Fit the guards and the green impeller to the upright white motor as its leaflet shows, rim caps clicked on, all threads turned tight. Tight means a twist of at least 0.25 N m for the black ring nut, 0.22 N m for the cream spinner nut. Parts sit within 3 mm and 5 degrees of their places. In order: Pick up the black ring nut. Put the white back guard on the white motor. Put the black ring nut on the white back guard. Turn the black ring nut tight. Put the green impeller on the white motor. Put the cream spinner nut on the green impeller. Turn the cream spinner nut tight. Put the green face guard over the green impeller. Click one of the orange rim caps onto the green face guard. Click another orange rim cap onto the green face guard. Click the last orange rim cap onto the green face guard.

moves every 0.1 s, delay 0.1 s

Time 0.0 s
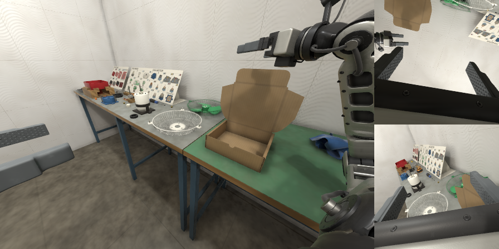C528 R553497365458507590591508541110e607557303 L453528291555507583417506555110e388576209 E468527

hold
R500499500 L500499500
R500495500e500495500 L500495500e500495500
R500489500e500489500 L500489500e500489500
R500484500e500484500 L500484500e500484499
R500480500e500480500 L500480500e500480501
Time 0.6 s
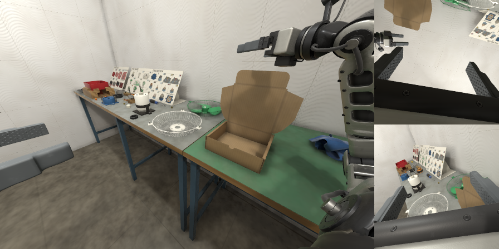C528 R553496365458507591591508541110e607557303 L453527291555507583417506555110e388576210 E468527

R500476500e501476500 L500476500e499477503
R500475500e501475500 L500475500e499477504
R500478500e500478500 L500478500e500479501
R500479500e500479500 L500479500e500479500
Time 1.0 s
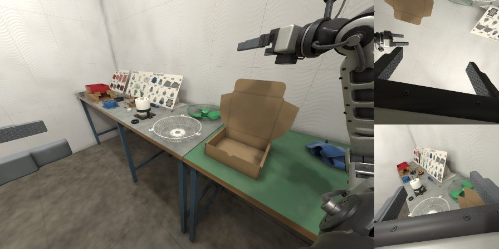C528 R553495365458507591591508541110e607555303 L453526291556507583417506555110e388575211 E468527

R500479500e500479500 L500479500e500479500
R500479500e500479500 L500479500e500479500
R500481500e500481500 L500480500e500480499
R500480500e500481500 L500480500e500480499
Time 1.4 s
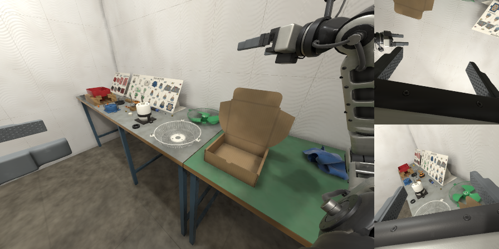C528 R553495365458507591591508541110e607555303 L453526291555507583417506555110e388575211 E468527

R500479500e500479500 L500480500e500479500
R500480500e500480500 L500480500e500480499
R500481500e500481500 L500480500e500480499
R500480500e500480500 L500480500e500480500
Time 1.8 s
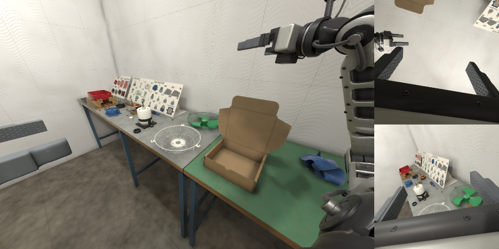C528 R553495365458507591591508541110e607555303 L453526291555507583417506555110e388575211 E468527

R500480500e500480500 L500480500e500480500
R500479500e500479500 L500479500e500480500
R500479500e500479500 L500479500e500479500
R500480500e500481500 L500481500e500480499
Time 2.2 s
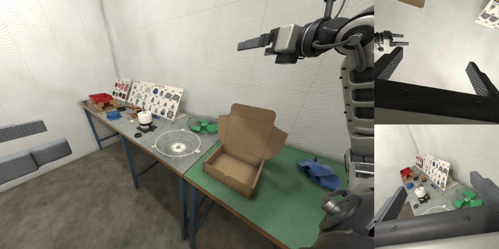C528 R553495365458507591591508541110e607555303 L453526291555507583417506555110e388575211 E468527

R500481500e500482500 L500482500e500481499
R500481500e500481500 L500481500e500481500
R500483500e499483500 L500482500e501482499
R500487500e498488499 L500486500e502485495
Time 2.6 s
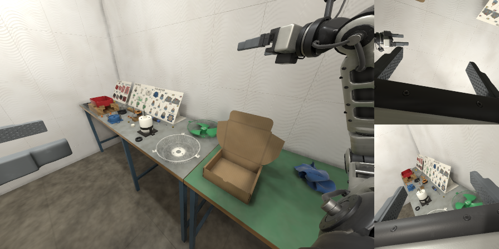C528 R553495365458507591591508541110e607555303 L453526291555507583417506555110e388575211 E468527

R500493500 L500492500e502491496
hold
hold
hold
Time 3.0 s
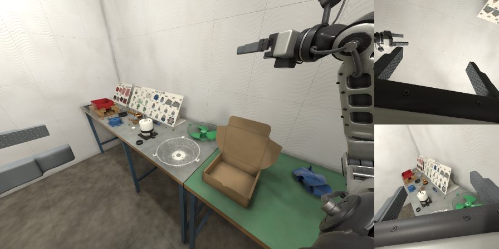C528 R553497365458507591591508541110e607558303 L453528291555507583417506555110e389576209 E468527

hold
hold
R500499500 B500500502
B500500514
L500500500 B500500532
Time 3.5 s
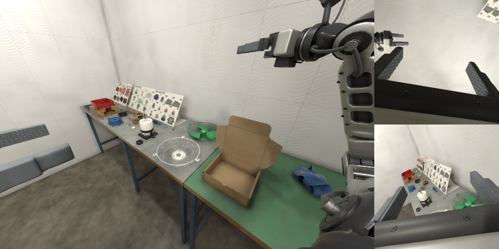C528 R553497365458507591591508541110e607557302 L453528291555507583417506555110e388576209 E468527

R498500500 L499500500 B500500547
B500500555
L499500500 B500500555
R500499500 B500500547
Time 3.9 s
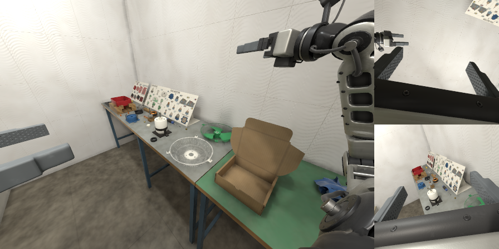C528 R553497365458507591591508541110e607557302 L453528291555507583417506555110e389576209 E468527

B500500531
R501500500
R502500500 L502500500 B503500501
B509500498
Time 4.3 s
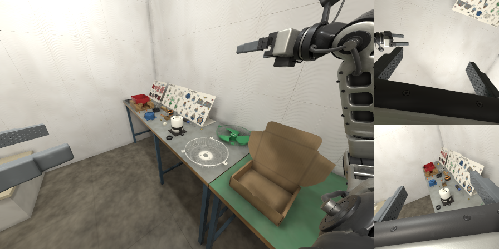C528 R553497365458507591591508541110e607557303 L453528291555507583417506555110e389576209 E468527

B516500499
B522500500
B527500500
B532500500
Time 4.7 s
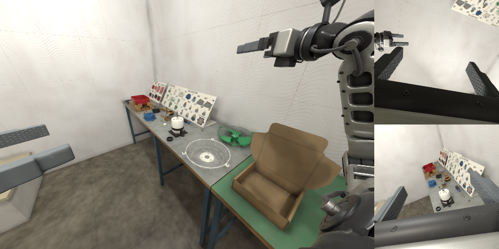C528 R553497365458507590591508541110e607557303 L453528291555507583417506555110e388576210 E468527

B537500500
L499500501 B543500500
B548500500
B552500500
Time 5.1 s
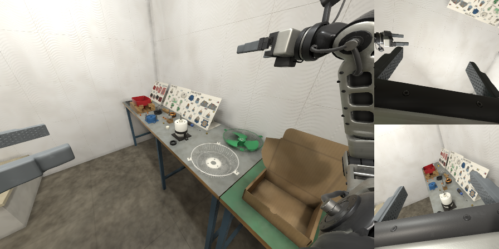C528 R553497365458507591591508541110e607557303 L453528291555507583417506555110e388576210 E468527

B555500500
R500500500 B559500499
B563500499
B565500499
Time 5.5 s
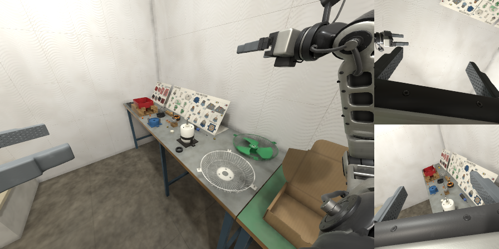C528 R553497365458507591591508541110e607557303 L453528291555507583417506555110e388576210 E468527

B567500500
B570500500
B571500500
B572500499
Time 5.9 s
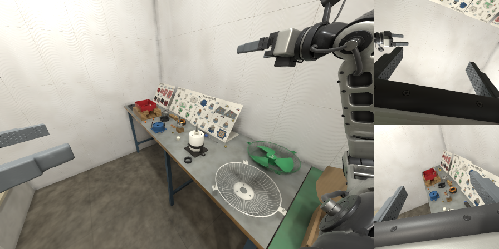C528 R553497365458507591591508541110e607557303 L453528291555507583417505555110e388576210 E468527

B572500499
B572500500
B572500500
B571500499
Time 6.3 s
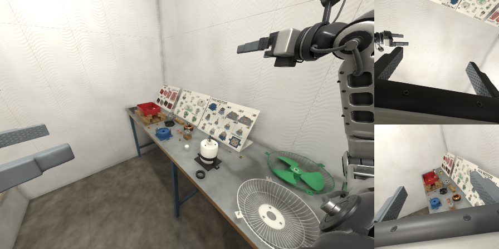C528 R553497365458507591591508541110e607557303 L453528291555507583417506555110e388576209 E468527

B569500499
B567500500
B564500500
B561500500
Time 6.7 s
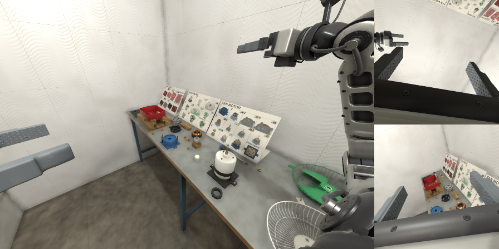C528 R553497365458507591591508541110e607557302 L453528291555507583417506555110e388576209 E468527

B558500499
B555500499
B550500500
B545500500
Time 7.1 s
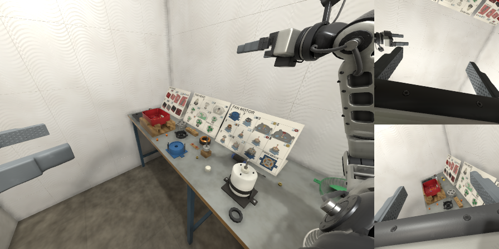C528 R553497365458507591591508541110e607557302 L453528291555507583417506555110e389576209 E468527

B541500500
B536500500
B530500500
B524500499
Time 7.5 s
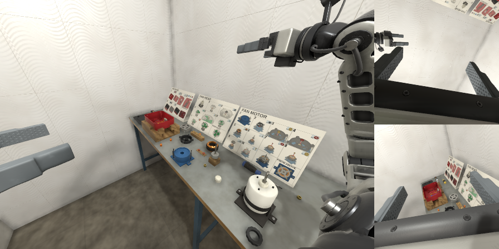C528 R553497365458507591591508541110e607557302 L453528291556507583417506555110e389576209 E468527

B519500499
B513500500
B507500500
B502500499
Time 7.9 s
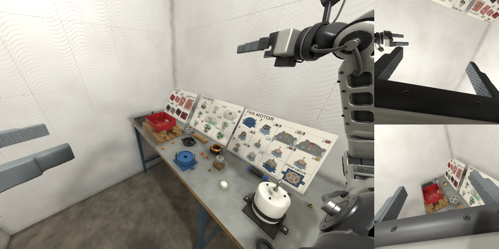C528 R553497365458507591591508541110e607557302 L453528291556507583417506555110e389576209 E468527

B500500493
B500500485
B500500476
R501501500 B500500467
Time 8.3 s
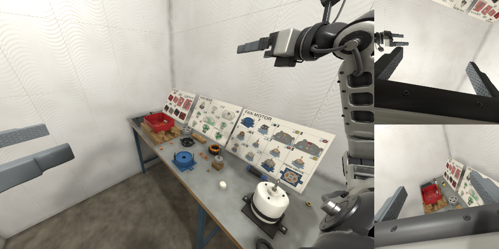C528 R553497365458507591591508541110e607557303 L453528291555507583417506555110e389576210 E468527

L501500500 B500500459
R501500500 B500500452
B500500446
B500500439
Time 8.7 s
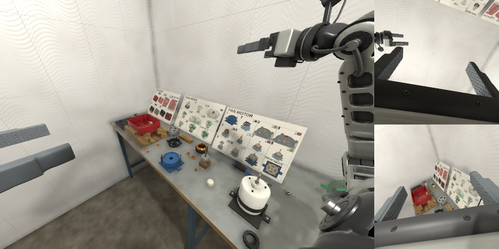C528 R554497365458507591591508541110e607557302 L453528291556507583417506555110e389576210 E468527

R501500499 B500500434
B500500429
B500500426
B500500423
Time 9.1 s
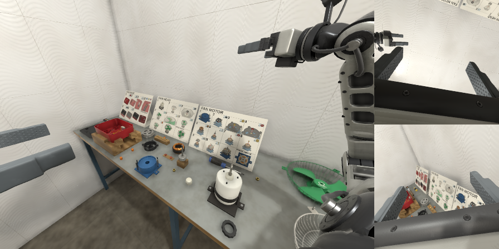C528 R554497365458507590591508541110e607558302 L453528291556507583417506555110e389576210 E468527

L501500500 B500500421
B500500419
B500500419
B500500420
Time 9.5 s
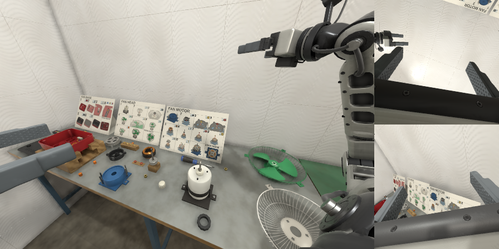C528 R554497365458507590591508541110e607558302 L454528292556507583417506555110e389576210 E468527

B500500423
B500500425
B500500428
B500500433
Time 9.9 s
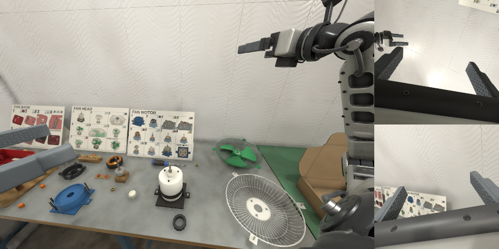C528 R554497365458507590591508541110e607558302 L454528292556507583417506555110e389576210 E468527

L499500500 B500500438
B500500444
B500500451
B500500458
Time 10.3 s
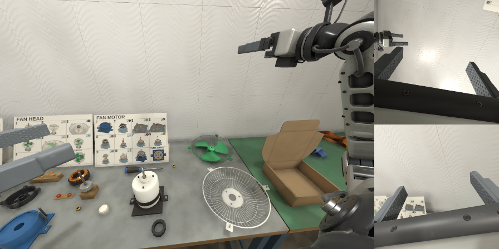C528 R554497365458507590591508541110e607558302 L454528292555507583417506555110e389576210 E468527

R499499501 B500500465
B500500473
R499500500 B500500482
R499500500 L499500499 B500500491
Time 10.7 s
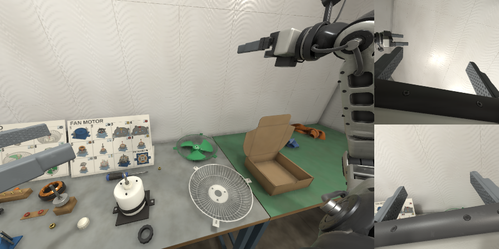C528 R554497365458507590591508541110e607557303 L454528292555507583417506555110e388576210 E468527

hold
R499500500
hold
hold
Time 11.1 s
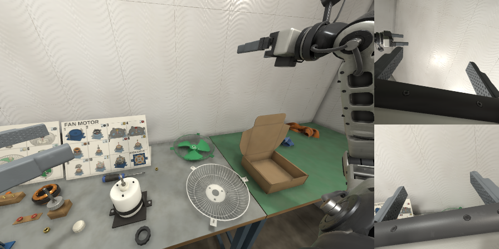C528 R553497365458507591591508541110e607557303 L453528291555507583417506555110e389576209 E468527

hold
E504508
E515531
E527557
E533571
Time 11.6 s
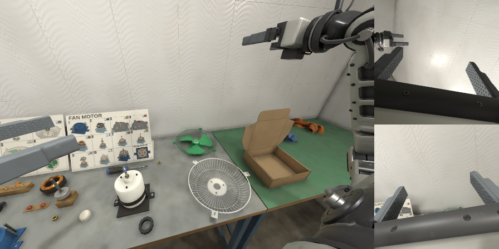C532 R558495364461507592592508538110e609556299 L455527293558507581419506558110e388575213 E470531

E529562
hold
hold
hold
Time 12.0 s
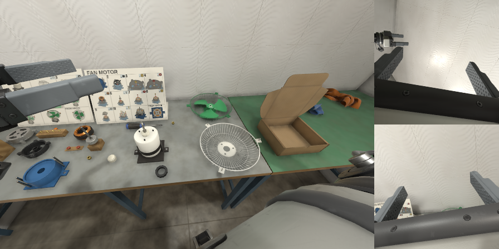C546 R573491358472507596596508528110e616551288 L463522300567507574426506567110e387570228 E477545

hold
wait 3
E506499
E528498
E561496
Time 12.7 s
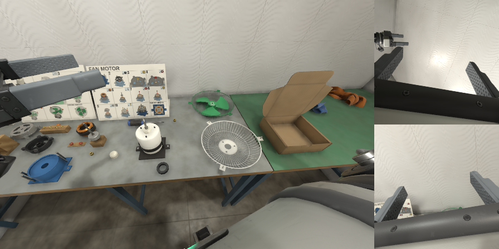C546 R575490357474507596596508526110e617551286 L464522300568507573427506568110e387570230 E478546

E593494
E616493
E622492
E612493
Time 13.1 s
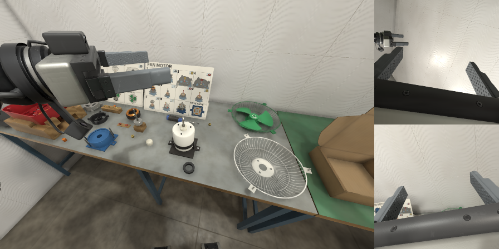C545 R618491318513507599599508486110e630551237 L494522309591507540459506591110e395570275 E501544

E585495
hold
hold
hold
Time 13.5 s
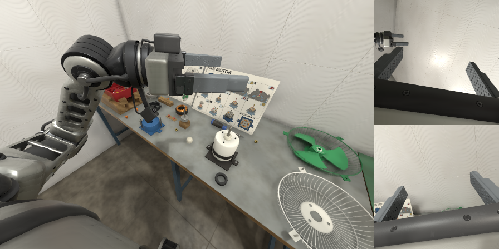C543 R641491273546507588588508453110e624552192 L522522307600507506493506600110e417571309 E521543

hold
hold
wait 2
L502507499503503502462
L505515499506506505500
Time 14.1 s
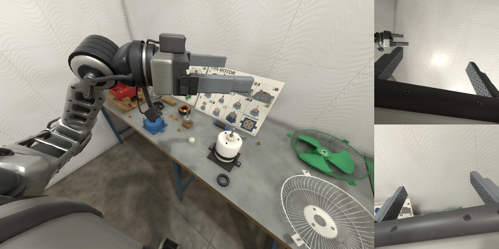C543 R642491271548507588587508452110e623552190 L523522307600507505495506600110e418571310 E522543

L507521499508509507500
L509525498509511509500
L509528498510511509500
L508529498510511509500
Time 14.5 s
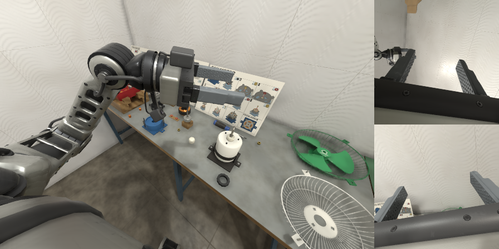C543 R642491271548507588587508452110e623552190 L526531306598517494507494600072e419571310 E522543

L508530498511512510500
L508529498511512510500
L507530498511512510500
L506530499511512510500
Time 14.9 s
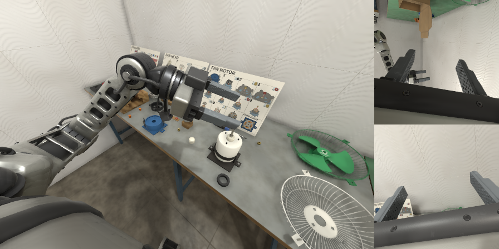C543 R642491271548507588587508452110e623552190 L529544305592533481527481594072e422571312 E522543

L506530499511512510500
L506530499511512510500
L506530499511512510500
L505529500511512510500
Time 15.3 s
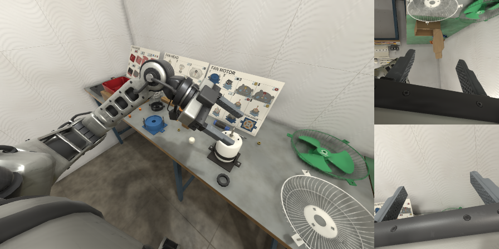C543 R642491271548507588587508452110e623552190 L532558304582550471547471583072e428571314 E522543

L504529500510512510500
L504530500510511510500
L504529500511511510500
L503529500511512510500
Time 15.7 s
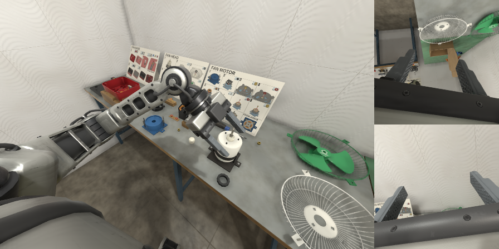C543 R642491271548507588587508452110e623552190 L534571304567566467566468568072e435570317 E522543

L503529500511512510500
L503529501511512509500
L502528501511512509500
L502528501511512510500
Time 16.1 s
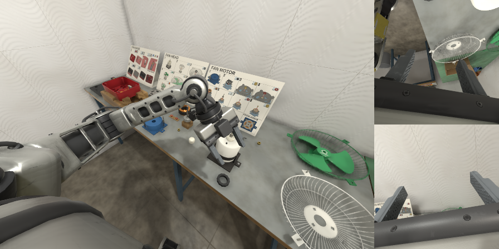C543 R642491271548507588587508452110e623552190 L536584304550581468582469549072e442568319 E522543

L502527501511512510500
L502528502511512510500
L502528502511511510500
L502528502511511510500
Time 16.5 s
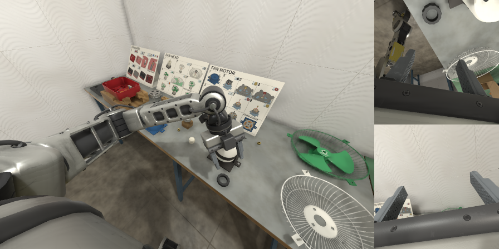C543 R642491271548507588587508452110e623552190 L537596305531592475593476527072e450567321 E522543

L502527502511512509500
L502528502510512509500
L503528503510512509500
L503527503510511509500
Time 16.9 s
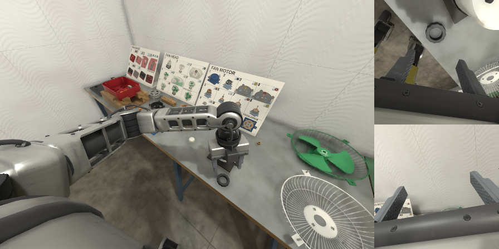C543 R642491271548507588587508452110e623552190 L537609306514598487599487507072e459566321 E522543

L503523502509509508500
L502517501507507506500
L501509501504504503500
hold
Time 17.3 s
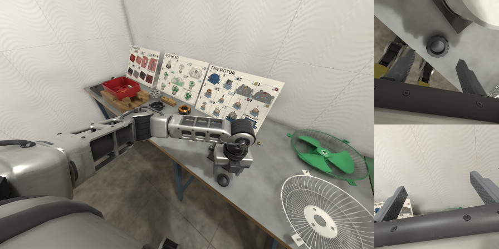C543 R642491271548507588587508452110e623552190 L539619307501600499600499491072e467566319 E522543

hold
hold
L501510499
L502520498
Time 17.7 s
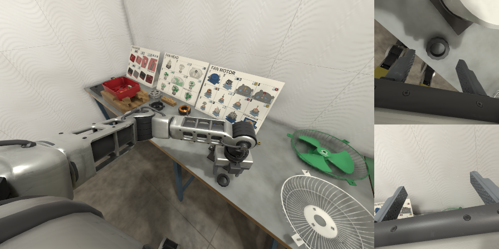C543 R642491271548507588587508452110e623552190 L539620307500600500600500490072e468566319 E522543

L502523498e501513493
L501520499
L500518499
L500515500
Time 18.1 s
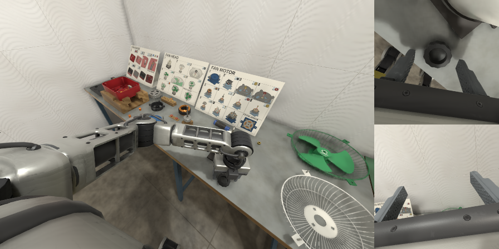C543 R642491271548507588587508452110e623551190 L539630306500600500600500490072e468570317 E522543

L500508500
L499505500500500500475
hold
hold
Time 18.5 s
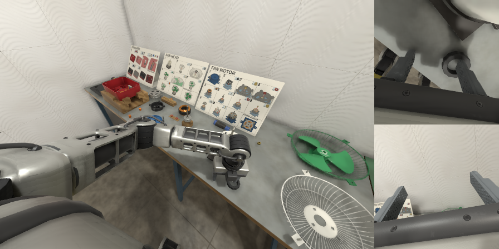C543 R642491271548507588587508452110e623552190 L540632307502600500599498490072e468572316 E522543

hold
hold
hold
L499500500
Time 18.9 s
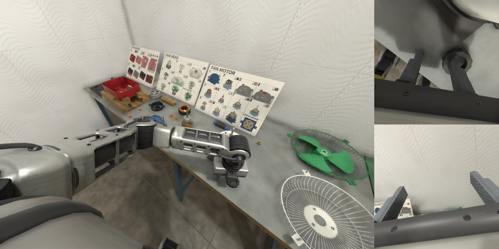C543 R642491271548507588587508452110e623552190 L539633306501600500600499490047e467572316 E522543

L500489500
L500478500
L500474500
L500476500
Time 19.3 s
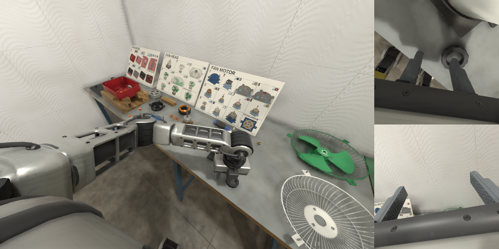C543 R642491271548507588587508452110e623551190 L539627306501600500600499490047e468570317 E522543

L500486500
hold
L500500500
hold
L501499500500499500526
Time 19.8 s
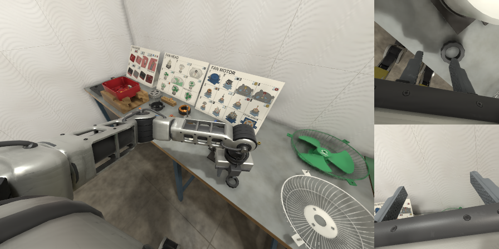C543 R642491271548507588587508452110e623551190 L539621306501600500600499490047e468567318 E522543

L505498500500496500500
L509496499500492500500
L514494498500488500500
L517493497500485500500
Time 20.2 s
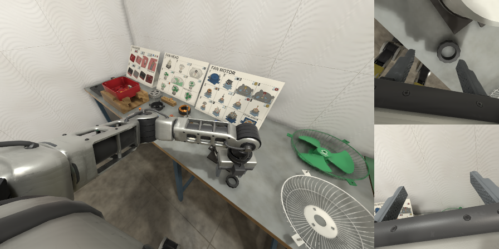C543 R642491271548507588587508452110e623551190 L542620306500600500600500499073e470567318 E522543

L515494498500486501500
L511495499500490500500
L506497500500495500500
L502499500500498500500
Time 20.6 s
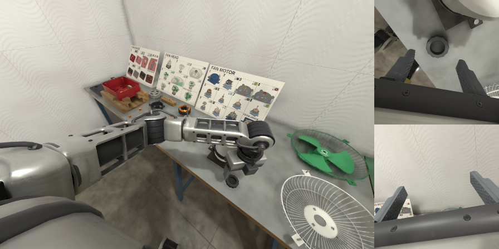C543 R642491271548507588587508452110e623551190 L548618305500600500599500517073e476566316 E522543

hold
L500501500
L500503500
L500512500
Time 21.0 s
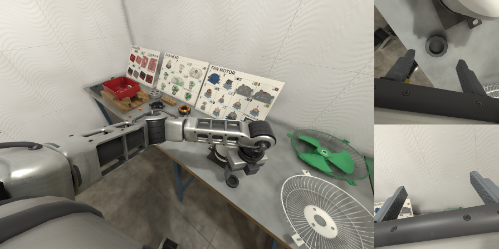C543 R642491271548507588587508452110e623551190 L548618305500600500598500518073e477566316 E522543

L500521500
L500525500
L500525500e498513493
L500522499
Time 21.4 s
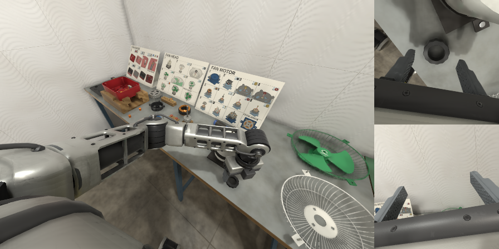C543 R642491271548507588587508452110e623551190 L548627305500600500598500518073e477569314 E522543

L500517500
L500509500
L500503500
hold
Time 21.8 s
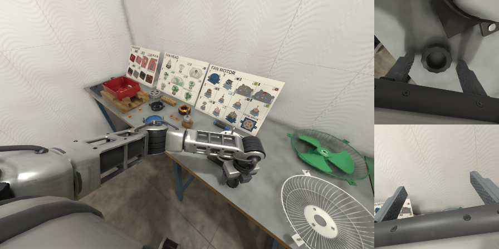C543 R642491271548507588587508452110e623551190 L548633305500600500598500518073e477573312 E522543

L500500500500500500474
hold
hold
hold
L500498500
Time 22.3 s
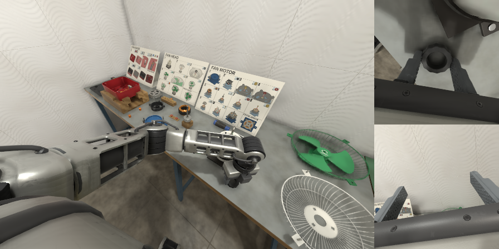C543 R642491271548507588587508452110e623551190 L548633305500600500598500518050e477573312 E522543

L500489500500500500496
L500479500
L500475500
L500476500
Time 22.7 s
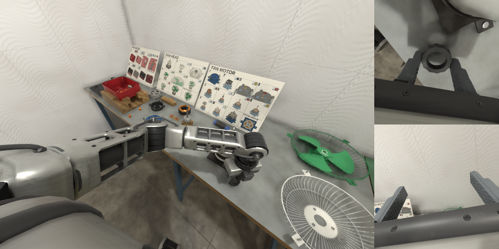C543 R642491271548507588587508452110e623551190 L548627305500600500598500518050e477571313 E522543

L500485501
hold
hold
L500500500
E498500
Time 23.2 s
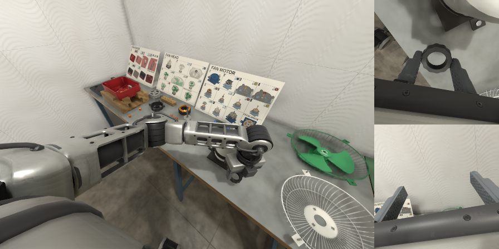C543 R642491271548507588587508452110e623551190 L548621305500600500598500518050e477568315 E522543

E482501
E453503
E419505
E392507
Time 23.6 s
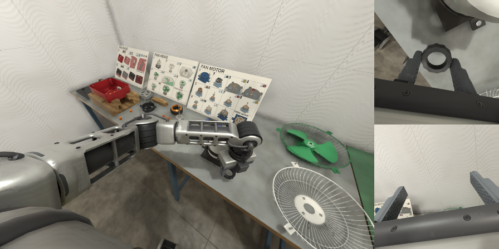C544 R636491286537507593592508462110e627551204 L540621310500600500596500529050e468568312 E515543

E379507
E382507
E403506
E437504
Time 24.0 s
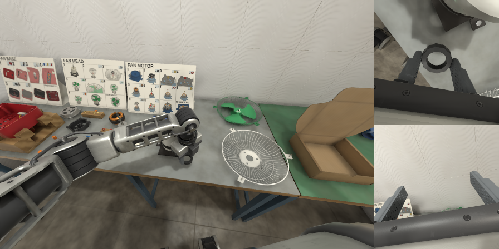C546 R593490345488507599599508512110e624551268 L496621319500600500570500572050e433567285 E486545

hold
hold
hold
hold
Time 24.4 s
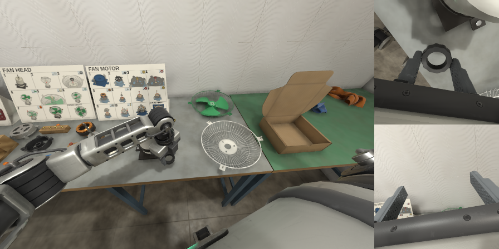C546 R573490358472507596596508527110e617551288 L483621317500600500558500582050e425567274 E477546

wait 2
R513503498497501501460 L488495495502498500500
R528506495494502502460 L475490490504496501500
R538510491491503503460 L464486486505494501500
R544516489489504503460 L458483483506492502500e461498476
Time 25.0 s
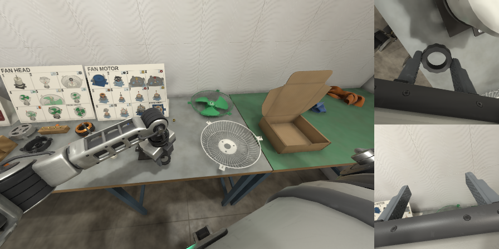C546 R579492357473511596596511525080e616552288 L477618315499600503555498584050e419567271 E477546

R544524487486504503500 L454482481507491502500
R541532486485505504500 L453482481507491502500
R534540485484505504500 L452481481506491502500
R524547484483505504500e497520489 L452481481506491502500
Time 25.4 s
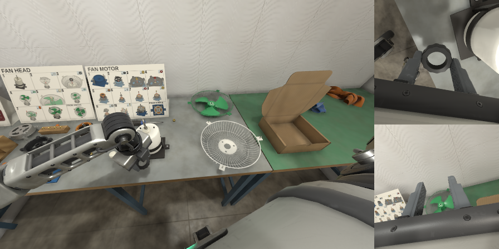C546 R598502351478528594597520517040e615557287 L457611307496599514544489589050e401565259 E477546

R513552484484505504500e500523478 L452481481507491503500
R503554485485505504500e501525468 L452481481507491503500
R496554486486505503500e501523462 L453481481507491502500
R491553486488504503500e500520458 L453481481506491502500
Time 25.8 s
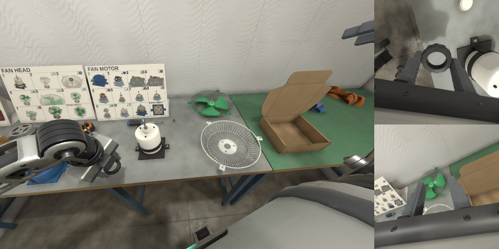C546 R605524344482548586596529504040e614568279 L436602299490597523532481593050e386559241 E477546

R488553486488504503500e500517454 L453482481506491502500
R487553487488504503500e497514457 L454482482507491502500
R487553487488504503500e491516466 L461485484506493502500
R487553487488503503500e487518472 L471488488504495501500
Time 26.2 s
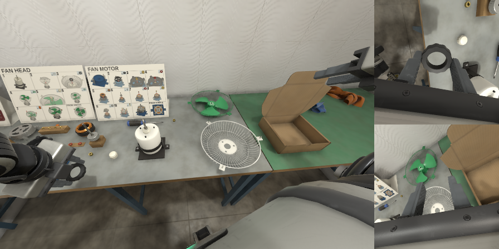C546 R600548338485562577594533492040e613576259 L415594290484593532519472594050e377550219 E477546

R487553487488503503500 L484494494502497501500
R487553487488503503500
R486553486488504503500
R486552486488504503500
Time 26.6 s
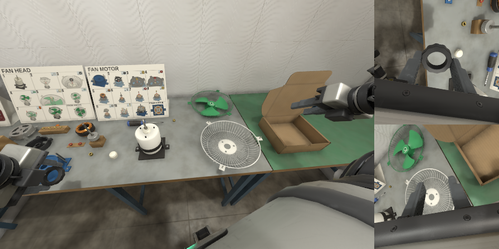C546 R594572332486574565592535481040e607583247 L407591287481592535515468594050e376545209 E477546

R487552486489503504500
R487552486489503504500
R487551486489504503500
R487548487489504502500
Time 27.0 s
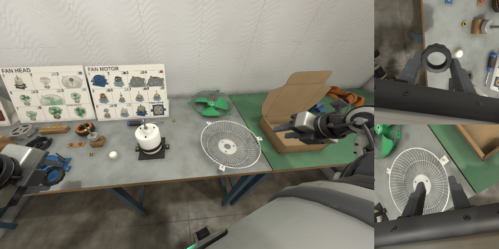C546 R588595326485584552588535470040e599588237 L407591287481592534515468594050e376545210 E477546

R489541489491502502500
R492531491493502502500
R496517495
hold
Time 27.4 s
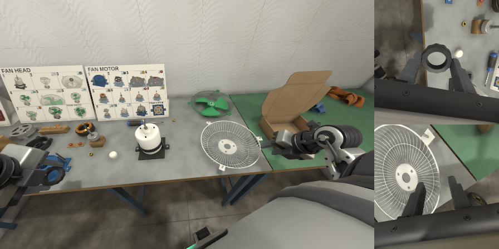C546 R583613321484590541586533461040e594590232 L407591287481592534515468594050e376545210 E477546

hold
hold
hold
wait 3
R498510505
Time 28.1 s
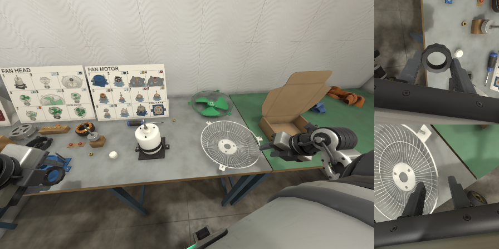C546 R583614321484590540586533460040e594590231 L407591287481592534515468594050e376545210 E477546

R496522510
R495527511499500500500
R495525510
R496521509
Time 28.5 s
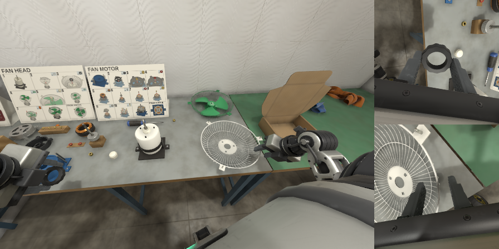C546 R581623325484590540586533460040e592592233 L407591287481592534515468594050e376545210 E477546

R497516507
R498509504
hold
hold
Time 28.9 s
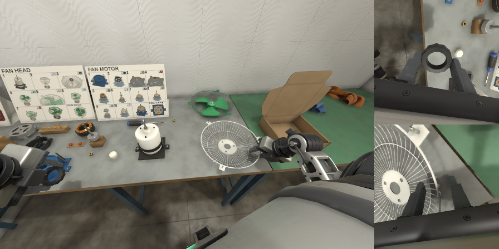C546 R580629327484590540586533460040e591594235 L407591287481592534515468594050e376545210 E477546

R501500499500500500460
hold
R500500500
hold
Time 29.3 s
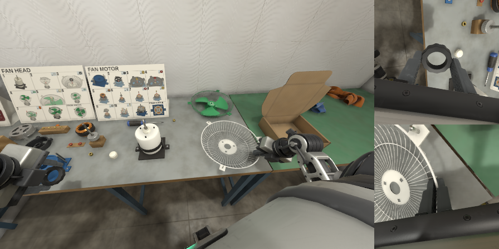C546 R580629327484590540586533460004e590594235 L407591287481592534515468594050e376545210 E477546

R500499500
R500489500
R500479500
R500475500
R500475500
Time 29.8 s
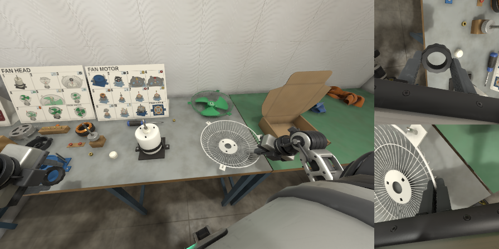C546 R580625327484591539586532460003e592593236 L407591287481592534515468594050e376545210 E477546

R500484500
hold
hold
hold
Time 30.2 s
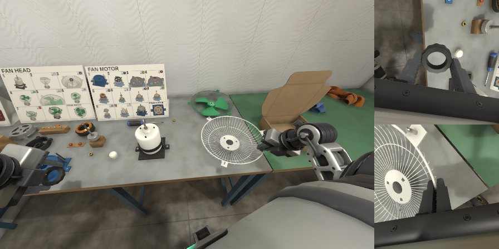C546 R580618327485591539586532460003e594592238 L407591287481592534515468594050e376545210 E477546

hold
hold
R499500500
R499500500501500502500
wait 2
R500499500500500500500
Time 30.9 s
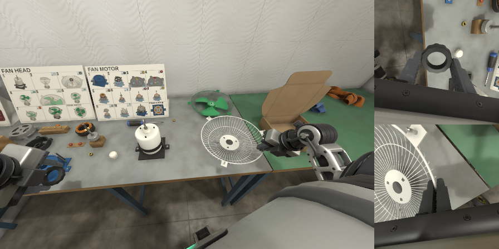C546 R580618327483590540585533460003e594592237 L407591287481592534515468594050e376545210 E477546

R500497500
R497488501500498501500
R495475501500497501500
R492462501501496501500
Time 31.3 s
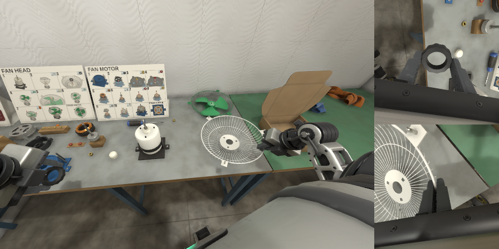C546 R580616327483590539586533461003e595592239 L407591287481592534515468594050e376545210 E477546

R490454501501495501500e519490525
R487451502500494501500e522486532
R483451503500494501500 L500499500
R477454503500493502500
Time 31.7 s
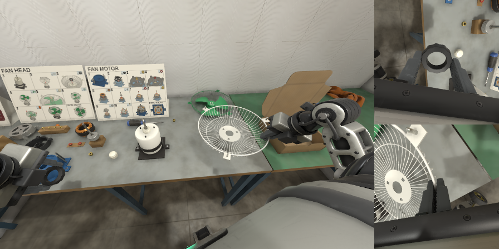C546 R575597328480590538589533468003e603587249 L407591287481592534515468594050e376545210 E477546

R471457504501493502500
R465463506501493501500
R459469507500492501500
R454476507500492502500
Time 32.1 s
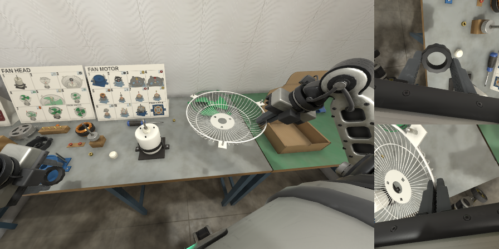C546 R563578330475590536591534477003e609579269 L407591287481592534515468594050e376545210 E477546

R453482507501493502500
R460490506501494502500
R468496505500496503500
R472498505500497503500
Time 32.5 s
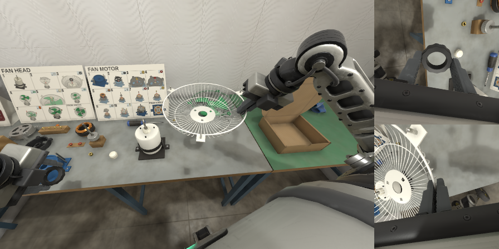C546 R544571332472590533593534487003e614561287 L407591287481592534515468594050e376545210 E477546

R473498505500497502500e494482521
R470499505500496502500e478508528
R465499506501496502500e466525533
R462499507501496502500e462518533
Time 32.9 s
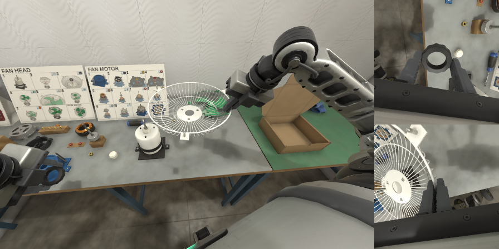C546 R533570334469590531593535491003e610555297 L407591287481592534515468594050e376545210 E477546

R456498507501495502500e460510533
R450498507501494502500e457506532
R448500507500493502500e456504528
R449502508500494502500
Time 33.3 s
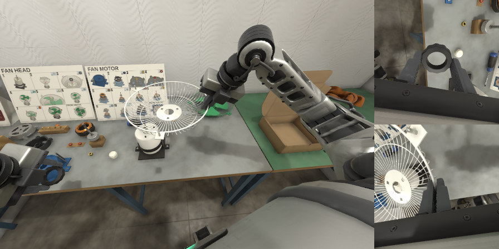C546 R514570337466589530593536498003e591561312 L407590287481592534515468594050e376545210 E477546

R454506507501495502500
R461511506501495502500
R475518504e487506502
R489523502500499502500e501507496
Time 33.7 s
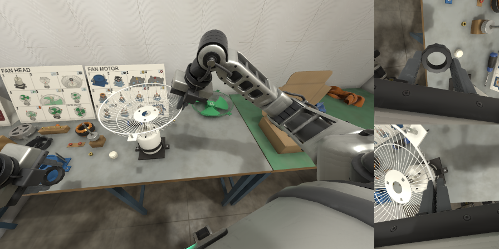C546 R493573340464589527593536506003e574563320 L408591287481592534515468594050e376545210 E477546

R498526501e507510492
R500526500
R500525500
R500523500
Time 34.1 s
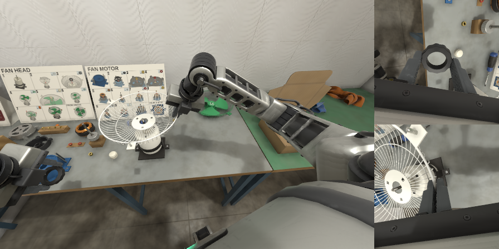C546 R490584341462589527593537507003e575567317 L407590287481592534515468594050e376545210 E477546

R501513500
hold
R500499499
hold
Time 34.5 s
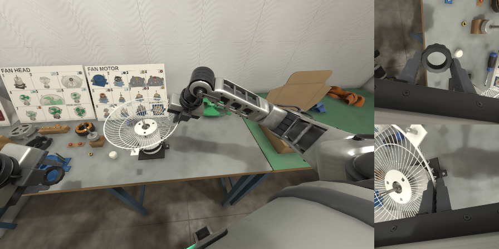C546 R491590341462589527593537507003e577569315 L407590287481592534515468594050e376545210 E477546

R500500500499499501500
R499503500
R498507500
R498508499
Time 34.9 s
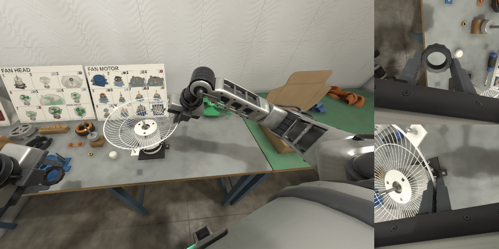C546 R490591341462589525592538507003e577570315 L407590287481592534515468594050e376545210 E477546

R500508499
R500509499499500500500
R500508500
R500504500500500501500
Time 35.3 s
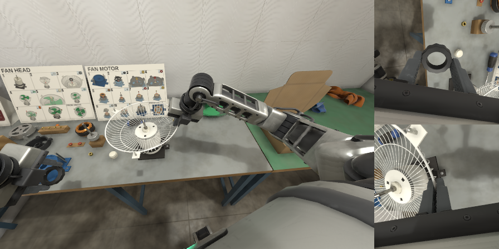C546 R490595340462589525593537507003e577571314 L407590287481592534515468594050e376545210 E477546

R500501500
hold
hold
R500500500500500500527
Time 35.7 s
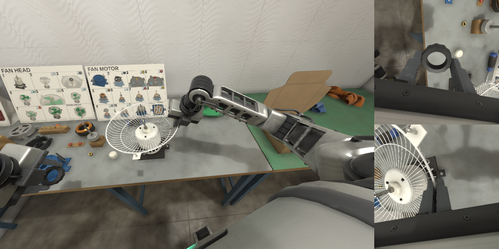C546 R490596340462589525592538507003e578572313 L407590287481592534515468594050e376545210 E477546

hold
hold
hold
R500499500
R503493498
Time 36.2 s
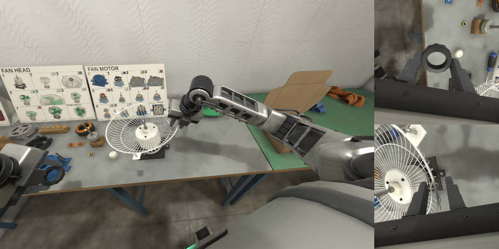C546 R490596340462589525592538507030e578572313 L407590287481592534515468594050e376545210 E477546

R507484496
R510477494
R511474492
R510476493
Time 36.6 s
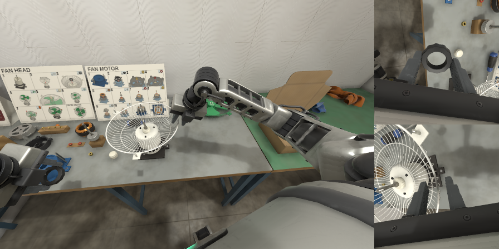C546 R493589338462589525592538507030e579569314 L407590287481592534515468594050e376545210 E477546

R508481495
R505490497
hold
hold
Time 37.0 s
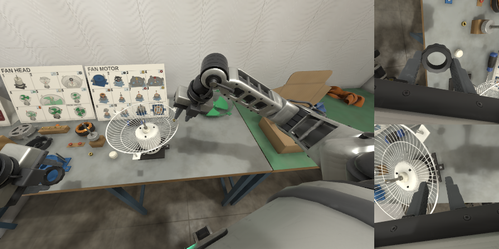C546 R496582336462589525592538507030e581566315 L407590287481592534515468594050e376545210 E477546

hold
R513502502501500497500 L505496505499496499500
R529505505502501494500 L510492510499491497500
R543508508503501491500 L515488515499487496500
R551510509504501489500 L518485518498485496500
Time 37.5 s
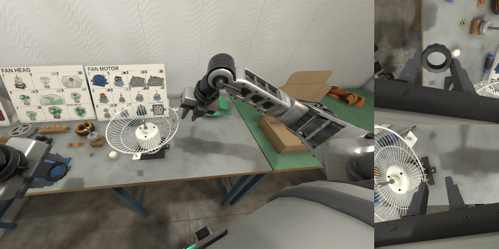C546 R505583338468591527595532507030e586564314 L410588290481593532506469595050e376547215 E477546

R555510510505501488500 L519484519498484496500
R556510510505501488500 L520484519499483495500e510497542
R555509510504502488500 L520485519499483495500e510487539
R553508510504502489500 L520485520498483495500e511480538
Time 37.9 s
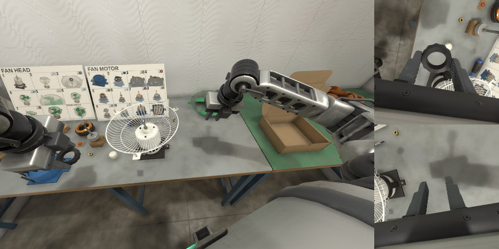C546 R529588342485593534599514507030e602556305 L419581298480595524480472594050e380548233 E477546

R545508508504501490500 L520486520498483495500e512479534
R534506506503501492500 L520487519499483495500e513477530
R518503503 L520490520499484495500e514475528
R506501501e503495497 L521492521499484495500e516476526
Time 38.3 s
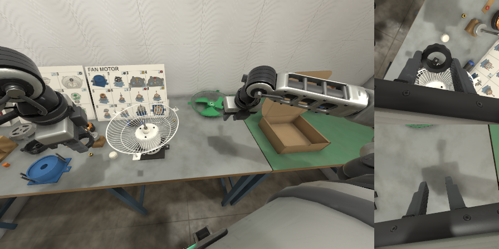C546 R546591345498592539600500505030e613545296 L428575307482597517454477586050e385539249 E477546

L522494521499483495500e518478525
L521496521499483495500e519485524
L522500521498483495500e520493523
L522502522498484495500e522498523
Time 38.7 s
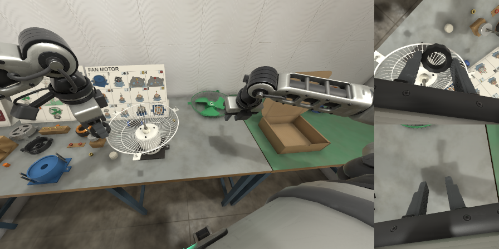C546 R547591345498592539600500505030e614544295 L437574316486599510432483571050e393530260 E477546

L522503522499484495500e522504522
Re500499500 L523504522499483495500e522505520
L523507521499483495500
L523508522499484496500
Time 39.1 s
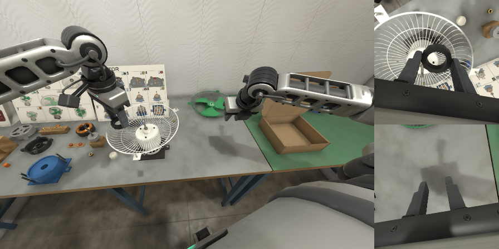C546 R547591345498592539600500505030e614543295 L448575326492600504415491552050e403530270 E477546

L523507523499484495500
L522509521499484495500
L518513517499487496500
L513519512499491498500
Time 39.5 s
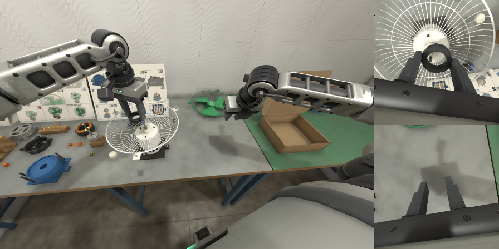C546 R547591345498592539600500505030e614544295 L457579335498600500405498530050e414532277 E477546

L506523507500495499500
L501526502
L500526500
L500523500
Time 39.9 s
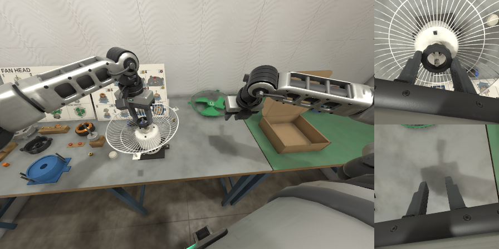C546 R547591345498592539600500505030e614544295 L460589338500600500403500523050e418537279 E477546

L500513500
hold
hold
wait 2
L499504500
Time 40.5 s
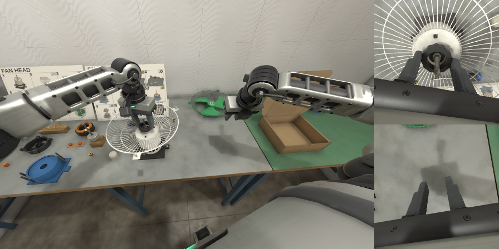C546 R547591345498592539600500505030e614544295 L460594338500600500403500524050e418540279 E477546

L499507500
L499509500
L500508500
L500506500499500500500
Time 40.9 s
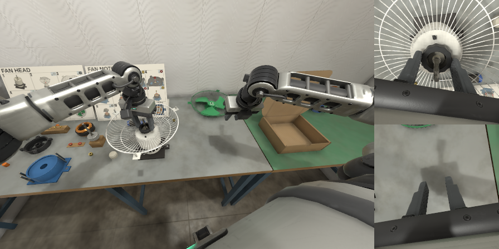C546 R547591345498592539600500505030e614544295 L460597338500600500403500524050e418542279 E477546

hold
hold
hold
L500502499500523500500
L500502499500546499500
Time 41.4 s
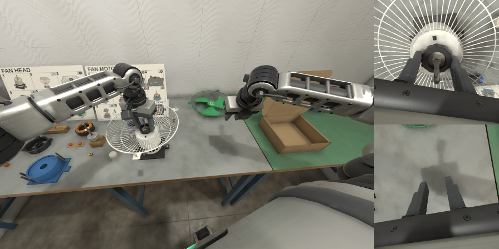C546 R547591345498592539600500505030e614544295 L460597338500600499403500524050e418542279 E477546

L500502499499554499500
L500502499499555499500
L500502500499555499500
L500502500499555499500
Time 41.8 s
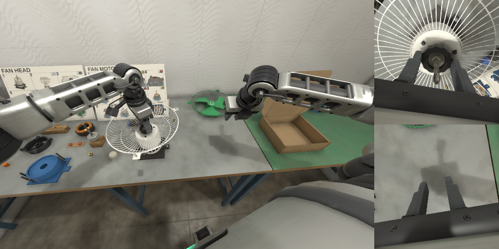C546 R547591345498592539600500505030e614544295 L460598338500600500445500583050e418541279 E477546

L500502500499555499500
L500502500499555499500
L499502500499555499500
L499502500499555499500
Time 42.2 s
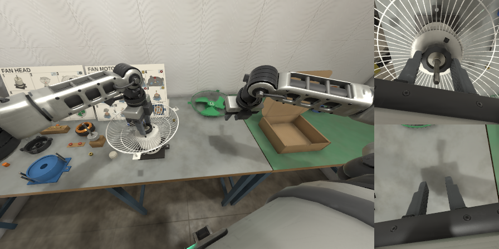C546 R547591345498592539600500505030e614544295 L460598338500600500524500597050e418540279 E477546

L500502500500555500500
L500502500500555500500
L500502500500555499500
L500502500500555499500
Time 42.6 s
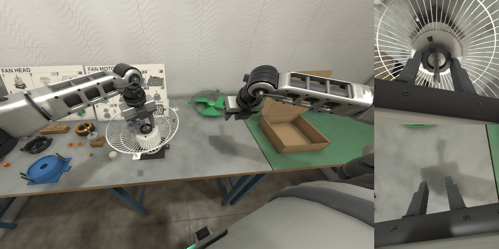C546 R547591345498592539600500505030e614544295 L460598338500600499587500548050e418540279 E477546

L500502500500555499500
L500502500500551499514
L500502500499532499500
hold
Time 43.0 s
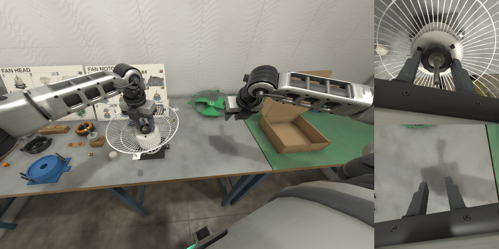C546 R547591345498592539600500505030e614544295 L460598338500600499596500471064e418539279 E477546

L500499500500502500500
hold
L500500500
hold
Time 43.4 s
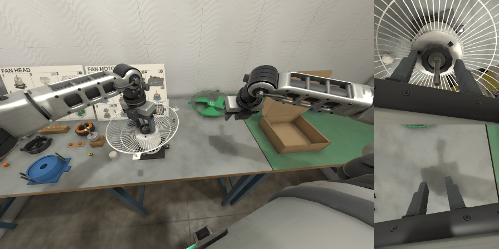C546 R547591345498592539600500505030e614544295 L459598338500600499592500461064e418539279 E477546

hold
L500500500500477500500
L500500500500454500500
L500500500500446501500
L500500500500446501500
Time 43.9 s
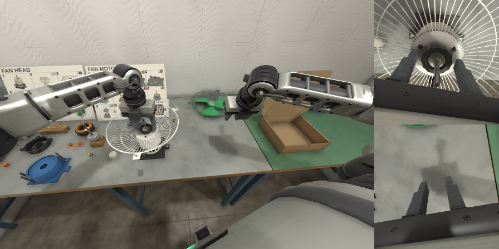C546 R547591345498592539600500505030e614544295 L459598338500600499600500504064e418539279 E477546

L500500500500446500500
L500500500500446500500
L500500500500446501500
L500500500500446501500
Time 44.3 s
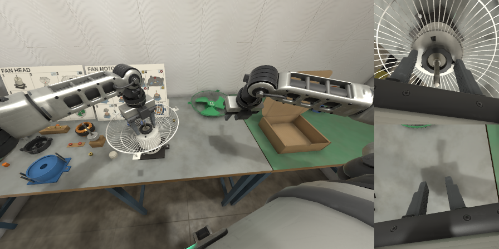C546 R547591345498592539600500505030e614544295 L460598338500600499565500576064e418540279 E477546

L500500500500446500500
L500500500500446500500
L500500500500446501500
L500500500500446501500
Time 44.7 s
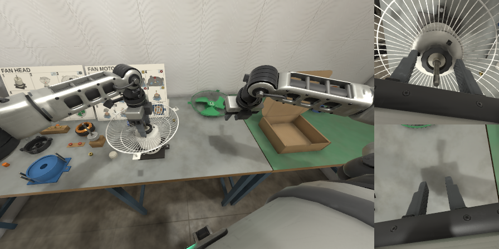C546 R547591345498592539600500505030e614544295 L460598338500600499488501599064e418540279 E477546

L500500500500446500500
L500500500500446500500
L500500500500446501500e501504500
L500500500500446501500
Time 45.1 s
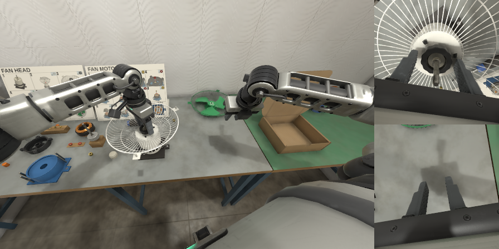C546 R547591345498592539600500505030e614544295 L460598338500600499419501559064e418541279 E477546

L500500500500446501500
L500500500500446500500
L500500500500446500500
L500500500500445501500
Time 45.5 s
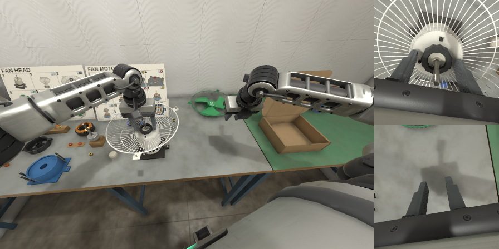C546 R547591345498592539600500505030e614544295 L460598338501600499402500481064e418542279 E477546

L500500500500445501500
L500500500500446500500
L500500500500446500500
L500501500500446501500
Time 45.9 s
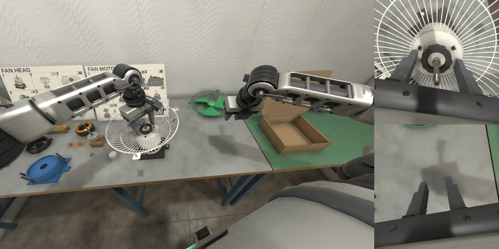C546 R547591345498592539600500505030e614544295 L460598338500600499447500415064e418544279 E477546

L500500500499446501500
L500500500500446500500
L500500500500446500500
L500500500500450500500e501507499
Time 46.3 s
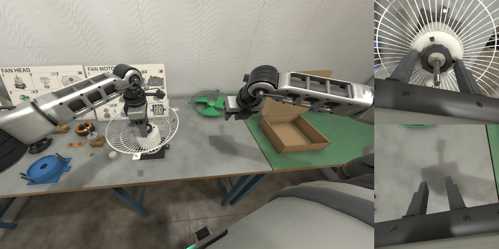C546 R547591345498592539600500505030e614544295 L460598338500600499526499404064e419545279 E477546

L500500500500469501500
L501500500500489500500
L500500500
L500500500500500500483
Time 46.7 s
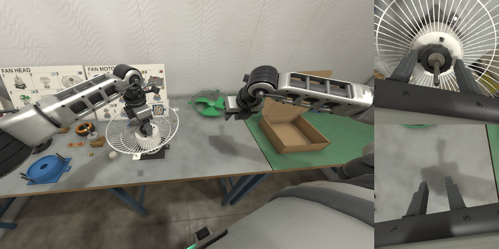C546 R547591345498592539600500505030e614544295 L460598338501600499561499421064e419547279 E477546

L500500500
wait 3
L500500500500500500494
hold
hold
L500500500500523500500
L500500500500547500500
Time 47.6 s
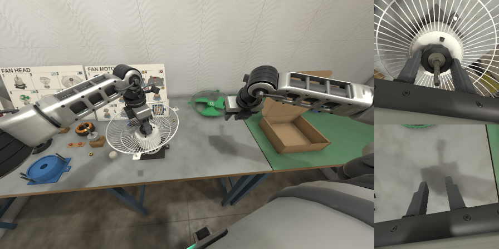C546 R547591345498592539600500505030e614544295 L460598338500600499561499421051e419547279 E477546

L500500500500554500500
L500500500500554499500
L500500500500555499500
L500500500500555500500
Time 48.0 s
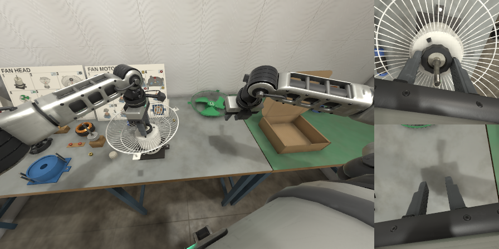C546 R547591345498592539600500505030e614544295 L460598338500600499490499401051e419545279 E477546

L500500500500554500500
L500500500500554499500
L500500499500555499500
L500500499500555499500
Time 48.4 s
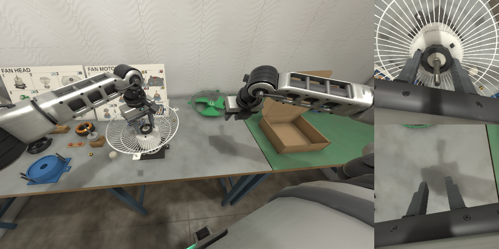C546 R547591345498592539600500505030e614544295 L460598338500600499420499440051e419544279 E477546

L500500499500555499500
L500500499500555499500
L500500499500554499500
L500500499499554498500
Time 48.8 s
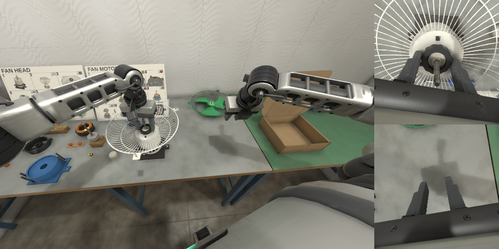C546 R547591345498592539600500505030e614544295 L460599338499600500402499519051e419542279 E477546

L500500499499555499500
L500500499499555499500
L500500499499554499500
L499500499499554499500
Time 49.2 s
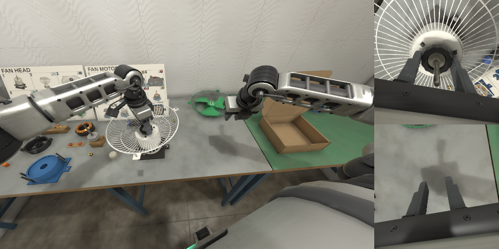C546 R547591345498592539600500505030e614544295 L460599338499600500448500585051e418541279 E477546

L499500500499555499500
L499500500499555499500
L499500500499555500500
L499500500499554500500
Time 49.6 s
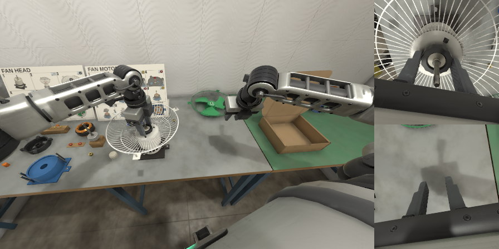C546 R547591345498592539600500505030e614544295 L460599338501600500527500596051e418541279 E477546

L499500500499554500500
L500500500500555500500
L500500500500555500500
L500500500500555500500
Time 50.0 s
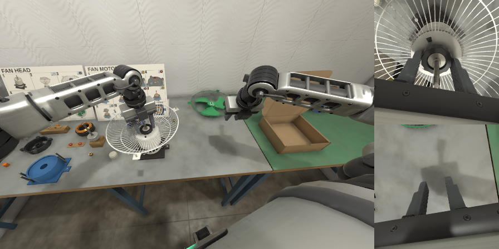C546 R547591345498592539600500505030e614544295 L460599338501600499589500545051e418540279 E477546

L500500500500555500500
L500500500500551499513
L500500500500531499500
L500500500500511500500
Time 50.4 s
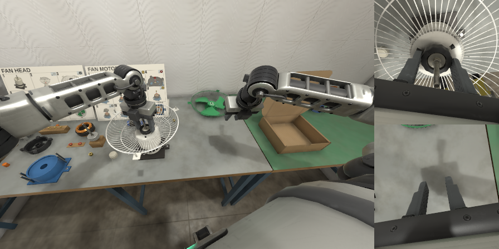C546 R547591345498592539600500505030e614544295 L460599338500600499594500466053e418539279 E477546

hold
hold
hold
L500500500500477500500
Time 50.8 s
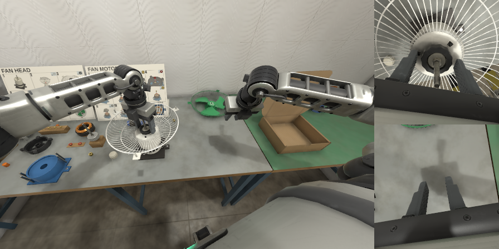C546 R547591345498592539600500505030e614544295 L460599338500600499590500457064e418539279 E477546

L500500500500454500500
L500500500500446500500
L500500500500446501500
L500500500500446501500
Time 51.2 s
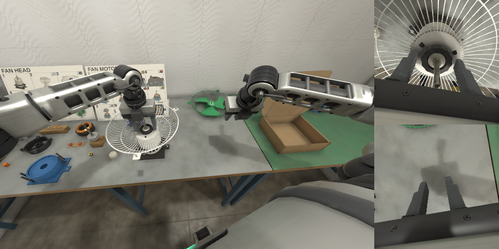C546 R547591345498592539600500505030e614544295 L460599338500600499598500521064e418540279 E477546

L500500500500446500500
L500500500500446500500
L500500500500446501500
L500500500500446501500
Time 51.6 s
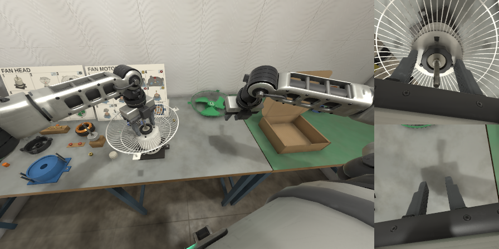C546 R547591345498592539600500505030e614544295 L460599338500600499551501586064e418540279 E477546

L500500500500446500500
L500500500500446500500
L500500500500446501500e500505499
L500500500500446501500
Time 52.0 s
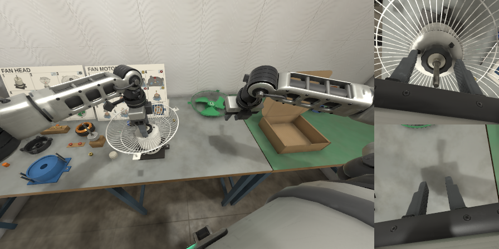C546 R547591345498592539600500505030e614544295 L460599338500600499472501596064e418541279 E477546

L500500500500446500500
L500500500500446500500
L500500500500446501500
L500500500500446501500
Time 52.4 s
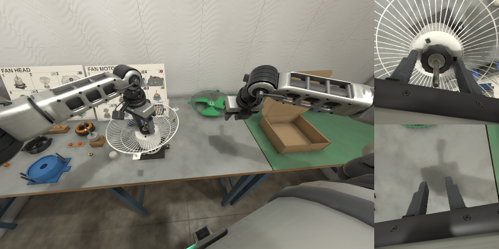C546 R547591345498592539600500505030e614544295 L460599338500600499411501545064e418542279 E477546

L500500500500446501500
L500500500500446500500
L500500500500446500500
L500500500500445501500
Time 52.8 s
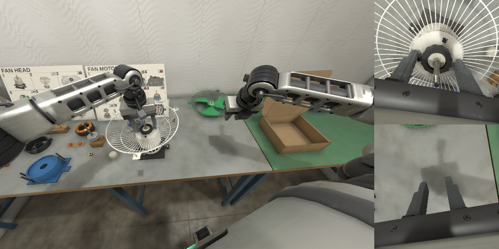C546 R547591345498592539600500505030e614544295 L460599338500600499406500465064e418543279 E477546

L500500500500445501500
L500500500500446500500
L500500500500446500500
L500500500500446501500
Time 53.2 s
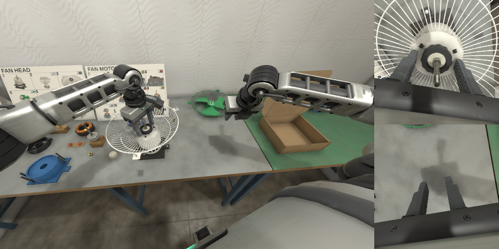C546 R547591345498592539600500505030e614544295 L460599338500600499462500407064e418544279 E477546

L500500500500446501500
L500500500500446500500
L500500500500450500500
L500500500500469500500
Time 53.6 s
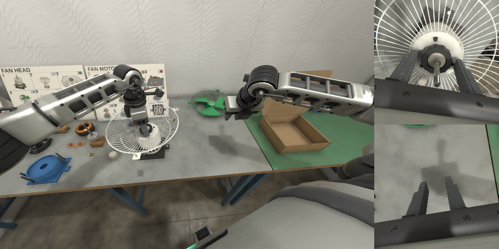C546 R547591345498592539600500505030e614544295 L460599338500600499541499409064e419545279 E477546

L501500500500489500500
hold
L500500500499500500483
hold
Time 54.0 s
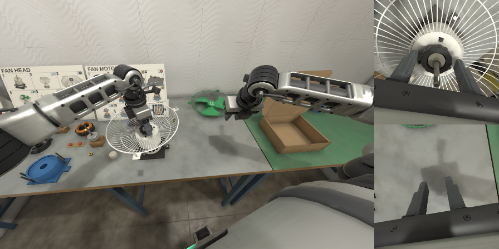C546 R547591345498592539600500505030e614544295 L460599338500600499557499418061e419546279 E477546

L500500500
hold
L500500500500500500494
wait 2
L500500500500523499500
L500500500500547499500
L500500500500554499500
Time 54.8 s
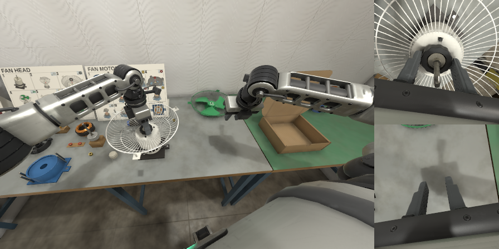C546 R547591345498592539600500505030e614544295 L460599338500600499546499411051e419546279 E477546

L500500500500554499500
L500500500500555499500
L500500500500555500500
L500500500500554500500
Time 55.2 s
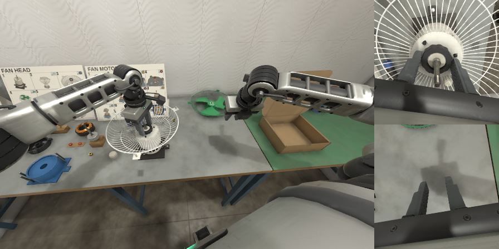C546 R547591345498592539600500505030e614544295 L460599338500600499465499406051e419544279 E477546

L500500500500554499500
L500500500500555499500
L500500500500555499500
L500500500501555499500
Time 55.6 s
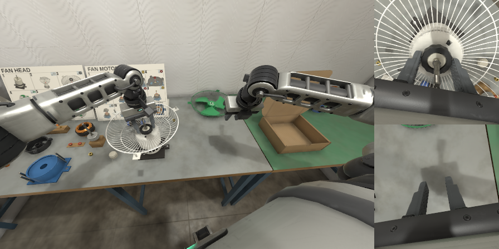C546 R547591345498592539600500505030e614544295 L460599338500600499408499462051e419543279 E477546

L500500500500555499500
L500500500500554499500
L500500500500554498500
L500500500499555498500
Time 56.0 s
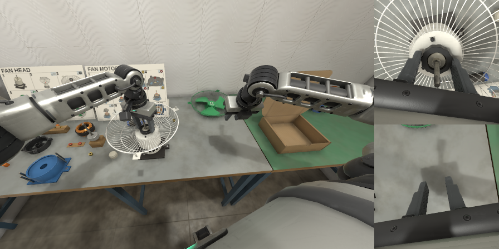C546 R547591345498592539600500505030e614544295 L460599338499600499409499542051e418542279 E477546

L500500500499555499500
L500500500499554499500
L500500500499554499500
L500500500499555499500
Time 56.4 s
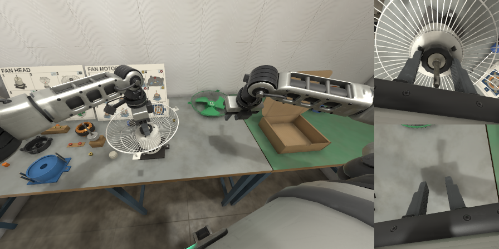C546 R547591345498592539600500505030e614544295 L460599338499600500470500595051e418541279 E477546

L500500500499555499500
L500500500499554499500
L500500500499554500500
L500500500499555500500
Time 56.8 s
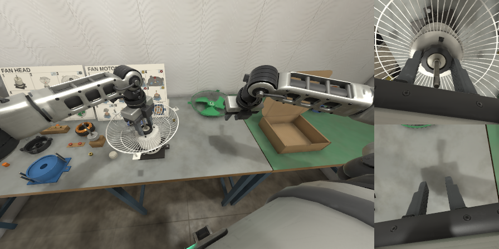C546 R547591345498592539600500505030e614544295 L460599338501600500550500587051e418540279 E477546

L500500500500555500500
L500500500500555500500
L500500500500555500500
L500500500500555499500
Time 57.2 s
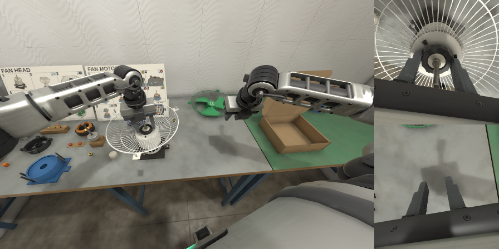C546 R547591345498592539600500505030e614544295 L460599338500600499598500522051e418540279 E477546

L500500500500551499513
L500500500500531499500
L500500500500511500500
hold
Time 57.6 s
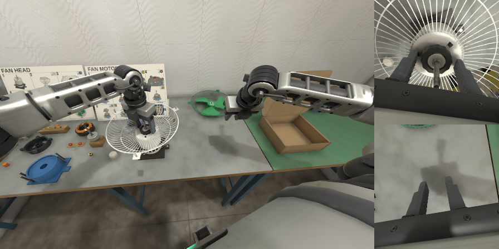C546 R547591345498592539600500505030e614544295 L460599338500600499589500455064e418539279 E477546

hold
hold
L500500499500477500500
L500500499500454500500
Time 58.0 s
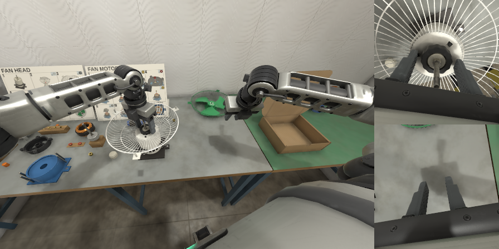C546 R547591345498592539600500505030e614544295 L460599338500600499591500458064e418539279 E477546

L500501500500446500500
L500501500500446500500
L500500500500446500500
L500500500500446500500
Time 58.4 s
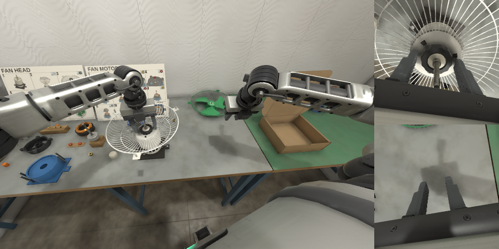C546 R547591345498592539600500505030e614544295 L460599338500600499593500536064e418540279 E477546

L500500500500446500500
L500500500500446501500
L500500500500446501500
L500500500500446500500
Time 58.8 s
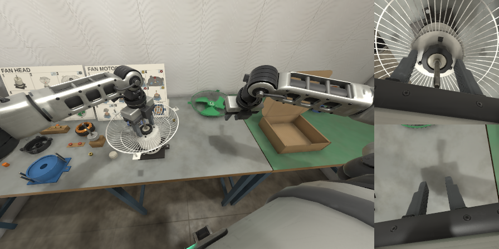C546 R547591345498592539600500505030e614544295 L460599338500600499537501593064e418540279 E477546

L500500500500446500500
L499500500500446500500
L500500500500446500500e501504501
L500500500500445501500
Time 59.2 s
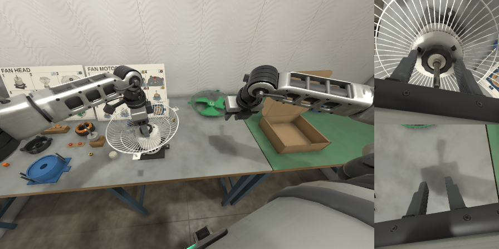C546 R547591345498592539600500505030e614544295 L459599338500600499457501590064e418541279 E477546

L500500500500446501500
L500500500500446500500
L500500500500446500500
L500500500500446501500
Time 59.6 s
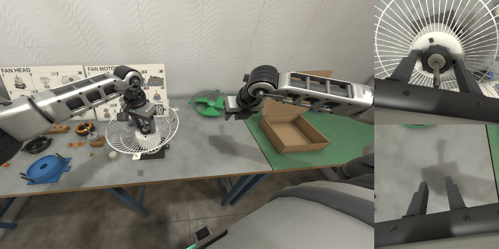C546 R547591345498592539600500505030e614544295 L460599338500600499404501530064e418542279 E477546

L500500500500446501500
L500500500500446500500
L500500500500446500500
L500500500500446501500
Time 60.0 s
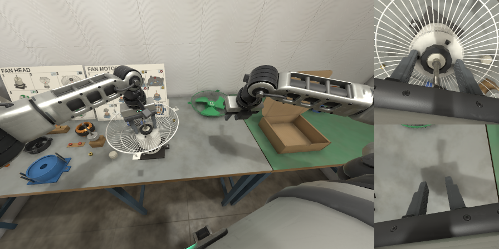C546 R547591345498592539600500505030e614544295 L460599338500600499413500450064e418543279 E477546

L500500500500446501500
L500500500500446500500e502506501
L500500500500446500500
L500500500500446500500
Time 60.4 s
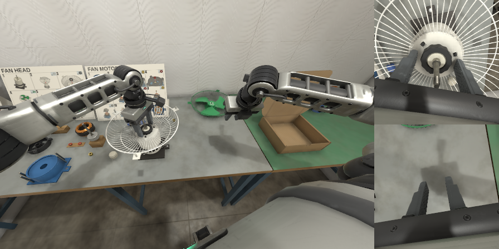C546 R547591345498592539600500505030e614544295 L459599338500600499477499403064e418545279 E477546

L501500500500446500500
L500500500499449501500
L500500500499468500500
L500500500500489500500
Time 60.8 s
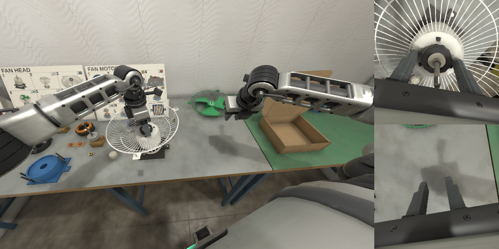C546 R547591345498592539600500505030e614544295 L460599338500600499551499414064e419546279 E477546

hold
L500500500500501500483
hold
hold
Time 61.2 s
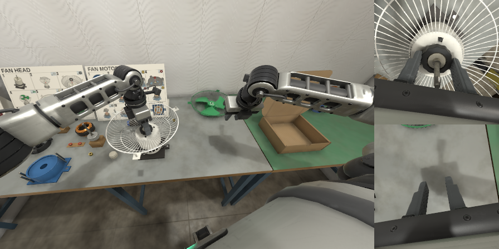C546 R547591345498592539600500505030e614544295 L459599338500600499554499416050e419546279 E477546

L500500500500500500500
L500500500500500500495
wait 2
L500500500500522500500
L500500500500544500500
L500500500500551499500
L500500500500552499500
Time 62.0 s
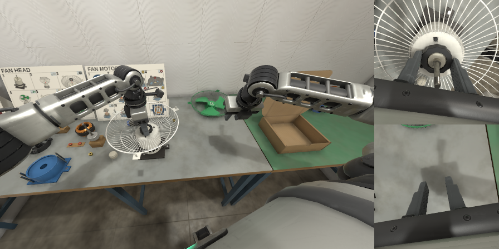C546 R547591345498592539600500505030e614544295 L459599338500600499524499403050e419546279 E477546

L500500500500553499500
L500500500500552500500
L500500500500552500500
L500500499500552499500
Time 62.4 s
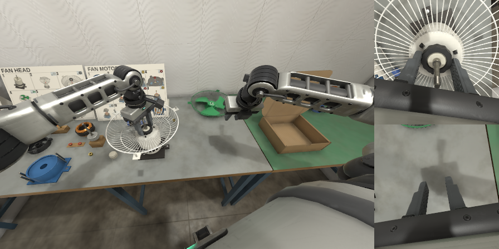C546 R547591345498592539600500505030e614544295 L459599338500600499448499415050e419544279 E477546

L500500499500552499500
L500500499500552499500
L500500499500553499500
L500500499500553499500
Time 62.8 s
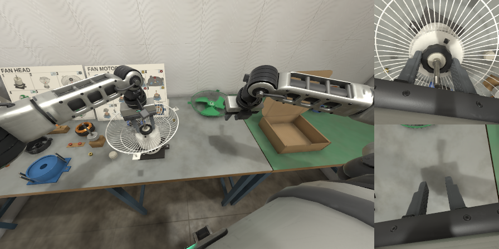C546 R547591345498592539600500505030e614544295 L460599338500600499403500477050e418543279 E477546

L500500499500552499500
L500500499500552499500
L500500499500552499500
L500500499500552499500
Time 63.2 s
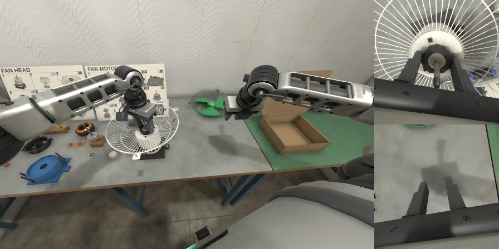C546 R547591345498592539600500505030e614544295 L460599338500600499415500553050e418542279 E477546

L500500499499552499500
L499500499499552499500
L500500500499552499500
L500500500499553499500
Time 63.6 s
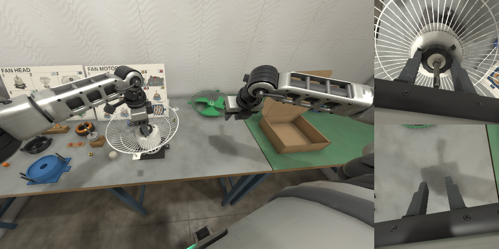C546 R547591345498592539600500505030e614544295 L460599338500600500478500598050e418541279 E477546

L500500500500553499500
L500500500500552500500
L500500500500552500500
L500500500500552500500
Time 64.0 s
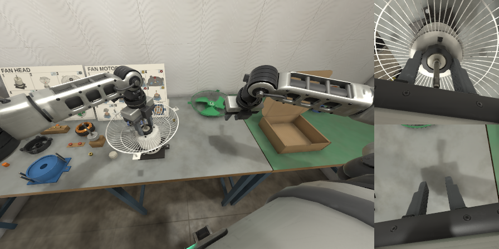C546 R547591345498592539600500505030e614544295 L460599338500600499555500584050e418540279 E477546

L500500500500552500500
L500500499500554500500
L500500499500555499500
L500500500499551500500
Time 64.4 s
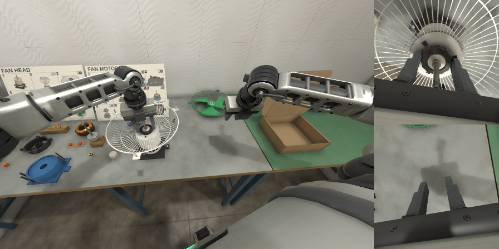C546 R547591345498592539600500505030e614544295 L460599338500600500598500522051e418540279 E477546

L500500500499532500500
hold
L500500500501503500500
hold
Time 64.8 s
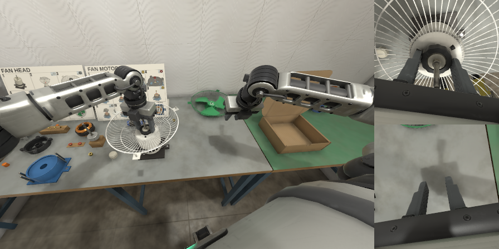C546 R547591345498592539600500505030e614544295 L460599338500600499597500475051e418539279 E477546

L500500500500501500500
hold
L500500500500501500514
hold
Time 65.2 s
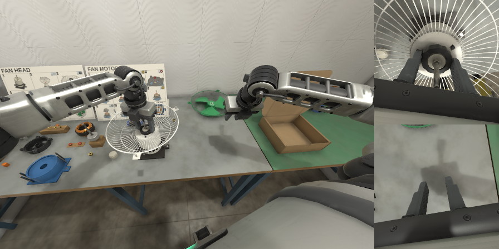C546 R547591345498592539600500505030e614544295 L460599338500600499597500474056e418539279 E477546

hold
hold
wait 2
L500500500500478500500
L500500500500456500500
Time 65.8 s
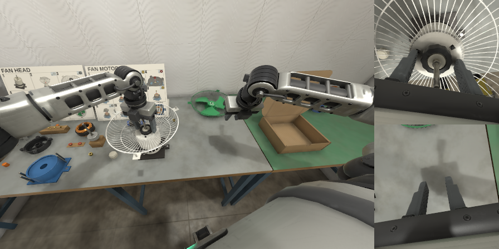C546 R547591345498592539600500505030e614544295 L460599338500600499597500477064e418539279 E477546

L500500500500449500500
L500500500500449500500
L500500500500448500500
L500500500500448501500
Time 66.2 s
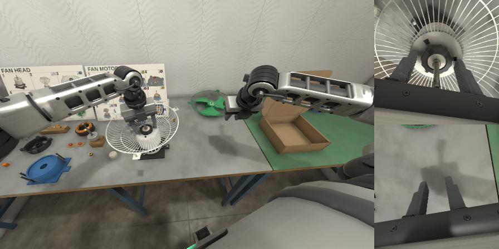C546 R547591345498592539600500505030e614544295 L460599338500600500586500552064e418540279 E477546

L500500500499448501500
L500500500500452500500
L500500500500470500500
hold
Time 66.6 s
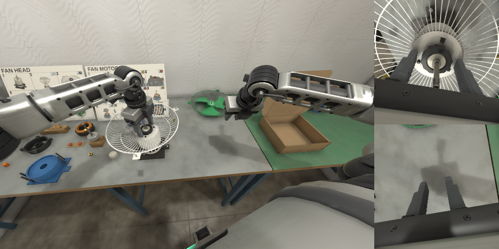C546 R547591345498592539600500505030e614544295 L460599338500600499530501595064e418540279 E477546

hold
L500500500500500500482
hold
hold
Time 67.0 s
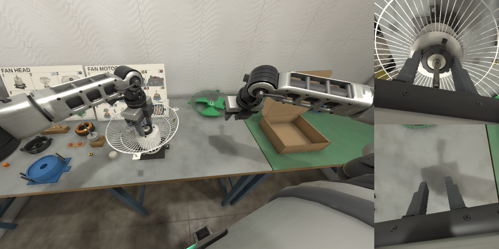C546 R547591345498592539600500505030e614544295 L460599338500600499526501597051e418540279 E477546

hold
hold
L500500500500500500495
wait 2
L500500500500523500500
L500500500500541500500
L500500500500530500500
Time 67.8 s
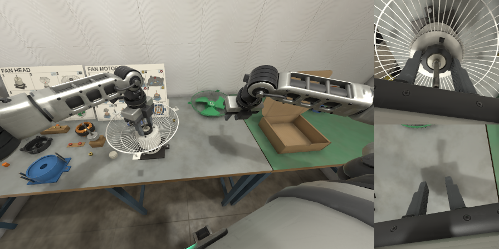C546 R547591345498592539600500505030e614544295 L460599338500600499546501589051e418540279 E477546

L500500500500513500500
hold
L500500499500502500493
hold
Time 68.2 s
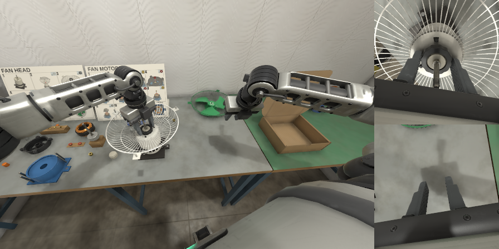C546 R547591345498592539600500505030e614544295 L460599338500600499561500579051e418540279 E477546

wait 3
L500500500500523499500
L500500500500542499500
L500500500500531500504
L500500499499512500500
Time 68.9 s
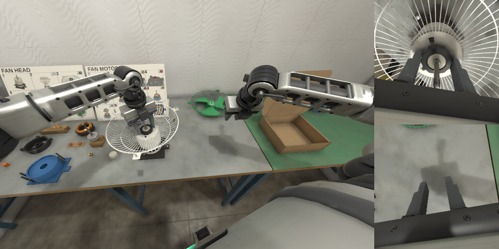C546 R547591345498592539600500505030e614544295 L460599338501600500582500557051e418540279 E477546

hold
L500500500500502500500
hold
hold
L500500500500502500513
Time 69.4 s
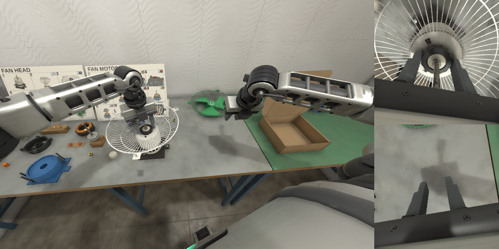C546 R547591345498592539600500505030e614544295 L460599338501600499587500549051e418540279 E477546

hold
hold
hold
L500494500
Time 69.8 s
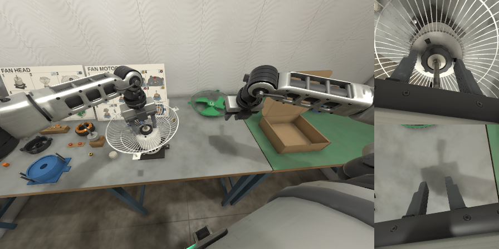C546 R547591345498592539600500505030e614544295 L460599338501600499588500548064e418540279 E477546

L500484500
L500473500
L499465500
L499465500
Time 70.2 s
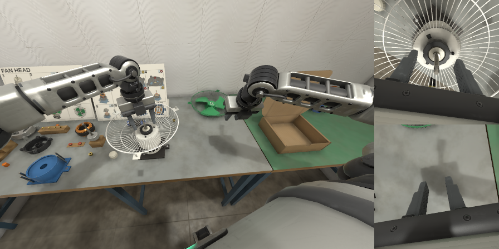C546 R547591345498592539600500505030e614544295 L460591338501600499588500548064e418536279 E477546

L500470500
L500480500
L500491500
L500498500
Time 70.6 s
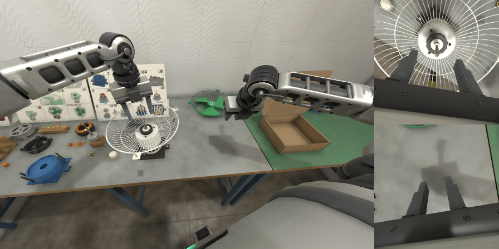C546 R547591345498592539600500505030e614544295 L459579338501600499588500548064e418530279 E477546

hold
hold
R499504512501500500540 L492499492502495501500
R498509525502501500500 L483498483504491501500
R496513536502502500500 L474496476506487500500
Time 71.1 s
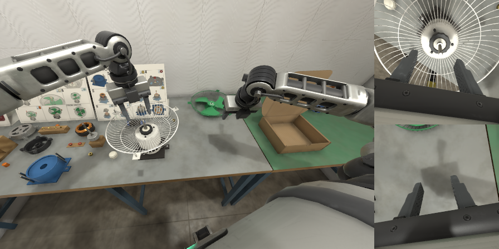C546 R547592349498592540600500505063e613545295 L457579335500600501585500552064e415530278 E477546

R496516543503502500500 L470495471507484500500
R496517547504502500500 L468495468507483500500
R496517549504502500500 L468495468507483500500
R496517549504502500500 L467495468507483500500
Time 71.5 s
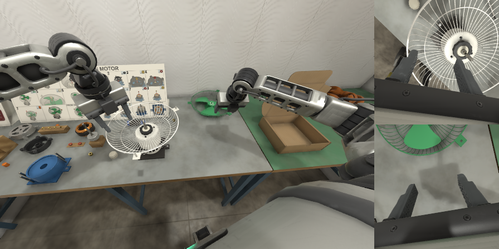C546 R545599368499590544600500502070e606555302 L444577323498599512571493570064e398529266 E477546

R496517549504502500500 L467494468507483501500
R496517550505502500500 L468494468507483501500
R496517550505502500500 L468495469507483500500
R496517548504502500500 L467495469507483500500
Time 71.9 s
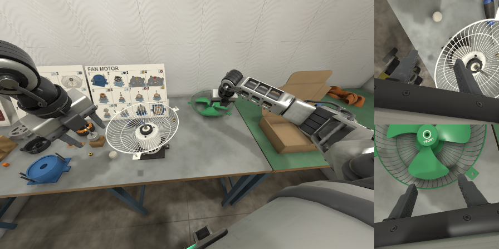C546 R543607390500588548600500499070e594563309 L430574308493597523550484585064e384529248 E477546

R496516546504502500500 L467495467507483501500
R497513539504501499500 L467494467507483501500
R498509530503501500500 L468495469507484500500
R499504517502501500500 L473496474506486500500
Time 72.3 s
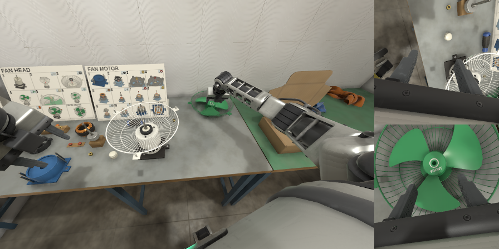C546 R542614408502585552600500497070e579565317 L415572294485594531527473593064e376530226 E477546

L479497479504490501500
L489498489502495501500
R501500500 L497499497
hold
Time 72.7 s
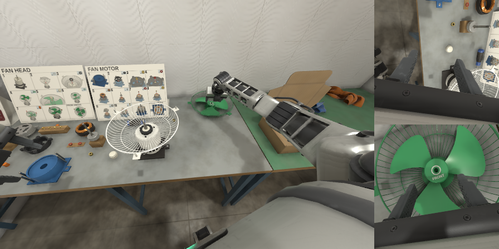C546 R542614411502585553600500496070e575565318 L408571287481592535515468594064e375531211 E477546

hold
R500509506
R500519512
R500523515
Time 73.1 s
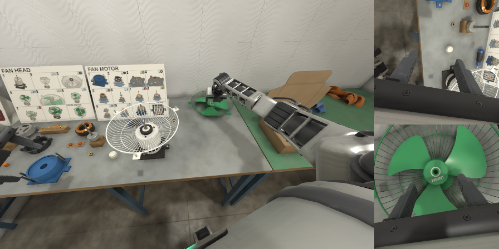C546 R542617413502585553600500496070e574565319 L408571287481592534515468594064e375531211 E477546

R500521514
R500517511
R500514508
R500508505
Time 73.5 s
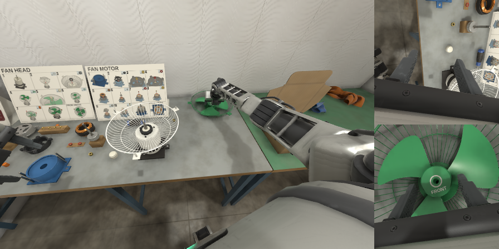C546 R542626418502585553600500496070e563565321 L408571287481592534515468594064e375531211 E477546

hold
hold
R500499500500500500460
R500500500500500500460
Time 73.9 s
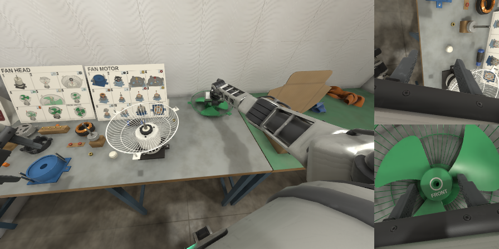C546 R542627419502585553600500496070e560565322 L408571287481592534515468594064e375531211 E477546

R500500500500500500460
R500500500500500500490
R500499500500500500490
R500491500500500500490
R501482500
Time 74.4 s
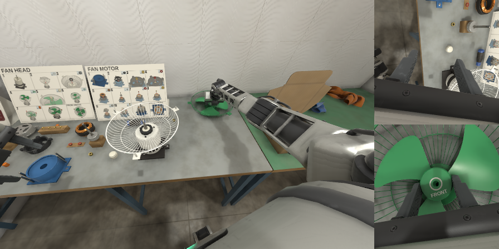C546 R542627419502585553600500496053e560565322 L408571287481592534515468594064e375531211 E477546

R501476500
R500474500
R499476500
R500480500
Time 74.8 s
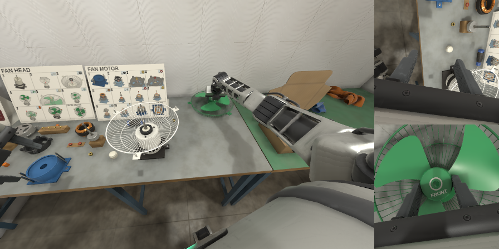C546 R542616419502585553600500496053e565563322 L408571287481592534515468594064e375531211 E477546

R500488500
hold
hold
hold
R497489498500495500500
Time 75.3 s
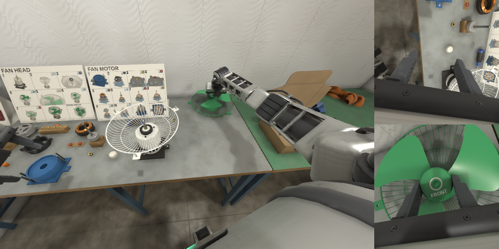C546 R542612419502585553600500496053e567561322 L408571287481592534515468594064e375531211 E477546

R494478496500490500500
R492469493500487500500 L500500499
R490465492500484500500
R488464490500482500500
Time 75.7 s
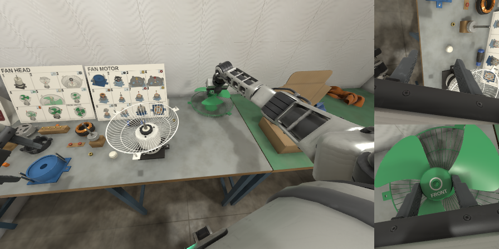C546 R540604417496585553600500509053e571559322 L408571287481592534515468594064e375531211 E477546

R486466488500482501500
R483467486500482501500
R482469485500481500500
R481473483500481500500
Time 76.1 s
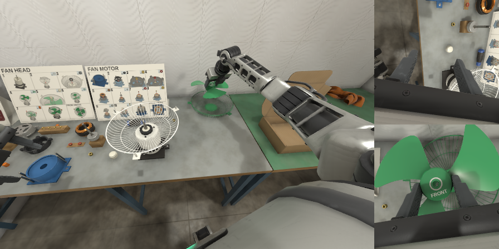C546 R534589412481584550593500535053e577555322 L408571287481592534515468594064e375531211 E477546

R480475482500482500500
R478478480500482500500
R477481478500481500500
R476483477500481500500
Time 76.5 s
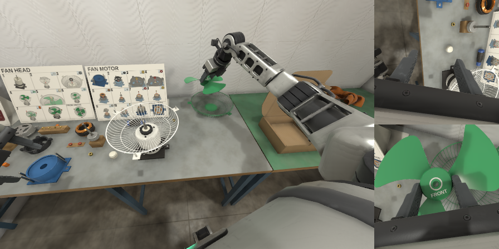C546 R525577404468584543580500561053e579552322 L407571287481592534515468594064e375531211 E477546

R475485476500482500500
R473489474499482500500
R472491473499481500500
R471494472500481500500
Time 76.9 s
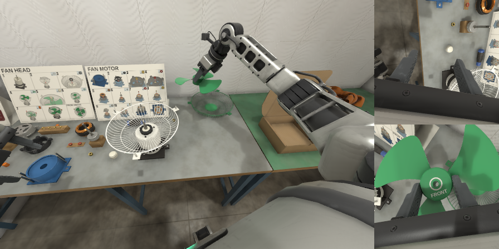C546 R514571393457585532559500580053e578551323 L408571287481592534515468594064e375531211 E477546

R470496470500482500500
R469498469500482500500
R469499469500481500500
R469499468500481500500
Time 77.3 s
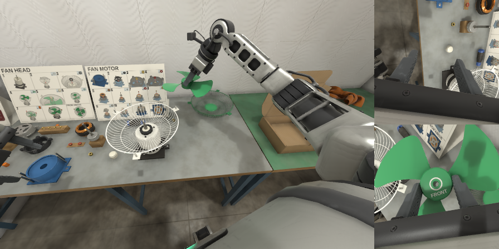C546 R500569380450585518534500594053e575552324 L408571287481592534515468594064e375531211 E477546

R468499468500482500500
R468500468500482500500
R468500467500481500500
R468500467499481500500
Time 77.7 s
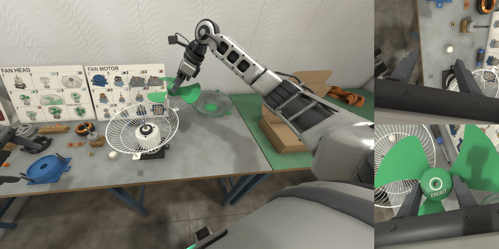C546 R486569366447585504506499600053e568553325 L408571287481592534515468594064e375531211 E477546

R468500466499482500500e475505502
R468502466500482500500
R469503467500482501500
R471505469500482500500
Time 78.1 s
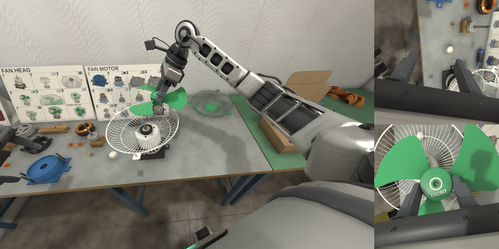C546 R472569351448585488478500597053e557554326 L408571287481592534515468594064e375531211 E477546

R473507471500483500500
R481513480500489500500
R490518490500494500500
R497513496
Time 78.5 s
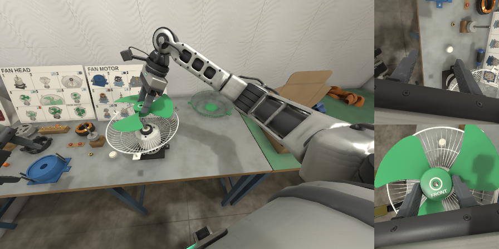C546 R461573339453585477455500590053e548556326 L408571287481592534515468594064e375531211 E477546

R499504499
hold
hold
R501505501500499501500
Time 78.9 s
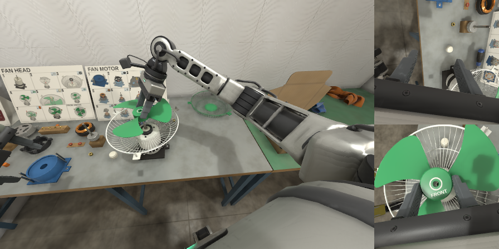C546 R460577338453585476454500589053e547557325 L408571287481592534515468594064e375531211 E477546

R501510501
R500514500
R500517500
R500521500
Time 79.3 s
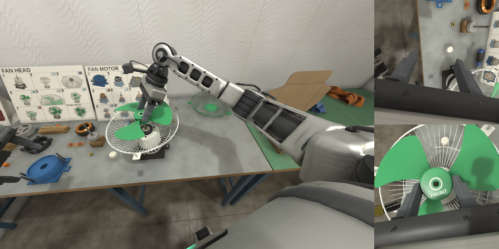C546 R460581338453584475453499588053e548559325 L408571287481592534515468594064e375531211 E477546

R501522500
R501517500
R501512501
R501506501
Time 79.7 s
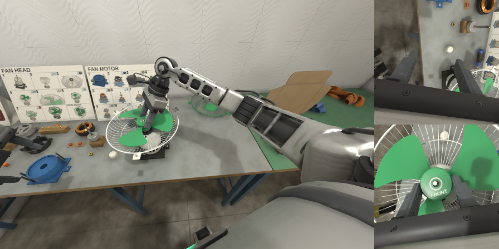C546 R460589338452584475453499588053e549563323 L408571287481592534515468594064e375531211 E477546

hold
hold
R501500501500500500515
R502498501
R507488504
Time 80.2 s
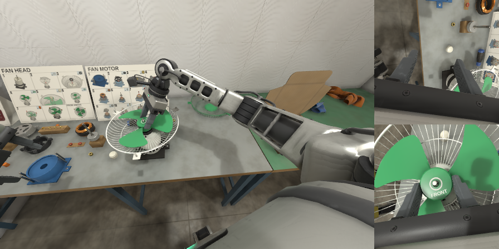C546 R460590338452584475453499588066e549564323 L408571287481592534515468594064e375531211 E477546

R512477506
R515473508
R514476507
R508485504
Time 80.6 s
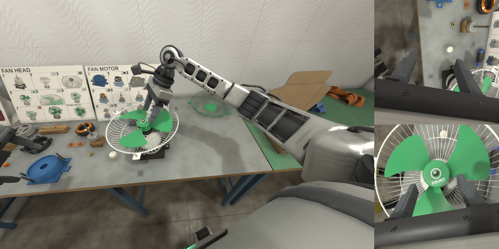C546 R465581341452584475453499588068e552560325 L408571287481592534515468594064e375531211 E477546

R502495501
hold
hold
R500500500
hold
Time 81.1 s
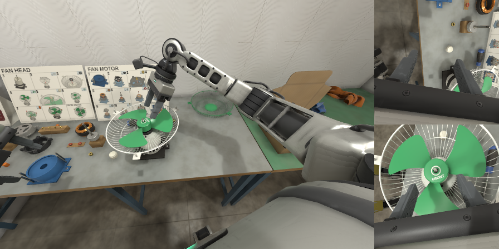C546 R466578341452584475453499588068e553558325 L408571287481592534515468594064e375531211 E477546

R501500500 L500500501500499500491
R509499500501503499500 L500505503500496498500
R520499501503507497500 L501511507501493495500
R532498503504511495500 L503515510501490493500
R539497503505514495500e535501495 L503517512501487493500
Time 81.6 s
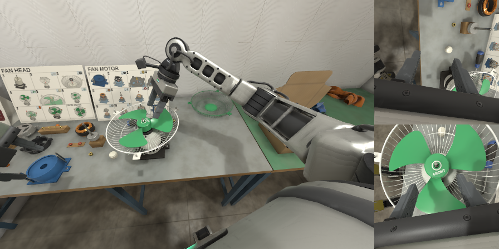C546 R471578342453586479457498590068e557558325 L408573288482593534509468594055e375531212 E477546

R543497503505515494500 L503518513502486492500
R544497502505516494500 L503519513502485491500
R544496502506516494500 L503519513502485491500
R544496503506516494500 L503519514502485491500
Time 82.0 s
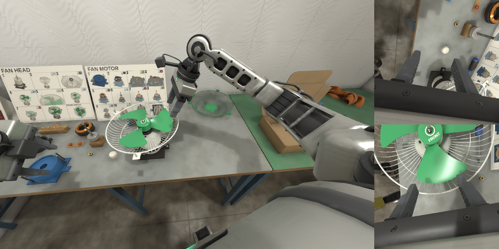C546 R489576343458591497479493597068e574557322 L409581294487594532485466593055e375534217 E477546

R544496503505516493500 L503519514502484490500
R544497503505515493500 L503519513501484490500
R543496503506515494500 L503519513501485491500
R544496502506516494500 L504518513502485491500
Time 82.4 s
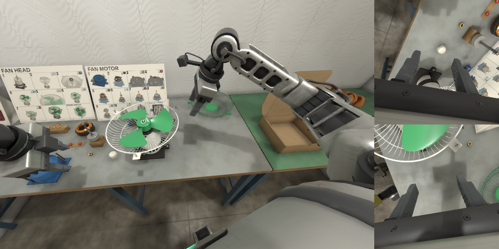C546 R509575344468594514502485599068e589553317 L410590300493595532458469585055e376538221 E477546

R545496502506516493500 L504518513502485491500
R545496502505516493500 L503518514502485491500
R545495502505515494500 L503518514502485491500
R544495501505515494500 L502518514502485491500
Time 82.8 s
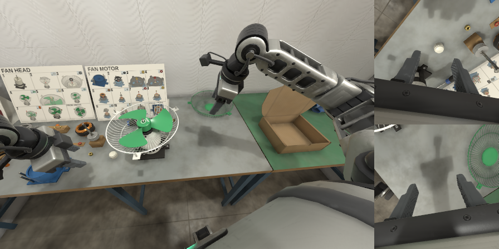C546 R528573345482594529524475594068e602547308 L412598306499594533436474572055e377542225 E477546

R538496501505513495500 L503519514502485491500e503507508
R531497501504510496500 L503519514502484491500
R519498501502506497500 L503519514502484490500
L503519514502485490500
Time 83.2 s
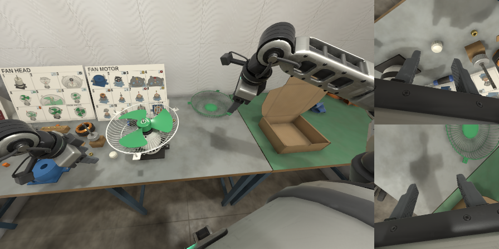C546 R545571345496592538539466586068e612540299 L413607312504593536417483554055e378547229 E477546

R500500500 L503518514501486491500
R500500500500500500500 L502517513501487492500
L502516512502488493500
L502514510502490494500
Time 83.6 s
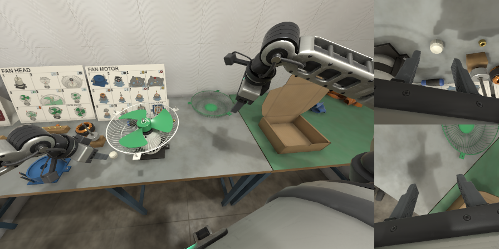C546 R547571345498592539541465585068e613539298 L414615318509592539406495534055e380552232 E477546

L501508507501494497500
L500503502500497499500
L501500500
hold
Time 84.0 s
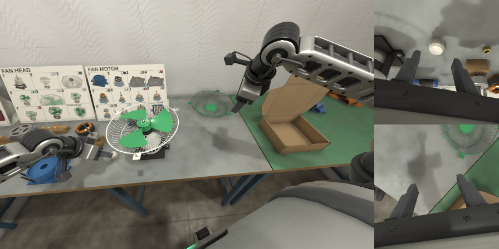C546 R547571345498592539541465585068e613539298 L415619321510591541403500524055e382555234 E477546

L500500500
L501508504
L502517509500501500500
L503522511
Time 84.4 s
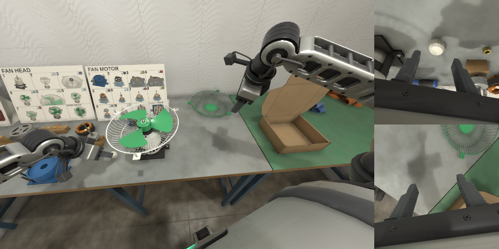C546 R547571345498592539541465585068e613540298 L415620322510591541403500523055e382555235 E477546

L503523510
L502520509
L502516507
L501509504
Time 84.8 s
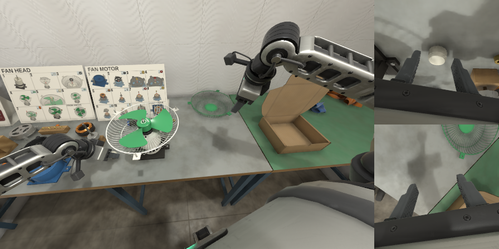C546 R547571345498592539541465585068e613539298 L416630327510591541403500524055e386560239 E477546

L500503502
hold
L500500500500500500473
hold
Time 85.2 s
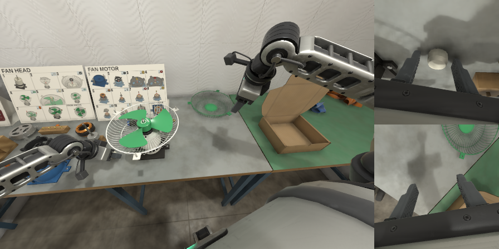C546 R547571345498592539541465585068e613540298 L417632328510591541403500524055e387561241 E477546

hold
hold
hold
L500494498500500500494
L499487496
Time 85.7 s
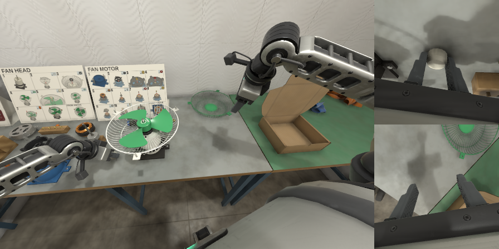C546 R547571345498592539541465585068e613540298 L417632328510591541403500524032e387561240 E477546

R500500500 L498479493
L497474490
L497474488
L498476489e491485490
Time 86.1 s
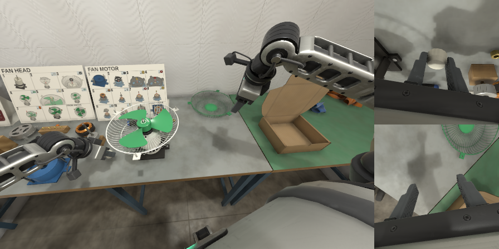C546 R547571345498592539541465585068e613540298 L416624325510591541403500524032e384558237 E477546

L499485493
hold
hold
hold
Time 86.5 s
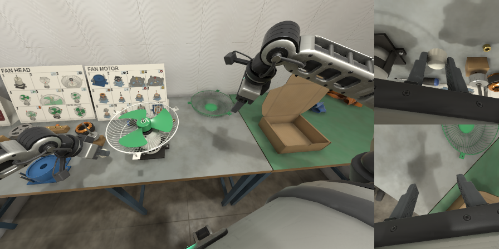C546 R547571345498592539541465585068e613540298 L415617321510591541403500524032e381553234 E477546

hold
L501488501500498500500
L502474501500496500500
L503461502500494500500
L503454502500492500500
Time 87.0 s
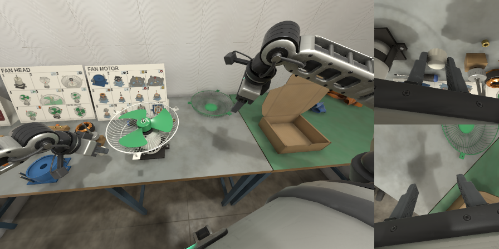C546 R547571345498592539541465585068e613540298 L416611322509591542402500521032e381551234 E477546

L504450502500491500500
L505450502500491500500
L509451504499491500500
L515454506499491500500
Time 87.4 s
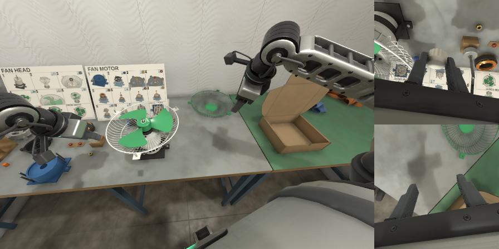C546 R547571345498592539541465585068e613540298 L417590323504590543400500508032e380544236 E477546

L526462510500490500500e511482529
L535471514500489500500e516483535
L541483516500489500500
L545493517500490500500
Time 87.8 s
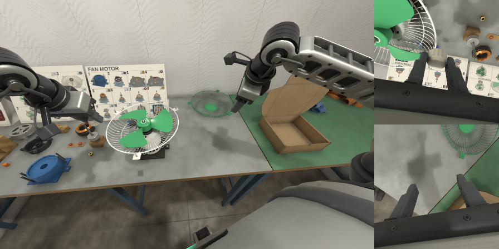C546 R547571345498592539541465585068e613540298 L428573327497591542400500493032e385537249 E477546

L547498518500491500500
L547500518501492500500
L543505516501493500500
L536511513500493500500
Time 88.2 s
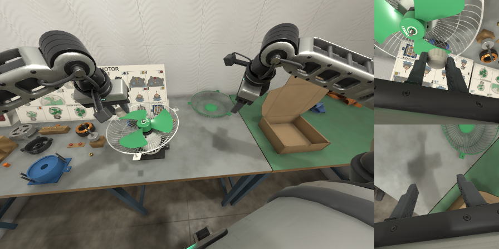C546 R547572345498592539541465585068e613540298 L448572334491591541402500479032e399535266 E477546

L523517508
L511519504500498500500
L503512501
L501504500
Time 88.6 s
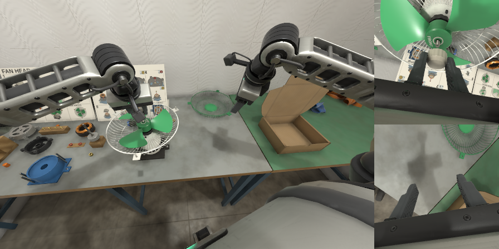C546 R547572345498592539541465585068e613540298 L459578338488591540404500472032e408538274 E477546

hold
hold
L499504500
L499508500
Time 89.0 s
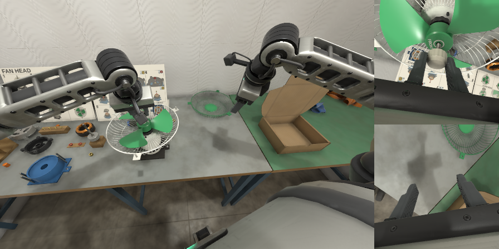C546 R547571345498592539541465585068e613540298 L460579338488591540404500472032e408539274 E477546

L500510500
L500509500
L500509500
L500510500
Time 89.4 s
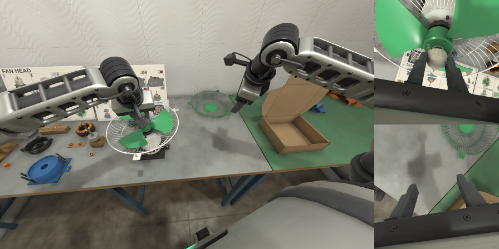C546 R547572345498592539541465585068e613540298 L459583339488591540404500472032e408540274 E477546

L500506500
hold
hold
L500503500500500500514
hold
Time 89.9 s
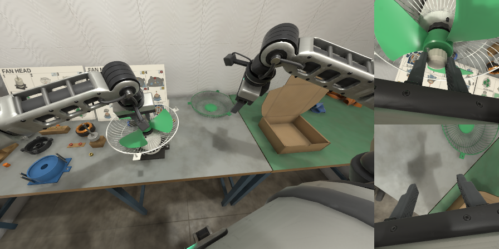C546 R547572345498592539541465585068e613540298 L459585339488590541404500472032e408542274 E477546

hold
hold
L500499499497500499500
L500499499493500498500
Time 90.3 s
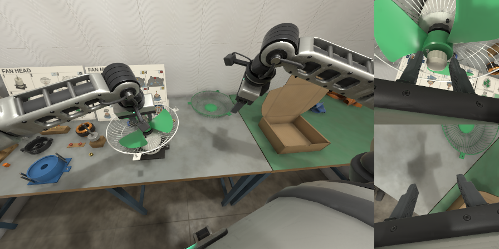C546 R547571345498592539541465585068e613540298 L459586339488591540404500472046e408542273 E477546

L500499500489500497500
L500500500486500496500
L500500499484500495500
L501500499483500495500
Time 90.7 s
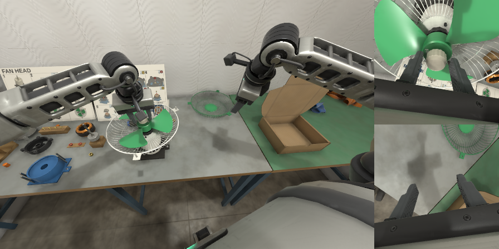C546 R547571345498592539541465585068e613540298 L459585338493597523404500472046e411541275 E477546

L501501499484500495500
L501501499487501496500
L500501499492489497500
L500500500497467499500
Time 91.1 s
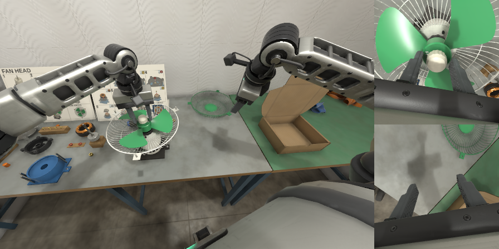C546 R547571345498592539541465585068e613540298 L460586338500600501404500470046e417540279 E477546

L499500500500453500500
L500500500500449500500
L500501500500448500500
L500500500500448501500
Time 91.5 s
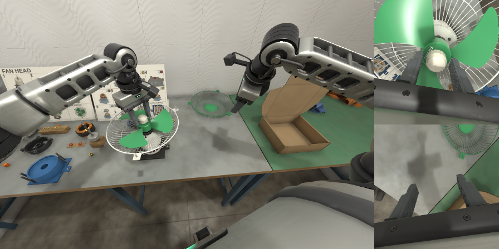C546 R547571345498592539541465585068e613540298 L460586338500600500446500416046e418541279 E477546

L500500500500449500500
L500500500500449500500
L500500500500460500500
L500500500500481500500
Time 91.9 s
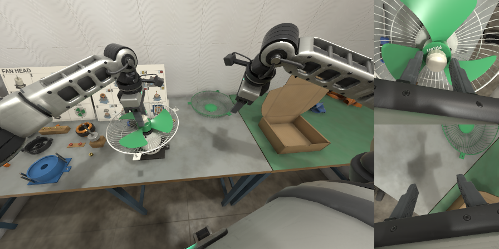C546 R547571345498592539541465585068e613540298 L460586338500600500519500402046e419542279 E477546

L500500500
hold
L500500500500500500482
hold
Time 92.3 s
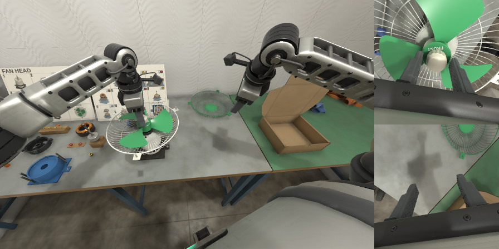C546 R547571345498592539541465585068e613540298 L460586338500600500528500404046e419543279 E477546

hold
hold
hold
L500500500500500500493
L500500500500500500504
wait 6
L500500500500522500500
L500500500500543500500
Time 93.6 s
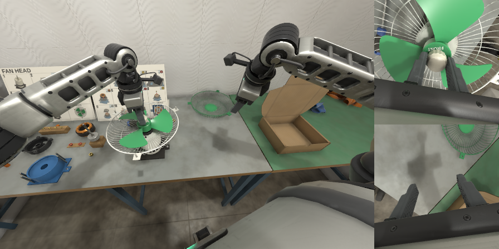C546 R547571345498592539541465585068e613540298 L460586338500600500524500403033e419543279 E477546

L500500500500550500500
L500500500500550500500
L500500500500551500500
L500500500500551500500
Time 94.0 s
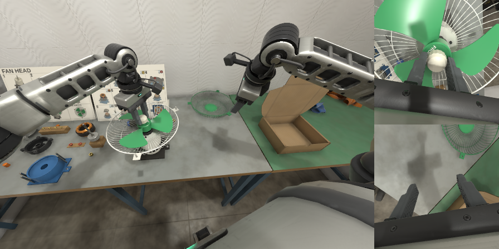C546 R547571345498592539541465585068e613540298 L460586338500600500451500413033e419541279 E477546

L500500500500551500500
L500500500500551500500
L500500500500551500500
L500500500500551500500
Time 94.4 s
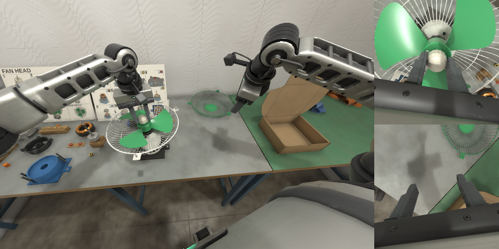C546 R547571345498592539541465585068e613540298 L460586338500600500404500472033e418539279 E477546

L500500500500550500500
L500500500500550500500
L500500500500551500500
L500500500500551500500
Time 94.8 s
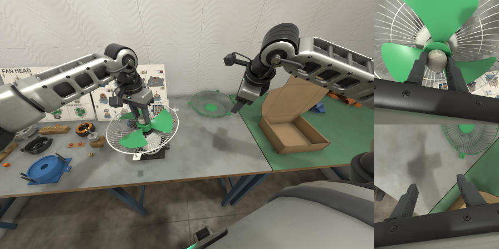C546 R547571345498592539541465585068e613540298 L460586338500600500412500547033e418538279 E477546

L500500500500551500500
L500500500500551500500
L500500500500551500500
L500500500500551500500
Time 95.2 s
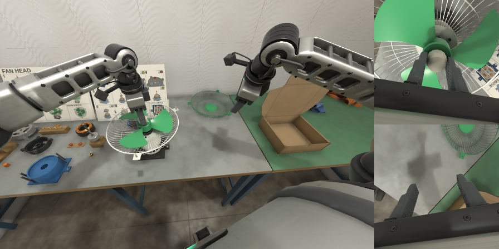C546 R547571345498592539541465585068e613540298 L460586338500600500469500595033e418537279 E477546

L500500500500551500500
L500500500500551500500
L500500500500550500500e500502500
L500500500500550500500
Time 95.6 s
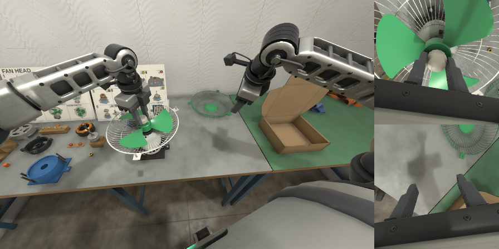C546 R547571345498592539541465585068e613539298 L460586338500600500545500590033e418536279 E477546

L500500500500551500500
L500500500500551500500
L500500500500551500500
L500500500500551500500
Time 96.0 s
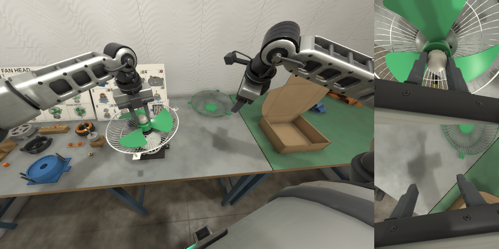C546 R547571345498592539541465585068e613539298 L460585338500600500594500533033e417536279 E477546

L500500500500551500500
L500500500500547500513
L500500500500529500500
L500500500500510500500
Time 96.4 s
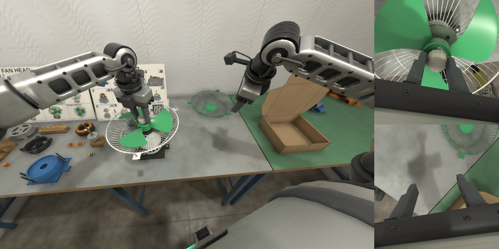C546 R547571345498592539541465585068e613540298 L460585338500600500593500464046e417535279 E477546

hold
hold
hold
L500500500500478500500
L500500500500455500500
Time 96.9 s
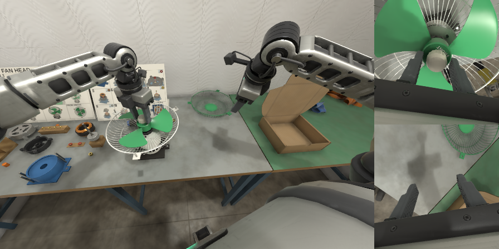C546 R547571345498592539541465585068e613540298 L460585338500600500594500465046e417535279 E477546

L500500500500446500500
L500500500500446500500
L500500500500446500500
L500500500500446500500
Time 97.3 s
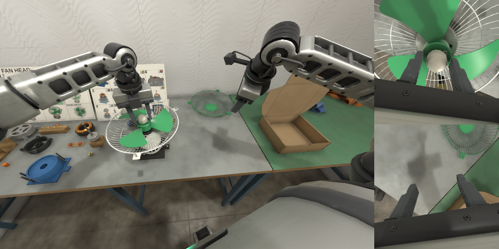C546 R547571345498592539541465585068e613540298 L460585338500600500590500543046e417535279 E477546

L500500500500446500500
L500500500500446500500
L500500500500446500500
L500500500500446500500e501506500
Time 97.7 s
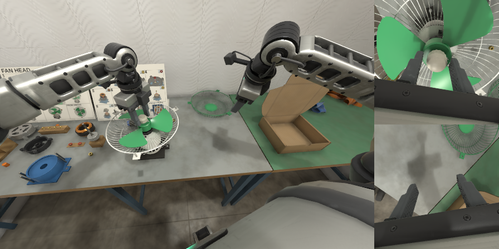C546 R547571345498592539541465585068e613540298 L460585338500600500530500595046e418536279 E477546

L500500500500445500500
L500501500500445500500
L500500500500446500500
L500500500500446500500
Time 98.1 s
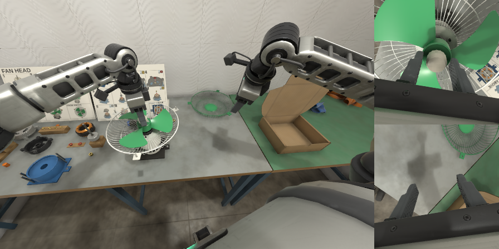C546 R547571345498592539541465585068e613540298 L460586338500600500450500587046e418538279 E477546

L500500500500446500500
L500500500500446500500
L500500500500446500500
L500500500500446500500
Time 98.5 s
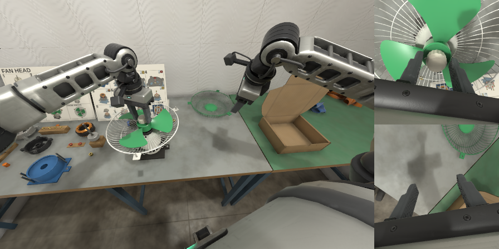C546 R547571345498592539541465585068e613540298 L460586338500600500403500522046e418539279 E477546

L500500500500446500500
L500500500500446501500
L500500500500446501500
L501500500500446500500
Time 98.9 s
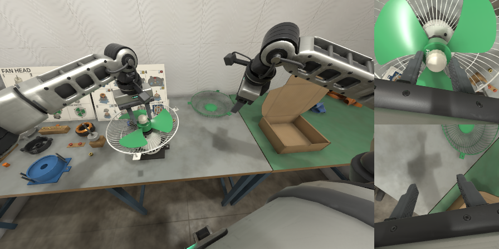C546 R547571345498592539541465585068e613540298 L460586338500600500417500444046e418540279 E477546

L501500500500446500500
L500500500500446500500
L500500500500446500500
L500500499500446500500
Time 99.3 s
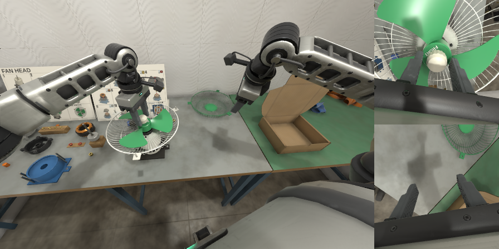C546 R547571345498592539541465585068e613540298 L460586338500600500485500401046e419541279 E477546

L500500500500446500500
L499500500500449500500
L500500500500469500500
L500500500500489500500
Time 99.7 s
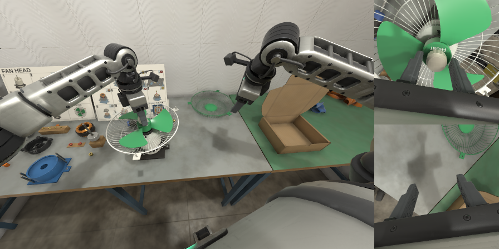C546 R547571345498592539541465585068e613540298 L460586338500600500557500418046e419542279 E477546

hold
L500500500500500500482
hold
hold
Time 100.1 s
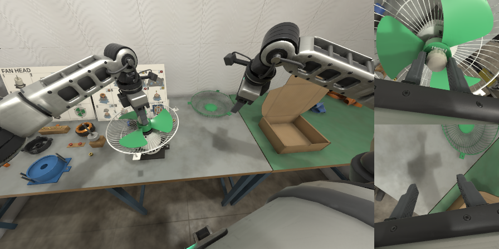C546 R547571345498592539541465585068e613540298 L460586338500600500560500420033e419542279 E477546

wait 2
L500500500500501500493
L500500500500500500504
L500500500500500500500
hold
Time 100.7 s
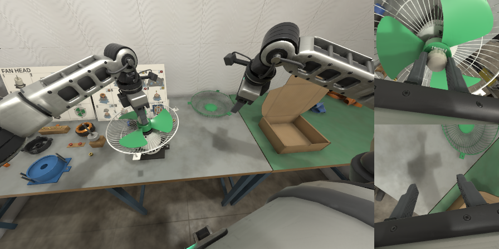C546 R547571345498592539541465585068e613540298 L460586338500600500560500420033e419542279 E477546

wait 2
L500500500500523500500
L500500500500546500500
L500500500500554500500
L500500500500554500500
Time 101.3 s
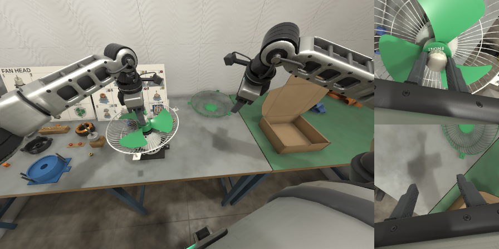C546 R547571345498592539541465585068e613540298 L460586338500600500520500402033e419541279 E477546

L500500500500554500500
L500500500500555500500e500500500
L500500500500555500500
L500500500500555500500
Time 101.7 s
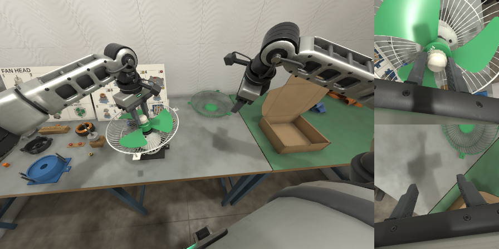C546 R547571345498592539541465585068e613539298 L460585338500600500441500419033e418540279 E477546

L500500500500555500500
L500500500500554500500
L500500500500554500500
L500500499500555500500
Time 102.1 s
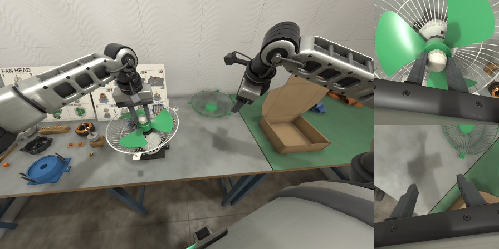C546 R547571345498592539541465585068e613540298 L460586338500600500401500488033e418539279 E477546

L500500499500555500500
L500500499500554500500
L500500500500554500500
L500500500500555500500
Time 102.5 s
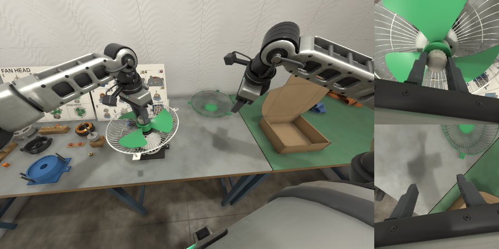C546 R547571345498592539541465585068e613540298 L460586338500600500424500565033e418538279 E477546

L500500500500555500500
L500500500500555500500
L500500500500555500500
L500500500500554500500
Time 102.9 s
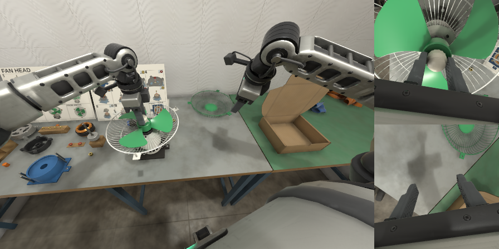C546 R547571345498592539541465585068e613540298 L460586338500600500498500600033e418537279 E477546

L500500500500554500500
L500500500500555500500
L500500500500555500500
L500500500500554500500
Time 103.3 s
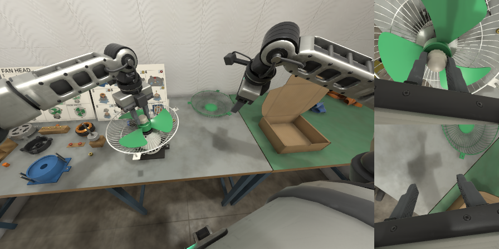C546 R547571345498592539541465585068e613540298 L460586338500600500572500569033e418536279 E477546

L500500500500554500500
L500500500500555500500
L500500500500555500500
L500500500500551500513
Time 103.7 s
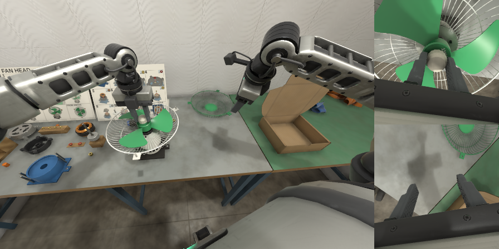C546 R547571345498592539541465585068e613540298 L460586338500600500600500494033e417535279 E477546

L500500500500532500500
hold
hold
hold
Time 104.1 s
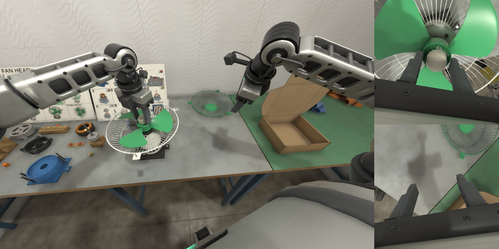C546 R547571345498592539541465585068e613540298 L460586338500600500590500457046e417535279 E477546

L500500500500500500500
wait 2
L500500500500477500500
L500500500500454500500
L500500500500447500500
L500500500500446500500e501504501
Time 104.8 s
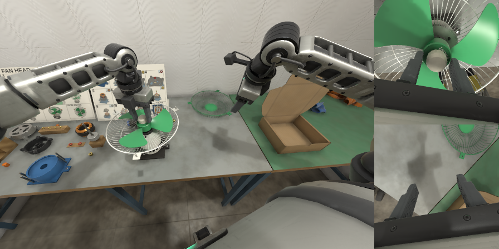C546 R547571345498592539541465585068e613540298 L460586338500600500599500489046e417535279 E477546

L500500500500446500500
L500500500500446500500
L500500500500446500500
L500500500500446500500
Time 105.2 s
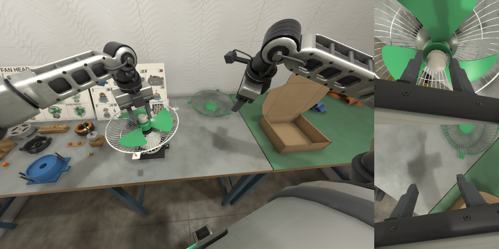C546 R547570345498592539541465585068e612539298 L460585338500600500576500565046e418535279 E477546

L500500500500446500500
L500500500500446500500
L500500500500446500500
L500500500500445500500
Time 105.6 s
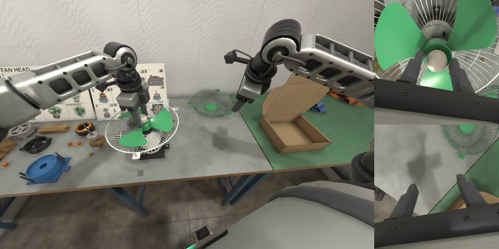C546 R547570345498592539541465585068e612540298 L460585338500600500504500600046e418536279 E477546

L500500500500445500500
L500500500500446500500e501506500
L500500500500446500500
L500501500500446500500
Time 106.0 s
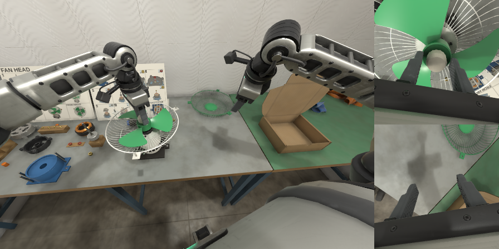C546 R547571345498592539541465585068e613540298 L460585338500600500429500570046e418537279 E477546

L500501500500446501500
L500500500500446501500
L500500500500446500500
L500500500500446500500
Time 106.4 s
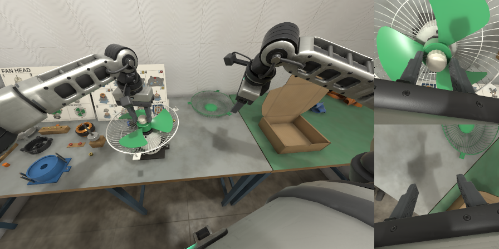C546 R547571345498592539541465585068e613540298 L459586338500600500400500496046e418539279 E477546

L500500500500446500500
L501500500500446500500
L500500500500446500500
L500500500500446500500
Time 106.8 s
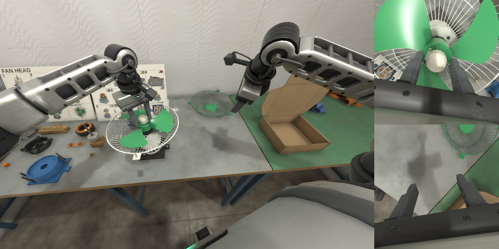C546 R547571345498592539541465585068e613540298 L460586338500600500435500424046e418540279 E477546

L500500500500446500500
L500500500500446500500
L500500500500446500500
L500500500500450500500
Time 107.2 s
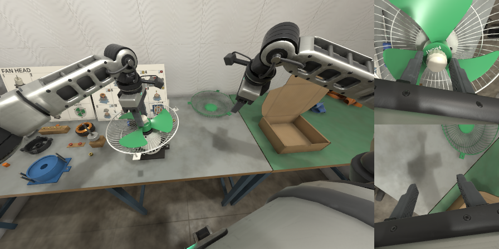C546 R547571345498592539541465585068e613540298 L460586338500600500511500401046e419541279 E477546

L500500500500469500500
L501500500500489500500
hold
L500500500500500500482
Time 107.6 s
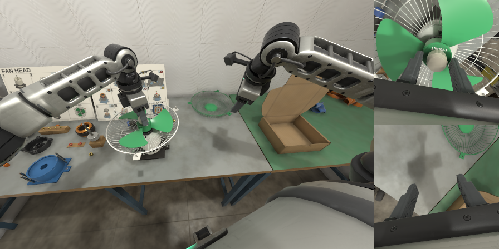C546 R547571345498592539541465585068e613540298 L460586338500600500557500418046e419542279 E477546

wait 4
L500500500500500500494
hold
hold
L500500500500523500500
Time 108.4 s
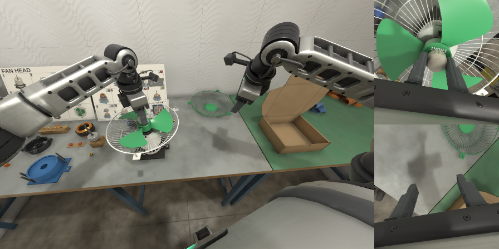C546 R547571345498592539541465585068e613540298 L460586338500600500557500418032e419542279 E477546

L500500500500546500500
L500500500500554500500
L500500500500554500500
L500500500500555500500
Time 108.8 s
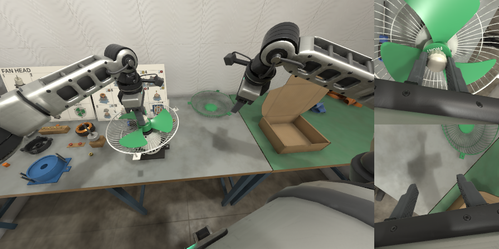C546 R547571345498592539541465585068e613540298 L460586338500600500505500400032e419541279 E477546

L500500500500555500500
L500500500500554500500
L500500500500554500500
L500500500500555500500
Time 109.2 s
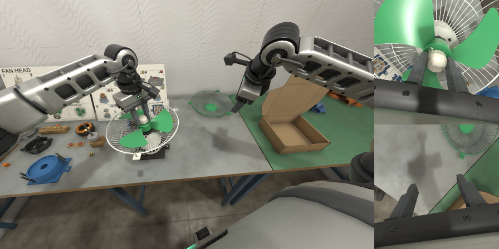C546 R547571345498592539541465585068e613540298 L460586338500600500430500428032e418539279 E477546

L500500500500555500500
L500500500500555500500
L500500500500555500500
L500500500500554500500e500500500
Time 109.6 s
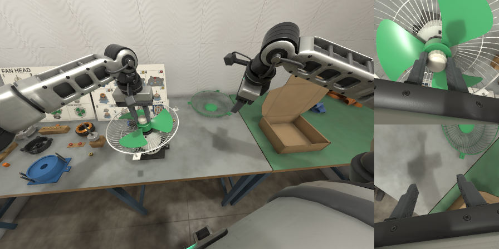C546 R547571345498592539541465585068e613540298 L460586338500600500400500503032e418538279 E477546

L500500500500554500500
L500500500500555500500
L500500500500555500500
L500500500500555500500
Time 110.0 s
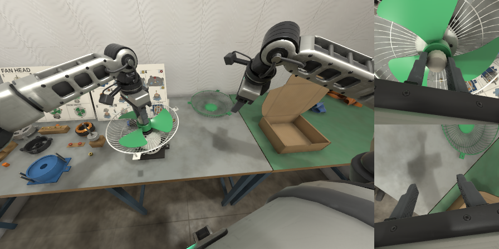C546 R547571345498592539541465585068e613540298 L460586338500600500435500576032e418537279 E477546

L500500500500555500500
L500500500500554500500
L500500500500554500500
L500500500500555500500
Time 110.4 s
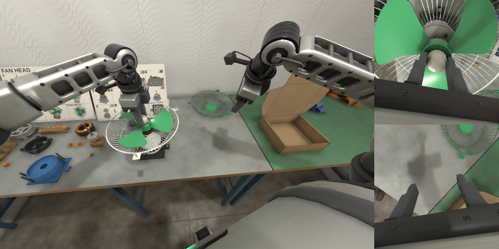C546 R547571345498592539541465585068e613540298 L460586338500600500512500599032e418536279 E477546

L500500500500555500500
L500500500500554500500
L500500500500554500500
L500500500500555500500
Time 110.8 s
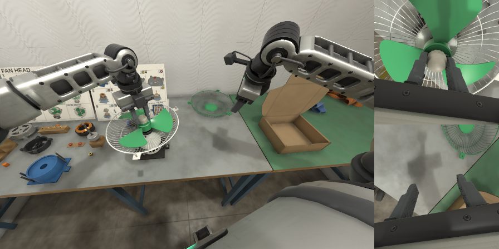C546 R547571345498592539541465585068e613540298 L460586338500600500581500559032e418536279 E477546

L500500500500555500500
L500500500500555500500
L500500500500551500513
L500500500500531500500
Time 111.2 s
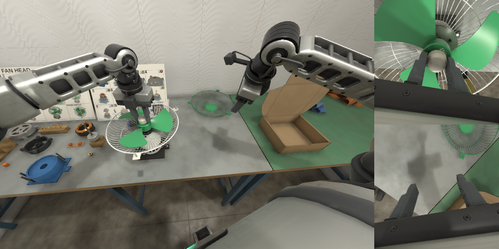C546 R547571345498592539541465585068e613540298 L460586338500600500598500480032e418535279 E477546

L500500500500511500500
hold
hold
hold
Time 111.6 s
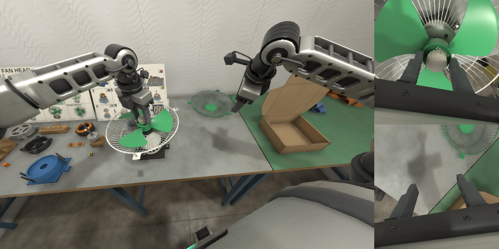C546 R547571345498592539541465585068e613540298 L460586338500600500588500453045e418535279 E477546

L500500500500477500500
L500500500500454500500
L500500499500446500500
L500500499500446500500
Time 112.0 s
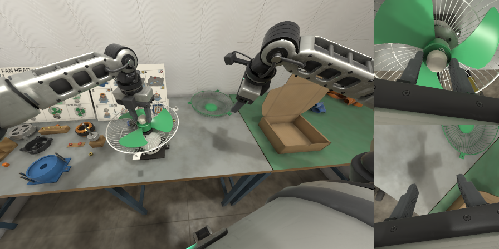C546 R547571345498592539541465585068e613540298 L460586338500600500600500495045e418535279 E477546

L500500500500446500500
L500500500500446500500e501506500
L500500500500446500500
L500500500500446500500
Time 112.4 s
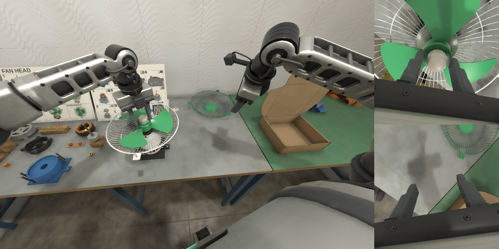C546 R547571345498592539541465585068e613540298 L460587338500600500571500570045e418537279 E477546

L500500500500446500500
L500500500500446500500
L500500500500446500500
L500500500500446500500
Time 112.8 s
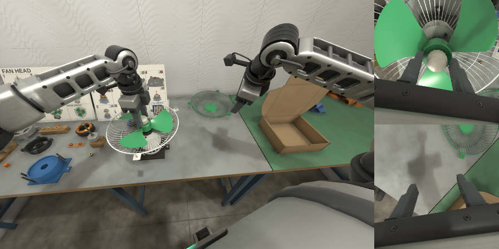C546 R547572345498592539541465585068e613540298 L460587338500600500497500600045e418538279 E477546

L500500500500446500500
L500500500500446500500
L500500500500446500500
L500500500500446501500
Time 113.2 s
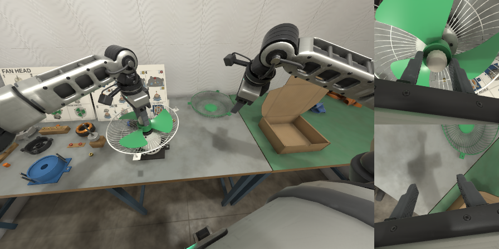C546 R547572345498592539541465585068e613540298 L460587338500600500425500566045e418539279 E477546

L500500500500446501500
L500500500500446500500
L500500500500446500500
L500500500500445500500
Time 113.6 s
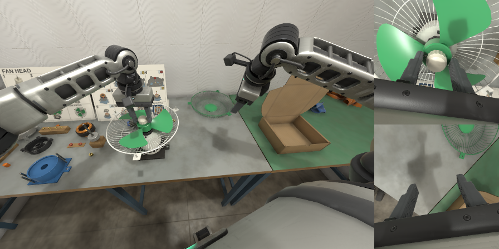C546 R547572345498592539541465585068e613540298 L460587338500600500400500490045e418539279 E477546

L501500500500445500500
L500500500500446501500
L500500500500446501500
L500500500500446500500
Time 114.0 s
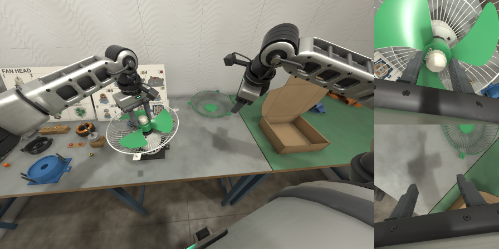C546 R547572345498592539541465585068e613540298 L460587338500600500440500420045e418540279 E477546

L500500500500446500500
L500500500500446500500
L500500500500446500500
L500500500500450500500
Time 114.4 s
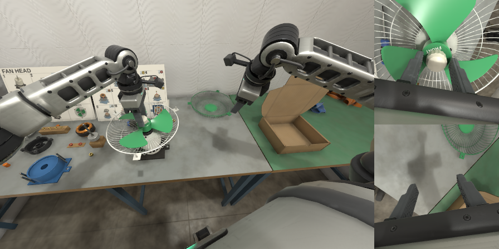C546 R547572345498592539541465585068e613540298 L460587338500600500518500402045e419542279 E477546

L500500500500469500500
L501500500500489500500
hold
L500500500500500500483
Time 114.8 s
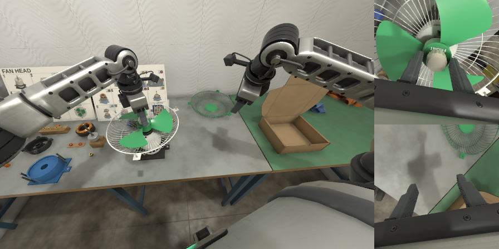C546 R547572345498592539541465585068e613540298 L460587338500600500554500416045e419543279 E477546

hold
hold
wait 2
L500500500500501500494
hold
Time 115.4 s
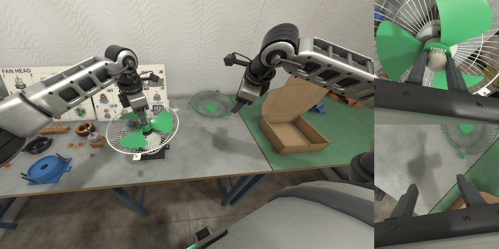C546 R547572345498592539541465585068e613540298 L460587338500600500553500415032e419543279 E477546

L500500500500500500500
hold
L500500500500504500500
L500500500500522500500
L500500500500542500500
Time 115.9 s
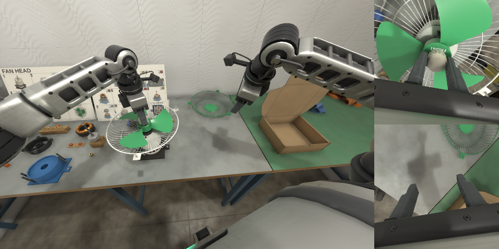C546 R547572345498592539541465585068e613540298 L460587338500600500551500414032e419542279 E477546

L500500500500552500500
L500500500500554500500
L500500500500554500500
L500500500500553500500
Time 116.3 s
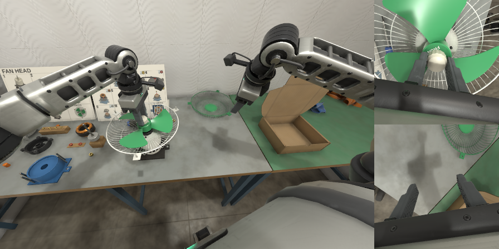C546 R547572345498592539541465585068e613540298 L460587338500600500482500402032e419541279 E477546

L500500500500553500500e500501500
L500500500500554500500
L500500500500554500500
L500500500500554500500
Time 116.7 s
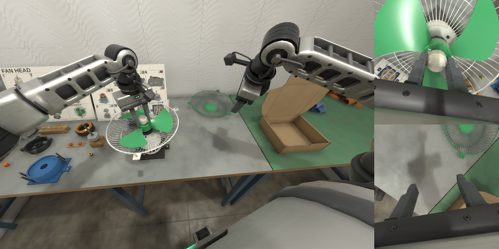C546 R547571345498592539541465585068e613540298 L460586338500600500416500445032e418540279 E477546

L500500500500554500500
L500500500500553500500
L500500500500553500500
L500500500500554500500
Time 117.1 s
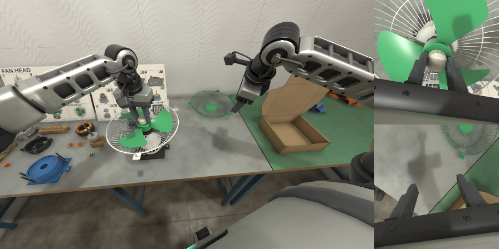C546 R547571345498592539541465585068e613540298 L460586338500600500403500523032e418538279 E477546

L500500500500554500500
L500500500500554500500
L500500500500554500500
L500500500500553500500
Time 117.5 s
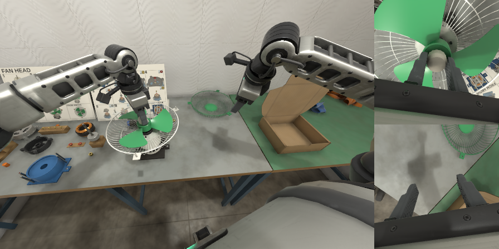C546 R547571345498592539541465585068e613540298 L460586338500600500451500587032e418537279 E477546

L500500500500553500500
L500500500500554500500
L500500500500554500500
L500500500500554500500
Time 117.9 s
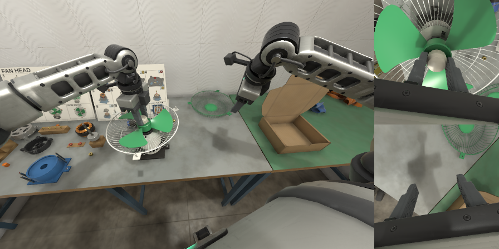C546 R547571345498592539541465585068e613540298 L460586338500600500529500596032e418536279 E477546

L500500500500554500500
L500500500500553500500
L500500500500553500500
L500500500500554500500
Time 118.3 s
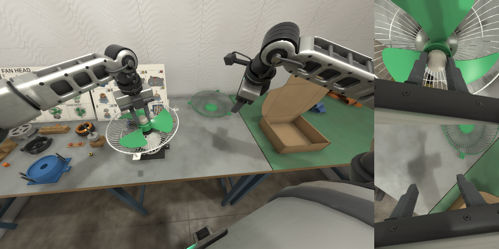C546 R547571345498592539541465585068e613540298 L460586338500600500589500545032e418536279 E477546

L500500500500554500500
L500500500500550500514
L500500500500531500500
L500500500500511500500
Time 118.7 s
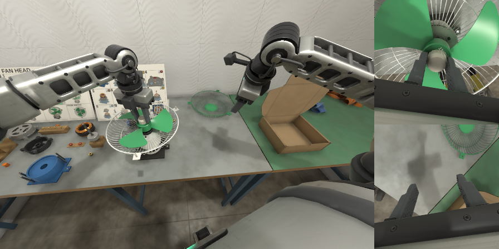C546 R547571345498592539541465585068e613540298 L460586338500600500595500467041e418535279 E477546

hold
hold
hold
L500500500500477500500
L500500500500454500500
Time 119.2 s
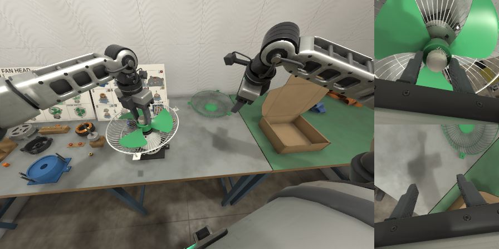C546 R547571345498592539541465585068e613540298 L460586338500600500591500458046e418535279 E477546

L500500500500446500500
L500500500500446500500
L500500500500446500500e501504501
L500500500500446500500
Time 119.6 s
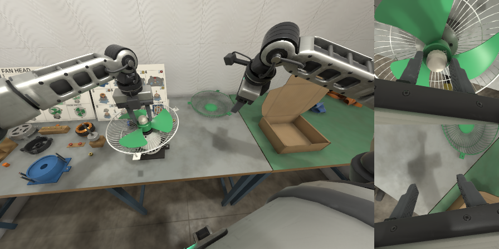C546 R547571345498592539541465585068e613540298 L460586338500600500595500532046e418535279 E477546

L500500500500446500500
L500500500500446500500
L500501499500446500500
L500500500500446500500
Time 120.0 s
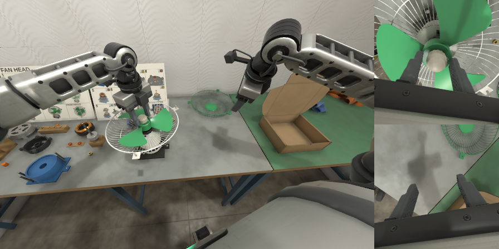C546 R547570345498592539541465585068e612539298 L460585338500600500541500591046e418535279 E477546

L500500500500446500500
L500500500500446500500
L500500500500446500500
L500500500500446500500e501506500
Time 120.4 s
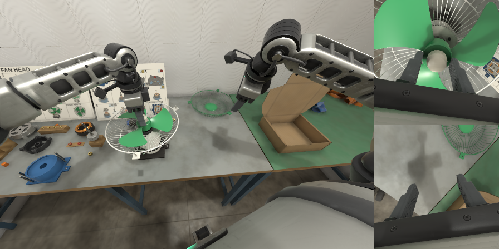C546 R547570345498592539541465585068e612540298 L460585338500600500462500592046e418536279 E477546

L500500500500446500500
L500501500500446501500
L500501500500446501500
L500500500500446500500
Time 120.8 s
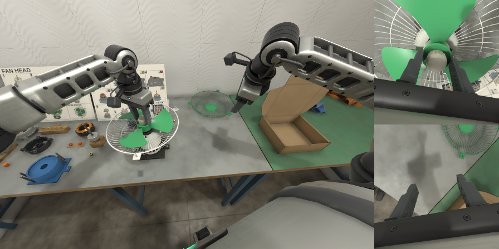C546 R547571345498592539541465585068e613540298 L460586338500600500406500535046e418539279 E477546

L500499500500446500500
L500500500500445500500
L501500500500446500500
L500500500500446500500
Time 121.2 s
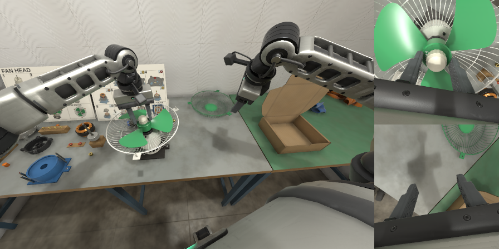C546 R547571345498592539541465585068e613540298 L460586338500600500411500454046e418540279 E477546

L500500500500446500500
L500500500500446500500
L500500500500446500500
L500500500500446500500
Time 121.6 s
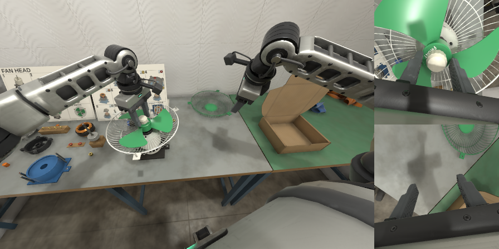C546 R547571345498592539541465585068e613540298 L460586338500600500473500404046e418541279 E477546

L500500500500446500500
L500500500500449500500
L500500500500468500500
hold
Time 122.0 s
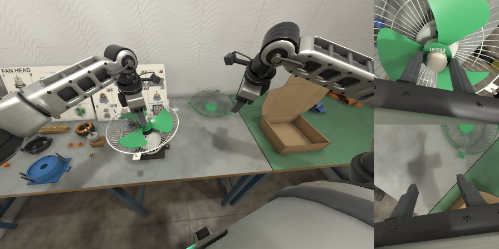C546 R547571345498592539541465585068e613540298 L460586338500600500550500414046e419542279 E477546

hold
L500500500499500500482
hold
hold
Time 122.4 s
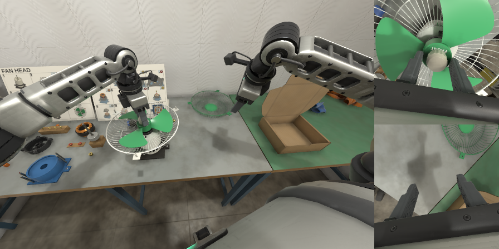C546 R547571345498592539541465585068e613540298 L460586338500600500558500419041e419542279 E477546

L500500500
hold
L500500500501500500494
hold
hold
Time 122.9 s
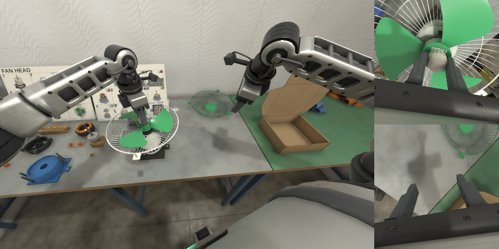C546 R547571345498592539541465585068e613540298 L460586338501600500558500419032e419542279 E477546

L500500500500521501500
L500500500500542501500
L500500500500550500500
L500500500500550500500
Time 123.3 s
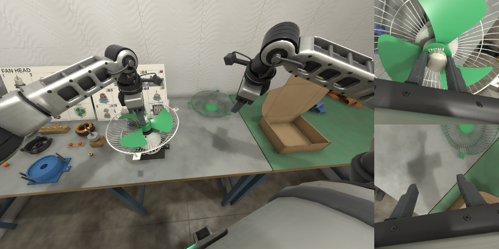C546 R547571345498592539541465585068e613540298 L460586338500600500522500402032e419542279 E477546

L500500500500550500500
L500500500500550500500
L500500500500550500500
L500500500500550500500
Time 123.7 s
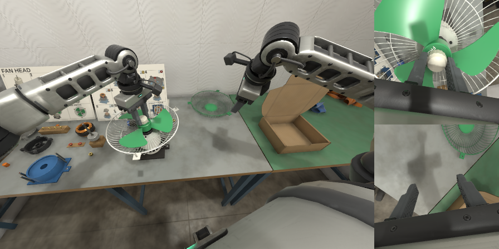C546 R547571345498592539541465585068e613540298 L460586338500600500448500414032e418540279 E477546

L500500500500550500500
L500500500500549500500
L500500499500549500500
L500500499500550500500
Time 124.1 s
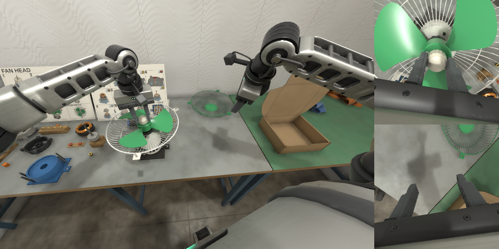C546 R547571345498592539541465585068e613540298 L460586338500600500404500473032e418539279 E477546

L500500499500550500500
L500500499500550500500
L500500499499550500500
L500500499499550500500
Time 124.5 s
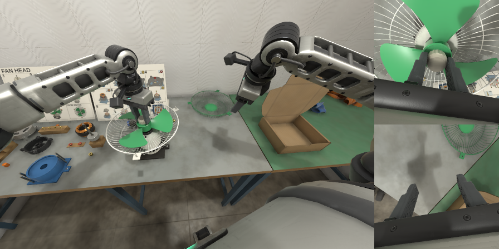C546 R547571345498592539541465585068e613540298 L460586338500600501412500547032e418538279 E477546

L500500500500550500500
L500500500500550500500
L500500500500551500500
L500500500500552500500
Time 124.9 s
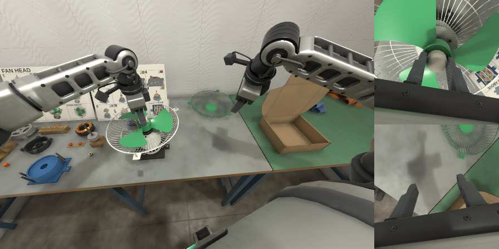C546 R547571345498592539541465585068e613540298 L460587338500600500466500594034e418537279 E477546

L500500500500552500500
L500500500500548500500
L500500500500530500500
L500500500500512500500
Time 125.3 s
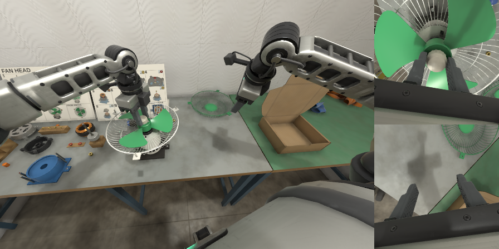C546 R547571345498592539541465585068e613540298 L460587338500600500535500594034e418536279 E477546

hold
L500500500500501500504
L500500500500504500500
L500500500500523500500
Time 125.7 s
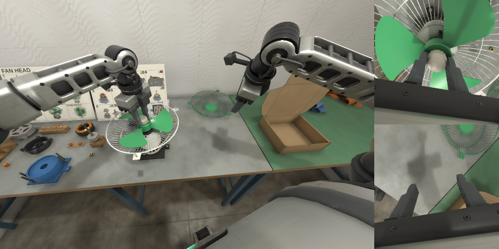C546 R547571345498592539541465585068e613540298 L460587338500600500539500592033e418536279 E477546

L500500500500543500500
L500500500500551500500
L500500500500554500500
L500500500500555500500
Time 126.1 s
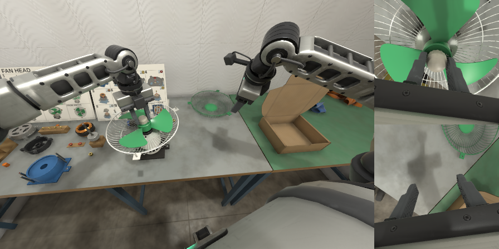C546 R547571345498592539541465585068e613540298 L460587338500600500585500553034e418535279 E477546

L500500500500554500500
L500500500500553500500
L500500500500550500500
L500500500500532500500
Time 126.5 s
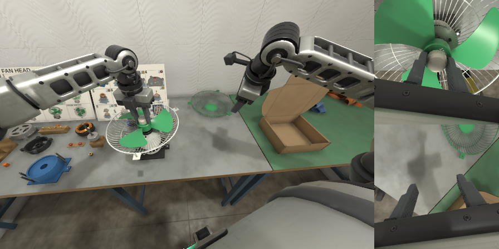C546 R547571345498592539541465585068e613540298 L460587338500600500597500476033e418535279 E477546

L500500500500512500500
hold
hold
L500500499500502500514
hold
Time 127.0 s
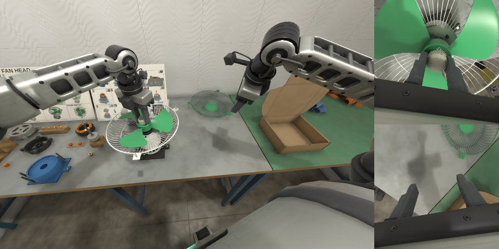C546 R547571345498592539541465585068e613540298 L460587338500600500591500459032e418535279 E477546

hold
L500500500500500500500
L500498501
L500488500
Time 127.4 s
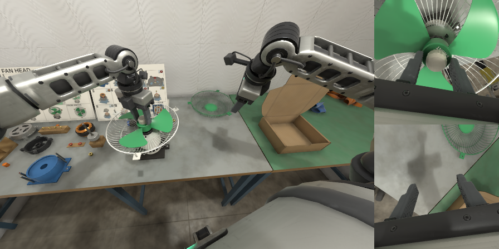C546 R547571345498592539541465585068e613540298 L460586338500600500591500458046e418535279 E477546

L500477500
L500472500
L500473500
L500484500
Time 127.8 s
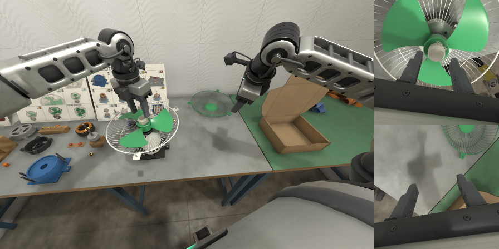C546 R547571345498592539541465585068e613540298 L460577338500600500591500458046e418530279 E477546

L500495500
hold
hold
R498509508500499501472 L492503492502500501500e487506494
R496520517500497501500 L483506484503500502500
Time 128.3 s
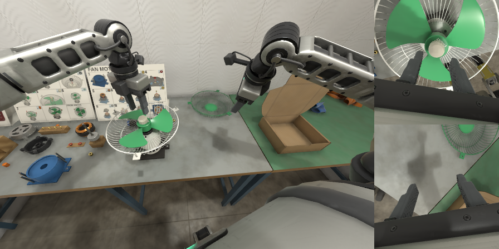C546 R547571345498592539541465585068e613540298 L460574338500600500591500458046e418528279 E477546

R493529525501496502500 L475509477504500502500
R492535530501495502500 L471510471505500503500
R492538532501494502500 L468511468506500504500
R492538534501494503500 L466511467506500504500
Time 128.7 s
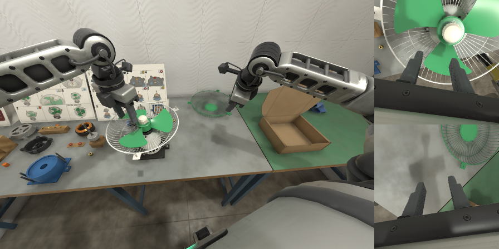C546 R544583356493592539537466587040e611544300 L450577328496600507591506458046e404531271 E477546

R492539534500494503500 L466511467506500503500
R491539533501494503500 L467511467506500503500
R491538533501494503500 L467511467506500504500
R492536532501495502500 L467511467506500504500
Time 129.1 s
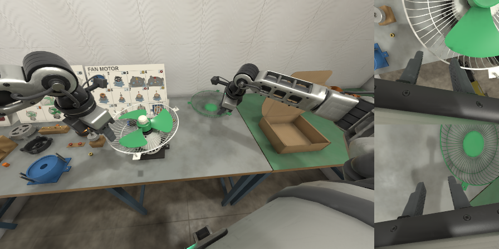C546 R541600370486591538530467590040e605553304 L435582314491598517590515460046e388534254 E477546

R493531527501496502500 L466511467506500504500
R495523520501496502500 L466511467506500504500
R498512511 L468511468506500503500
L469510470505500503500
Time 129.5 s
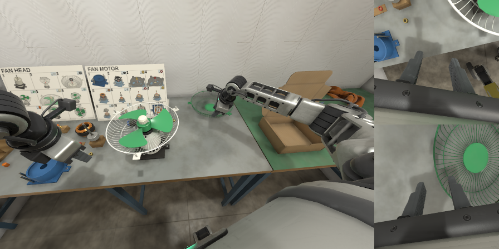C546 R538613382480590538525467591040e597560308 L420587299485595527589525462046e378536232 E477546

L474508474504500503500
L481506480504500502500
R500500500 L490503489
L496501497500500501500
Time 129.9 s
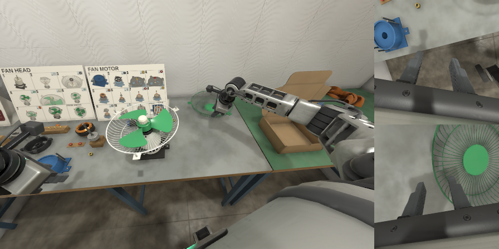C546 R538614383480590538524467591040e597560308 L408591288482592534588531464046e375537212 E477546

hold
hold
R497511504
R495522509
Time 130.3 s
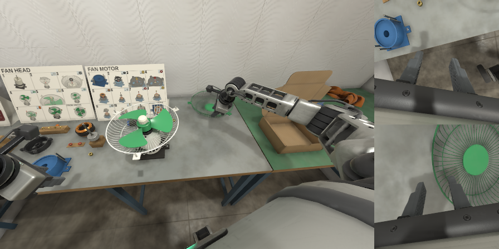C546 R538614383480590538524467591040e597560308 L407591287481592534588532464046e375537210 E477546

R494527511
R494525511
R495522508
R497517507
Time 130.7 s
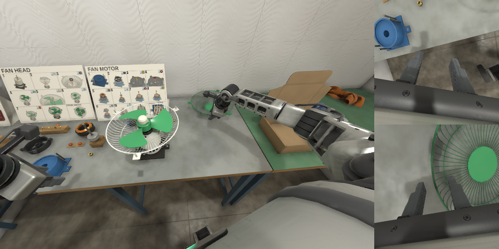C546 R535625387480590538524467591040e590565310 L407591287481592534588532464046e375537210 E477546

R498509504
hold
hold
R500499500500499500460
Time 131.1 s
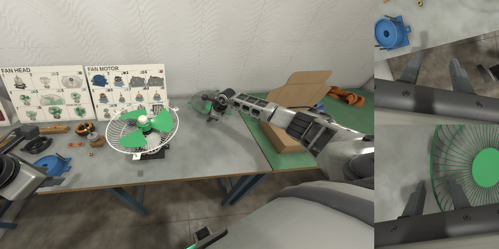C546 R534630389480590538524467591040e587567311 L407591287481592534588532464046e375537210 E477546

hold
hold
hold
R501501498500501500500
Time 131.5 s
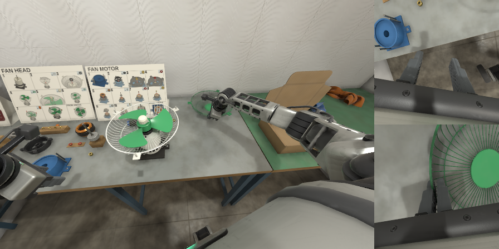C546 R534629389479590538523467591004e588567311 L407591287481592534588532464046e375537210 E477546

R501495492
R499490487499502500500
R489492492499508500500
R478497500500514501500
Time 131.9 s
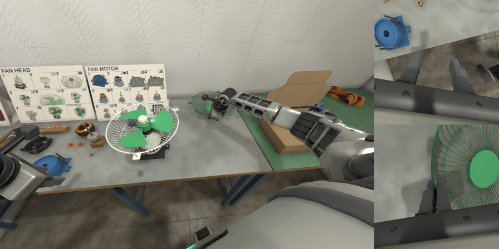C546 R534627386480590538525467591004e590566310 L407591287481592534588532464046e375537210 E477546

R471498505501517500500
R472498507501518500500
R473498509501518500500
R474499511501518500500
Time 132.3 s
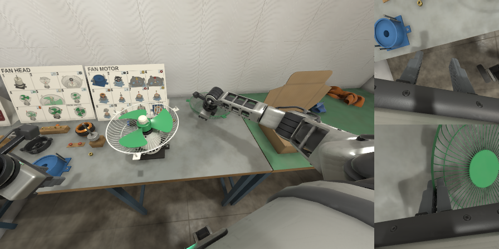C546 R523626387490591541547468582004e580570314 L407591287481592534588532464046e375537210 E477546

R477500512501519500500
R481500513501518500500
R486501512501516500500
R489502511501514500500
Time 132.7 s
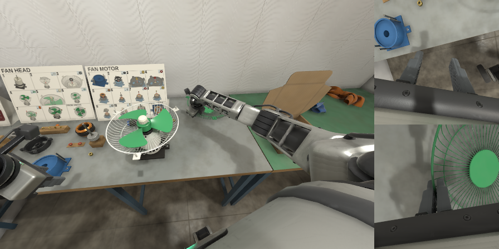C546 R513626392502590543568468566004e563571318 L407591287481592534588532464046e375537210 E477546

R493505507501510499500
R497509503500505500526
hold
R500503500
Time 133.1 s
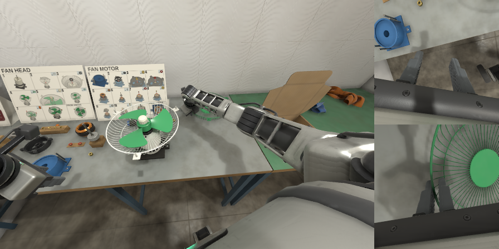C546 R510629396509590543577467554024e553570320 L407591287481592534588532464046e375537210 E477546

R500500500500500500500
R500499500 L500500500
R499493497
R498485493
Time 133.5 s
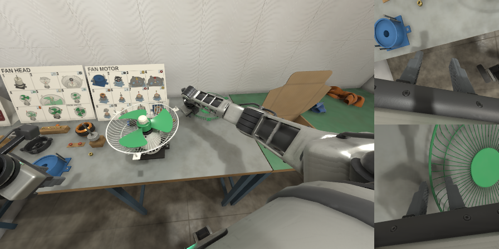C546 R510629396509590542577467554030e553571319 L407591287481592534588532464046e375537210 E477546

R498479490
R498475489
R498477490
R499483492
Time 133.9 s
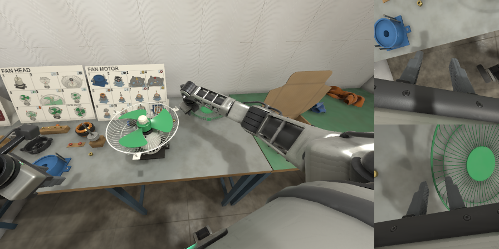C546 R509621392509590543577467554030e558569320 L407591287481592534588532464046e375537210 E477546

R500491495
hold
hold
hold
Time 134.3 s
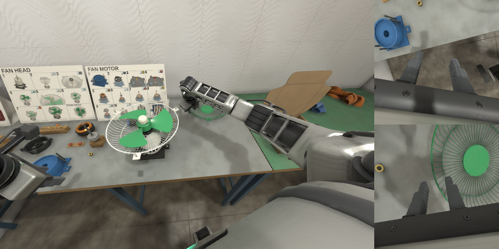C546 R509616390509590542577467554030e560568320 L407591287481592534588532464046e375537210 E477546

R502498498499502504494
R505496496498504509500
R509496494497505513500
R512496492497506515500e529501493
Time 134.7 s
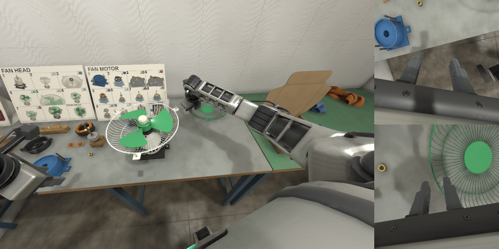C546 R510615388502591540582475552024e562569320 L408591287481592534588532464046e375537210 E477546

R513497491497507516500
R513498492497507517500
R513499492496507517500
R514499492496507517500
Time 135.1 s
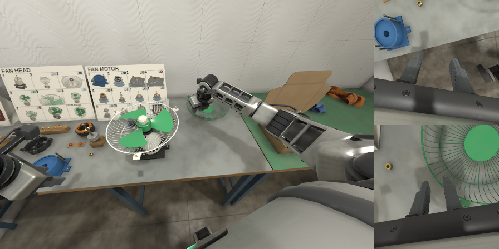C546 R516614385483591537590499543024e575570315 L407591287481592534588532464046e375537210 E477546

R513500492496507517500
R513500492496507517500
R513499492497507516500
R513498492497507516500
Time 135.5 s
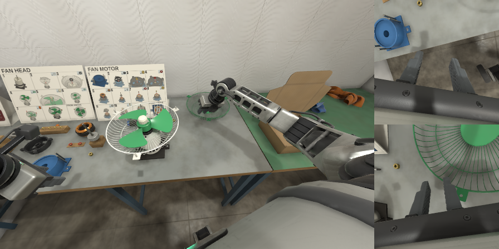C546 R522613381464587535591525532024e587572308 L407591287481592534588532464046e375537210 E477546

R513499492496507517500
R513499493496507517500
R513498492497507517500
R513498492497508517500
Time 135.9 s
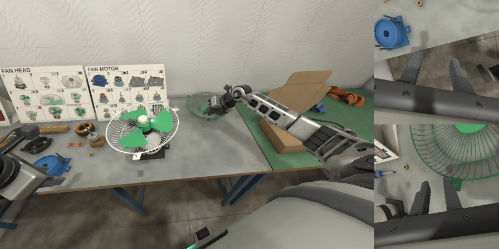C546 R528612378447577535584549520024e597572300 L407591287481592534588532464046e375537210 E477546

R513500493496507517500
R512501494496507517500
R512502494497507516500e508508479
R512503493497507516500
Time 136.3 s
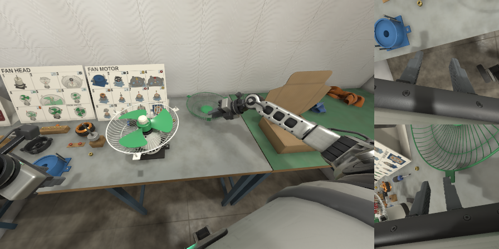C546 R533612375432563538570571508024e604572291 L407591287481592534588532464046e375537210 E477546

R511504494497507517500
R511505495497507517500
R511507495496507517500
R511508496496507517500
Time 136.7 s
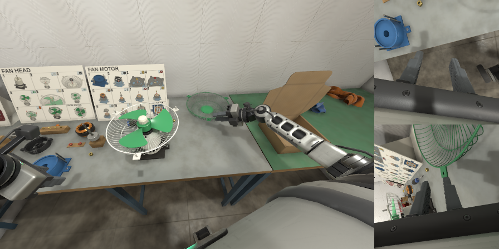C546 R539614372423546544550586498024e605578282 L407591287481592534588532464046e375537210 E477546

R509509496497507516500
R508509496497507515500
R507508497497506513500
R505507498498504510500
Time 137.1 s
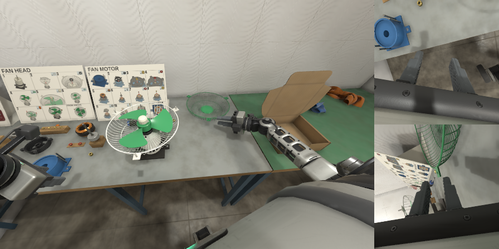C546 R543618370419529550528595489024e600587274 L407591287481592534588532464046e375537210 E477546

R502505499499502505500
hold
R500500500
R500500500500500500500
R499500501
R492502505
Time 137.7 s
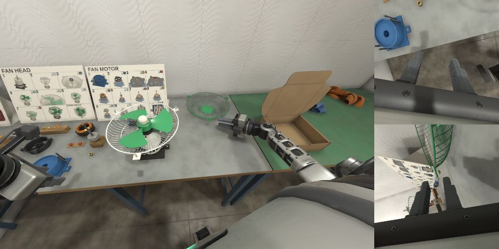C546 R544619370418524552521597487024e597590271 L407591287481592534588532464046e375537210 E477546

R484505509
R482505511
R484505511
R486504509
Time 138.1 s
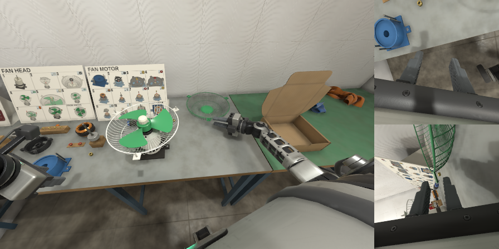C546 R537621374418524552520597487024e594591275 L408591287481592534588532464046e375537210 E477546

R488504507
R493502504
hold
R500500500
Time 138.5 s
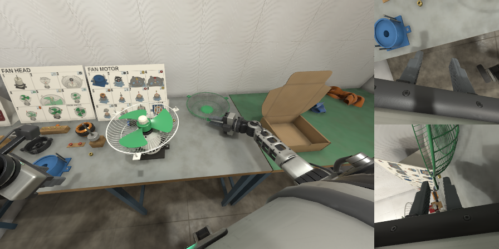C546 R533623376418524552520597487024e590592279 L407591287481592534588532464046e375537210 E477546

R500500500500500500476
hold
hold
R500502500500500500500
R500502500
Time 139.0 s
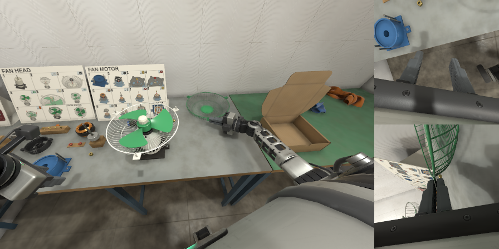C546 R533622377418524553520597488004e590593279 L407591287481592534588532464046e375537211 E477546

R500497500501500503500
R500491500503500506500
R500484500505500509500
R501481500506500510500
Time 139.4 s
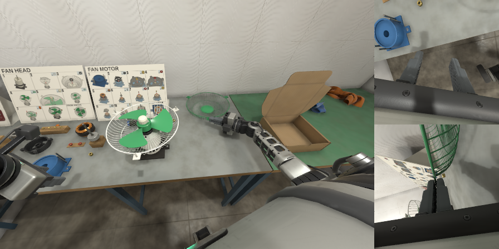C546 R533620376417517553515598491003e588594278 L407591287481592534588532464046e375537210 E477546

R501482500506500510500
R500485500506500508500
R500491500504500504500
hold
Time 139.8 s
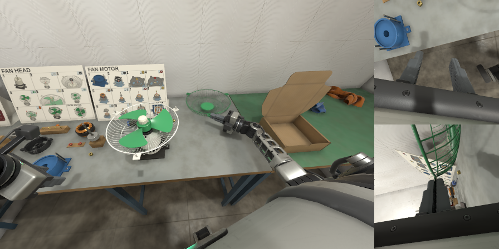C546 R533613376416502554501600498003e585596277 L407591287481592534588532464046e375537210 E477546

R500498500502500501500
hold
hold
hold
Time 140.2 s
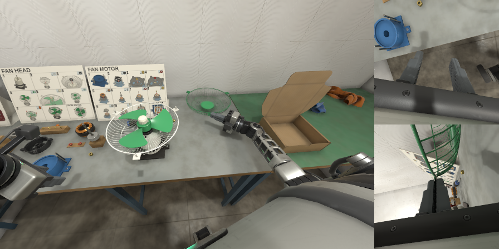C546 R533612376416500554499600500003e584597277 L407591287481592534588532464046e375537210 E477546

hold
R499499500
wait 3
R498496499506500498500
R496493498510500496500
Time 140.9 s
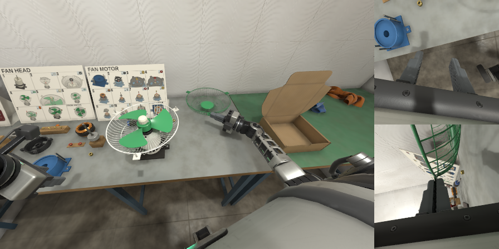C546 R533612376416500554500600500003e584597277 L407591287481592534588532464046e375537210 E477546

R494491497514500495500
R492489496517500495500
R491488496518500494500
R492487496518500493500
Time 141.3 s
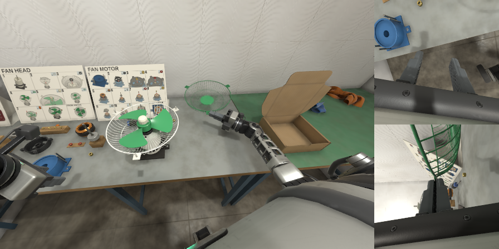C546 R531609375416495554507598519003e582598275 L407591287481592534588532464046e375537210 E477546

R493487497518501493500
R493488497517501494500e490506496
R492488497517501494500e490506497
R492487497518501494500e491504497
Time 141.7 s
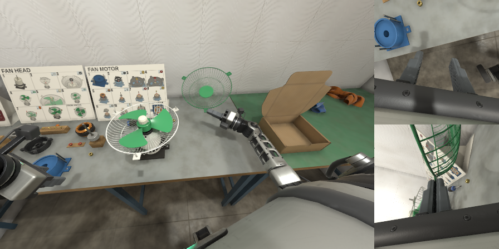C546 R527603374415491553517589543003e579600274 L407591287481592534588532464046e375537210 E477546

R493487496518501493500e492503498
R493488496518502493500
R493488497518502493500
R493488497517502493500
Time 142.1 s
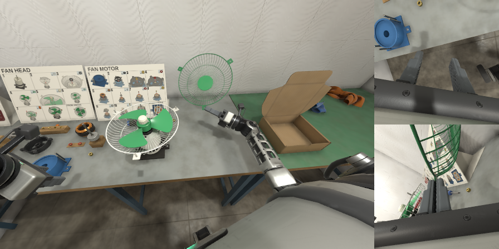C546 R524598372415486551527572564003e575602272 L407591287481592534588532464046e375537210 E477546

R493488497517502493500
R493489497517502493500
R493489497517502493500
R493489497517503493500
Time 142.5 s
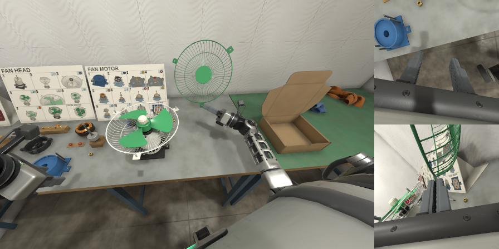C546 R521593371415482550536550579003e573603272 L407591287481592534588532464046e375537210 E477546

R493489497517503493500
R493489497517503492500
R493490497517503492500
R493491497516503492500
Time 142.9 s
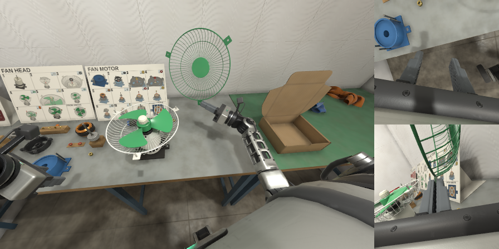C546 R518589370415480549544523587003e570604271 L407591287481592534588532464046e375537210 E477546

R492491496516503492500
R492491496516503492500
R492491497516503492500
R492492497516503492500
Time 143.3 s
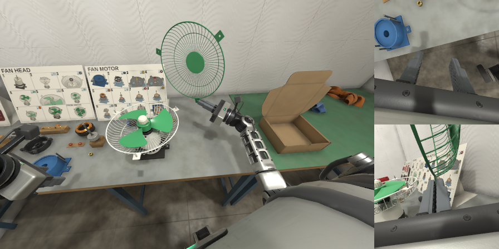C546 R515585368414479547549496587003e568604271 L407591287481592534588532464046e375537210 E477546

R492493496516503491500
R492493496515503491500
R492494496515503491500
R492495497515503491500
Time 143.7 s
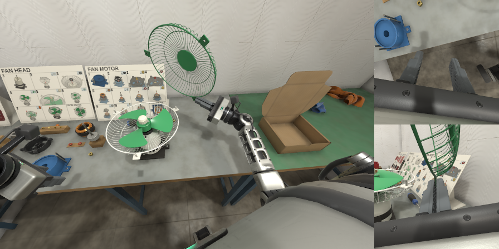C546 R511582367414481546550468580003e567604271 L407591287481592534588532464046e375537210 E477546

R491495496515503491500
R491495496515503491500
R491497496515502491500
R491497496515502491500e495501500
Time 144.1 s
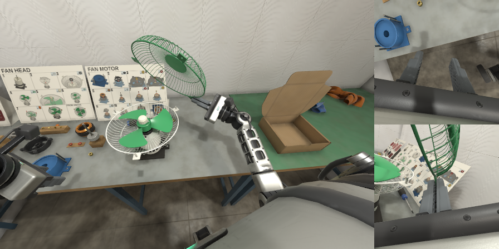C546 R507580365413483546547443567003e566605270 L407591287481592534588532464046e375537210 E477546

R490497496514502491500e495501499
R490498495514502490500e497501499
R490499495515502490500e498501499
R489500495515501491500e498500499
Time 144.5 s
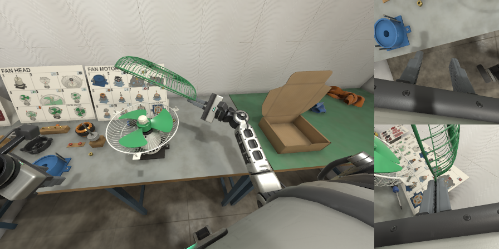C546 R503579363412487545537422550003e564605270 L407591287481592534588532464046e375537210 E477546

R489501495514501491500e498500499
R489501495514501490500e498501499
R488502494514501490500e498501499
R488502495514501491500e498500499
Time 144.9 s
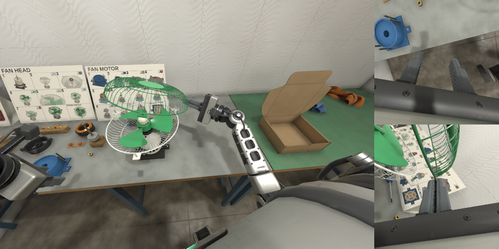C546 R498579361411491544524408530003e564605270 L407591287481592534588532464046e375537210 E477546

R488504495514500491500e499500499
R488504494514500491500e499500499
R490503495511500492500e499501499
R493502496508500494500e499501499
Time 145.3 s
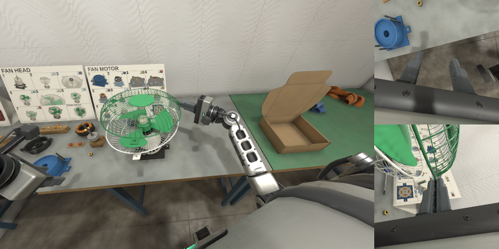C546 R493581359410496543509401508003e564605270 L407591287481592534588532464046e375537210 E477546

R496501498504500498500
hold
hold
hold
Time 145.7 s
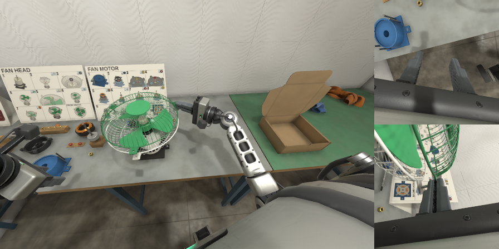C546 R491582358410498543502400500003e563605270 L408591287481592534588532464046e375537210 E477546

R500503500500500501500
R500506500
hold
hold
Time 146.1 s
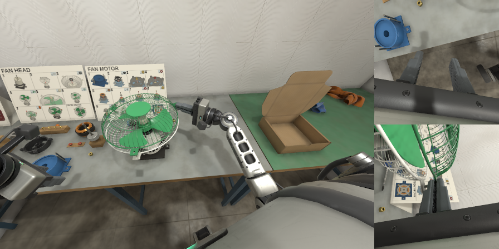C546 R491584358410498543502400500003e563605269 L407591287481592534588532464046e375537210 E477546

hold
R500503500
R500506500500500501500
R500506499502500499500
R500503499502500497500
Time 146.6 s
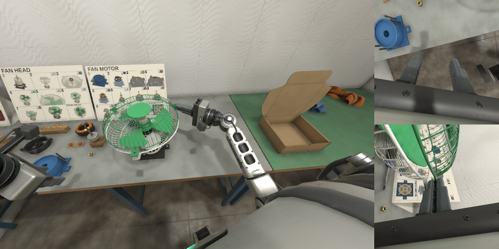C546 R491585358410498543502400499003e563606269 L407591287481592534588532464046e375537210 E477546

R500501500501500498500
hold
hold
R500497500499500501510
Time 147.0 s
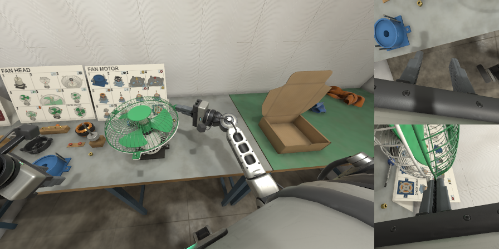C546 R491586358410500543499400497003e564605269 L407591287481592534588532464046e375537210 E477546

R500495500498499501500
hold
R499499500498500500500
R500499500498500497500
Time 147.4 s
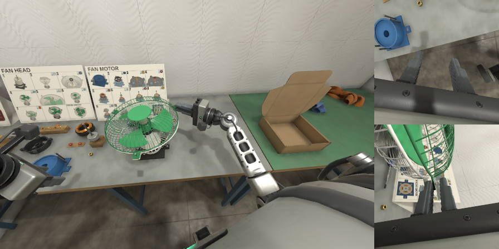C546 R491585358409500542499400499013e564605270 L407591287481592534588532464046e375537210 E477546

R501499500497500494500
R502500500496500492500
R502500499495500491500
R502501499495500490500
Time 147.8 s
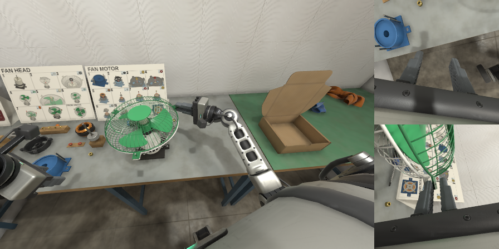C546 R491585358410509542492400503013e567604272 L407591287481592534588532464046e375537210 E477546

R501501499496500490500
R500501499496500490500
R500501500495500490500
R501501500495500490500e500495514
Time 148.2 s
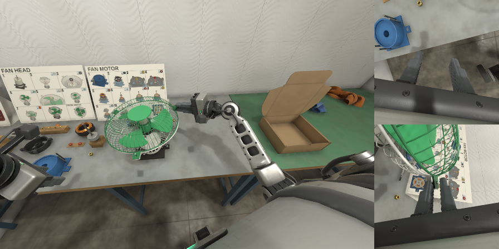C546 R491585357413526541476403510013e570602277 L407591287481592534588532464046e375537210 E477546

R502502500495500489500
R501503500495500489500
R500502500496500490500
R500501500496500492500
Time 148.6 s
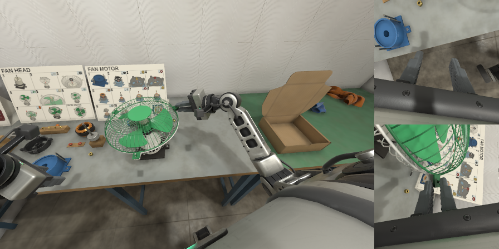C546 R492586357418543538461410518013e571599284 L407591287481592534588532464046e375537210 E477546

R501500499496500493500
R508497498
R515493497500500498500
R519489497
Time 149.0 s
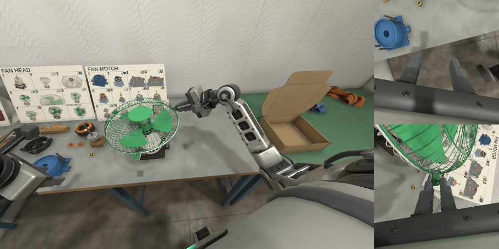C546 R493586357423553536452415522013e572596289 L408591287481592534588532464046e375537210 E477546

R520484498500500500500e510496501
R524476501e510492506
R528469504e513487512
R526470505
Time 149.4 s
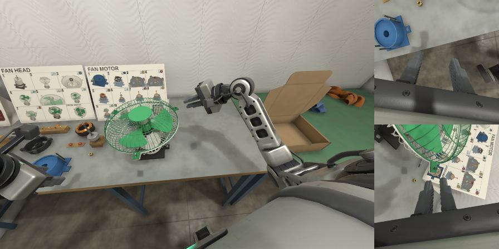C546 R503578356424553537452415522013e577594290 L408591287481592534588532464046e375537210 E477546

R520476504
R511486502
hold
hold
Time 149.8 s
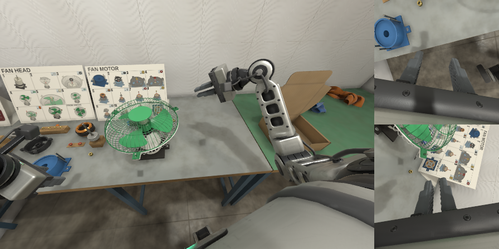C546 R511568358423553536452415522013e581589294 L407591287481592534588532464046e375537210 E477546

hold
hold
hold
R500501500
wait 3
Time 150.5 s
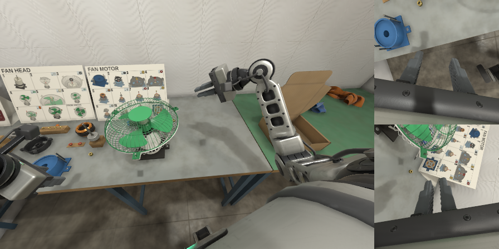C546 R511568358423553536452415522013e581589294 L407591287481592534588532464046e375537210 E477546

R502489500499503498500 L500488500
R505475500497506496500 L500474500
R508463499496509494500e500475529 L500462500
R510456498495511493500 L500454500
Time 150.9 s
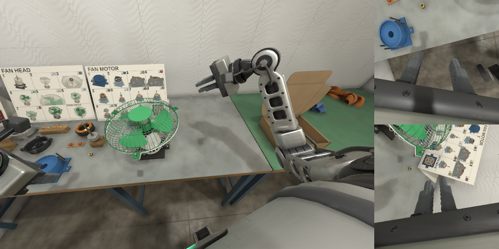C546 R513561358428557539450418528013e582586298 L407583287481592534588532464046e375535210 E477546

R512452498495512492500e511450536 L500450500
R516453497495512491500e522438530 L500453500
R524458494494513490500e526436519 L500469500
R529464491494514491500e526441508 L500487500
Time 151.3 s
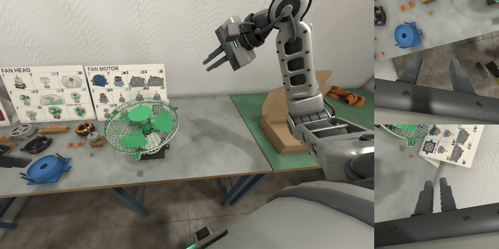C546 R519541357445569546446428543013e586565313 L408563287481592534588532464046e375529212 E477546

R535471489494514491500e527449498 L499497500
R541478487494513491500e528456489
R547486485494513491500e532463479
R550493483494513491500e532474474
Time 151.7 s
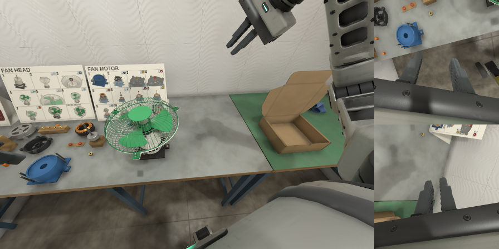C546 R536529351466580549448440561013e598541313 L407561287481592534588532464046e375528213 E477546

R551498482495512492500
R551502483495512492500
R551508483494513491500
R549515483494513490500
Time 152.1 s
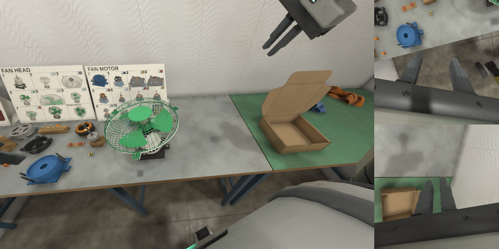C546 R559529344486587547454452575013e611533300 L407561287481592534588532464046e375528213 E477546

R542525485494513490500
R535532488494513491500
R525532491495510493500
R515527494497507495500
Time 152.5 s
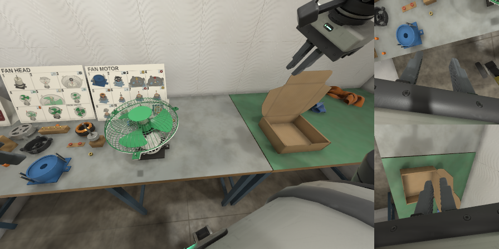C546 R576541338507592540464465587013e622527281 L407561287481592534588532464046e375528213 E477546

R507515497498504497500
hold
hold
R500500500
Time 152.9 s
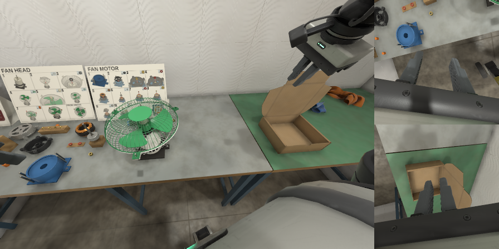C546 R579546336512592537468469589013e623524274 L407561287481592534588532464046e375528213 E477546

hold
B500500502
B500500507
B500500514
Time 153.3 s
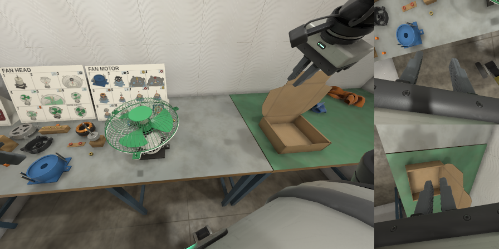C546 R579546336512592537467469589013e624524274 L407561287481592534588532464046e375528213 E477546

B500500521
R499500501 B500500528
B500500535
B500500542
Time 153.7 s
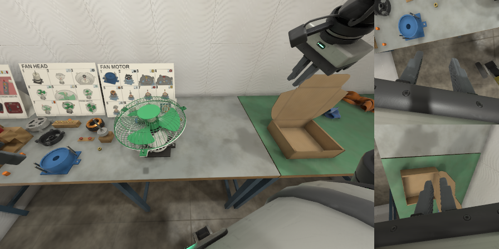C546 R579546337512592537467469589013e624524273 L407561287481592534588532464046e375528215 E477546

B500500548
R499500500 B500500554
L500500499 B500500559
B500500564
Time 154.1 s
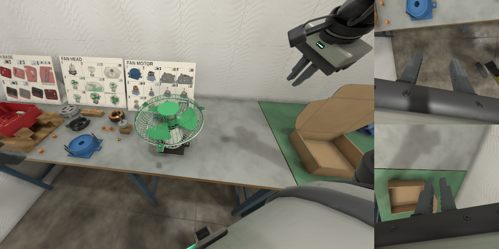C546 R578546337512592537467469589013e624524272 L407561287481592534588532464046e375528216 E477546

B500500569
L499500500500499500500 B500500573
B500500575
B500500578
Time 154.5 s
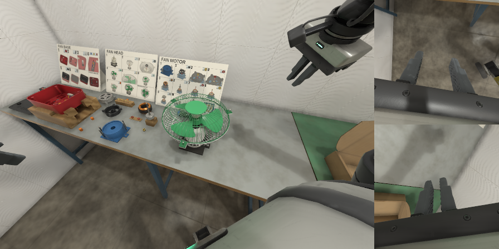C546 R578546337512592537467469589013e625524271 L407561287481592534588532464046e375528216 E477546

B500500580
B500500582
B500500582
B500500582
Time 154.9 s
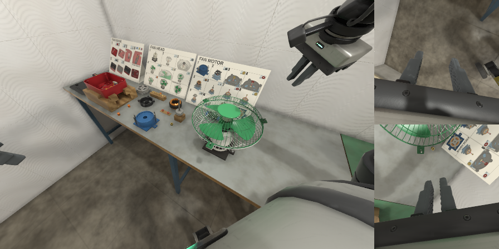C546 R578546337512592537467469589013e625524271 L407561287481592534588532464046e375528217 E477546

B500500582
B500500581
B500500578
B500500575
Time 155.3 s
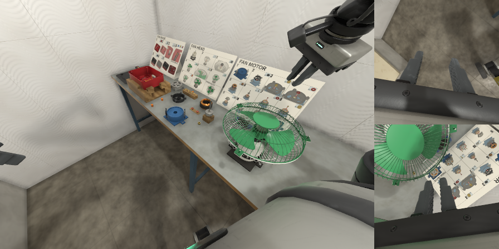C546 R578546337512592537467469589013e625524271 L407561287481592534588532464046e375528217 E477546

B500500573
B500500569
B500500565
B500500560
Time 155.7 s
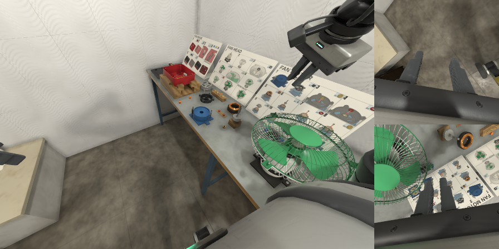C546 R578546337512592537467469589013e625524272 L407561287481592534588532464046e375528216 E477546

B500500555
B500500549
B500500542
L501499500 B500500536
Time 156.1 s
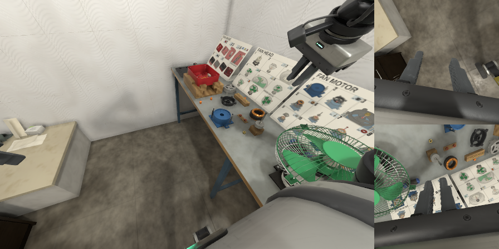C546 R578546337512592537467469589013e624524273 L407561287481592534588532464046e375528215 E477546

R501500500 B500500530
L500500501 B500500523
B500500515
R501500499 L501500501500501500500 B500500507
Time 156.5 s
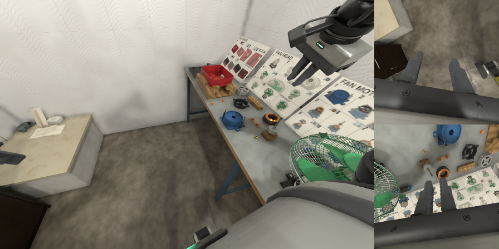C546 R579546337512592537467469589013e624524274 L407561287481592534588532464046e375528214 E477546

B502500501
B507500495
B515500490
B524500486
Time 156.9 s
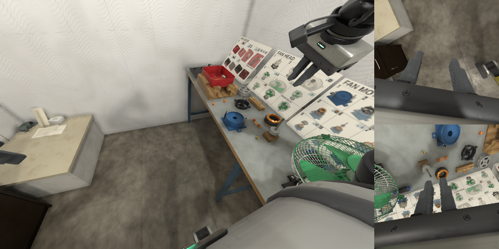C546 R579546336512592537467469589013e623524274 L407561287481592534588532464046e375528212 E477546

B532499482
B539499477
B546499473
L500501501 B551499469
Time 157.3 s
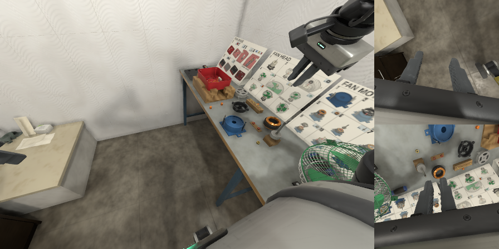C546 R579546336512592537467469589013e624524273 L407561287481592534588532464046e376528210 E477546

R500500501 B556498466
B561498463
B565498461
B567497460
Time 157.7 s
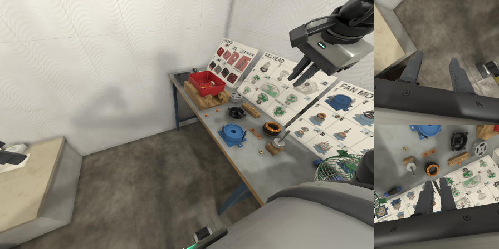C546 R579546336512592537467469589013e624524273 L408561287481592534588532464046e377528208 E477546

B568497459
B569497458
B569498458
B568498459
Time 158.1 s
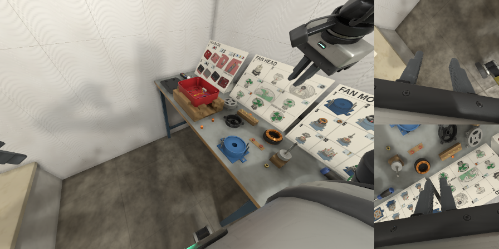C546 R579546336512592537467469589013e624524272 L408561287481592534588532464046e377528208 E477546

B566497460
B564497462
B560498464
B554499467
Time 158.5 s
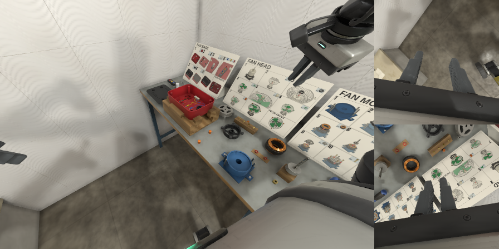C546 R579546336512592537467469589013e624524272 L408561287481592534588532464046e377528208 E477546

B548499471
B542499475
B536499478
B529499482
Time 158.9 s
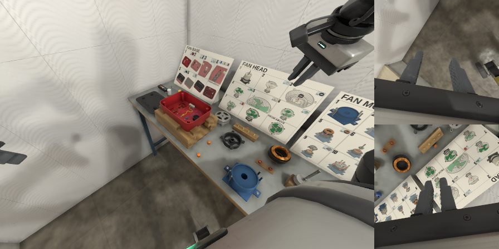C546 R579546336512592537467469589013e624524273 L408561287481592534588532464046e376528210 E477546

R500500499 B521500487
R500500499 B513500493
B505500497
L500499499
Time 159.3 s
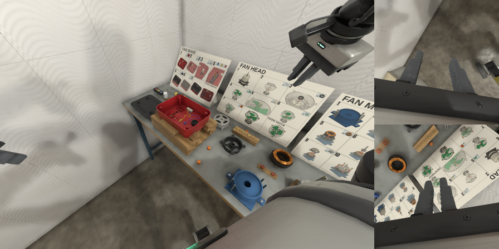C546 R579546336512592537467469589013e624524274 L408561287481592534588532464046e375528213 E477546

B500500499
B502500499
B504500498
B505500498
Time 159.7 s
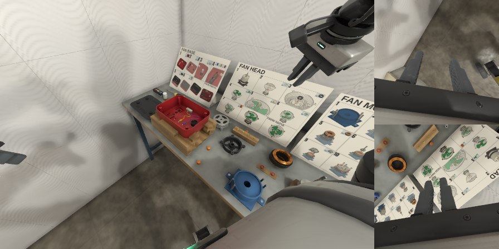C546 R579546336512592537467469589013e624524274 L407561287481592534588532464046e375528213 E477546

B505500497
B506500496
B507500496
B507500496
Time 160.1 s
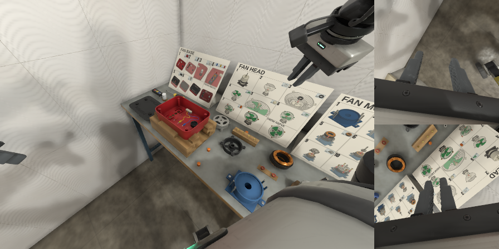C546 R579546336512592537467469589013e623524274 L407561287481592534588532464046e375528213 E477546

B508500495
B509500495
B509500495
B509500494
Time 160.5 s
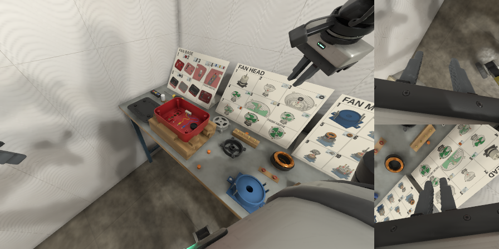C546 R579546336512592537467469589013e624524274 L407561287481592534588532464046e375528212 E477546

B510500494
B510500494
B510500494
B510500494
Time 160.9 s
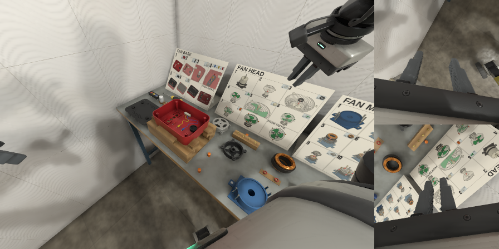C546 R579546336512592537467469589013e624524274 L408561287481592534588532464046e375528212 E477546

B511500494
B511500493
B511500493
B510500494
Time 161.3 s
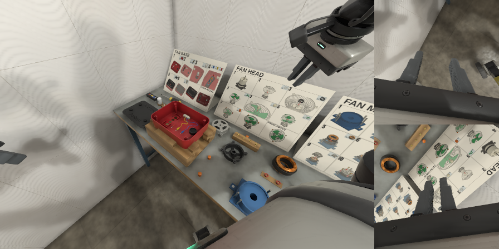C546 R579546336512592537467469589013e624524274 L408561287481592534588532464046e375528212 E477546

B510500494
B510500494
B509500494
B508500495
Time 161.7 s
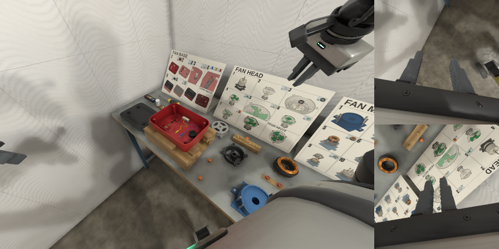C546 R579546336512592537467469589013e624524274 L408561287481592534588532464046e375528212 E477546

B508500495
B508500496
B507500496
B506500496
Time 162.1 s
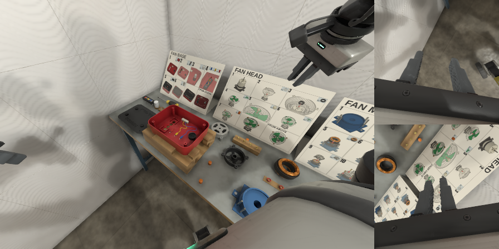C546 R579546336512592537467469589013e624524274 L408561287481592534588532464046e375528213 E477546

L500500499 B506500496
B505500497
B504500498
hold
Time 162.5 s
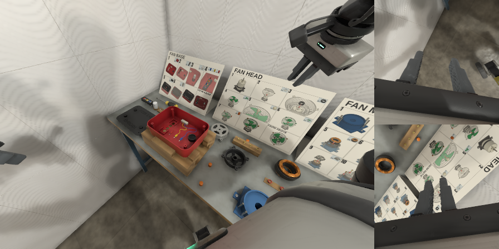C546 R579546336512592537467469589013e624524274 L407561287481592534588532464046e375528213 E477546

B502500499
hold
hold
hold
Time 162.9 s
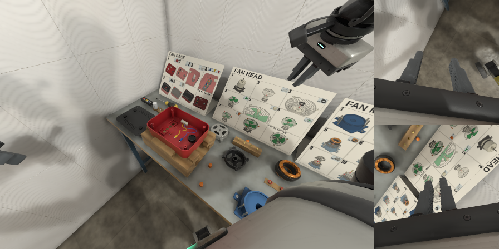C546 R579546336512592537467469589013e623524274 L407561287481592534588532464046e375528213 E477546

hold
hold
hold
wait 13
R500513504498497500523
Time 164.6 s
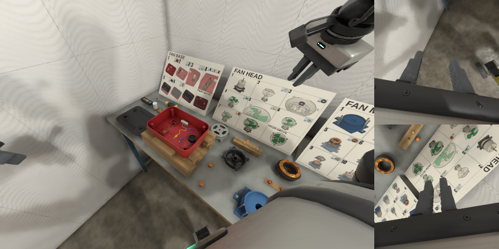C546 R579546336512592537467469589013e623524274 L407561287481592534588532464046e375528213 E477546

R500527507495494500500
R500539510493491501500
R500547511492488501500
R500552510491488501500
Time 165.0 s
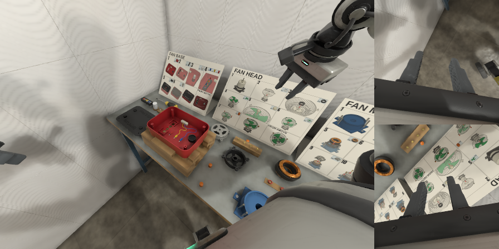C546 R579559340508595530458476588036e624523273 L407561287481592534588532464046e375528213 E477546

R500553509491488501500
R500553508491487501500
R500553507491487501500
R499553506491488501500
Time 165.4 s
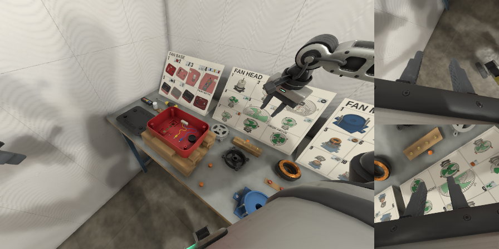C546 R579583344502599517442487580036e623524277 L407561287481592534588532464046e375528213 E477546

R500553505492488501500
R500552504492488501500
R500550504492488501500
R500542504493490501500
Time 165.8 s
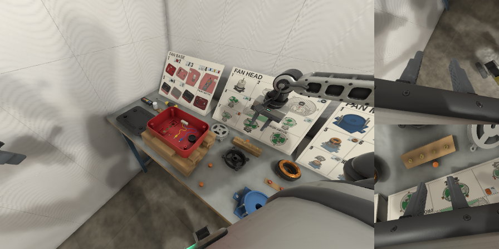C546 R579607346498600504428496569036e620531285 L407561287481592534588532464046e375528213 E477546

R500532503494492501500
R500517501497496500500
R500505500
hold
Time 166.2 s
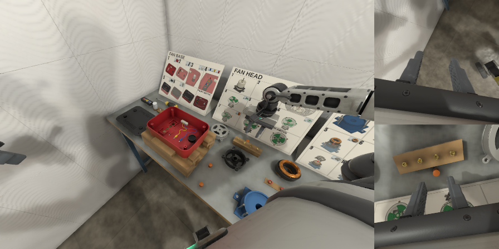C546 R579618347497600496422500562036e617539291 L407561287481592534588532464046e375528213 E477546

hold
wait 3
R501499500
hold
hold
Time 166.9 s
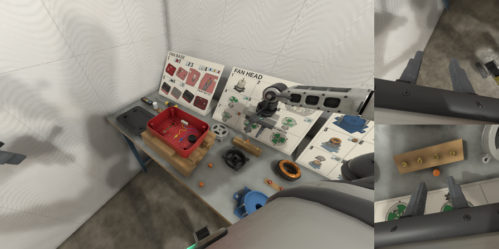C546 R579618347497600497422500562036e617539291 L407561287481592534588532464046e375528213 E477546

hold
R499511500
R499523500
R500527500
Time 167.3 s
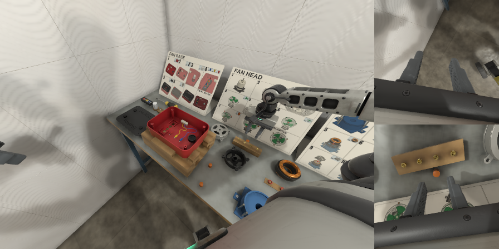C546 R579621347497600497422500562036e617539292 L407561287481592534588532464046e375528213 E477546

R500525500
R500521500
R499517500
R500509500
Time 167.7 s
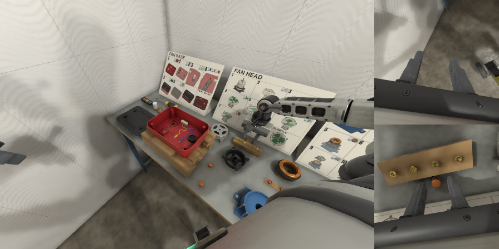C546 R579631347498600496422500562036e615544294 L407561287481592534588532464046e375528213 E477546

hold
R500500500
R500500500500499500464
hold
hold
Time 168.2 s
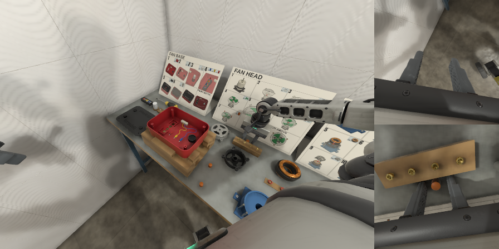C546 R579633347497600497422500562030e614545294 L407561287481592534588532464046e375528213 E477546

hold
R500498500
R500489500
R499479500
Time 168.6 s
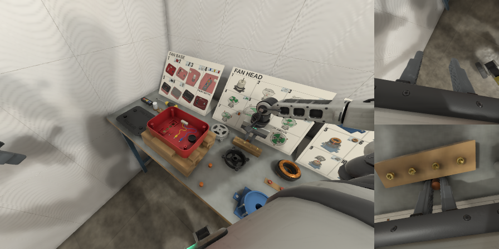C546 R579633347498600497421500562014e614545294 L407561287481592534588532464046e375528213 E477546

R499475500
R500476500
R500485500
hold
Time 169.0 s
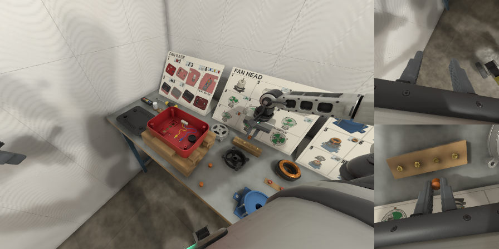C546 R579623347498600497421500562014e616541292 L407561287481592534588532464046e375528213 E477546

hold
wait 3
R500501500
hold
hold
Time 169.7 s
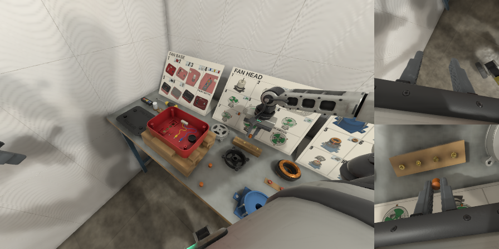C546 R579622347497600497421500562014e616540292 L407561287481592534588532464046e375528213 E477546

hold
R499489494
R497476487
R495464481
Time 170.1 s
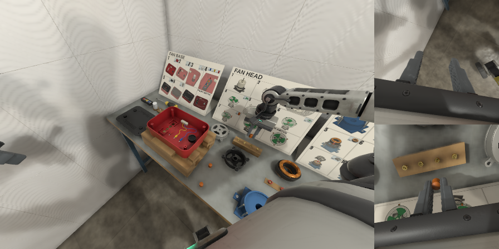C546 R578619345498600497421500562014e617539291 L407561287481592534588532464046e375528213 E477546

R493457478
R493453476
R493453475e508481479
R492455473e507485478
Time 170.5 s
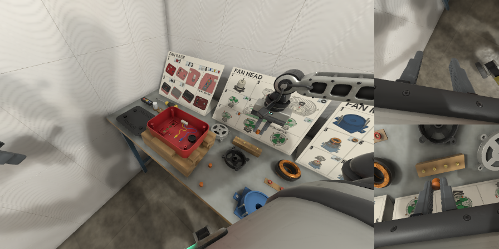C546 R575599335498600497421500562014e621529284 L407561287481592534588532464046e375528213 E477546

R491457470
R490459467
R490461464
R489465462
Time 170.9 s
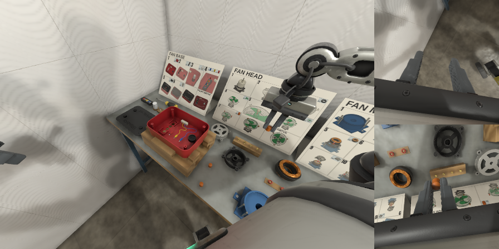C546 R571580321498600497421500562014e623522273 L407561287481592534588532464046e375528213 E477546

R489470462
R490476466
R492483473
R495491485
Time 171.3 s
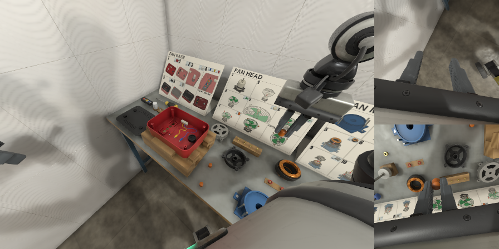C546 R567568306498600497421500562014e624518263 L407561287481592534588532464046e375528213 E477546

hold
hold
hold
hold
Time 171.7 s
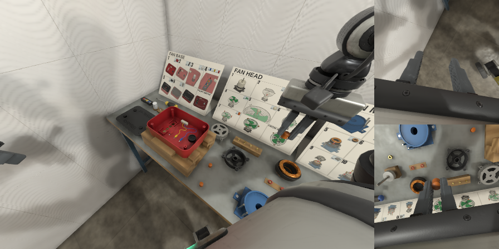C546 R566567303498600496421500562014e625517261 L407561287481592534588532464046e375528213 E477546

B497500493
B492500482
B486500469
R502500499 B481501457
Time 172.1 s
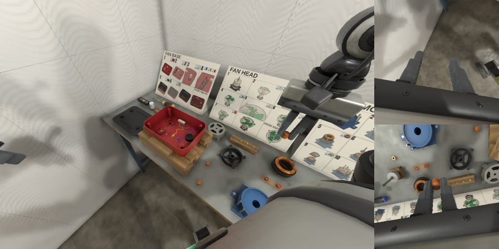C546 R566567303498600496421500562014e624517263 L407561287481592534588532464046e375528212 E477546

R501500499500501501500 L501500500 B477501446
B474502438
R501500499 B471502432
L500499500 B469502427
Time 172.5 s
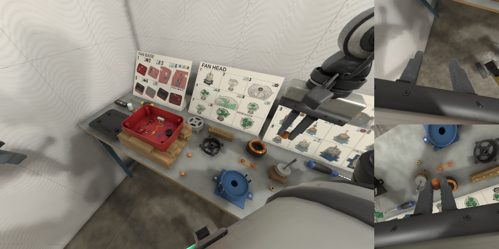C546 R566567303497600496422500563014e623517265 L408561287481592534588532464046e375528211 E477546

B468502425
B468502426
R499500500500500499500 L500500500 B470502429
B472502434
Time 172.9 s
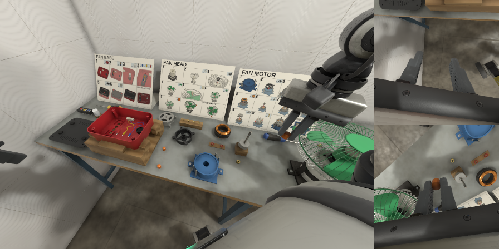C546 R566567303497600497422500563014e623517265 L408561287481592534588532464046e375528211 E477546

B475502441
B479501450
B483500461
L499501500 B488500473
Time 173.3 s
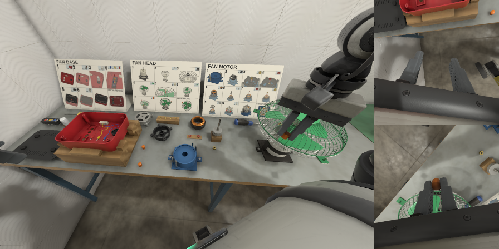C546 R566567303497600497422500562014e623517264 L408561287481592534588532464046e375528213 E477546

R499500501 B494500486
hold
L499501500
R500500501
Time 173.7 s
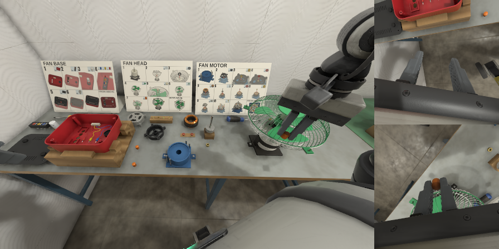C546 R566567303497600496422500562014e625517261 L408561287481592534588532464046e375528213 E477546

hold
hold
hold
R508495500500496500500
R516489501500491500500
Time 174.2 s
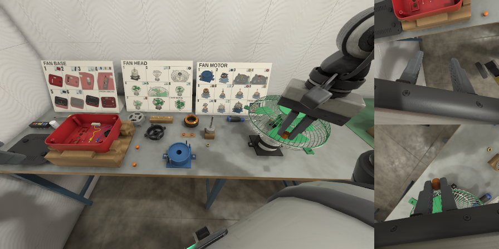C546 R566567303497600496422500563014e625517261 L408561287481592534588532464046e375528213 E477546

R523485501500487500500
R528485502500484500500
R531491502500483500500
R530498502500482500500
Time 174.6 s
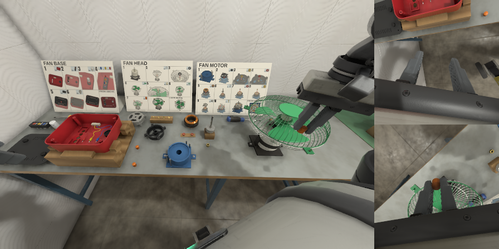C546 R576561304498600496412500547014e625516253 L408561287481592534588532464046e375528213 E477546

R528507502500482499500
R527515502500482499500
R526522502500482500500
R525526502500483500500
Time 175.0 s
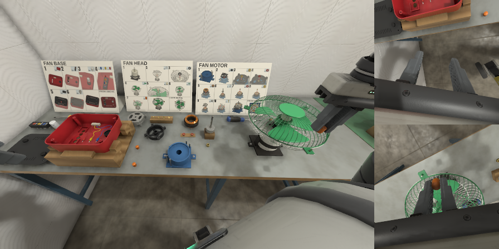C546 R588564305499600495402500522014e624518245 L408561287481592534588532464046e375528213 E477546

R521528502500485499500
R516528501501489499500
R509526500501494500500
R504522500500497500500
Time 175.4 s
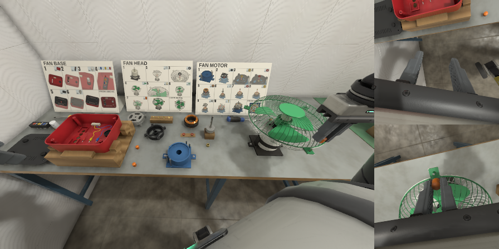C546 R598576305500600495400500500014e624519241 L408561287481592534588532464046e375528213 E477546

R501513500
hold
hold
hold
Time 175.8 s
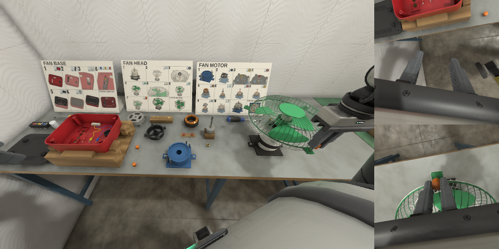C546 R599582305500600495400500497014e624519241 L408561287481592534588532464046e375528213 E477546

hold
hold
R500499501
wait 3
R499502500500497500500
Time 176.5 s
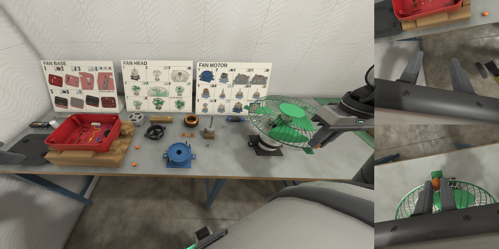C546 R599582306500600495400500497014e624519241 L408561287481592534588532464046e375528213 E477546

R499504500500495500500
R499506500500495500500
R499507499e501504500
R500509499500499500500
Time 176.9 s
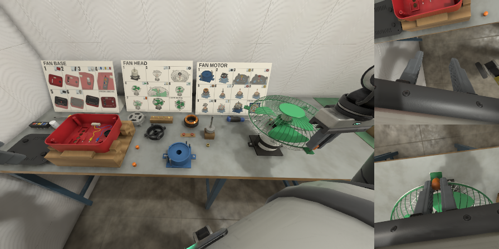C546 R598584306500600495400500491014e624519241 L408561287481592534588532464046e375528213 E477546

R500511500
R500514501
R500514501
R500512501
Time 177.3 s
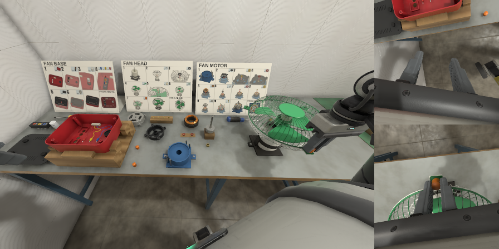C546 R598587305500600495400500491014e624520242 L408561287481592534588532464046e375528213 E477546

R500516501
hold
R499513500
hold
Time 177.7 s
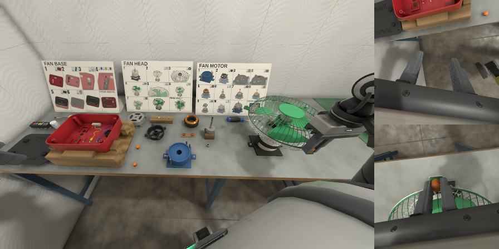C546 R599588306501600496400501491014e625520243 L408561287481592534588532464046e376529213 E477546

hold
R500509500
R500505500
R500501500
R499498500
R499497500
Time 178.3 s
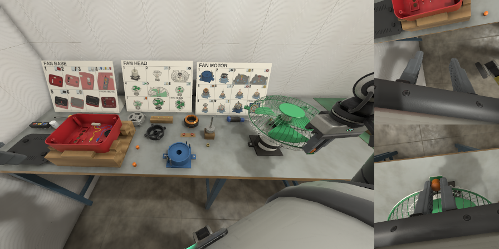C546 R598588305500600496400500491014e624520242 L408561287481592534588532464046e375528213 E477546

hold
hold
R500498500500500501516
R500497500
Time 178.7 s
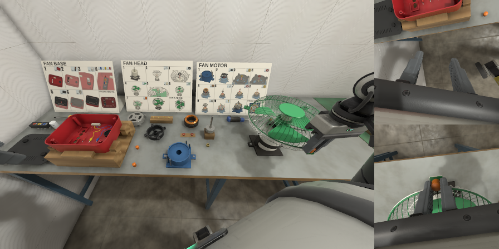C546 R598588305500600496400500491014e624520242 L407561287481592534588532464046e375528213 E477546

R500486501
R500475501e499502500
R500470501e500502498
R500472501e500501500
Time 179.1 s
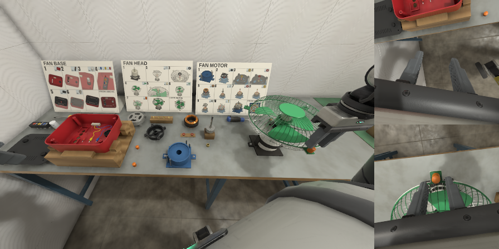C546 R598580306500600496400499491030e624519241 L408561287481592534588532464046e375528213 E477546

R500483500
hold
hold
hold
hold
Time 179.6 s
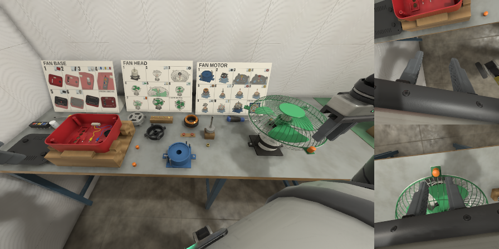C546 R598574306499600496400499491030e624520241 L408561287481592534588532464046e375528213 E477546

R487502501499503500506
R472503502498508501500
R459504503498512502500
R451506502498515502500
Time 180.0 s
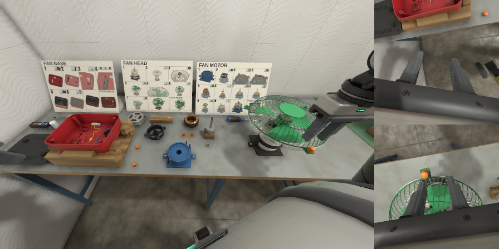C546 R590575307498600494400498499036e625519245 L408561287481592534588532464046e375528213 E477546

R447507502497516502500
R446507503497516503500
R446508503497517503500
R447509503497517503500
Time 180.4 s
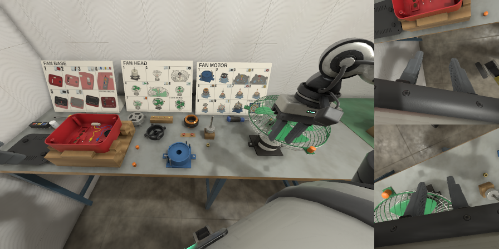C546 R567578308493599491403496523036e625522263 L408561287481592534588532464046e375528213 E477546

R447511503498517503500
R446512503498517503500
R447512503497517503500
R447512503497518503500e470526549
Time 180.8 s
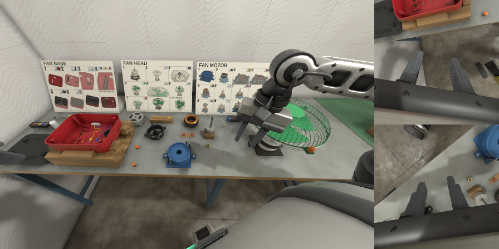C546 R543583309487599489412493546036e619532287 L408561287481592534588532464046e375528213 E477546

R447514503497518504500
R447514503498517504500
R448516503497517503500
R449516503497517503500
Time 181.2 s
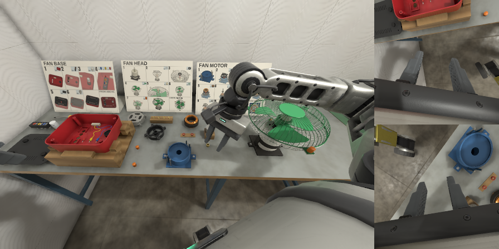C546 R520589310480597489427492568036e604544307 L408561287481592534588532464046e375528213 E477546

R449517504498517503500
R449518504498517503500
R449520503497517503500e458518516
R450520504497517503500
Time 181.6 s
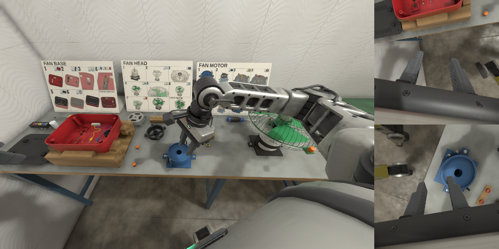C546 R497597312473596491447493585036e585554318 L408561287481592534588532464046e375528213 E477546

R451521505498517503500
R451522504498517503500
R451523504497517503500
R452523504497517503500
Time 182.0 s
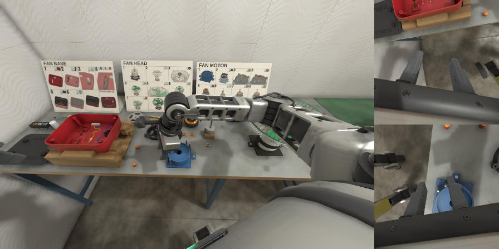C546 R475606313468595494470496595036e566562322 L408561287481592534588532464046e375528213 E477546

R453524505498516503500
R455523505498516503500
R462520504498514502500
R472515504499510502500
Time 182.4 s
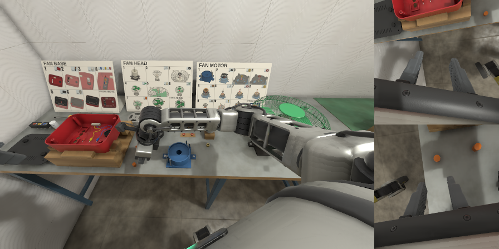C546 R454616314464593498494499600036e548570320 L408561287481592534588532464046e375528213 E477546

R486509503500505501500
hold
R500500501
hold
R500502501
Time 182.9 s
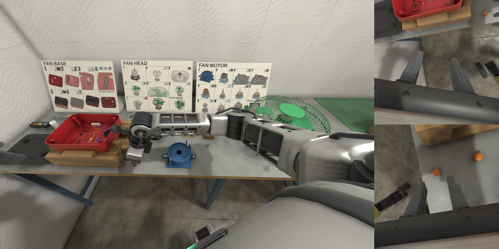C546 R449619315463593500501500600036e541572318 L408561287481592534588532464046e375528213 E477546

R497510501
R493519500
R491521499
R492521500
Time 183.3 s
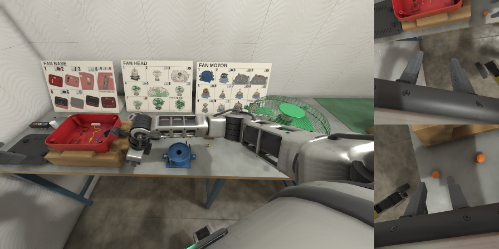C546 R447624315463593500501500600036e540573317 L408561287481592534588532464046e375528213 E477546

R493518500
R494514500
R497508500
hold
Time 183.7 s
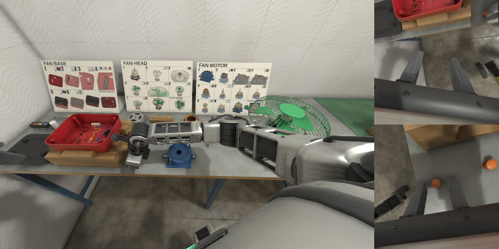C546 R444632315463593500501500600036e536576314 L408561287481592534588532464046e375528213 E477546

R500500500500501500500
R500500500500501500464
hold
hold
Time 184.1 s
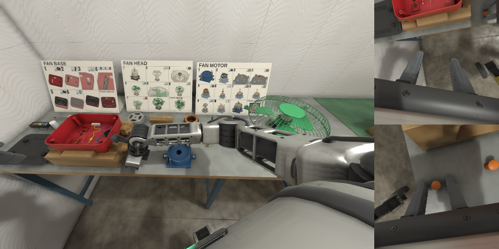C546 R444632315463593501502500600018e536576314 L408561287481592534588532464046e375528213 E477546

hold
R500499500
R500492500
R500486500
R500483500
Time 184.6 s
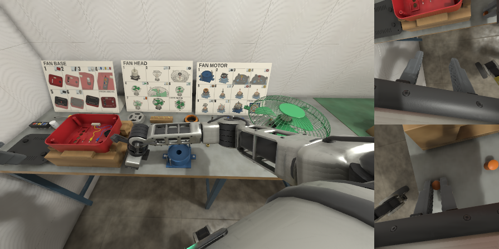C546 R444631315463593501502500600014e536576314 L408561287481592534588532464046e375528213 E477546

R500484500
R500490500
R500497500
hold
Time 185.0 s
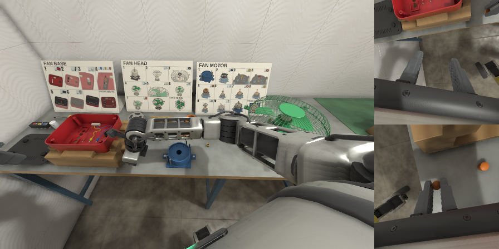C546 R444625315463593501502500600014e536573316 L408561287481592534588532464046e375528213 E477546

hold
R510494504500501500500
R521486508500503500500
R531480512500504500500
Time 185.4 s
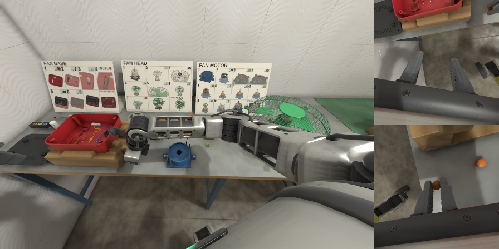C546 R447623316463593501503500600014e538573316 L408561287481592534588532464046e375528213 E477546

R538476514500505500500
R541473516499505500500
R542473516499505500500
R542473515500505500500
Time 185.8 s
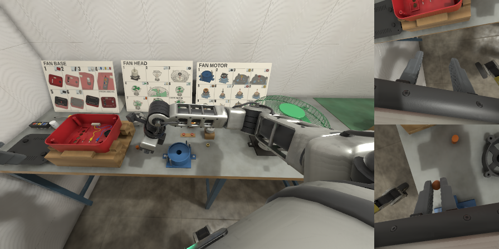C546 R463612323462593504510500599014e554569320 L408561287481592534588532464046e375528213 E477546

R542473515500505500500
R542473516500506499500
R542474516500506499500
R543475516500505500500
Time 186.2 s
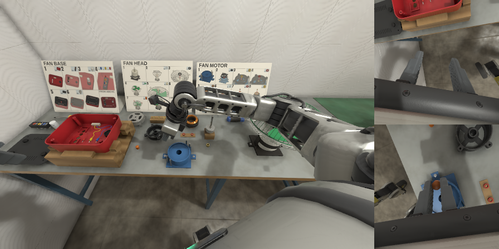C546 R482600329463593507519500598014e571562321 L408561287481592534588532464046e375528213 E477546

R543477517499505500500
R544479517499506499500
R545480517500506499500
R546481517500505500500
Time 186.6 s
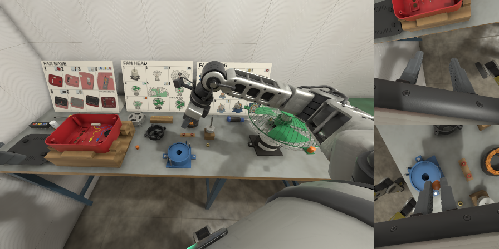C546 R502590337464593510527500596014e588554317 L408561287481592534588532464046e375528213 E477546

R546483517500505500500
R547485518500506500500
R547487518500506500500
R548489518500505500500
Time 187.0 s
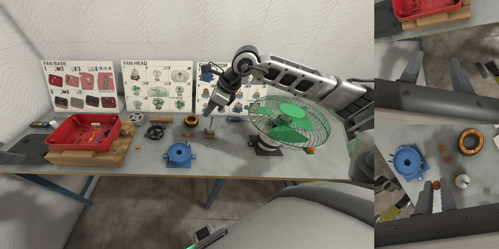C546 R522582344465593513535500594014e604546307 L408561287481592534588532464046e375528213 E477546

R548490518500505499500
R548491518500506499500
R549492518500506500500
R549492519500506500500
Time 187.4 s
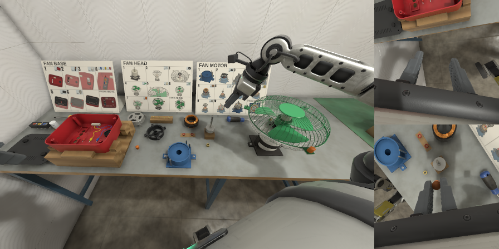C546 R544578352466593516543500590014e614538296 L408561287481592534588532464046e375528213 E477546

R548493518500505500500
R543497516500505500500
R536502513500504499500
R521512508500503499500
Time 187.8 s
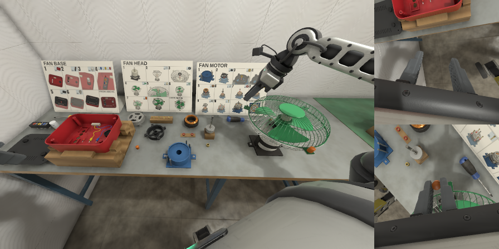C546 R564576360467593519550500587014e619533289 L408561287481592534588532464046e375528213 E477546

R508519503
R502514501
R501504500
hold
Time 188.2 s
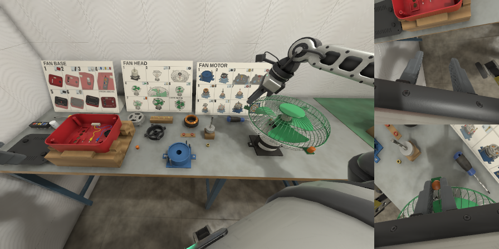C546 R568581361468593519552500586014e619532287 L408561287481592534588532464046e375528213 E477546

hold
R499505499500499500500
R499510499
R500511499
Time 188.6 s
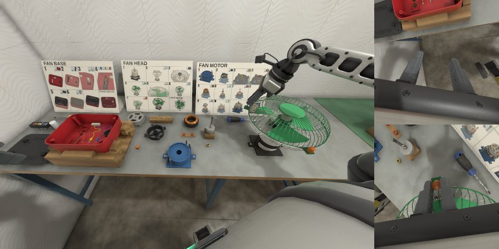C546 R568583361468593519551500586014e619532287 L408561287481592534588532464046e375528213 E477546

R500510500501500500500
R500513499
R499511500
R499511500
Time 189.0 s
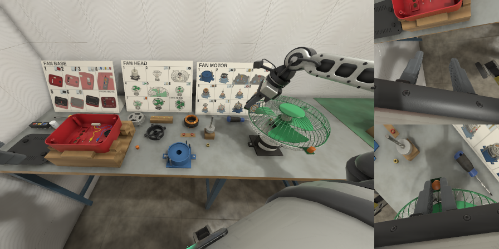C546 R567587361468592520551499586014e620532287 L408561287481592534588532464046e375528213 E477546

R499514500
R499515500
hold
hold
R499510500
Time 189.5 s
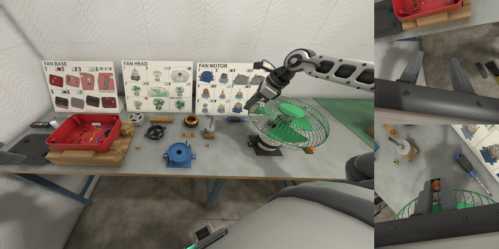C546 R568587362467592521551498586014e620532287 L408561287481592534588532464046e375529214 E477546

R500506500
R500502500
R500498500
hold
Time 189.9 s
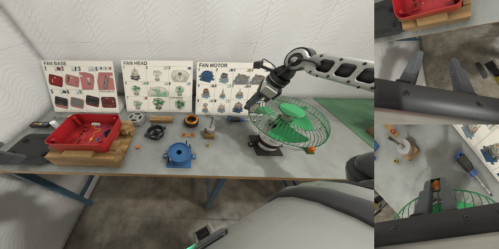C546 R567586361468593520551499586014e620532287 L408561287481592534588532464046e375528213 E477546

hold
hold
hold
R500498500500500500516
R501497499
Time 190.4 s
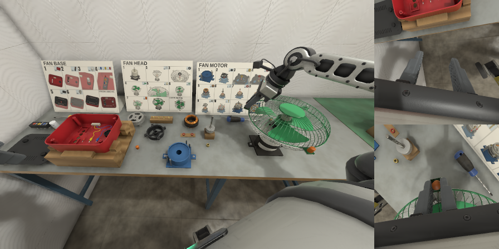C546 R567586361468593520551499586019e619532287 L408561287481592534588532464046e375528213 E477546

R505489497
R508478495
R510472494
R509473494
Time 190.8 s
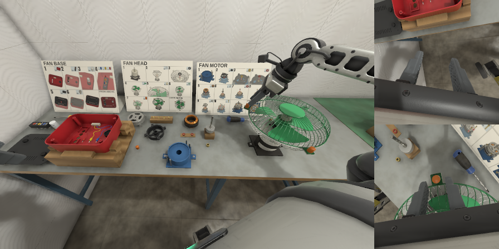C546 R570579360468593520551499586030e620530285 L408561287481592534588532464046e375528213 E477546

R506484496
hold
R500500500
hold
R498500500500500500506
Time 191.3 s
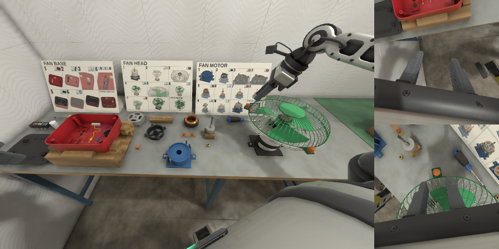C546 R572574358468593520551499586030e621528283 L408561287481592534588532464046e375528213 E477546

R488502498500499500500
R476503496
R464505494500499500500
R456507492500498500500
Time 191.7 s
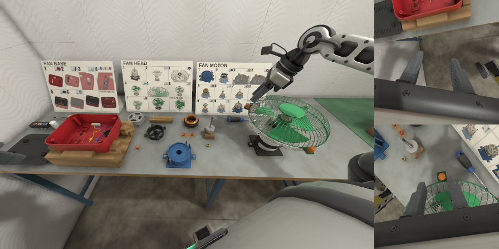C546 R566574357468593519550499587036e620530285 L408561287481592534588532464046e375528213 E477546

R453508492
R452509492500499500500
R450510491500498501500e483517526
R450511491
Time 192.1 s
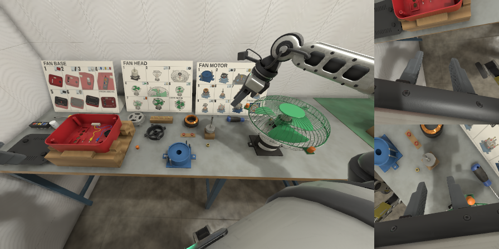C546 R546578354468593519548499588036e615537294 L408561287481592534588532464046e375528213 E477546

R451511491500498500500
R451513491500498500500
R451514491500498500500
R452515491500498500500
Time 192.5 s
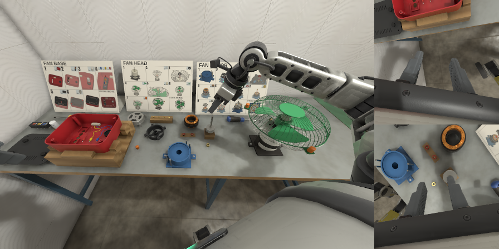C546 R524583350467593517545499589036e605545306 L408561287481592534588532464046e375528213 E477546

R452516492500498500500
R452517492500498500500
R452519491500498501500
R453519492500498501500
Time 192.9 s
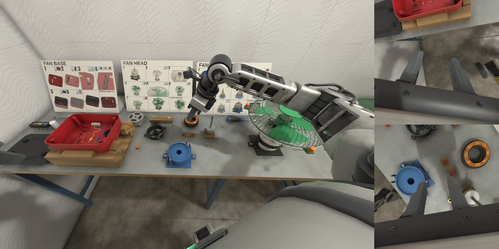C546 R503590346467593516543500590036e589554317 L408561287481592534588532464046e375528213 E477546

R454520492500498500500
R454521492500498500500
R454522492500498500500
R455523492500498500500
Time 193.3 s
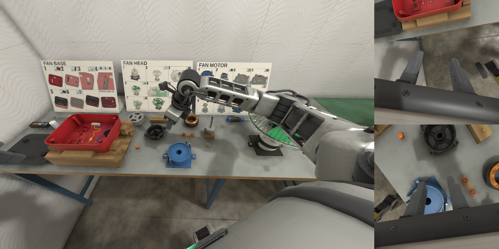C546 R482599343466593515540500592036e571561322 L408561287481592534588532464046e375528213 E477546

R456524492500498501500
R456524492
R456525492501498500500
R458525492
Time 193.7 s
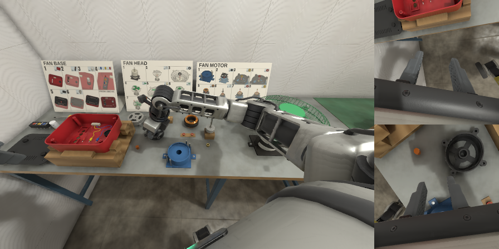C546 R462609339465593514537500593036e552566322 L408561287481592534588532464046e375528213 E477546

R466521494500499500500
R475515495500499501500
R487508498500499501500
hold
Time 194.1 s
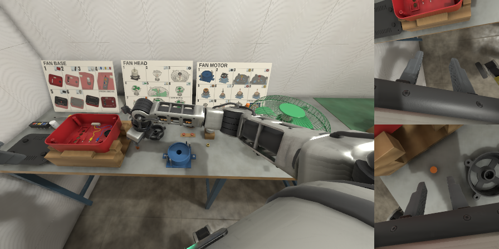C546 R447619336465593513535500594036e537569318 L408561287481592534588532464046e375528213 E477546

hold
hold
R496510501
R492520502
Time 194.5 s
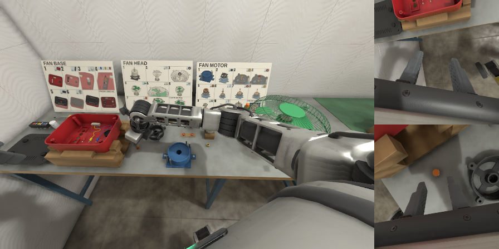C546 R446619336465593513535500594036e536569318 L408561287481592534588532464046e375528213 E477546

R491522502
R492520503
R494518502
R495515502
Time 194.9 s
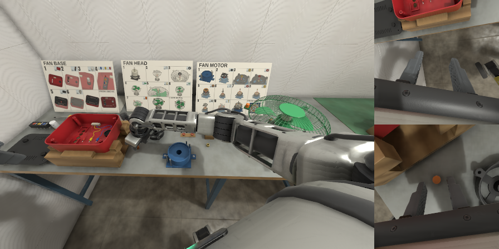C546 R442628337465593513535500594036e532572315 L408561287481592534588532464046e375528213 E477546

R497508501
hold
hold
R500500501500500500464
hold
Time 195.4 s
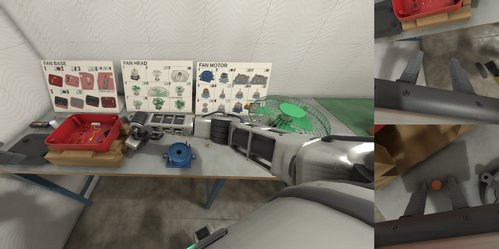C546 R441632338465593513535500594036e530573314 L408561287481592534588532464046e375528213 E477546

hold
hold
R500498500
R500492500
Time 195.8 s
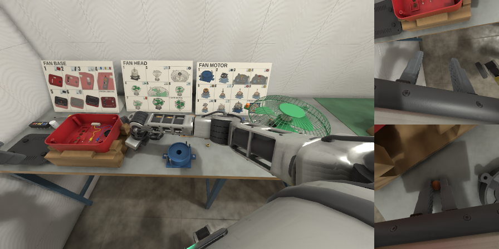C546 R441632338465593513535500594014e530573314 L408561287481592534588532464046e375528213 E477546

R500486500
R500483500
R500485500
R500491500
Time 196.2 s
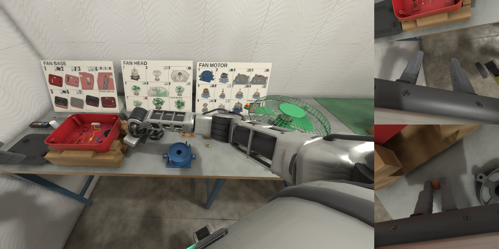C546 R441627338465593513535500594014e530571316 L408561287481592534588532464046e375528213 E477546

hold
hold
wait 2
R500500499
hold
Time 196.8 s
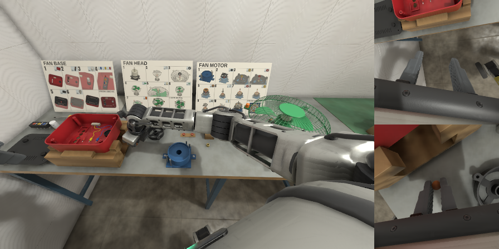C546 R441625338465593513535500594014e531570316 L408561287481592534588532464046e375528213 E477546

hold
hold
R510493505500504500500
R520485511500508500500
R529477516500511500500
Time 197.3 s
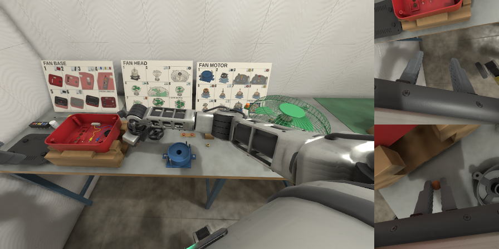C546 R443623338465593514537500593014e532570317 L408561287481592534588532464046e375528213 E477546

R535472519500513500500
R538470520500515500500
R539470521500516500500
R539470521500515499500
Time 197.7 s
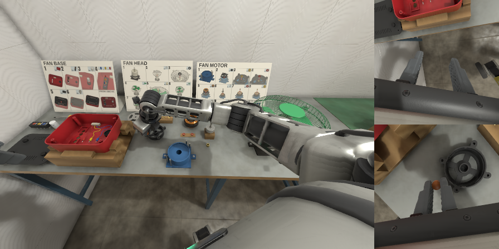C546 R457612346468592521554500584014e545567321 L408561287481592534588532464046e375528213 E477546

R539470521499515499500
R540469521500516500500
R540469521500516500500
R540470521500516500500
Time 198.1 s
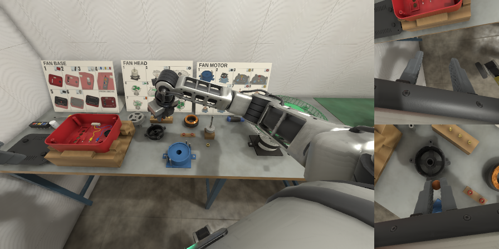C546 R475598356474593528573500569014e558561324 L408561287481592534588532464046e375528213 E477546

R539470521500516499500
R540470520500516499500
R541470520500516500500
R542472519500516500500
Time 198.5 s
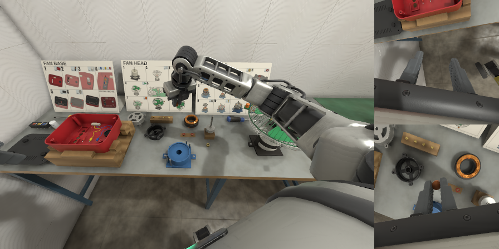C546 R492585365482593533587500549014e568555325 L408561287481592534588532464046e375528213 E477546

R543473518500517500500
R545475516500517500500
R547476514500517500500
R549479512500517499500
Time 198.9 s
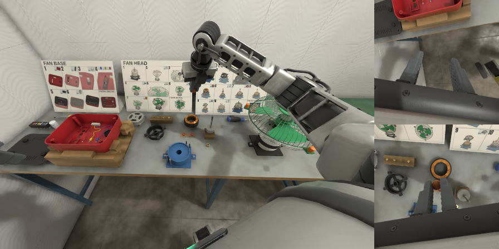C546 R512572373490593537597500525014e577549323 L408561287481592534588532464046e375528213 E477546

R550482509500518500500
R552486507500518500500
R553488505500518500500
R554491502499517500500
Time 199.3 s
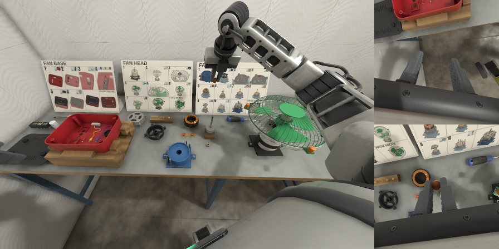C546 R534564377500593538600500498014e588544319 L408561287481592534588532464046e375528213 E477546

R554495499499517499500
R554498497500518499500
R554500495500517500500
R554503492500516500500
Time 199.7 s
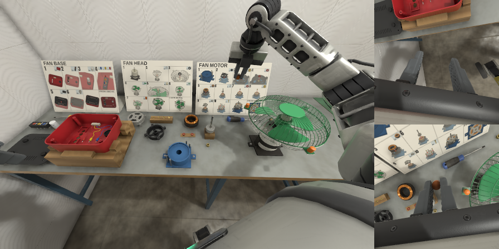C546 R558562377511593536596500471014e599542312 L408561287481592534588532464046e375528213 E477546

R554506490500517500500
R552508489500517500500
R552509488500516500500
R552510487500515499500
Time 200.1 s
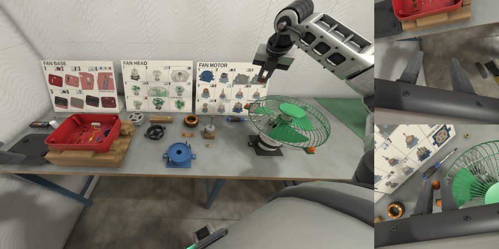C546 R582564373519593532585500448014e611538300 L408561287481592534588532464046e375528213 E477546

R552510486500516500500
R551510486500516500500
R551510487500515500500
R551511487500515500500
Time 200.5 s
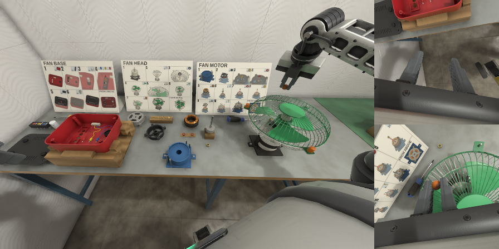C546 R605568367526593527570500429014e619531287 L408561287481592534588532464046e375528213 E477546

R551511487500515500500
R544512488500513500500
R535515490500511500500
R521519494500506499500
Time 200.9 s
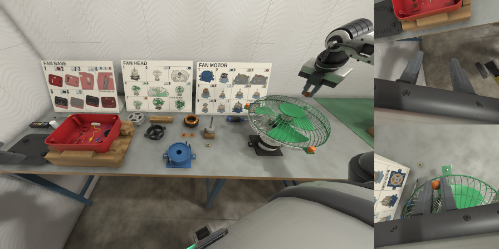C546 R626573361531593520553501415014e622525279 L408561287481592534588532464046e375528213 E477546

R508521498500502499500
R501514500
hold
hold
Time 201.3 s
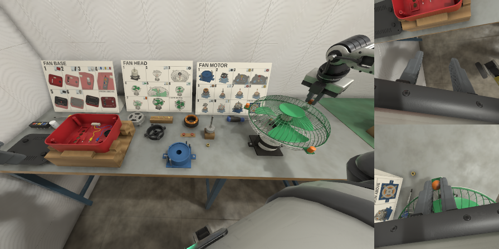C546 R632581359533593518548500412014e622524278 L408561287481592534588532464046e375528213 E477546

R500500500
R500501500
R500505500499500501500
R500509500
R500511500
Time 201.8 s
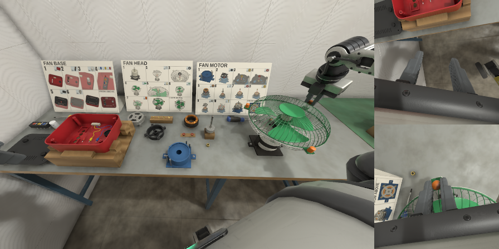C546 R632582359533593518548500412014e622525278 L408561287481592534588532464046e375528213 E477546

R500510500
R501510500
R501510500
R501511500
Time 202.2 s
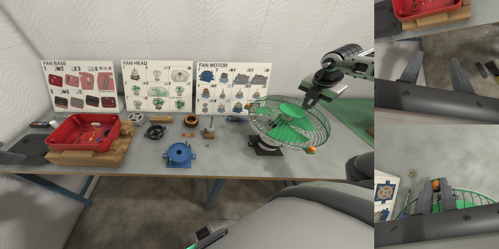C546 R632586360532593518548500412014e622525279 L408561287481592534588532464046e375528213 E477546

R502515500
hold
hold
hold
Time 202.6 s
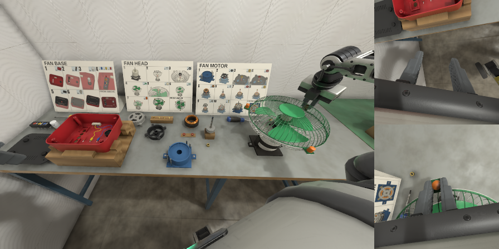C546 R633586360533592520548501412014e623525279 L408561287481592534588532464046e376528214 E477546

R501511500
R501507500
R500503499
R500499499
R500498499
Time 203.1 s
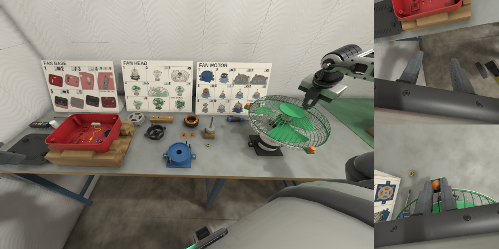C546 R632586360533593518548500412014e622525279 L408561287481592534588532464046e375528213 E477546

hold
hold
hold
R500493499
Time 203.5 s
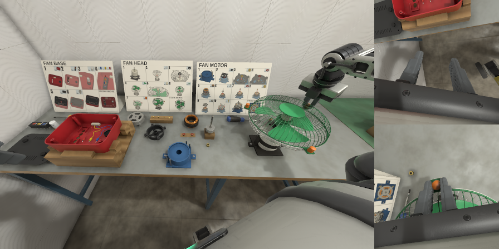C546 R632586359532593518548500412014e622525279 L408561287481592534588532464046e375528213 E477546

R500487499
R500490499
R500496500
hold
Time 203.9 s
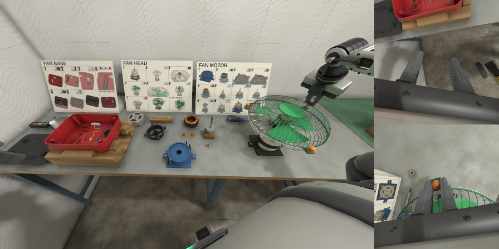C546 R632582359532593518548500412014e622524278 L408561287481592534588532464046e375528213 E477546

hold
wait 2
R499500501
hold
hold
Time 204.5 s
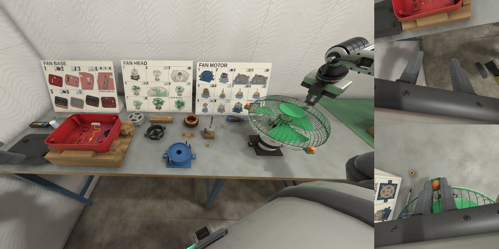C546 R632582359532593518548500412014e622525278 L408561287481592534588532464046e375528213 E477546

hold
R501504500500500499500
R501507499
R500509499
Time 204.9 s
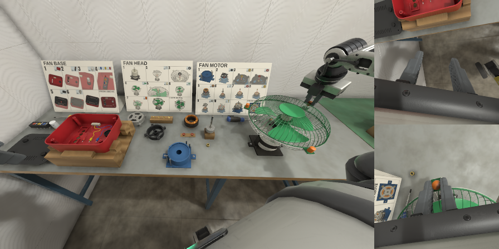C546 R632583360533593518548500412014e622525278 L408561287481592534588532464046e375528213 E477546

R500509500
R501511500
R501510500
R502511500
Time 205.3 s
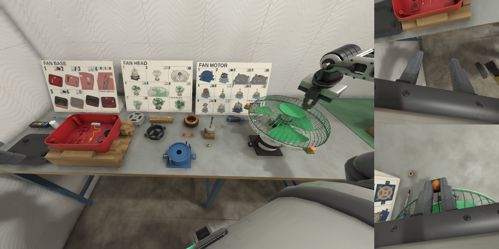C546 R632586360533593518548500412014e622525279 L408561287481592534588532464046e375528213 E477546

R502514500
R502515500
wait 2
R501511500
R501507500
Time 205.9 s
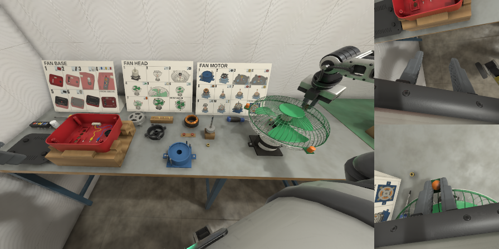C546 R633586360534592520548501412014e623525279 L408561287481592534588532464046e376528214 E477546

R500503500
R500499500e501505499
R500498500e501505499
hold
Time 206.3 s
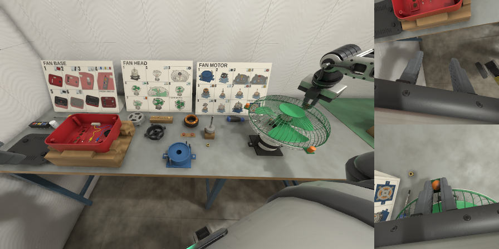C546 R632586360533593518548500412014e622526279 L408561287481592534588532464046e375528213 E477546

hold
hold
R500493499
R500487499
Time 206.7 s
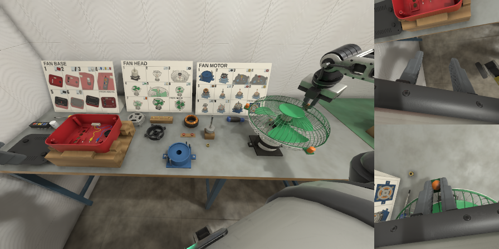C546 R632586360533593518548499412014e622527279 L408561287481592534588532464046e375528213 E477546

R500490499
hold
hold
hold
R500504500
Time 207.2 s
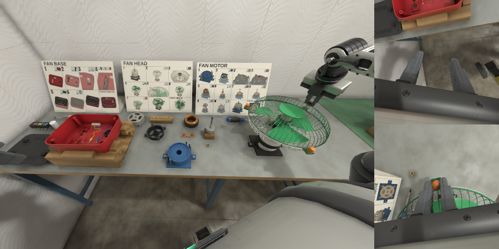C546 R632582359533593518548500412014e622526278 L408561287481592534588532464046e375528213 E477546

R500508500
R500509501
R500509500500499500500
R500510500
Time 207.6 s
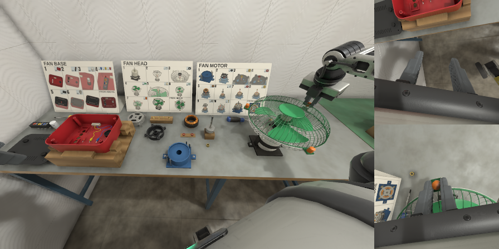C546 R632584360533593518548500412014e623526278 L408561287481592534588532464046e375528213 E477546

R501505500
hold
hold
hold
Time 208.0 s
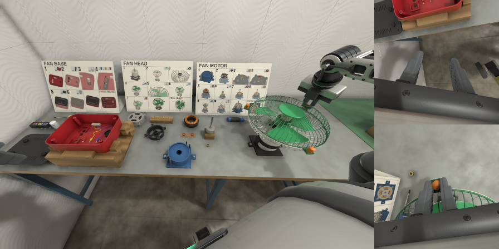C546 R632587360533593518549500413014e623526279 L408561287481592534588532464046e375528213 E477546

R500503500500500500516
hold
hold
hold
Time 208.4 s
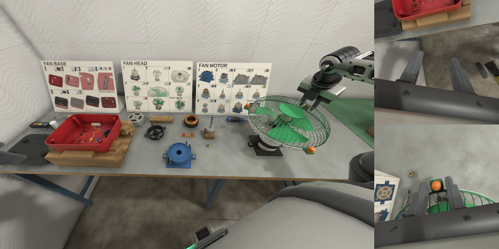C546 R632587360533593518549500413030e622526278 L408561287481592534588532464046e375528213 E477546

R501496500
R503491501
R504487502
R504486503
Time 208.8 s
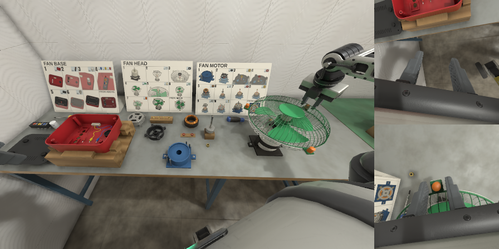C546 R633585360533593518549500413030e622526278 L408561287481592534588532464046e375528213 E477546

R503490502
R502496501
hold
R500500500
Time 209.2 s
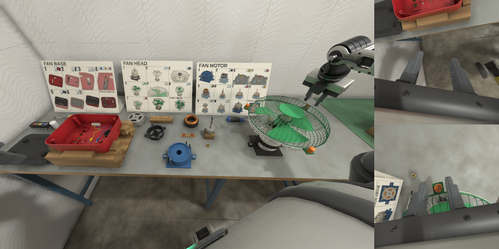C546 R634581361533593518549500413030e622526279 L408561287481592534588532464046e375528213 E477546

R500500500499500500470
hold
hold
hold
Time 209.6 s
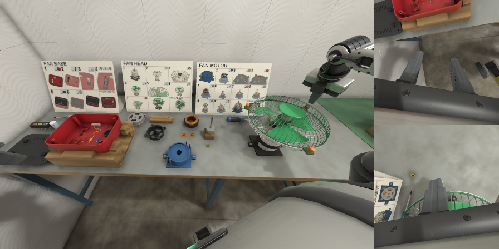C546 R634581361533593518549499413000e622527279 L408561287481592534588532464046e375528213 E477546

R500503500
R500508500
R501511501
R502512501
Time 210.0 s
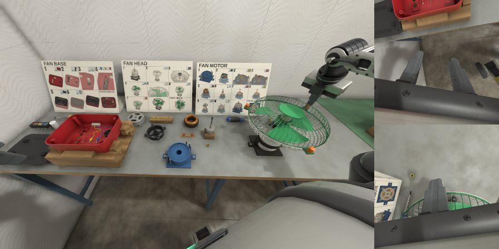C546 R634583361533593518549499413000e622527279 L408561287481592534588532464046e375528213 E477546

R502514501
hold
R501512500
R500506500
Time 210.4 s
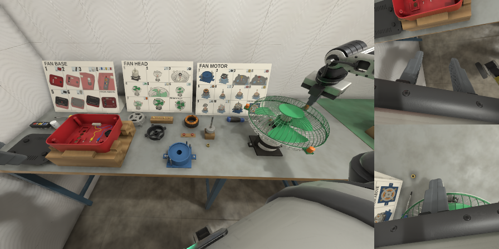C546 R635583361533592519549500413000e623527280 L408561287481592534588532464046e376529213 E477546

R500501500
R500496500
R500494500500500500530
hold
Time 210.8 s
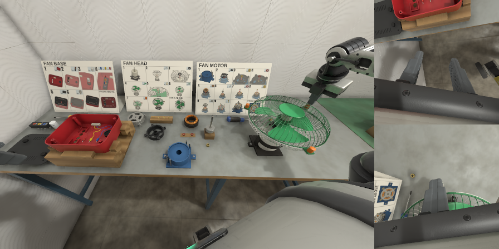C546 R634582361533593518549499413003e622526279 L408561287481592534588532464046e375528213 E477546

R500498500
R500499500
R499503499
R497508498
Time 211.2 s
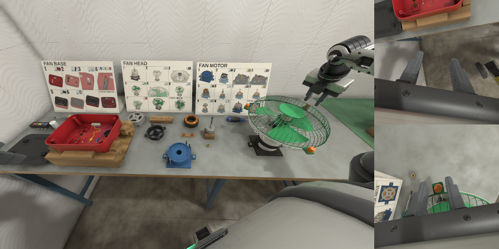C546 R634581360533593518549499413030e622526279 L408561287481592534588532464046e375528213 E477546

R496511498
R495512498
R496509498
hold
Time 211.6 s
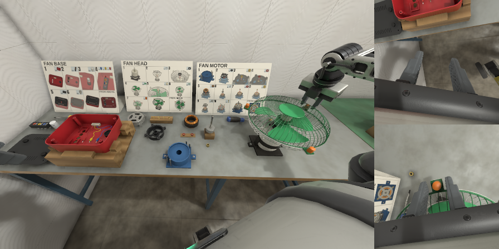C546 R632586360533593518549499413030e622526279 L408561287481592534588532464046e375528213 E477546

R500501500
R500501500500500500470
hold
R500500500
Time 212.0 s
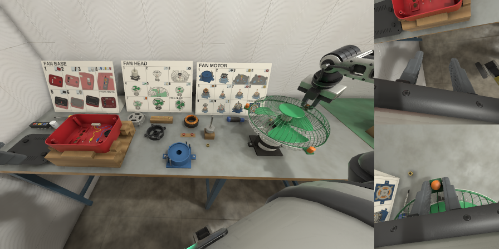C546 R632587360533593518549500413014e622526279 L408561287481592534588532464046e375528213 E477546

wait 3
R500499500
hold
R500499501
hold
hold
R500492500
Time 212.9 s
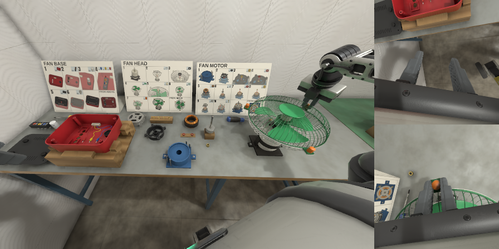C546 R632586360533593518549499413014e622526279 L408561287481592534588532464046e375528213 E477546

R500487499
R500490499
hold
hold
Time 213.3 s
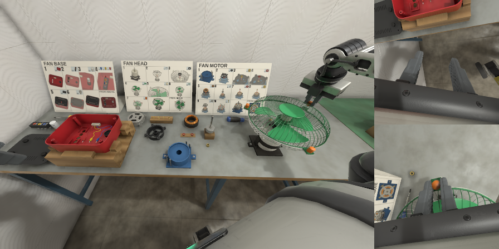C546 R632583359533593518549499413014e622526278 L408561287481592534588532464046e375528213 E477546

hold
R500504500
R500508500500500501500
R500509500
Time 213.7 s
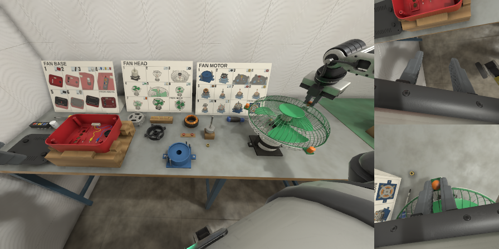C546 R632584359533593518549499413014e622526278 L408561287481592534588532464046e375528213 E477546

R500508500
R500507500
R501505500
hold
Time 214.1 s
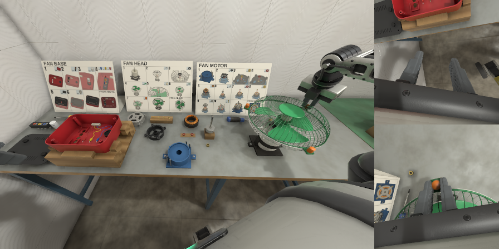C546 R632587360532593518549500413014e622526279 L408561287481592534588532464046e375528213 E477546

hold
hold
R501502500500500500516
hold
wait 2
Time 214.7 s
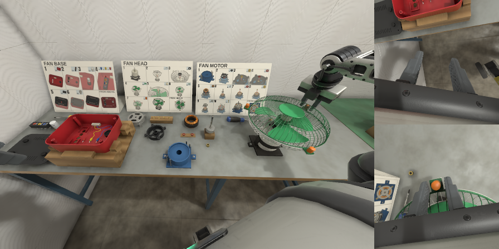C546 R632587359533593518549500413030e622526279 L408561287481592534588532464046e375528213 E477546

R500497500
R502491501
R504487502
R505486502
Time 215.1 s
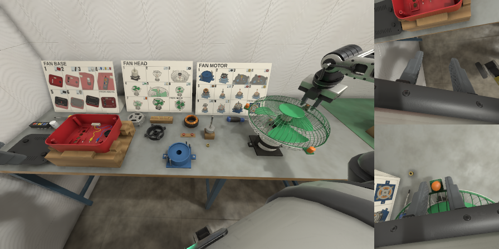C546 R633586360533593518549500413030e622526278 L408561287481592534588532464046e375528213 E477546

R504490502
R501496501
R500499501
hold
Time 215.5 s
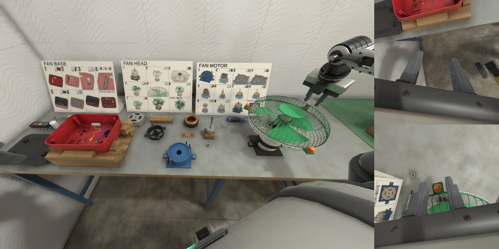C546 R634581360532593518549500413030e622526279 L408561287481592534588532464046e375528213 E477546

R500500500500500500470
hold
hold
hold
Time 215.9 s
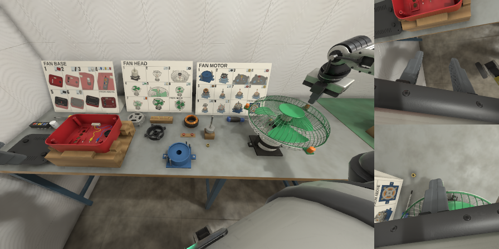C546 R634581361532593518549500413000e622526279 L408561287481592534588532464046e375528213 E477546

R500502500
R501506500
R501509500
R501509501
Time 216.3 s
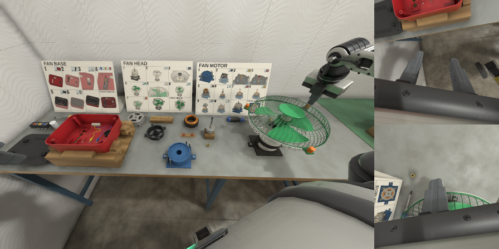C546 R634583361533593518549500413000e622526279 L408561287481592534588532464046e375528213 E477546

R501511501
R501515501
R501517501
R501517501
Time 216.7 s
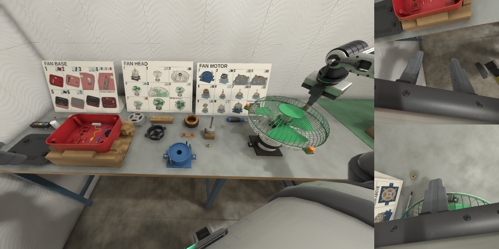C546 R635583361533592520549501413000e623526280 L408561287481592534588532464046e376529214 E477546

R501513501
R500508501
R500502500
R499496500
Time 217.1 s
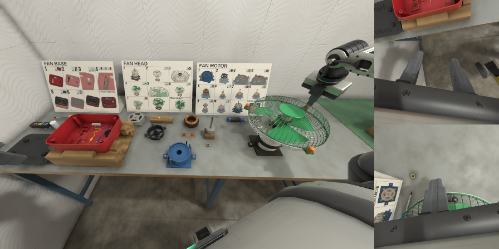C546 R635583361533593519549500413000e622526279 L408561287481592534588532464046e375529213 E477546

R499493500499500500530
R499494500
hold
hold
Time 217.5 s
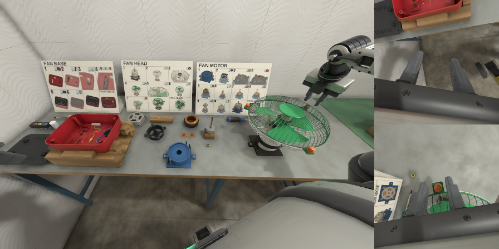C546 R634581360533593518549499413030e622526279 L408561287481592534588532464046e375528213 E477546

R499503499
R497508498
R496511498
R495512498
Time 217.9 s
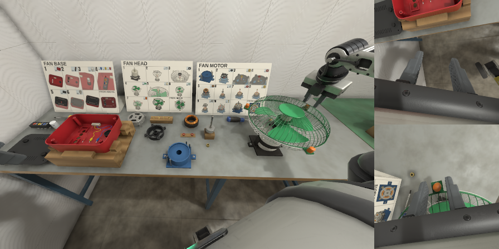C546 R633584360533593518549499413030e622526279 L408561287481592534588532464046e375528213 E477546

R497510498
hold
hold
R499500500500500500470
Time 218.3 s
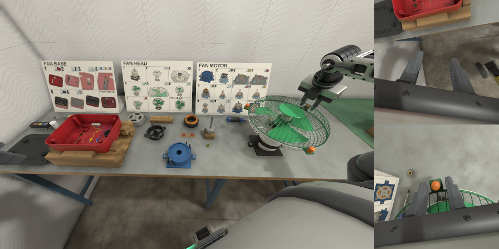C546 R632587359533593518549499413030e622526279 L408561287481592534588532464046e375528213 E477546

hold
R500500499500500500500
hold
hold
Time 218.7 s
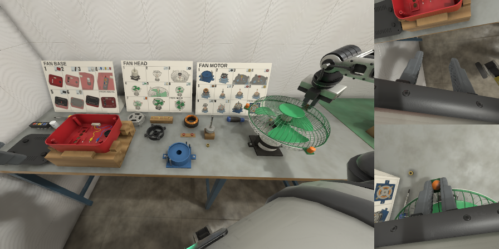C546 R632587360533593518549500413014e622526279 L408561287481592534588532464046e375528213 E477546

hold
R500499500
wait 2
R500499500501500500516
R499498500
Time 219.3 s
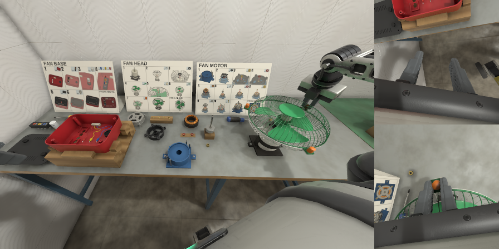C546 R632587360532593518549500413014e622526279 L408561287481592534588532464046e375528213 E477546

R495488498
R492477496
R490471494
R490473494
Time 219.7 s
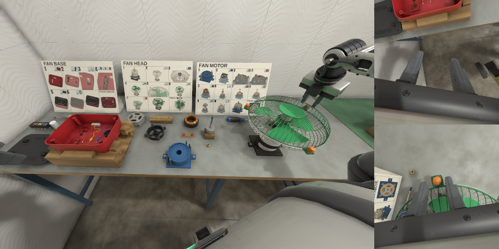C546 R630581359533593519549500413030e623525277 L408561287481592534588532464046e375528213 E477546

R494484497
hold
hold
hold
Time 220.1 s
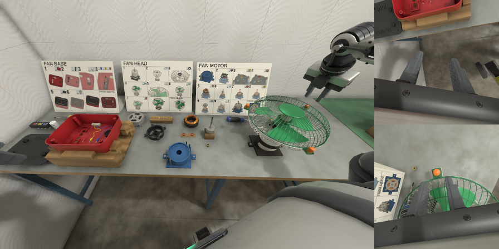C546 R627574357533593519549500413030e623524276 L408561287481592534588532464046e375528213 E477546

R489496505499496500530
R476492510500492500500
R464489515500488500500
R457487517500486500500
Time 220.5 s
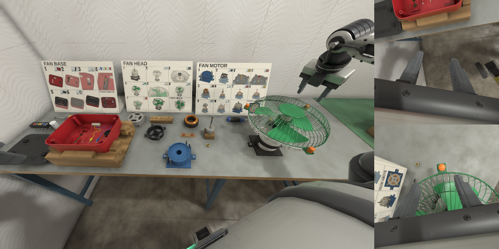C546 R622572359531593520554500416060e622525278 L408561287481592534588532464046e375528213 E477546

R452487516500484500500
R449489514501483500500
R448492511501482500500
R449495507500482500500
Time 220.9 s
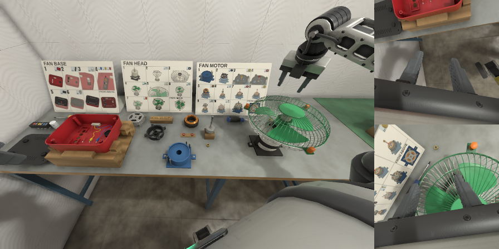C546 R602567366526593527572500431060e619532288 L408561287481592534588532464046e375528213 E477546

R449498503500482500500
R450502500500482500500
R451505496500482500500
R453508491501481500500
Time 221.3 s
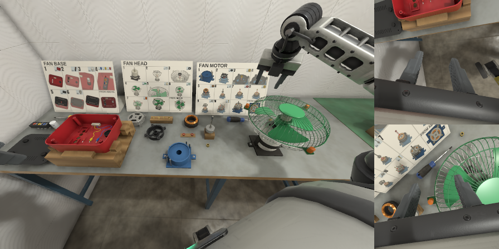C546 R579566368518593534589500454060e613538297 L408561287481592534588532464046e375528213 E477546

R454511487501481500500
R455515483500482500500e493505508
R456519479500482500500
R458520475500482501500
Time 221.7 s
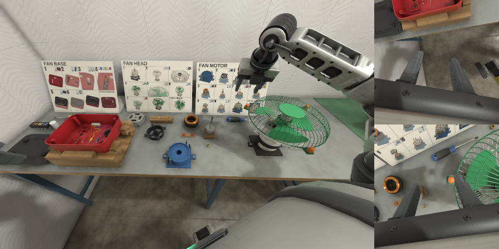C546 R558570363508592538598500480060e610541301 L408561287481592534588532464046e375528213 E477546

R460524472499482501500
R462525470500483500500
R465526468500484500500
R468526468500485500500
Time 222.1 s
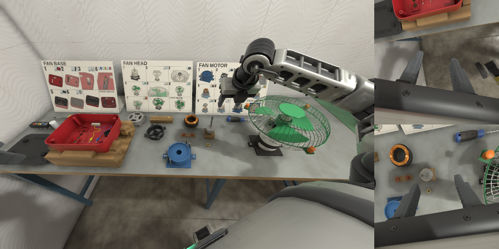C546 R540580350497592539600500508060e608545303 L408561287481592534588532464046e375528213 E477546

R473523473500487500500
R480517480500491500500
R490509489500495501500
R497503496
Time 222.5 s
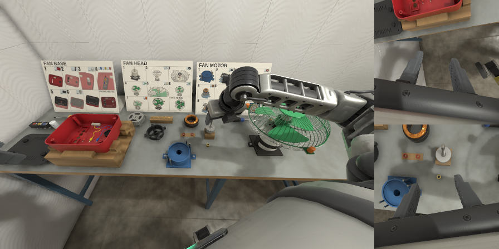C546 R529590339490592538596499526060e604550305 L408561287481592534588532464046e375528213 E477546

hold
hold
hold
hold
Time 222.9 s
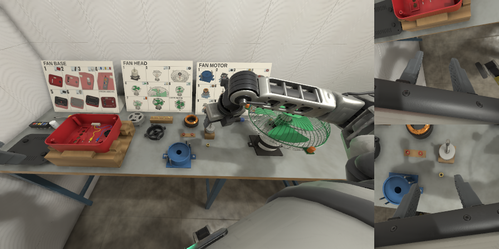C546 R528591337489592538596500528060e604551305 L408561287481592534588532464046e375528213 E477546

hold
hold
hold
hold
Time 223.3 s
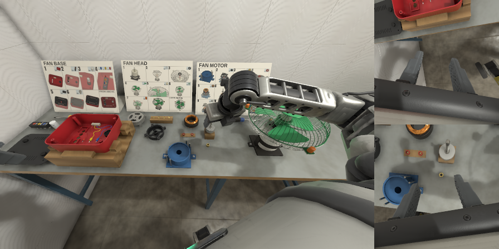C546 R528591338489592538596500528060e604551305 L408561287481592534588532464046e375528213 E477546

hold
hold
hold
hold
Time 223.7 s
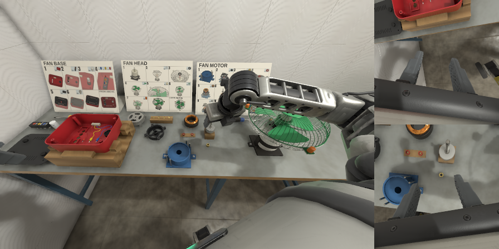C546 R528591338489592538596500528060e604551305 L408561287481592534588532464046e375528213 E477546

done
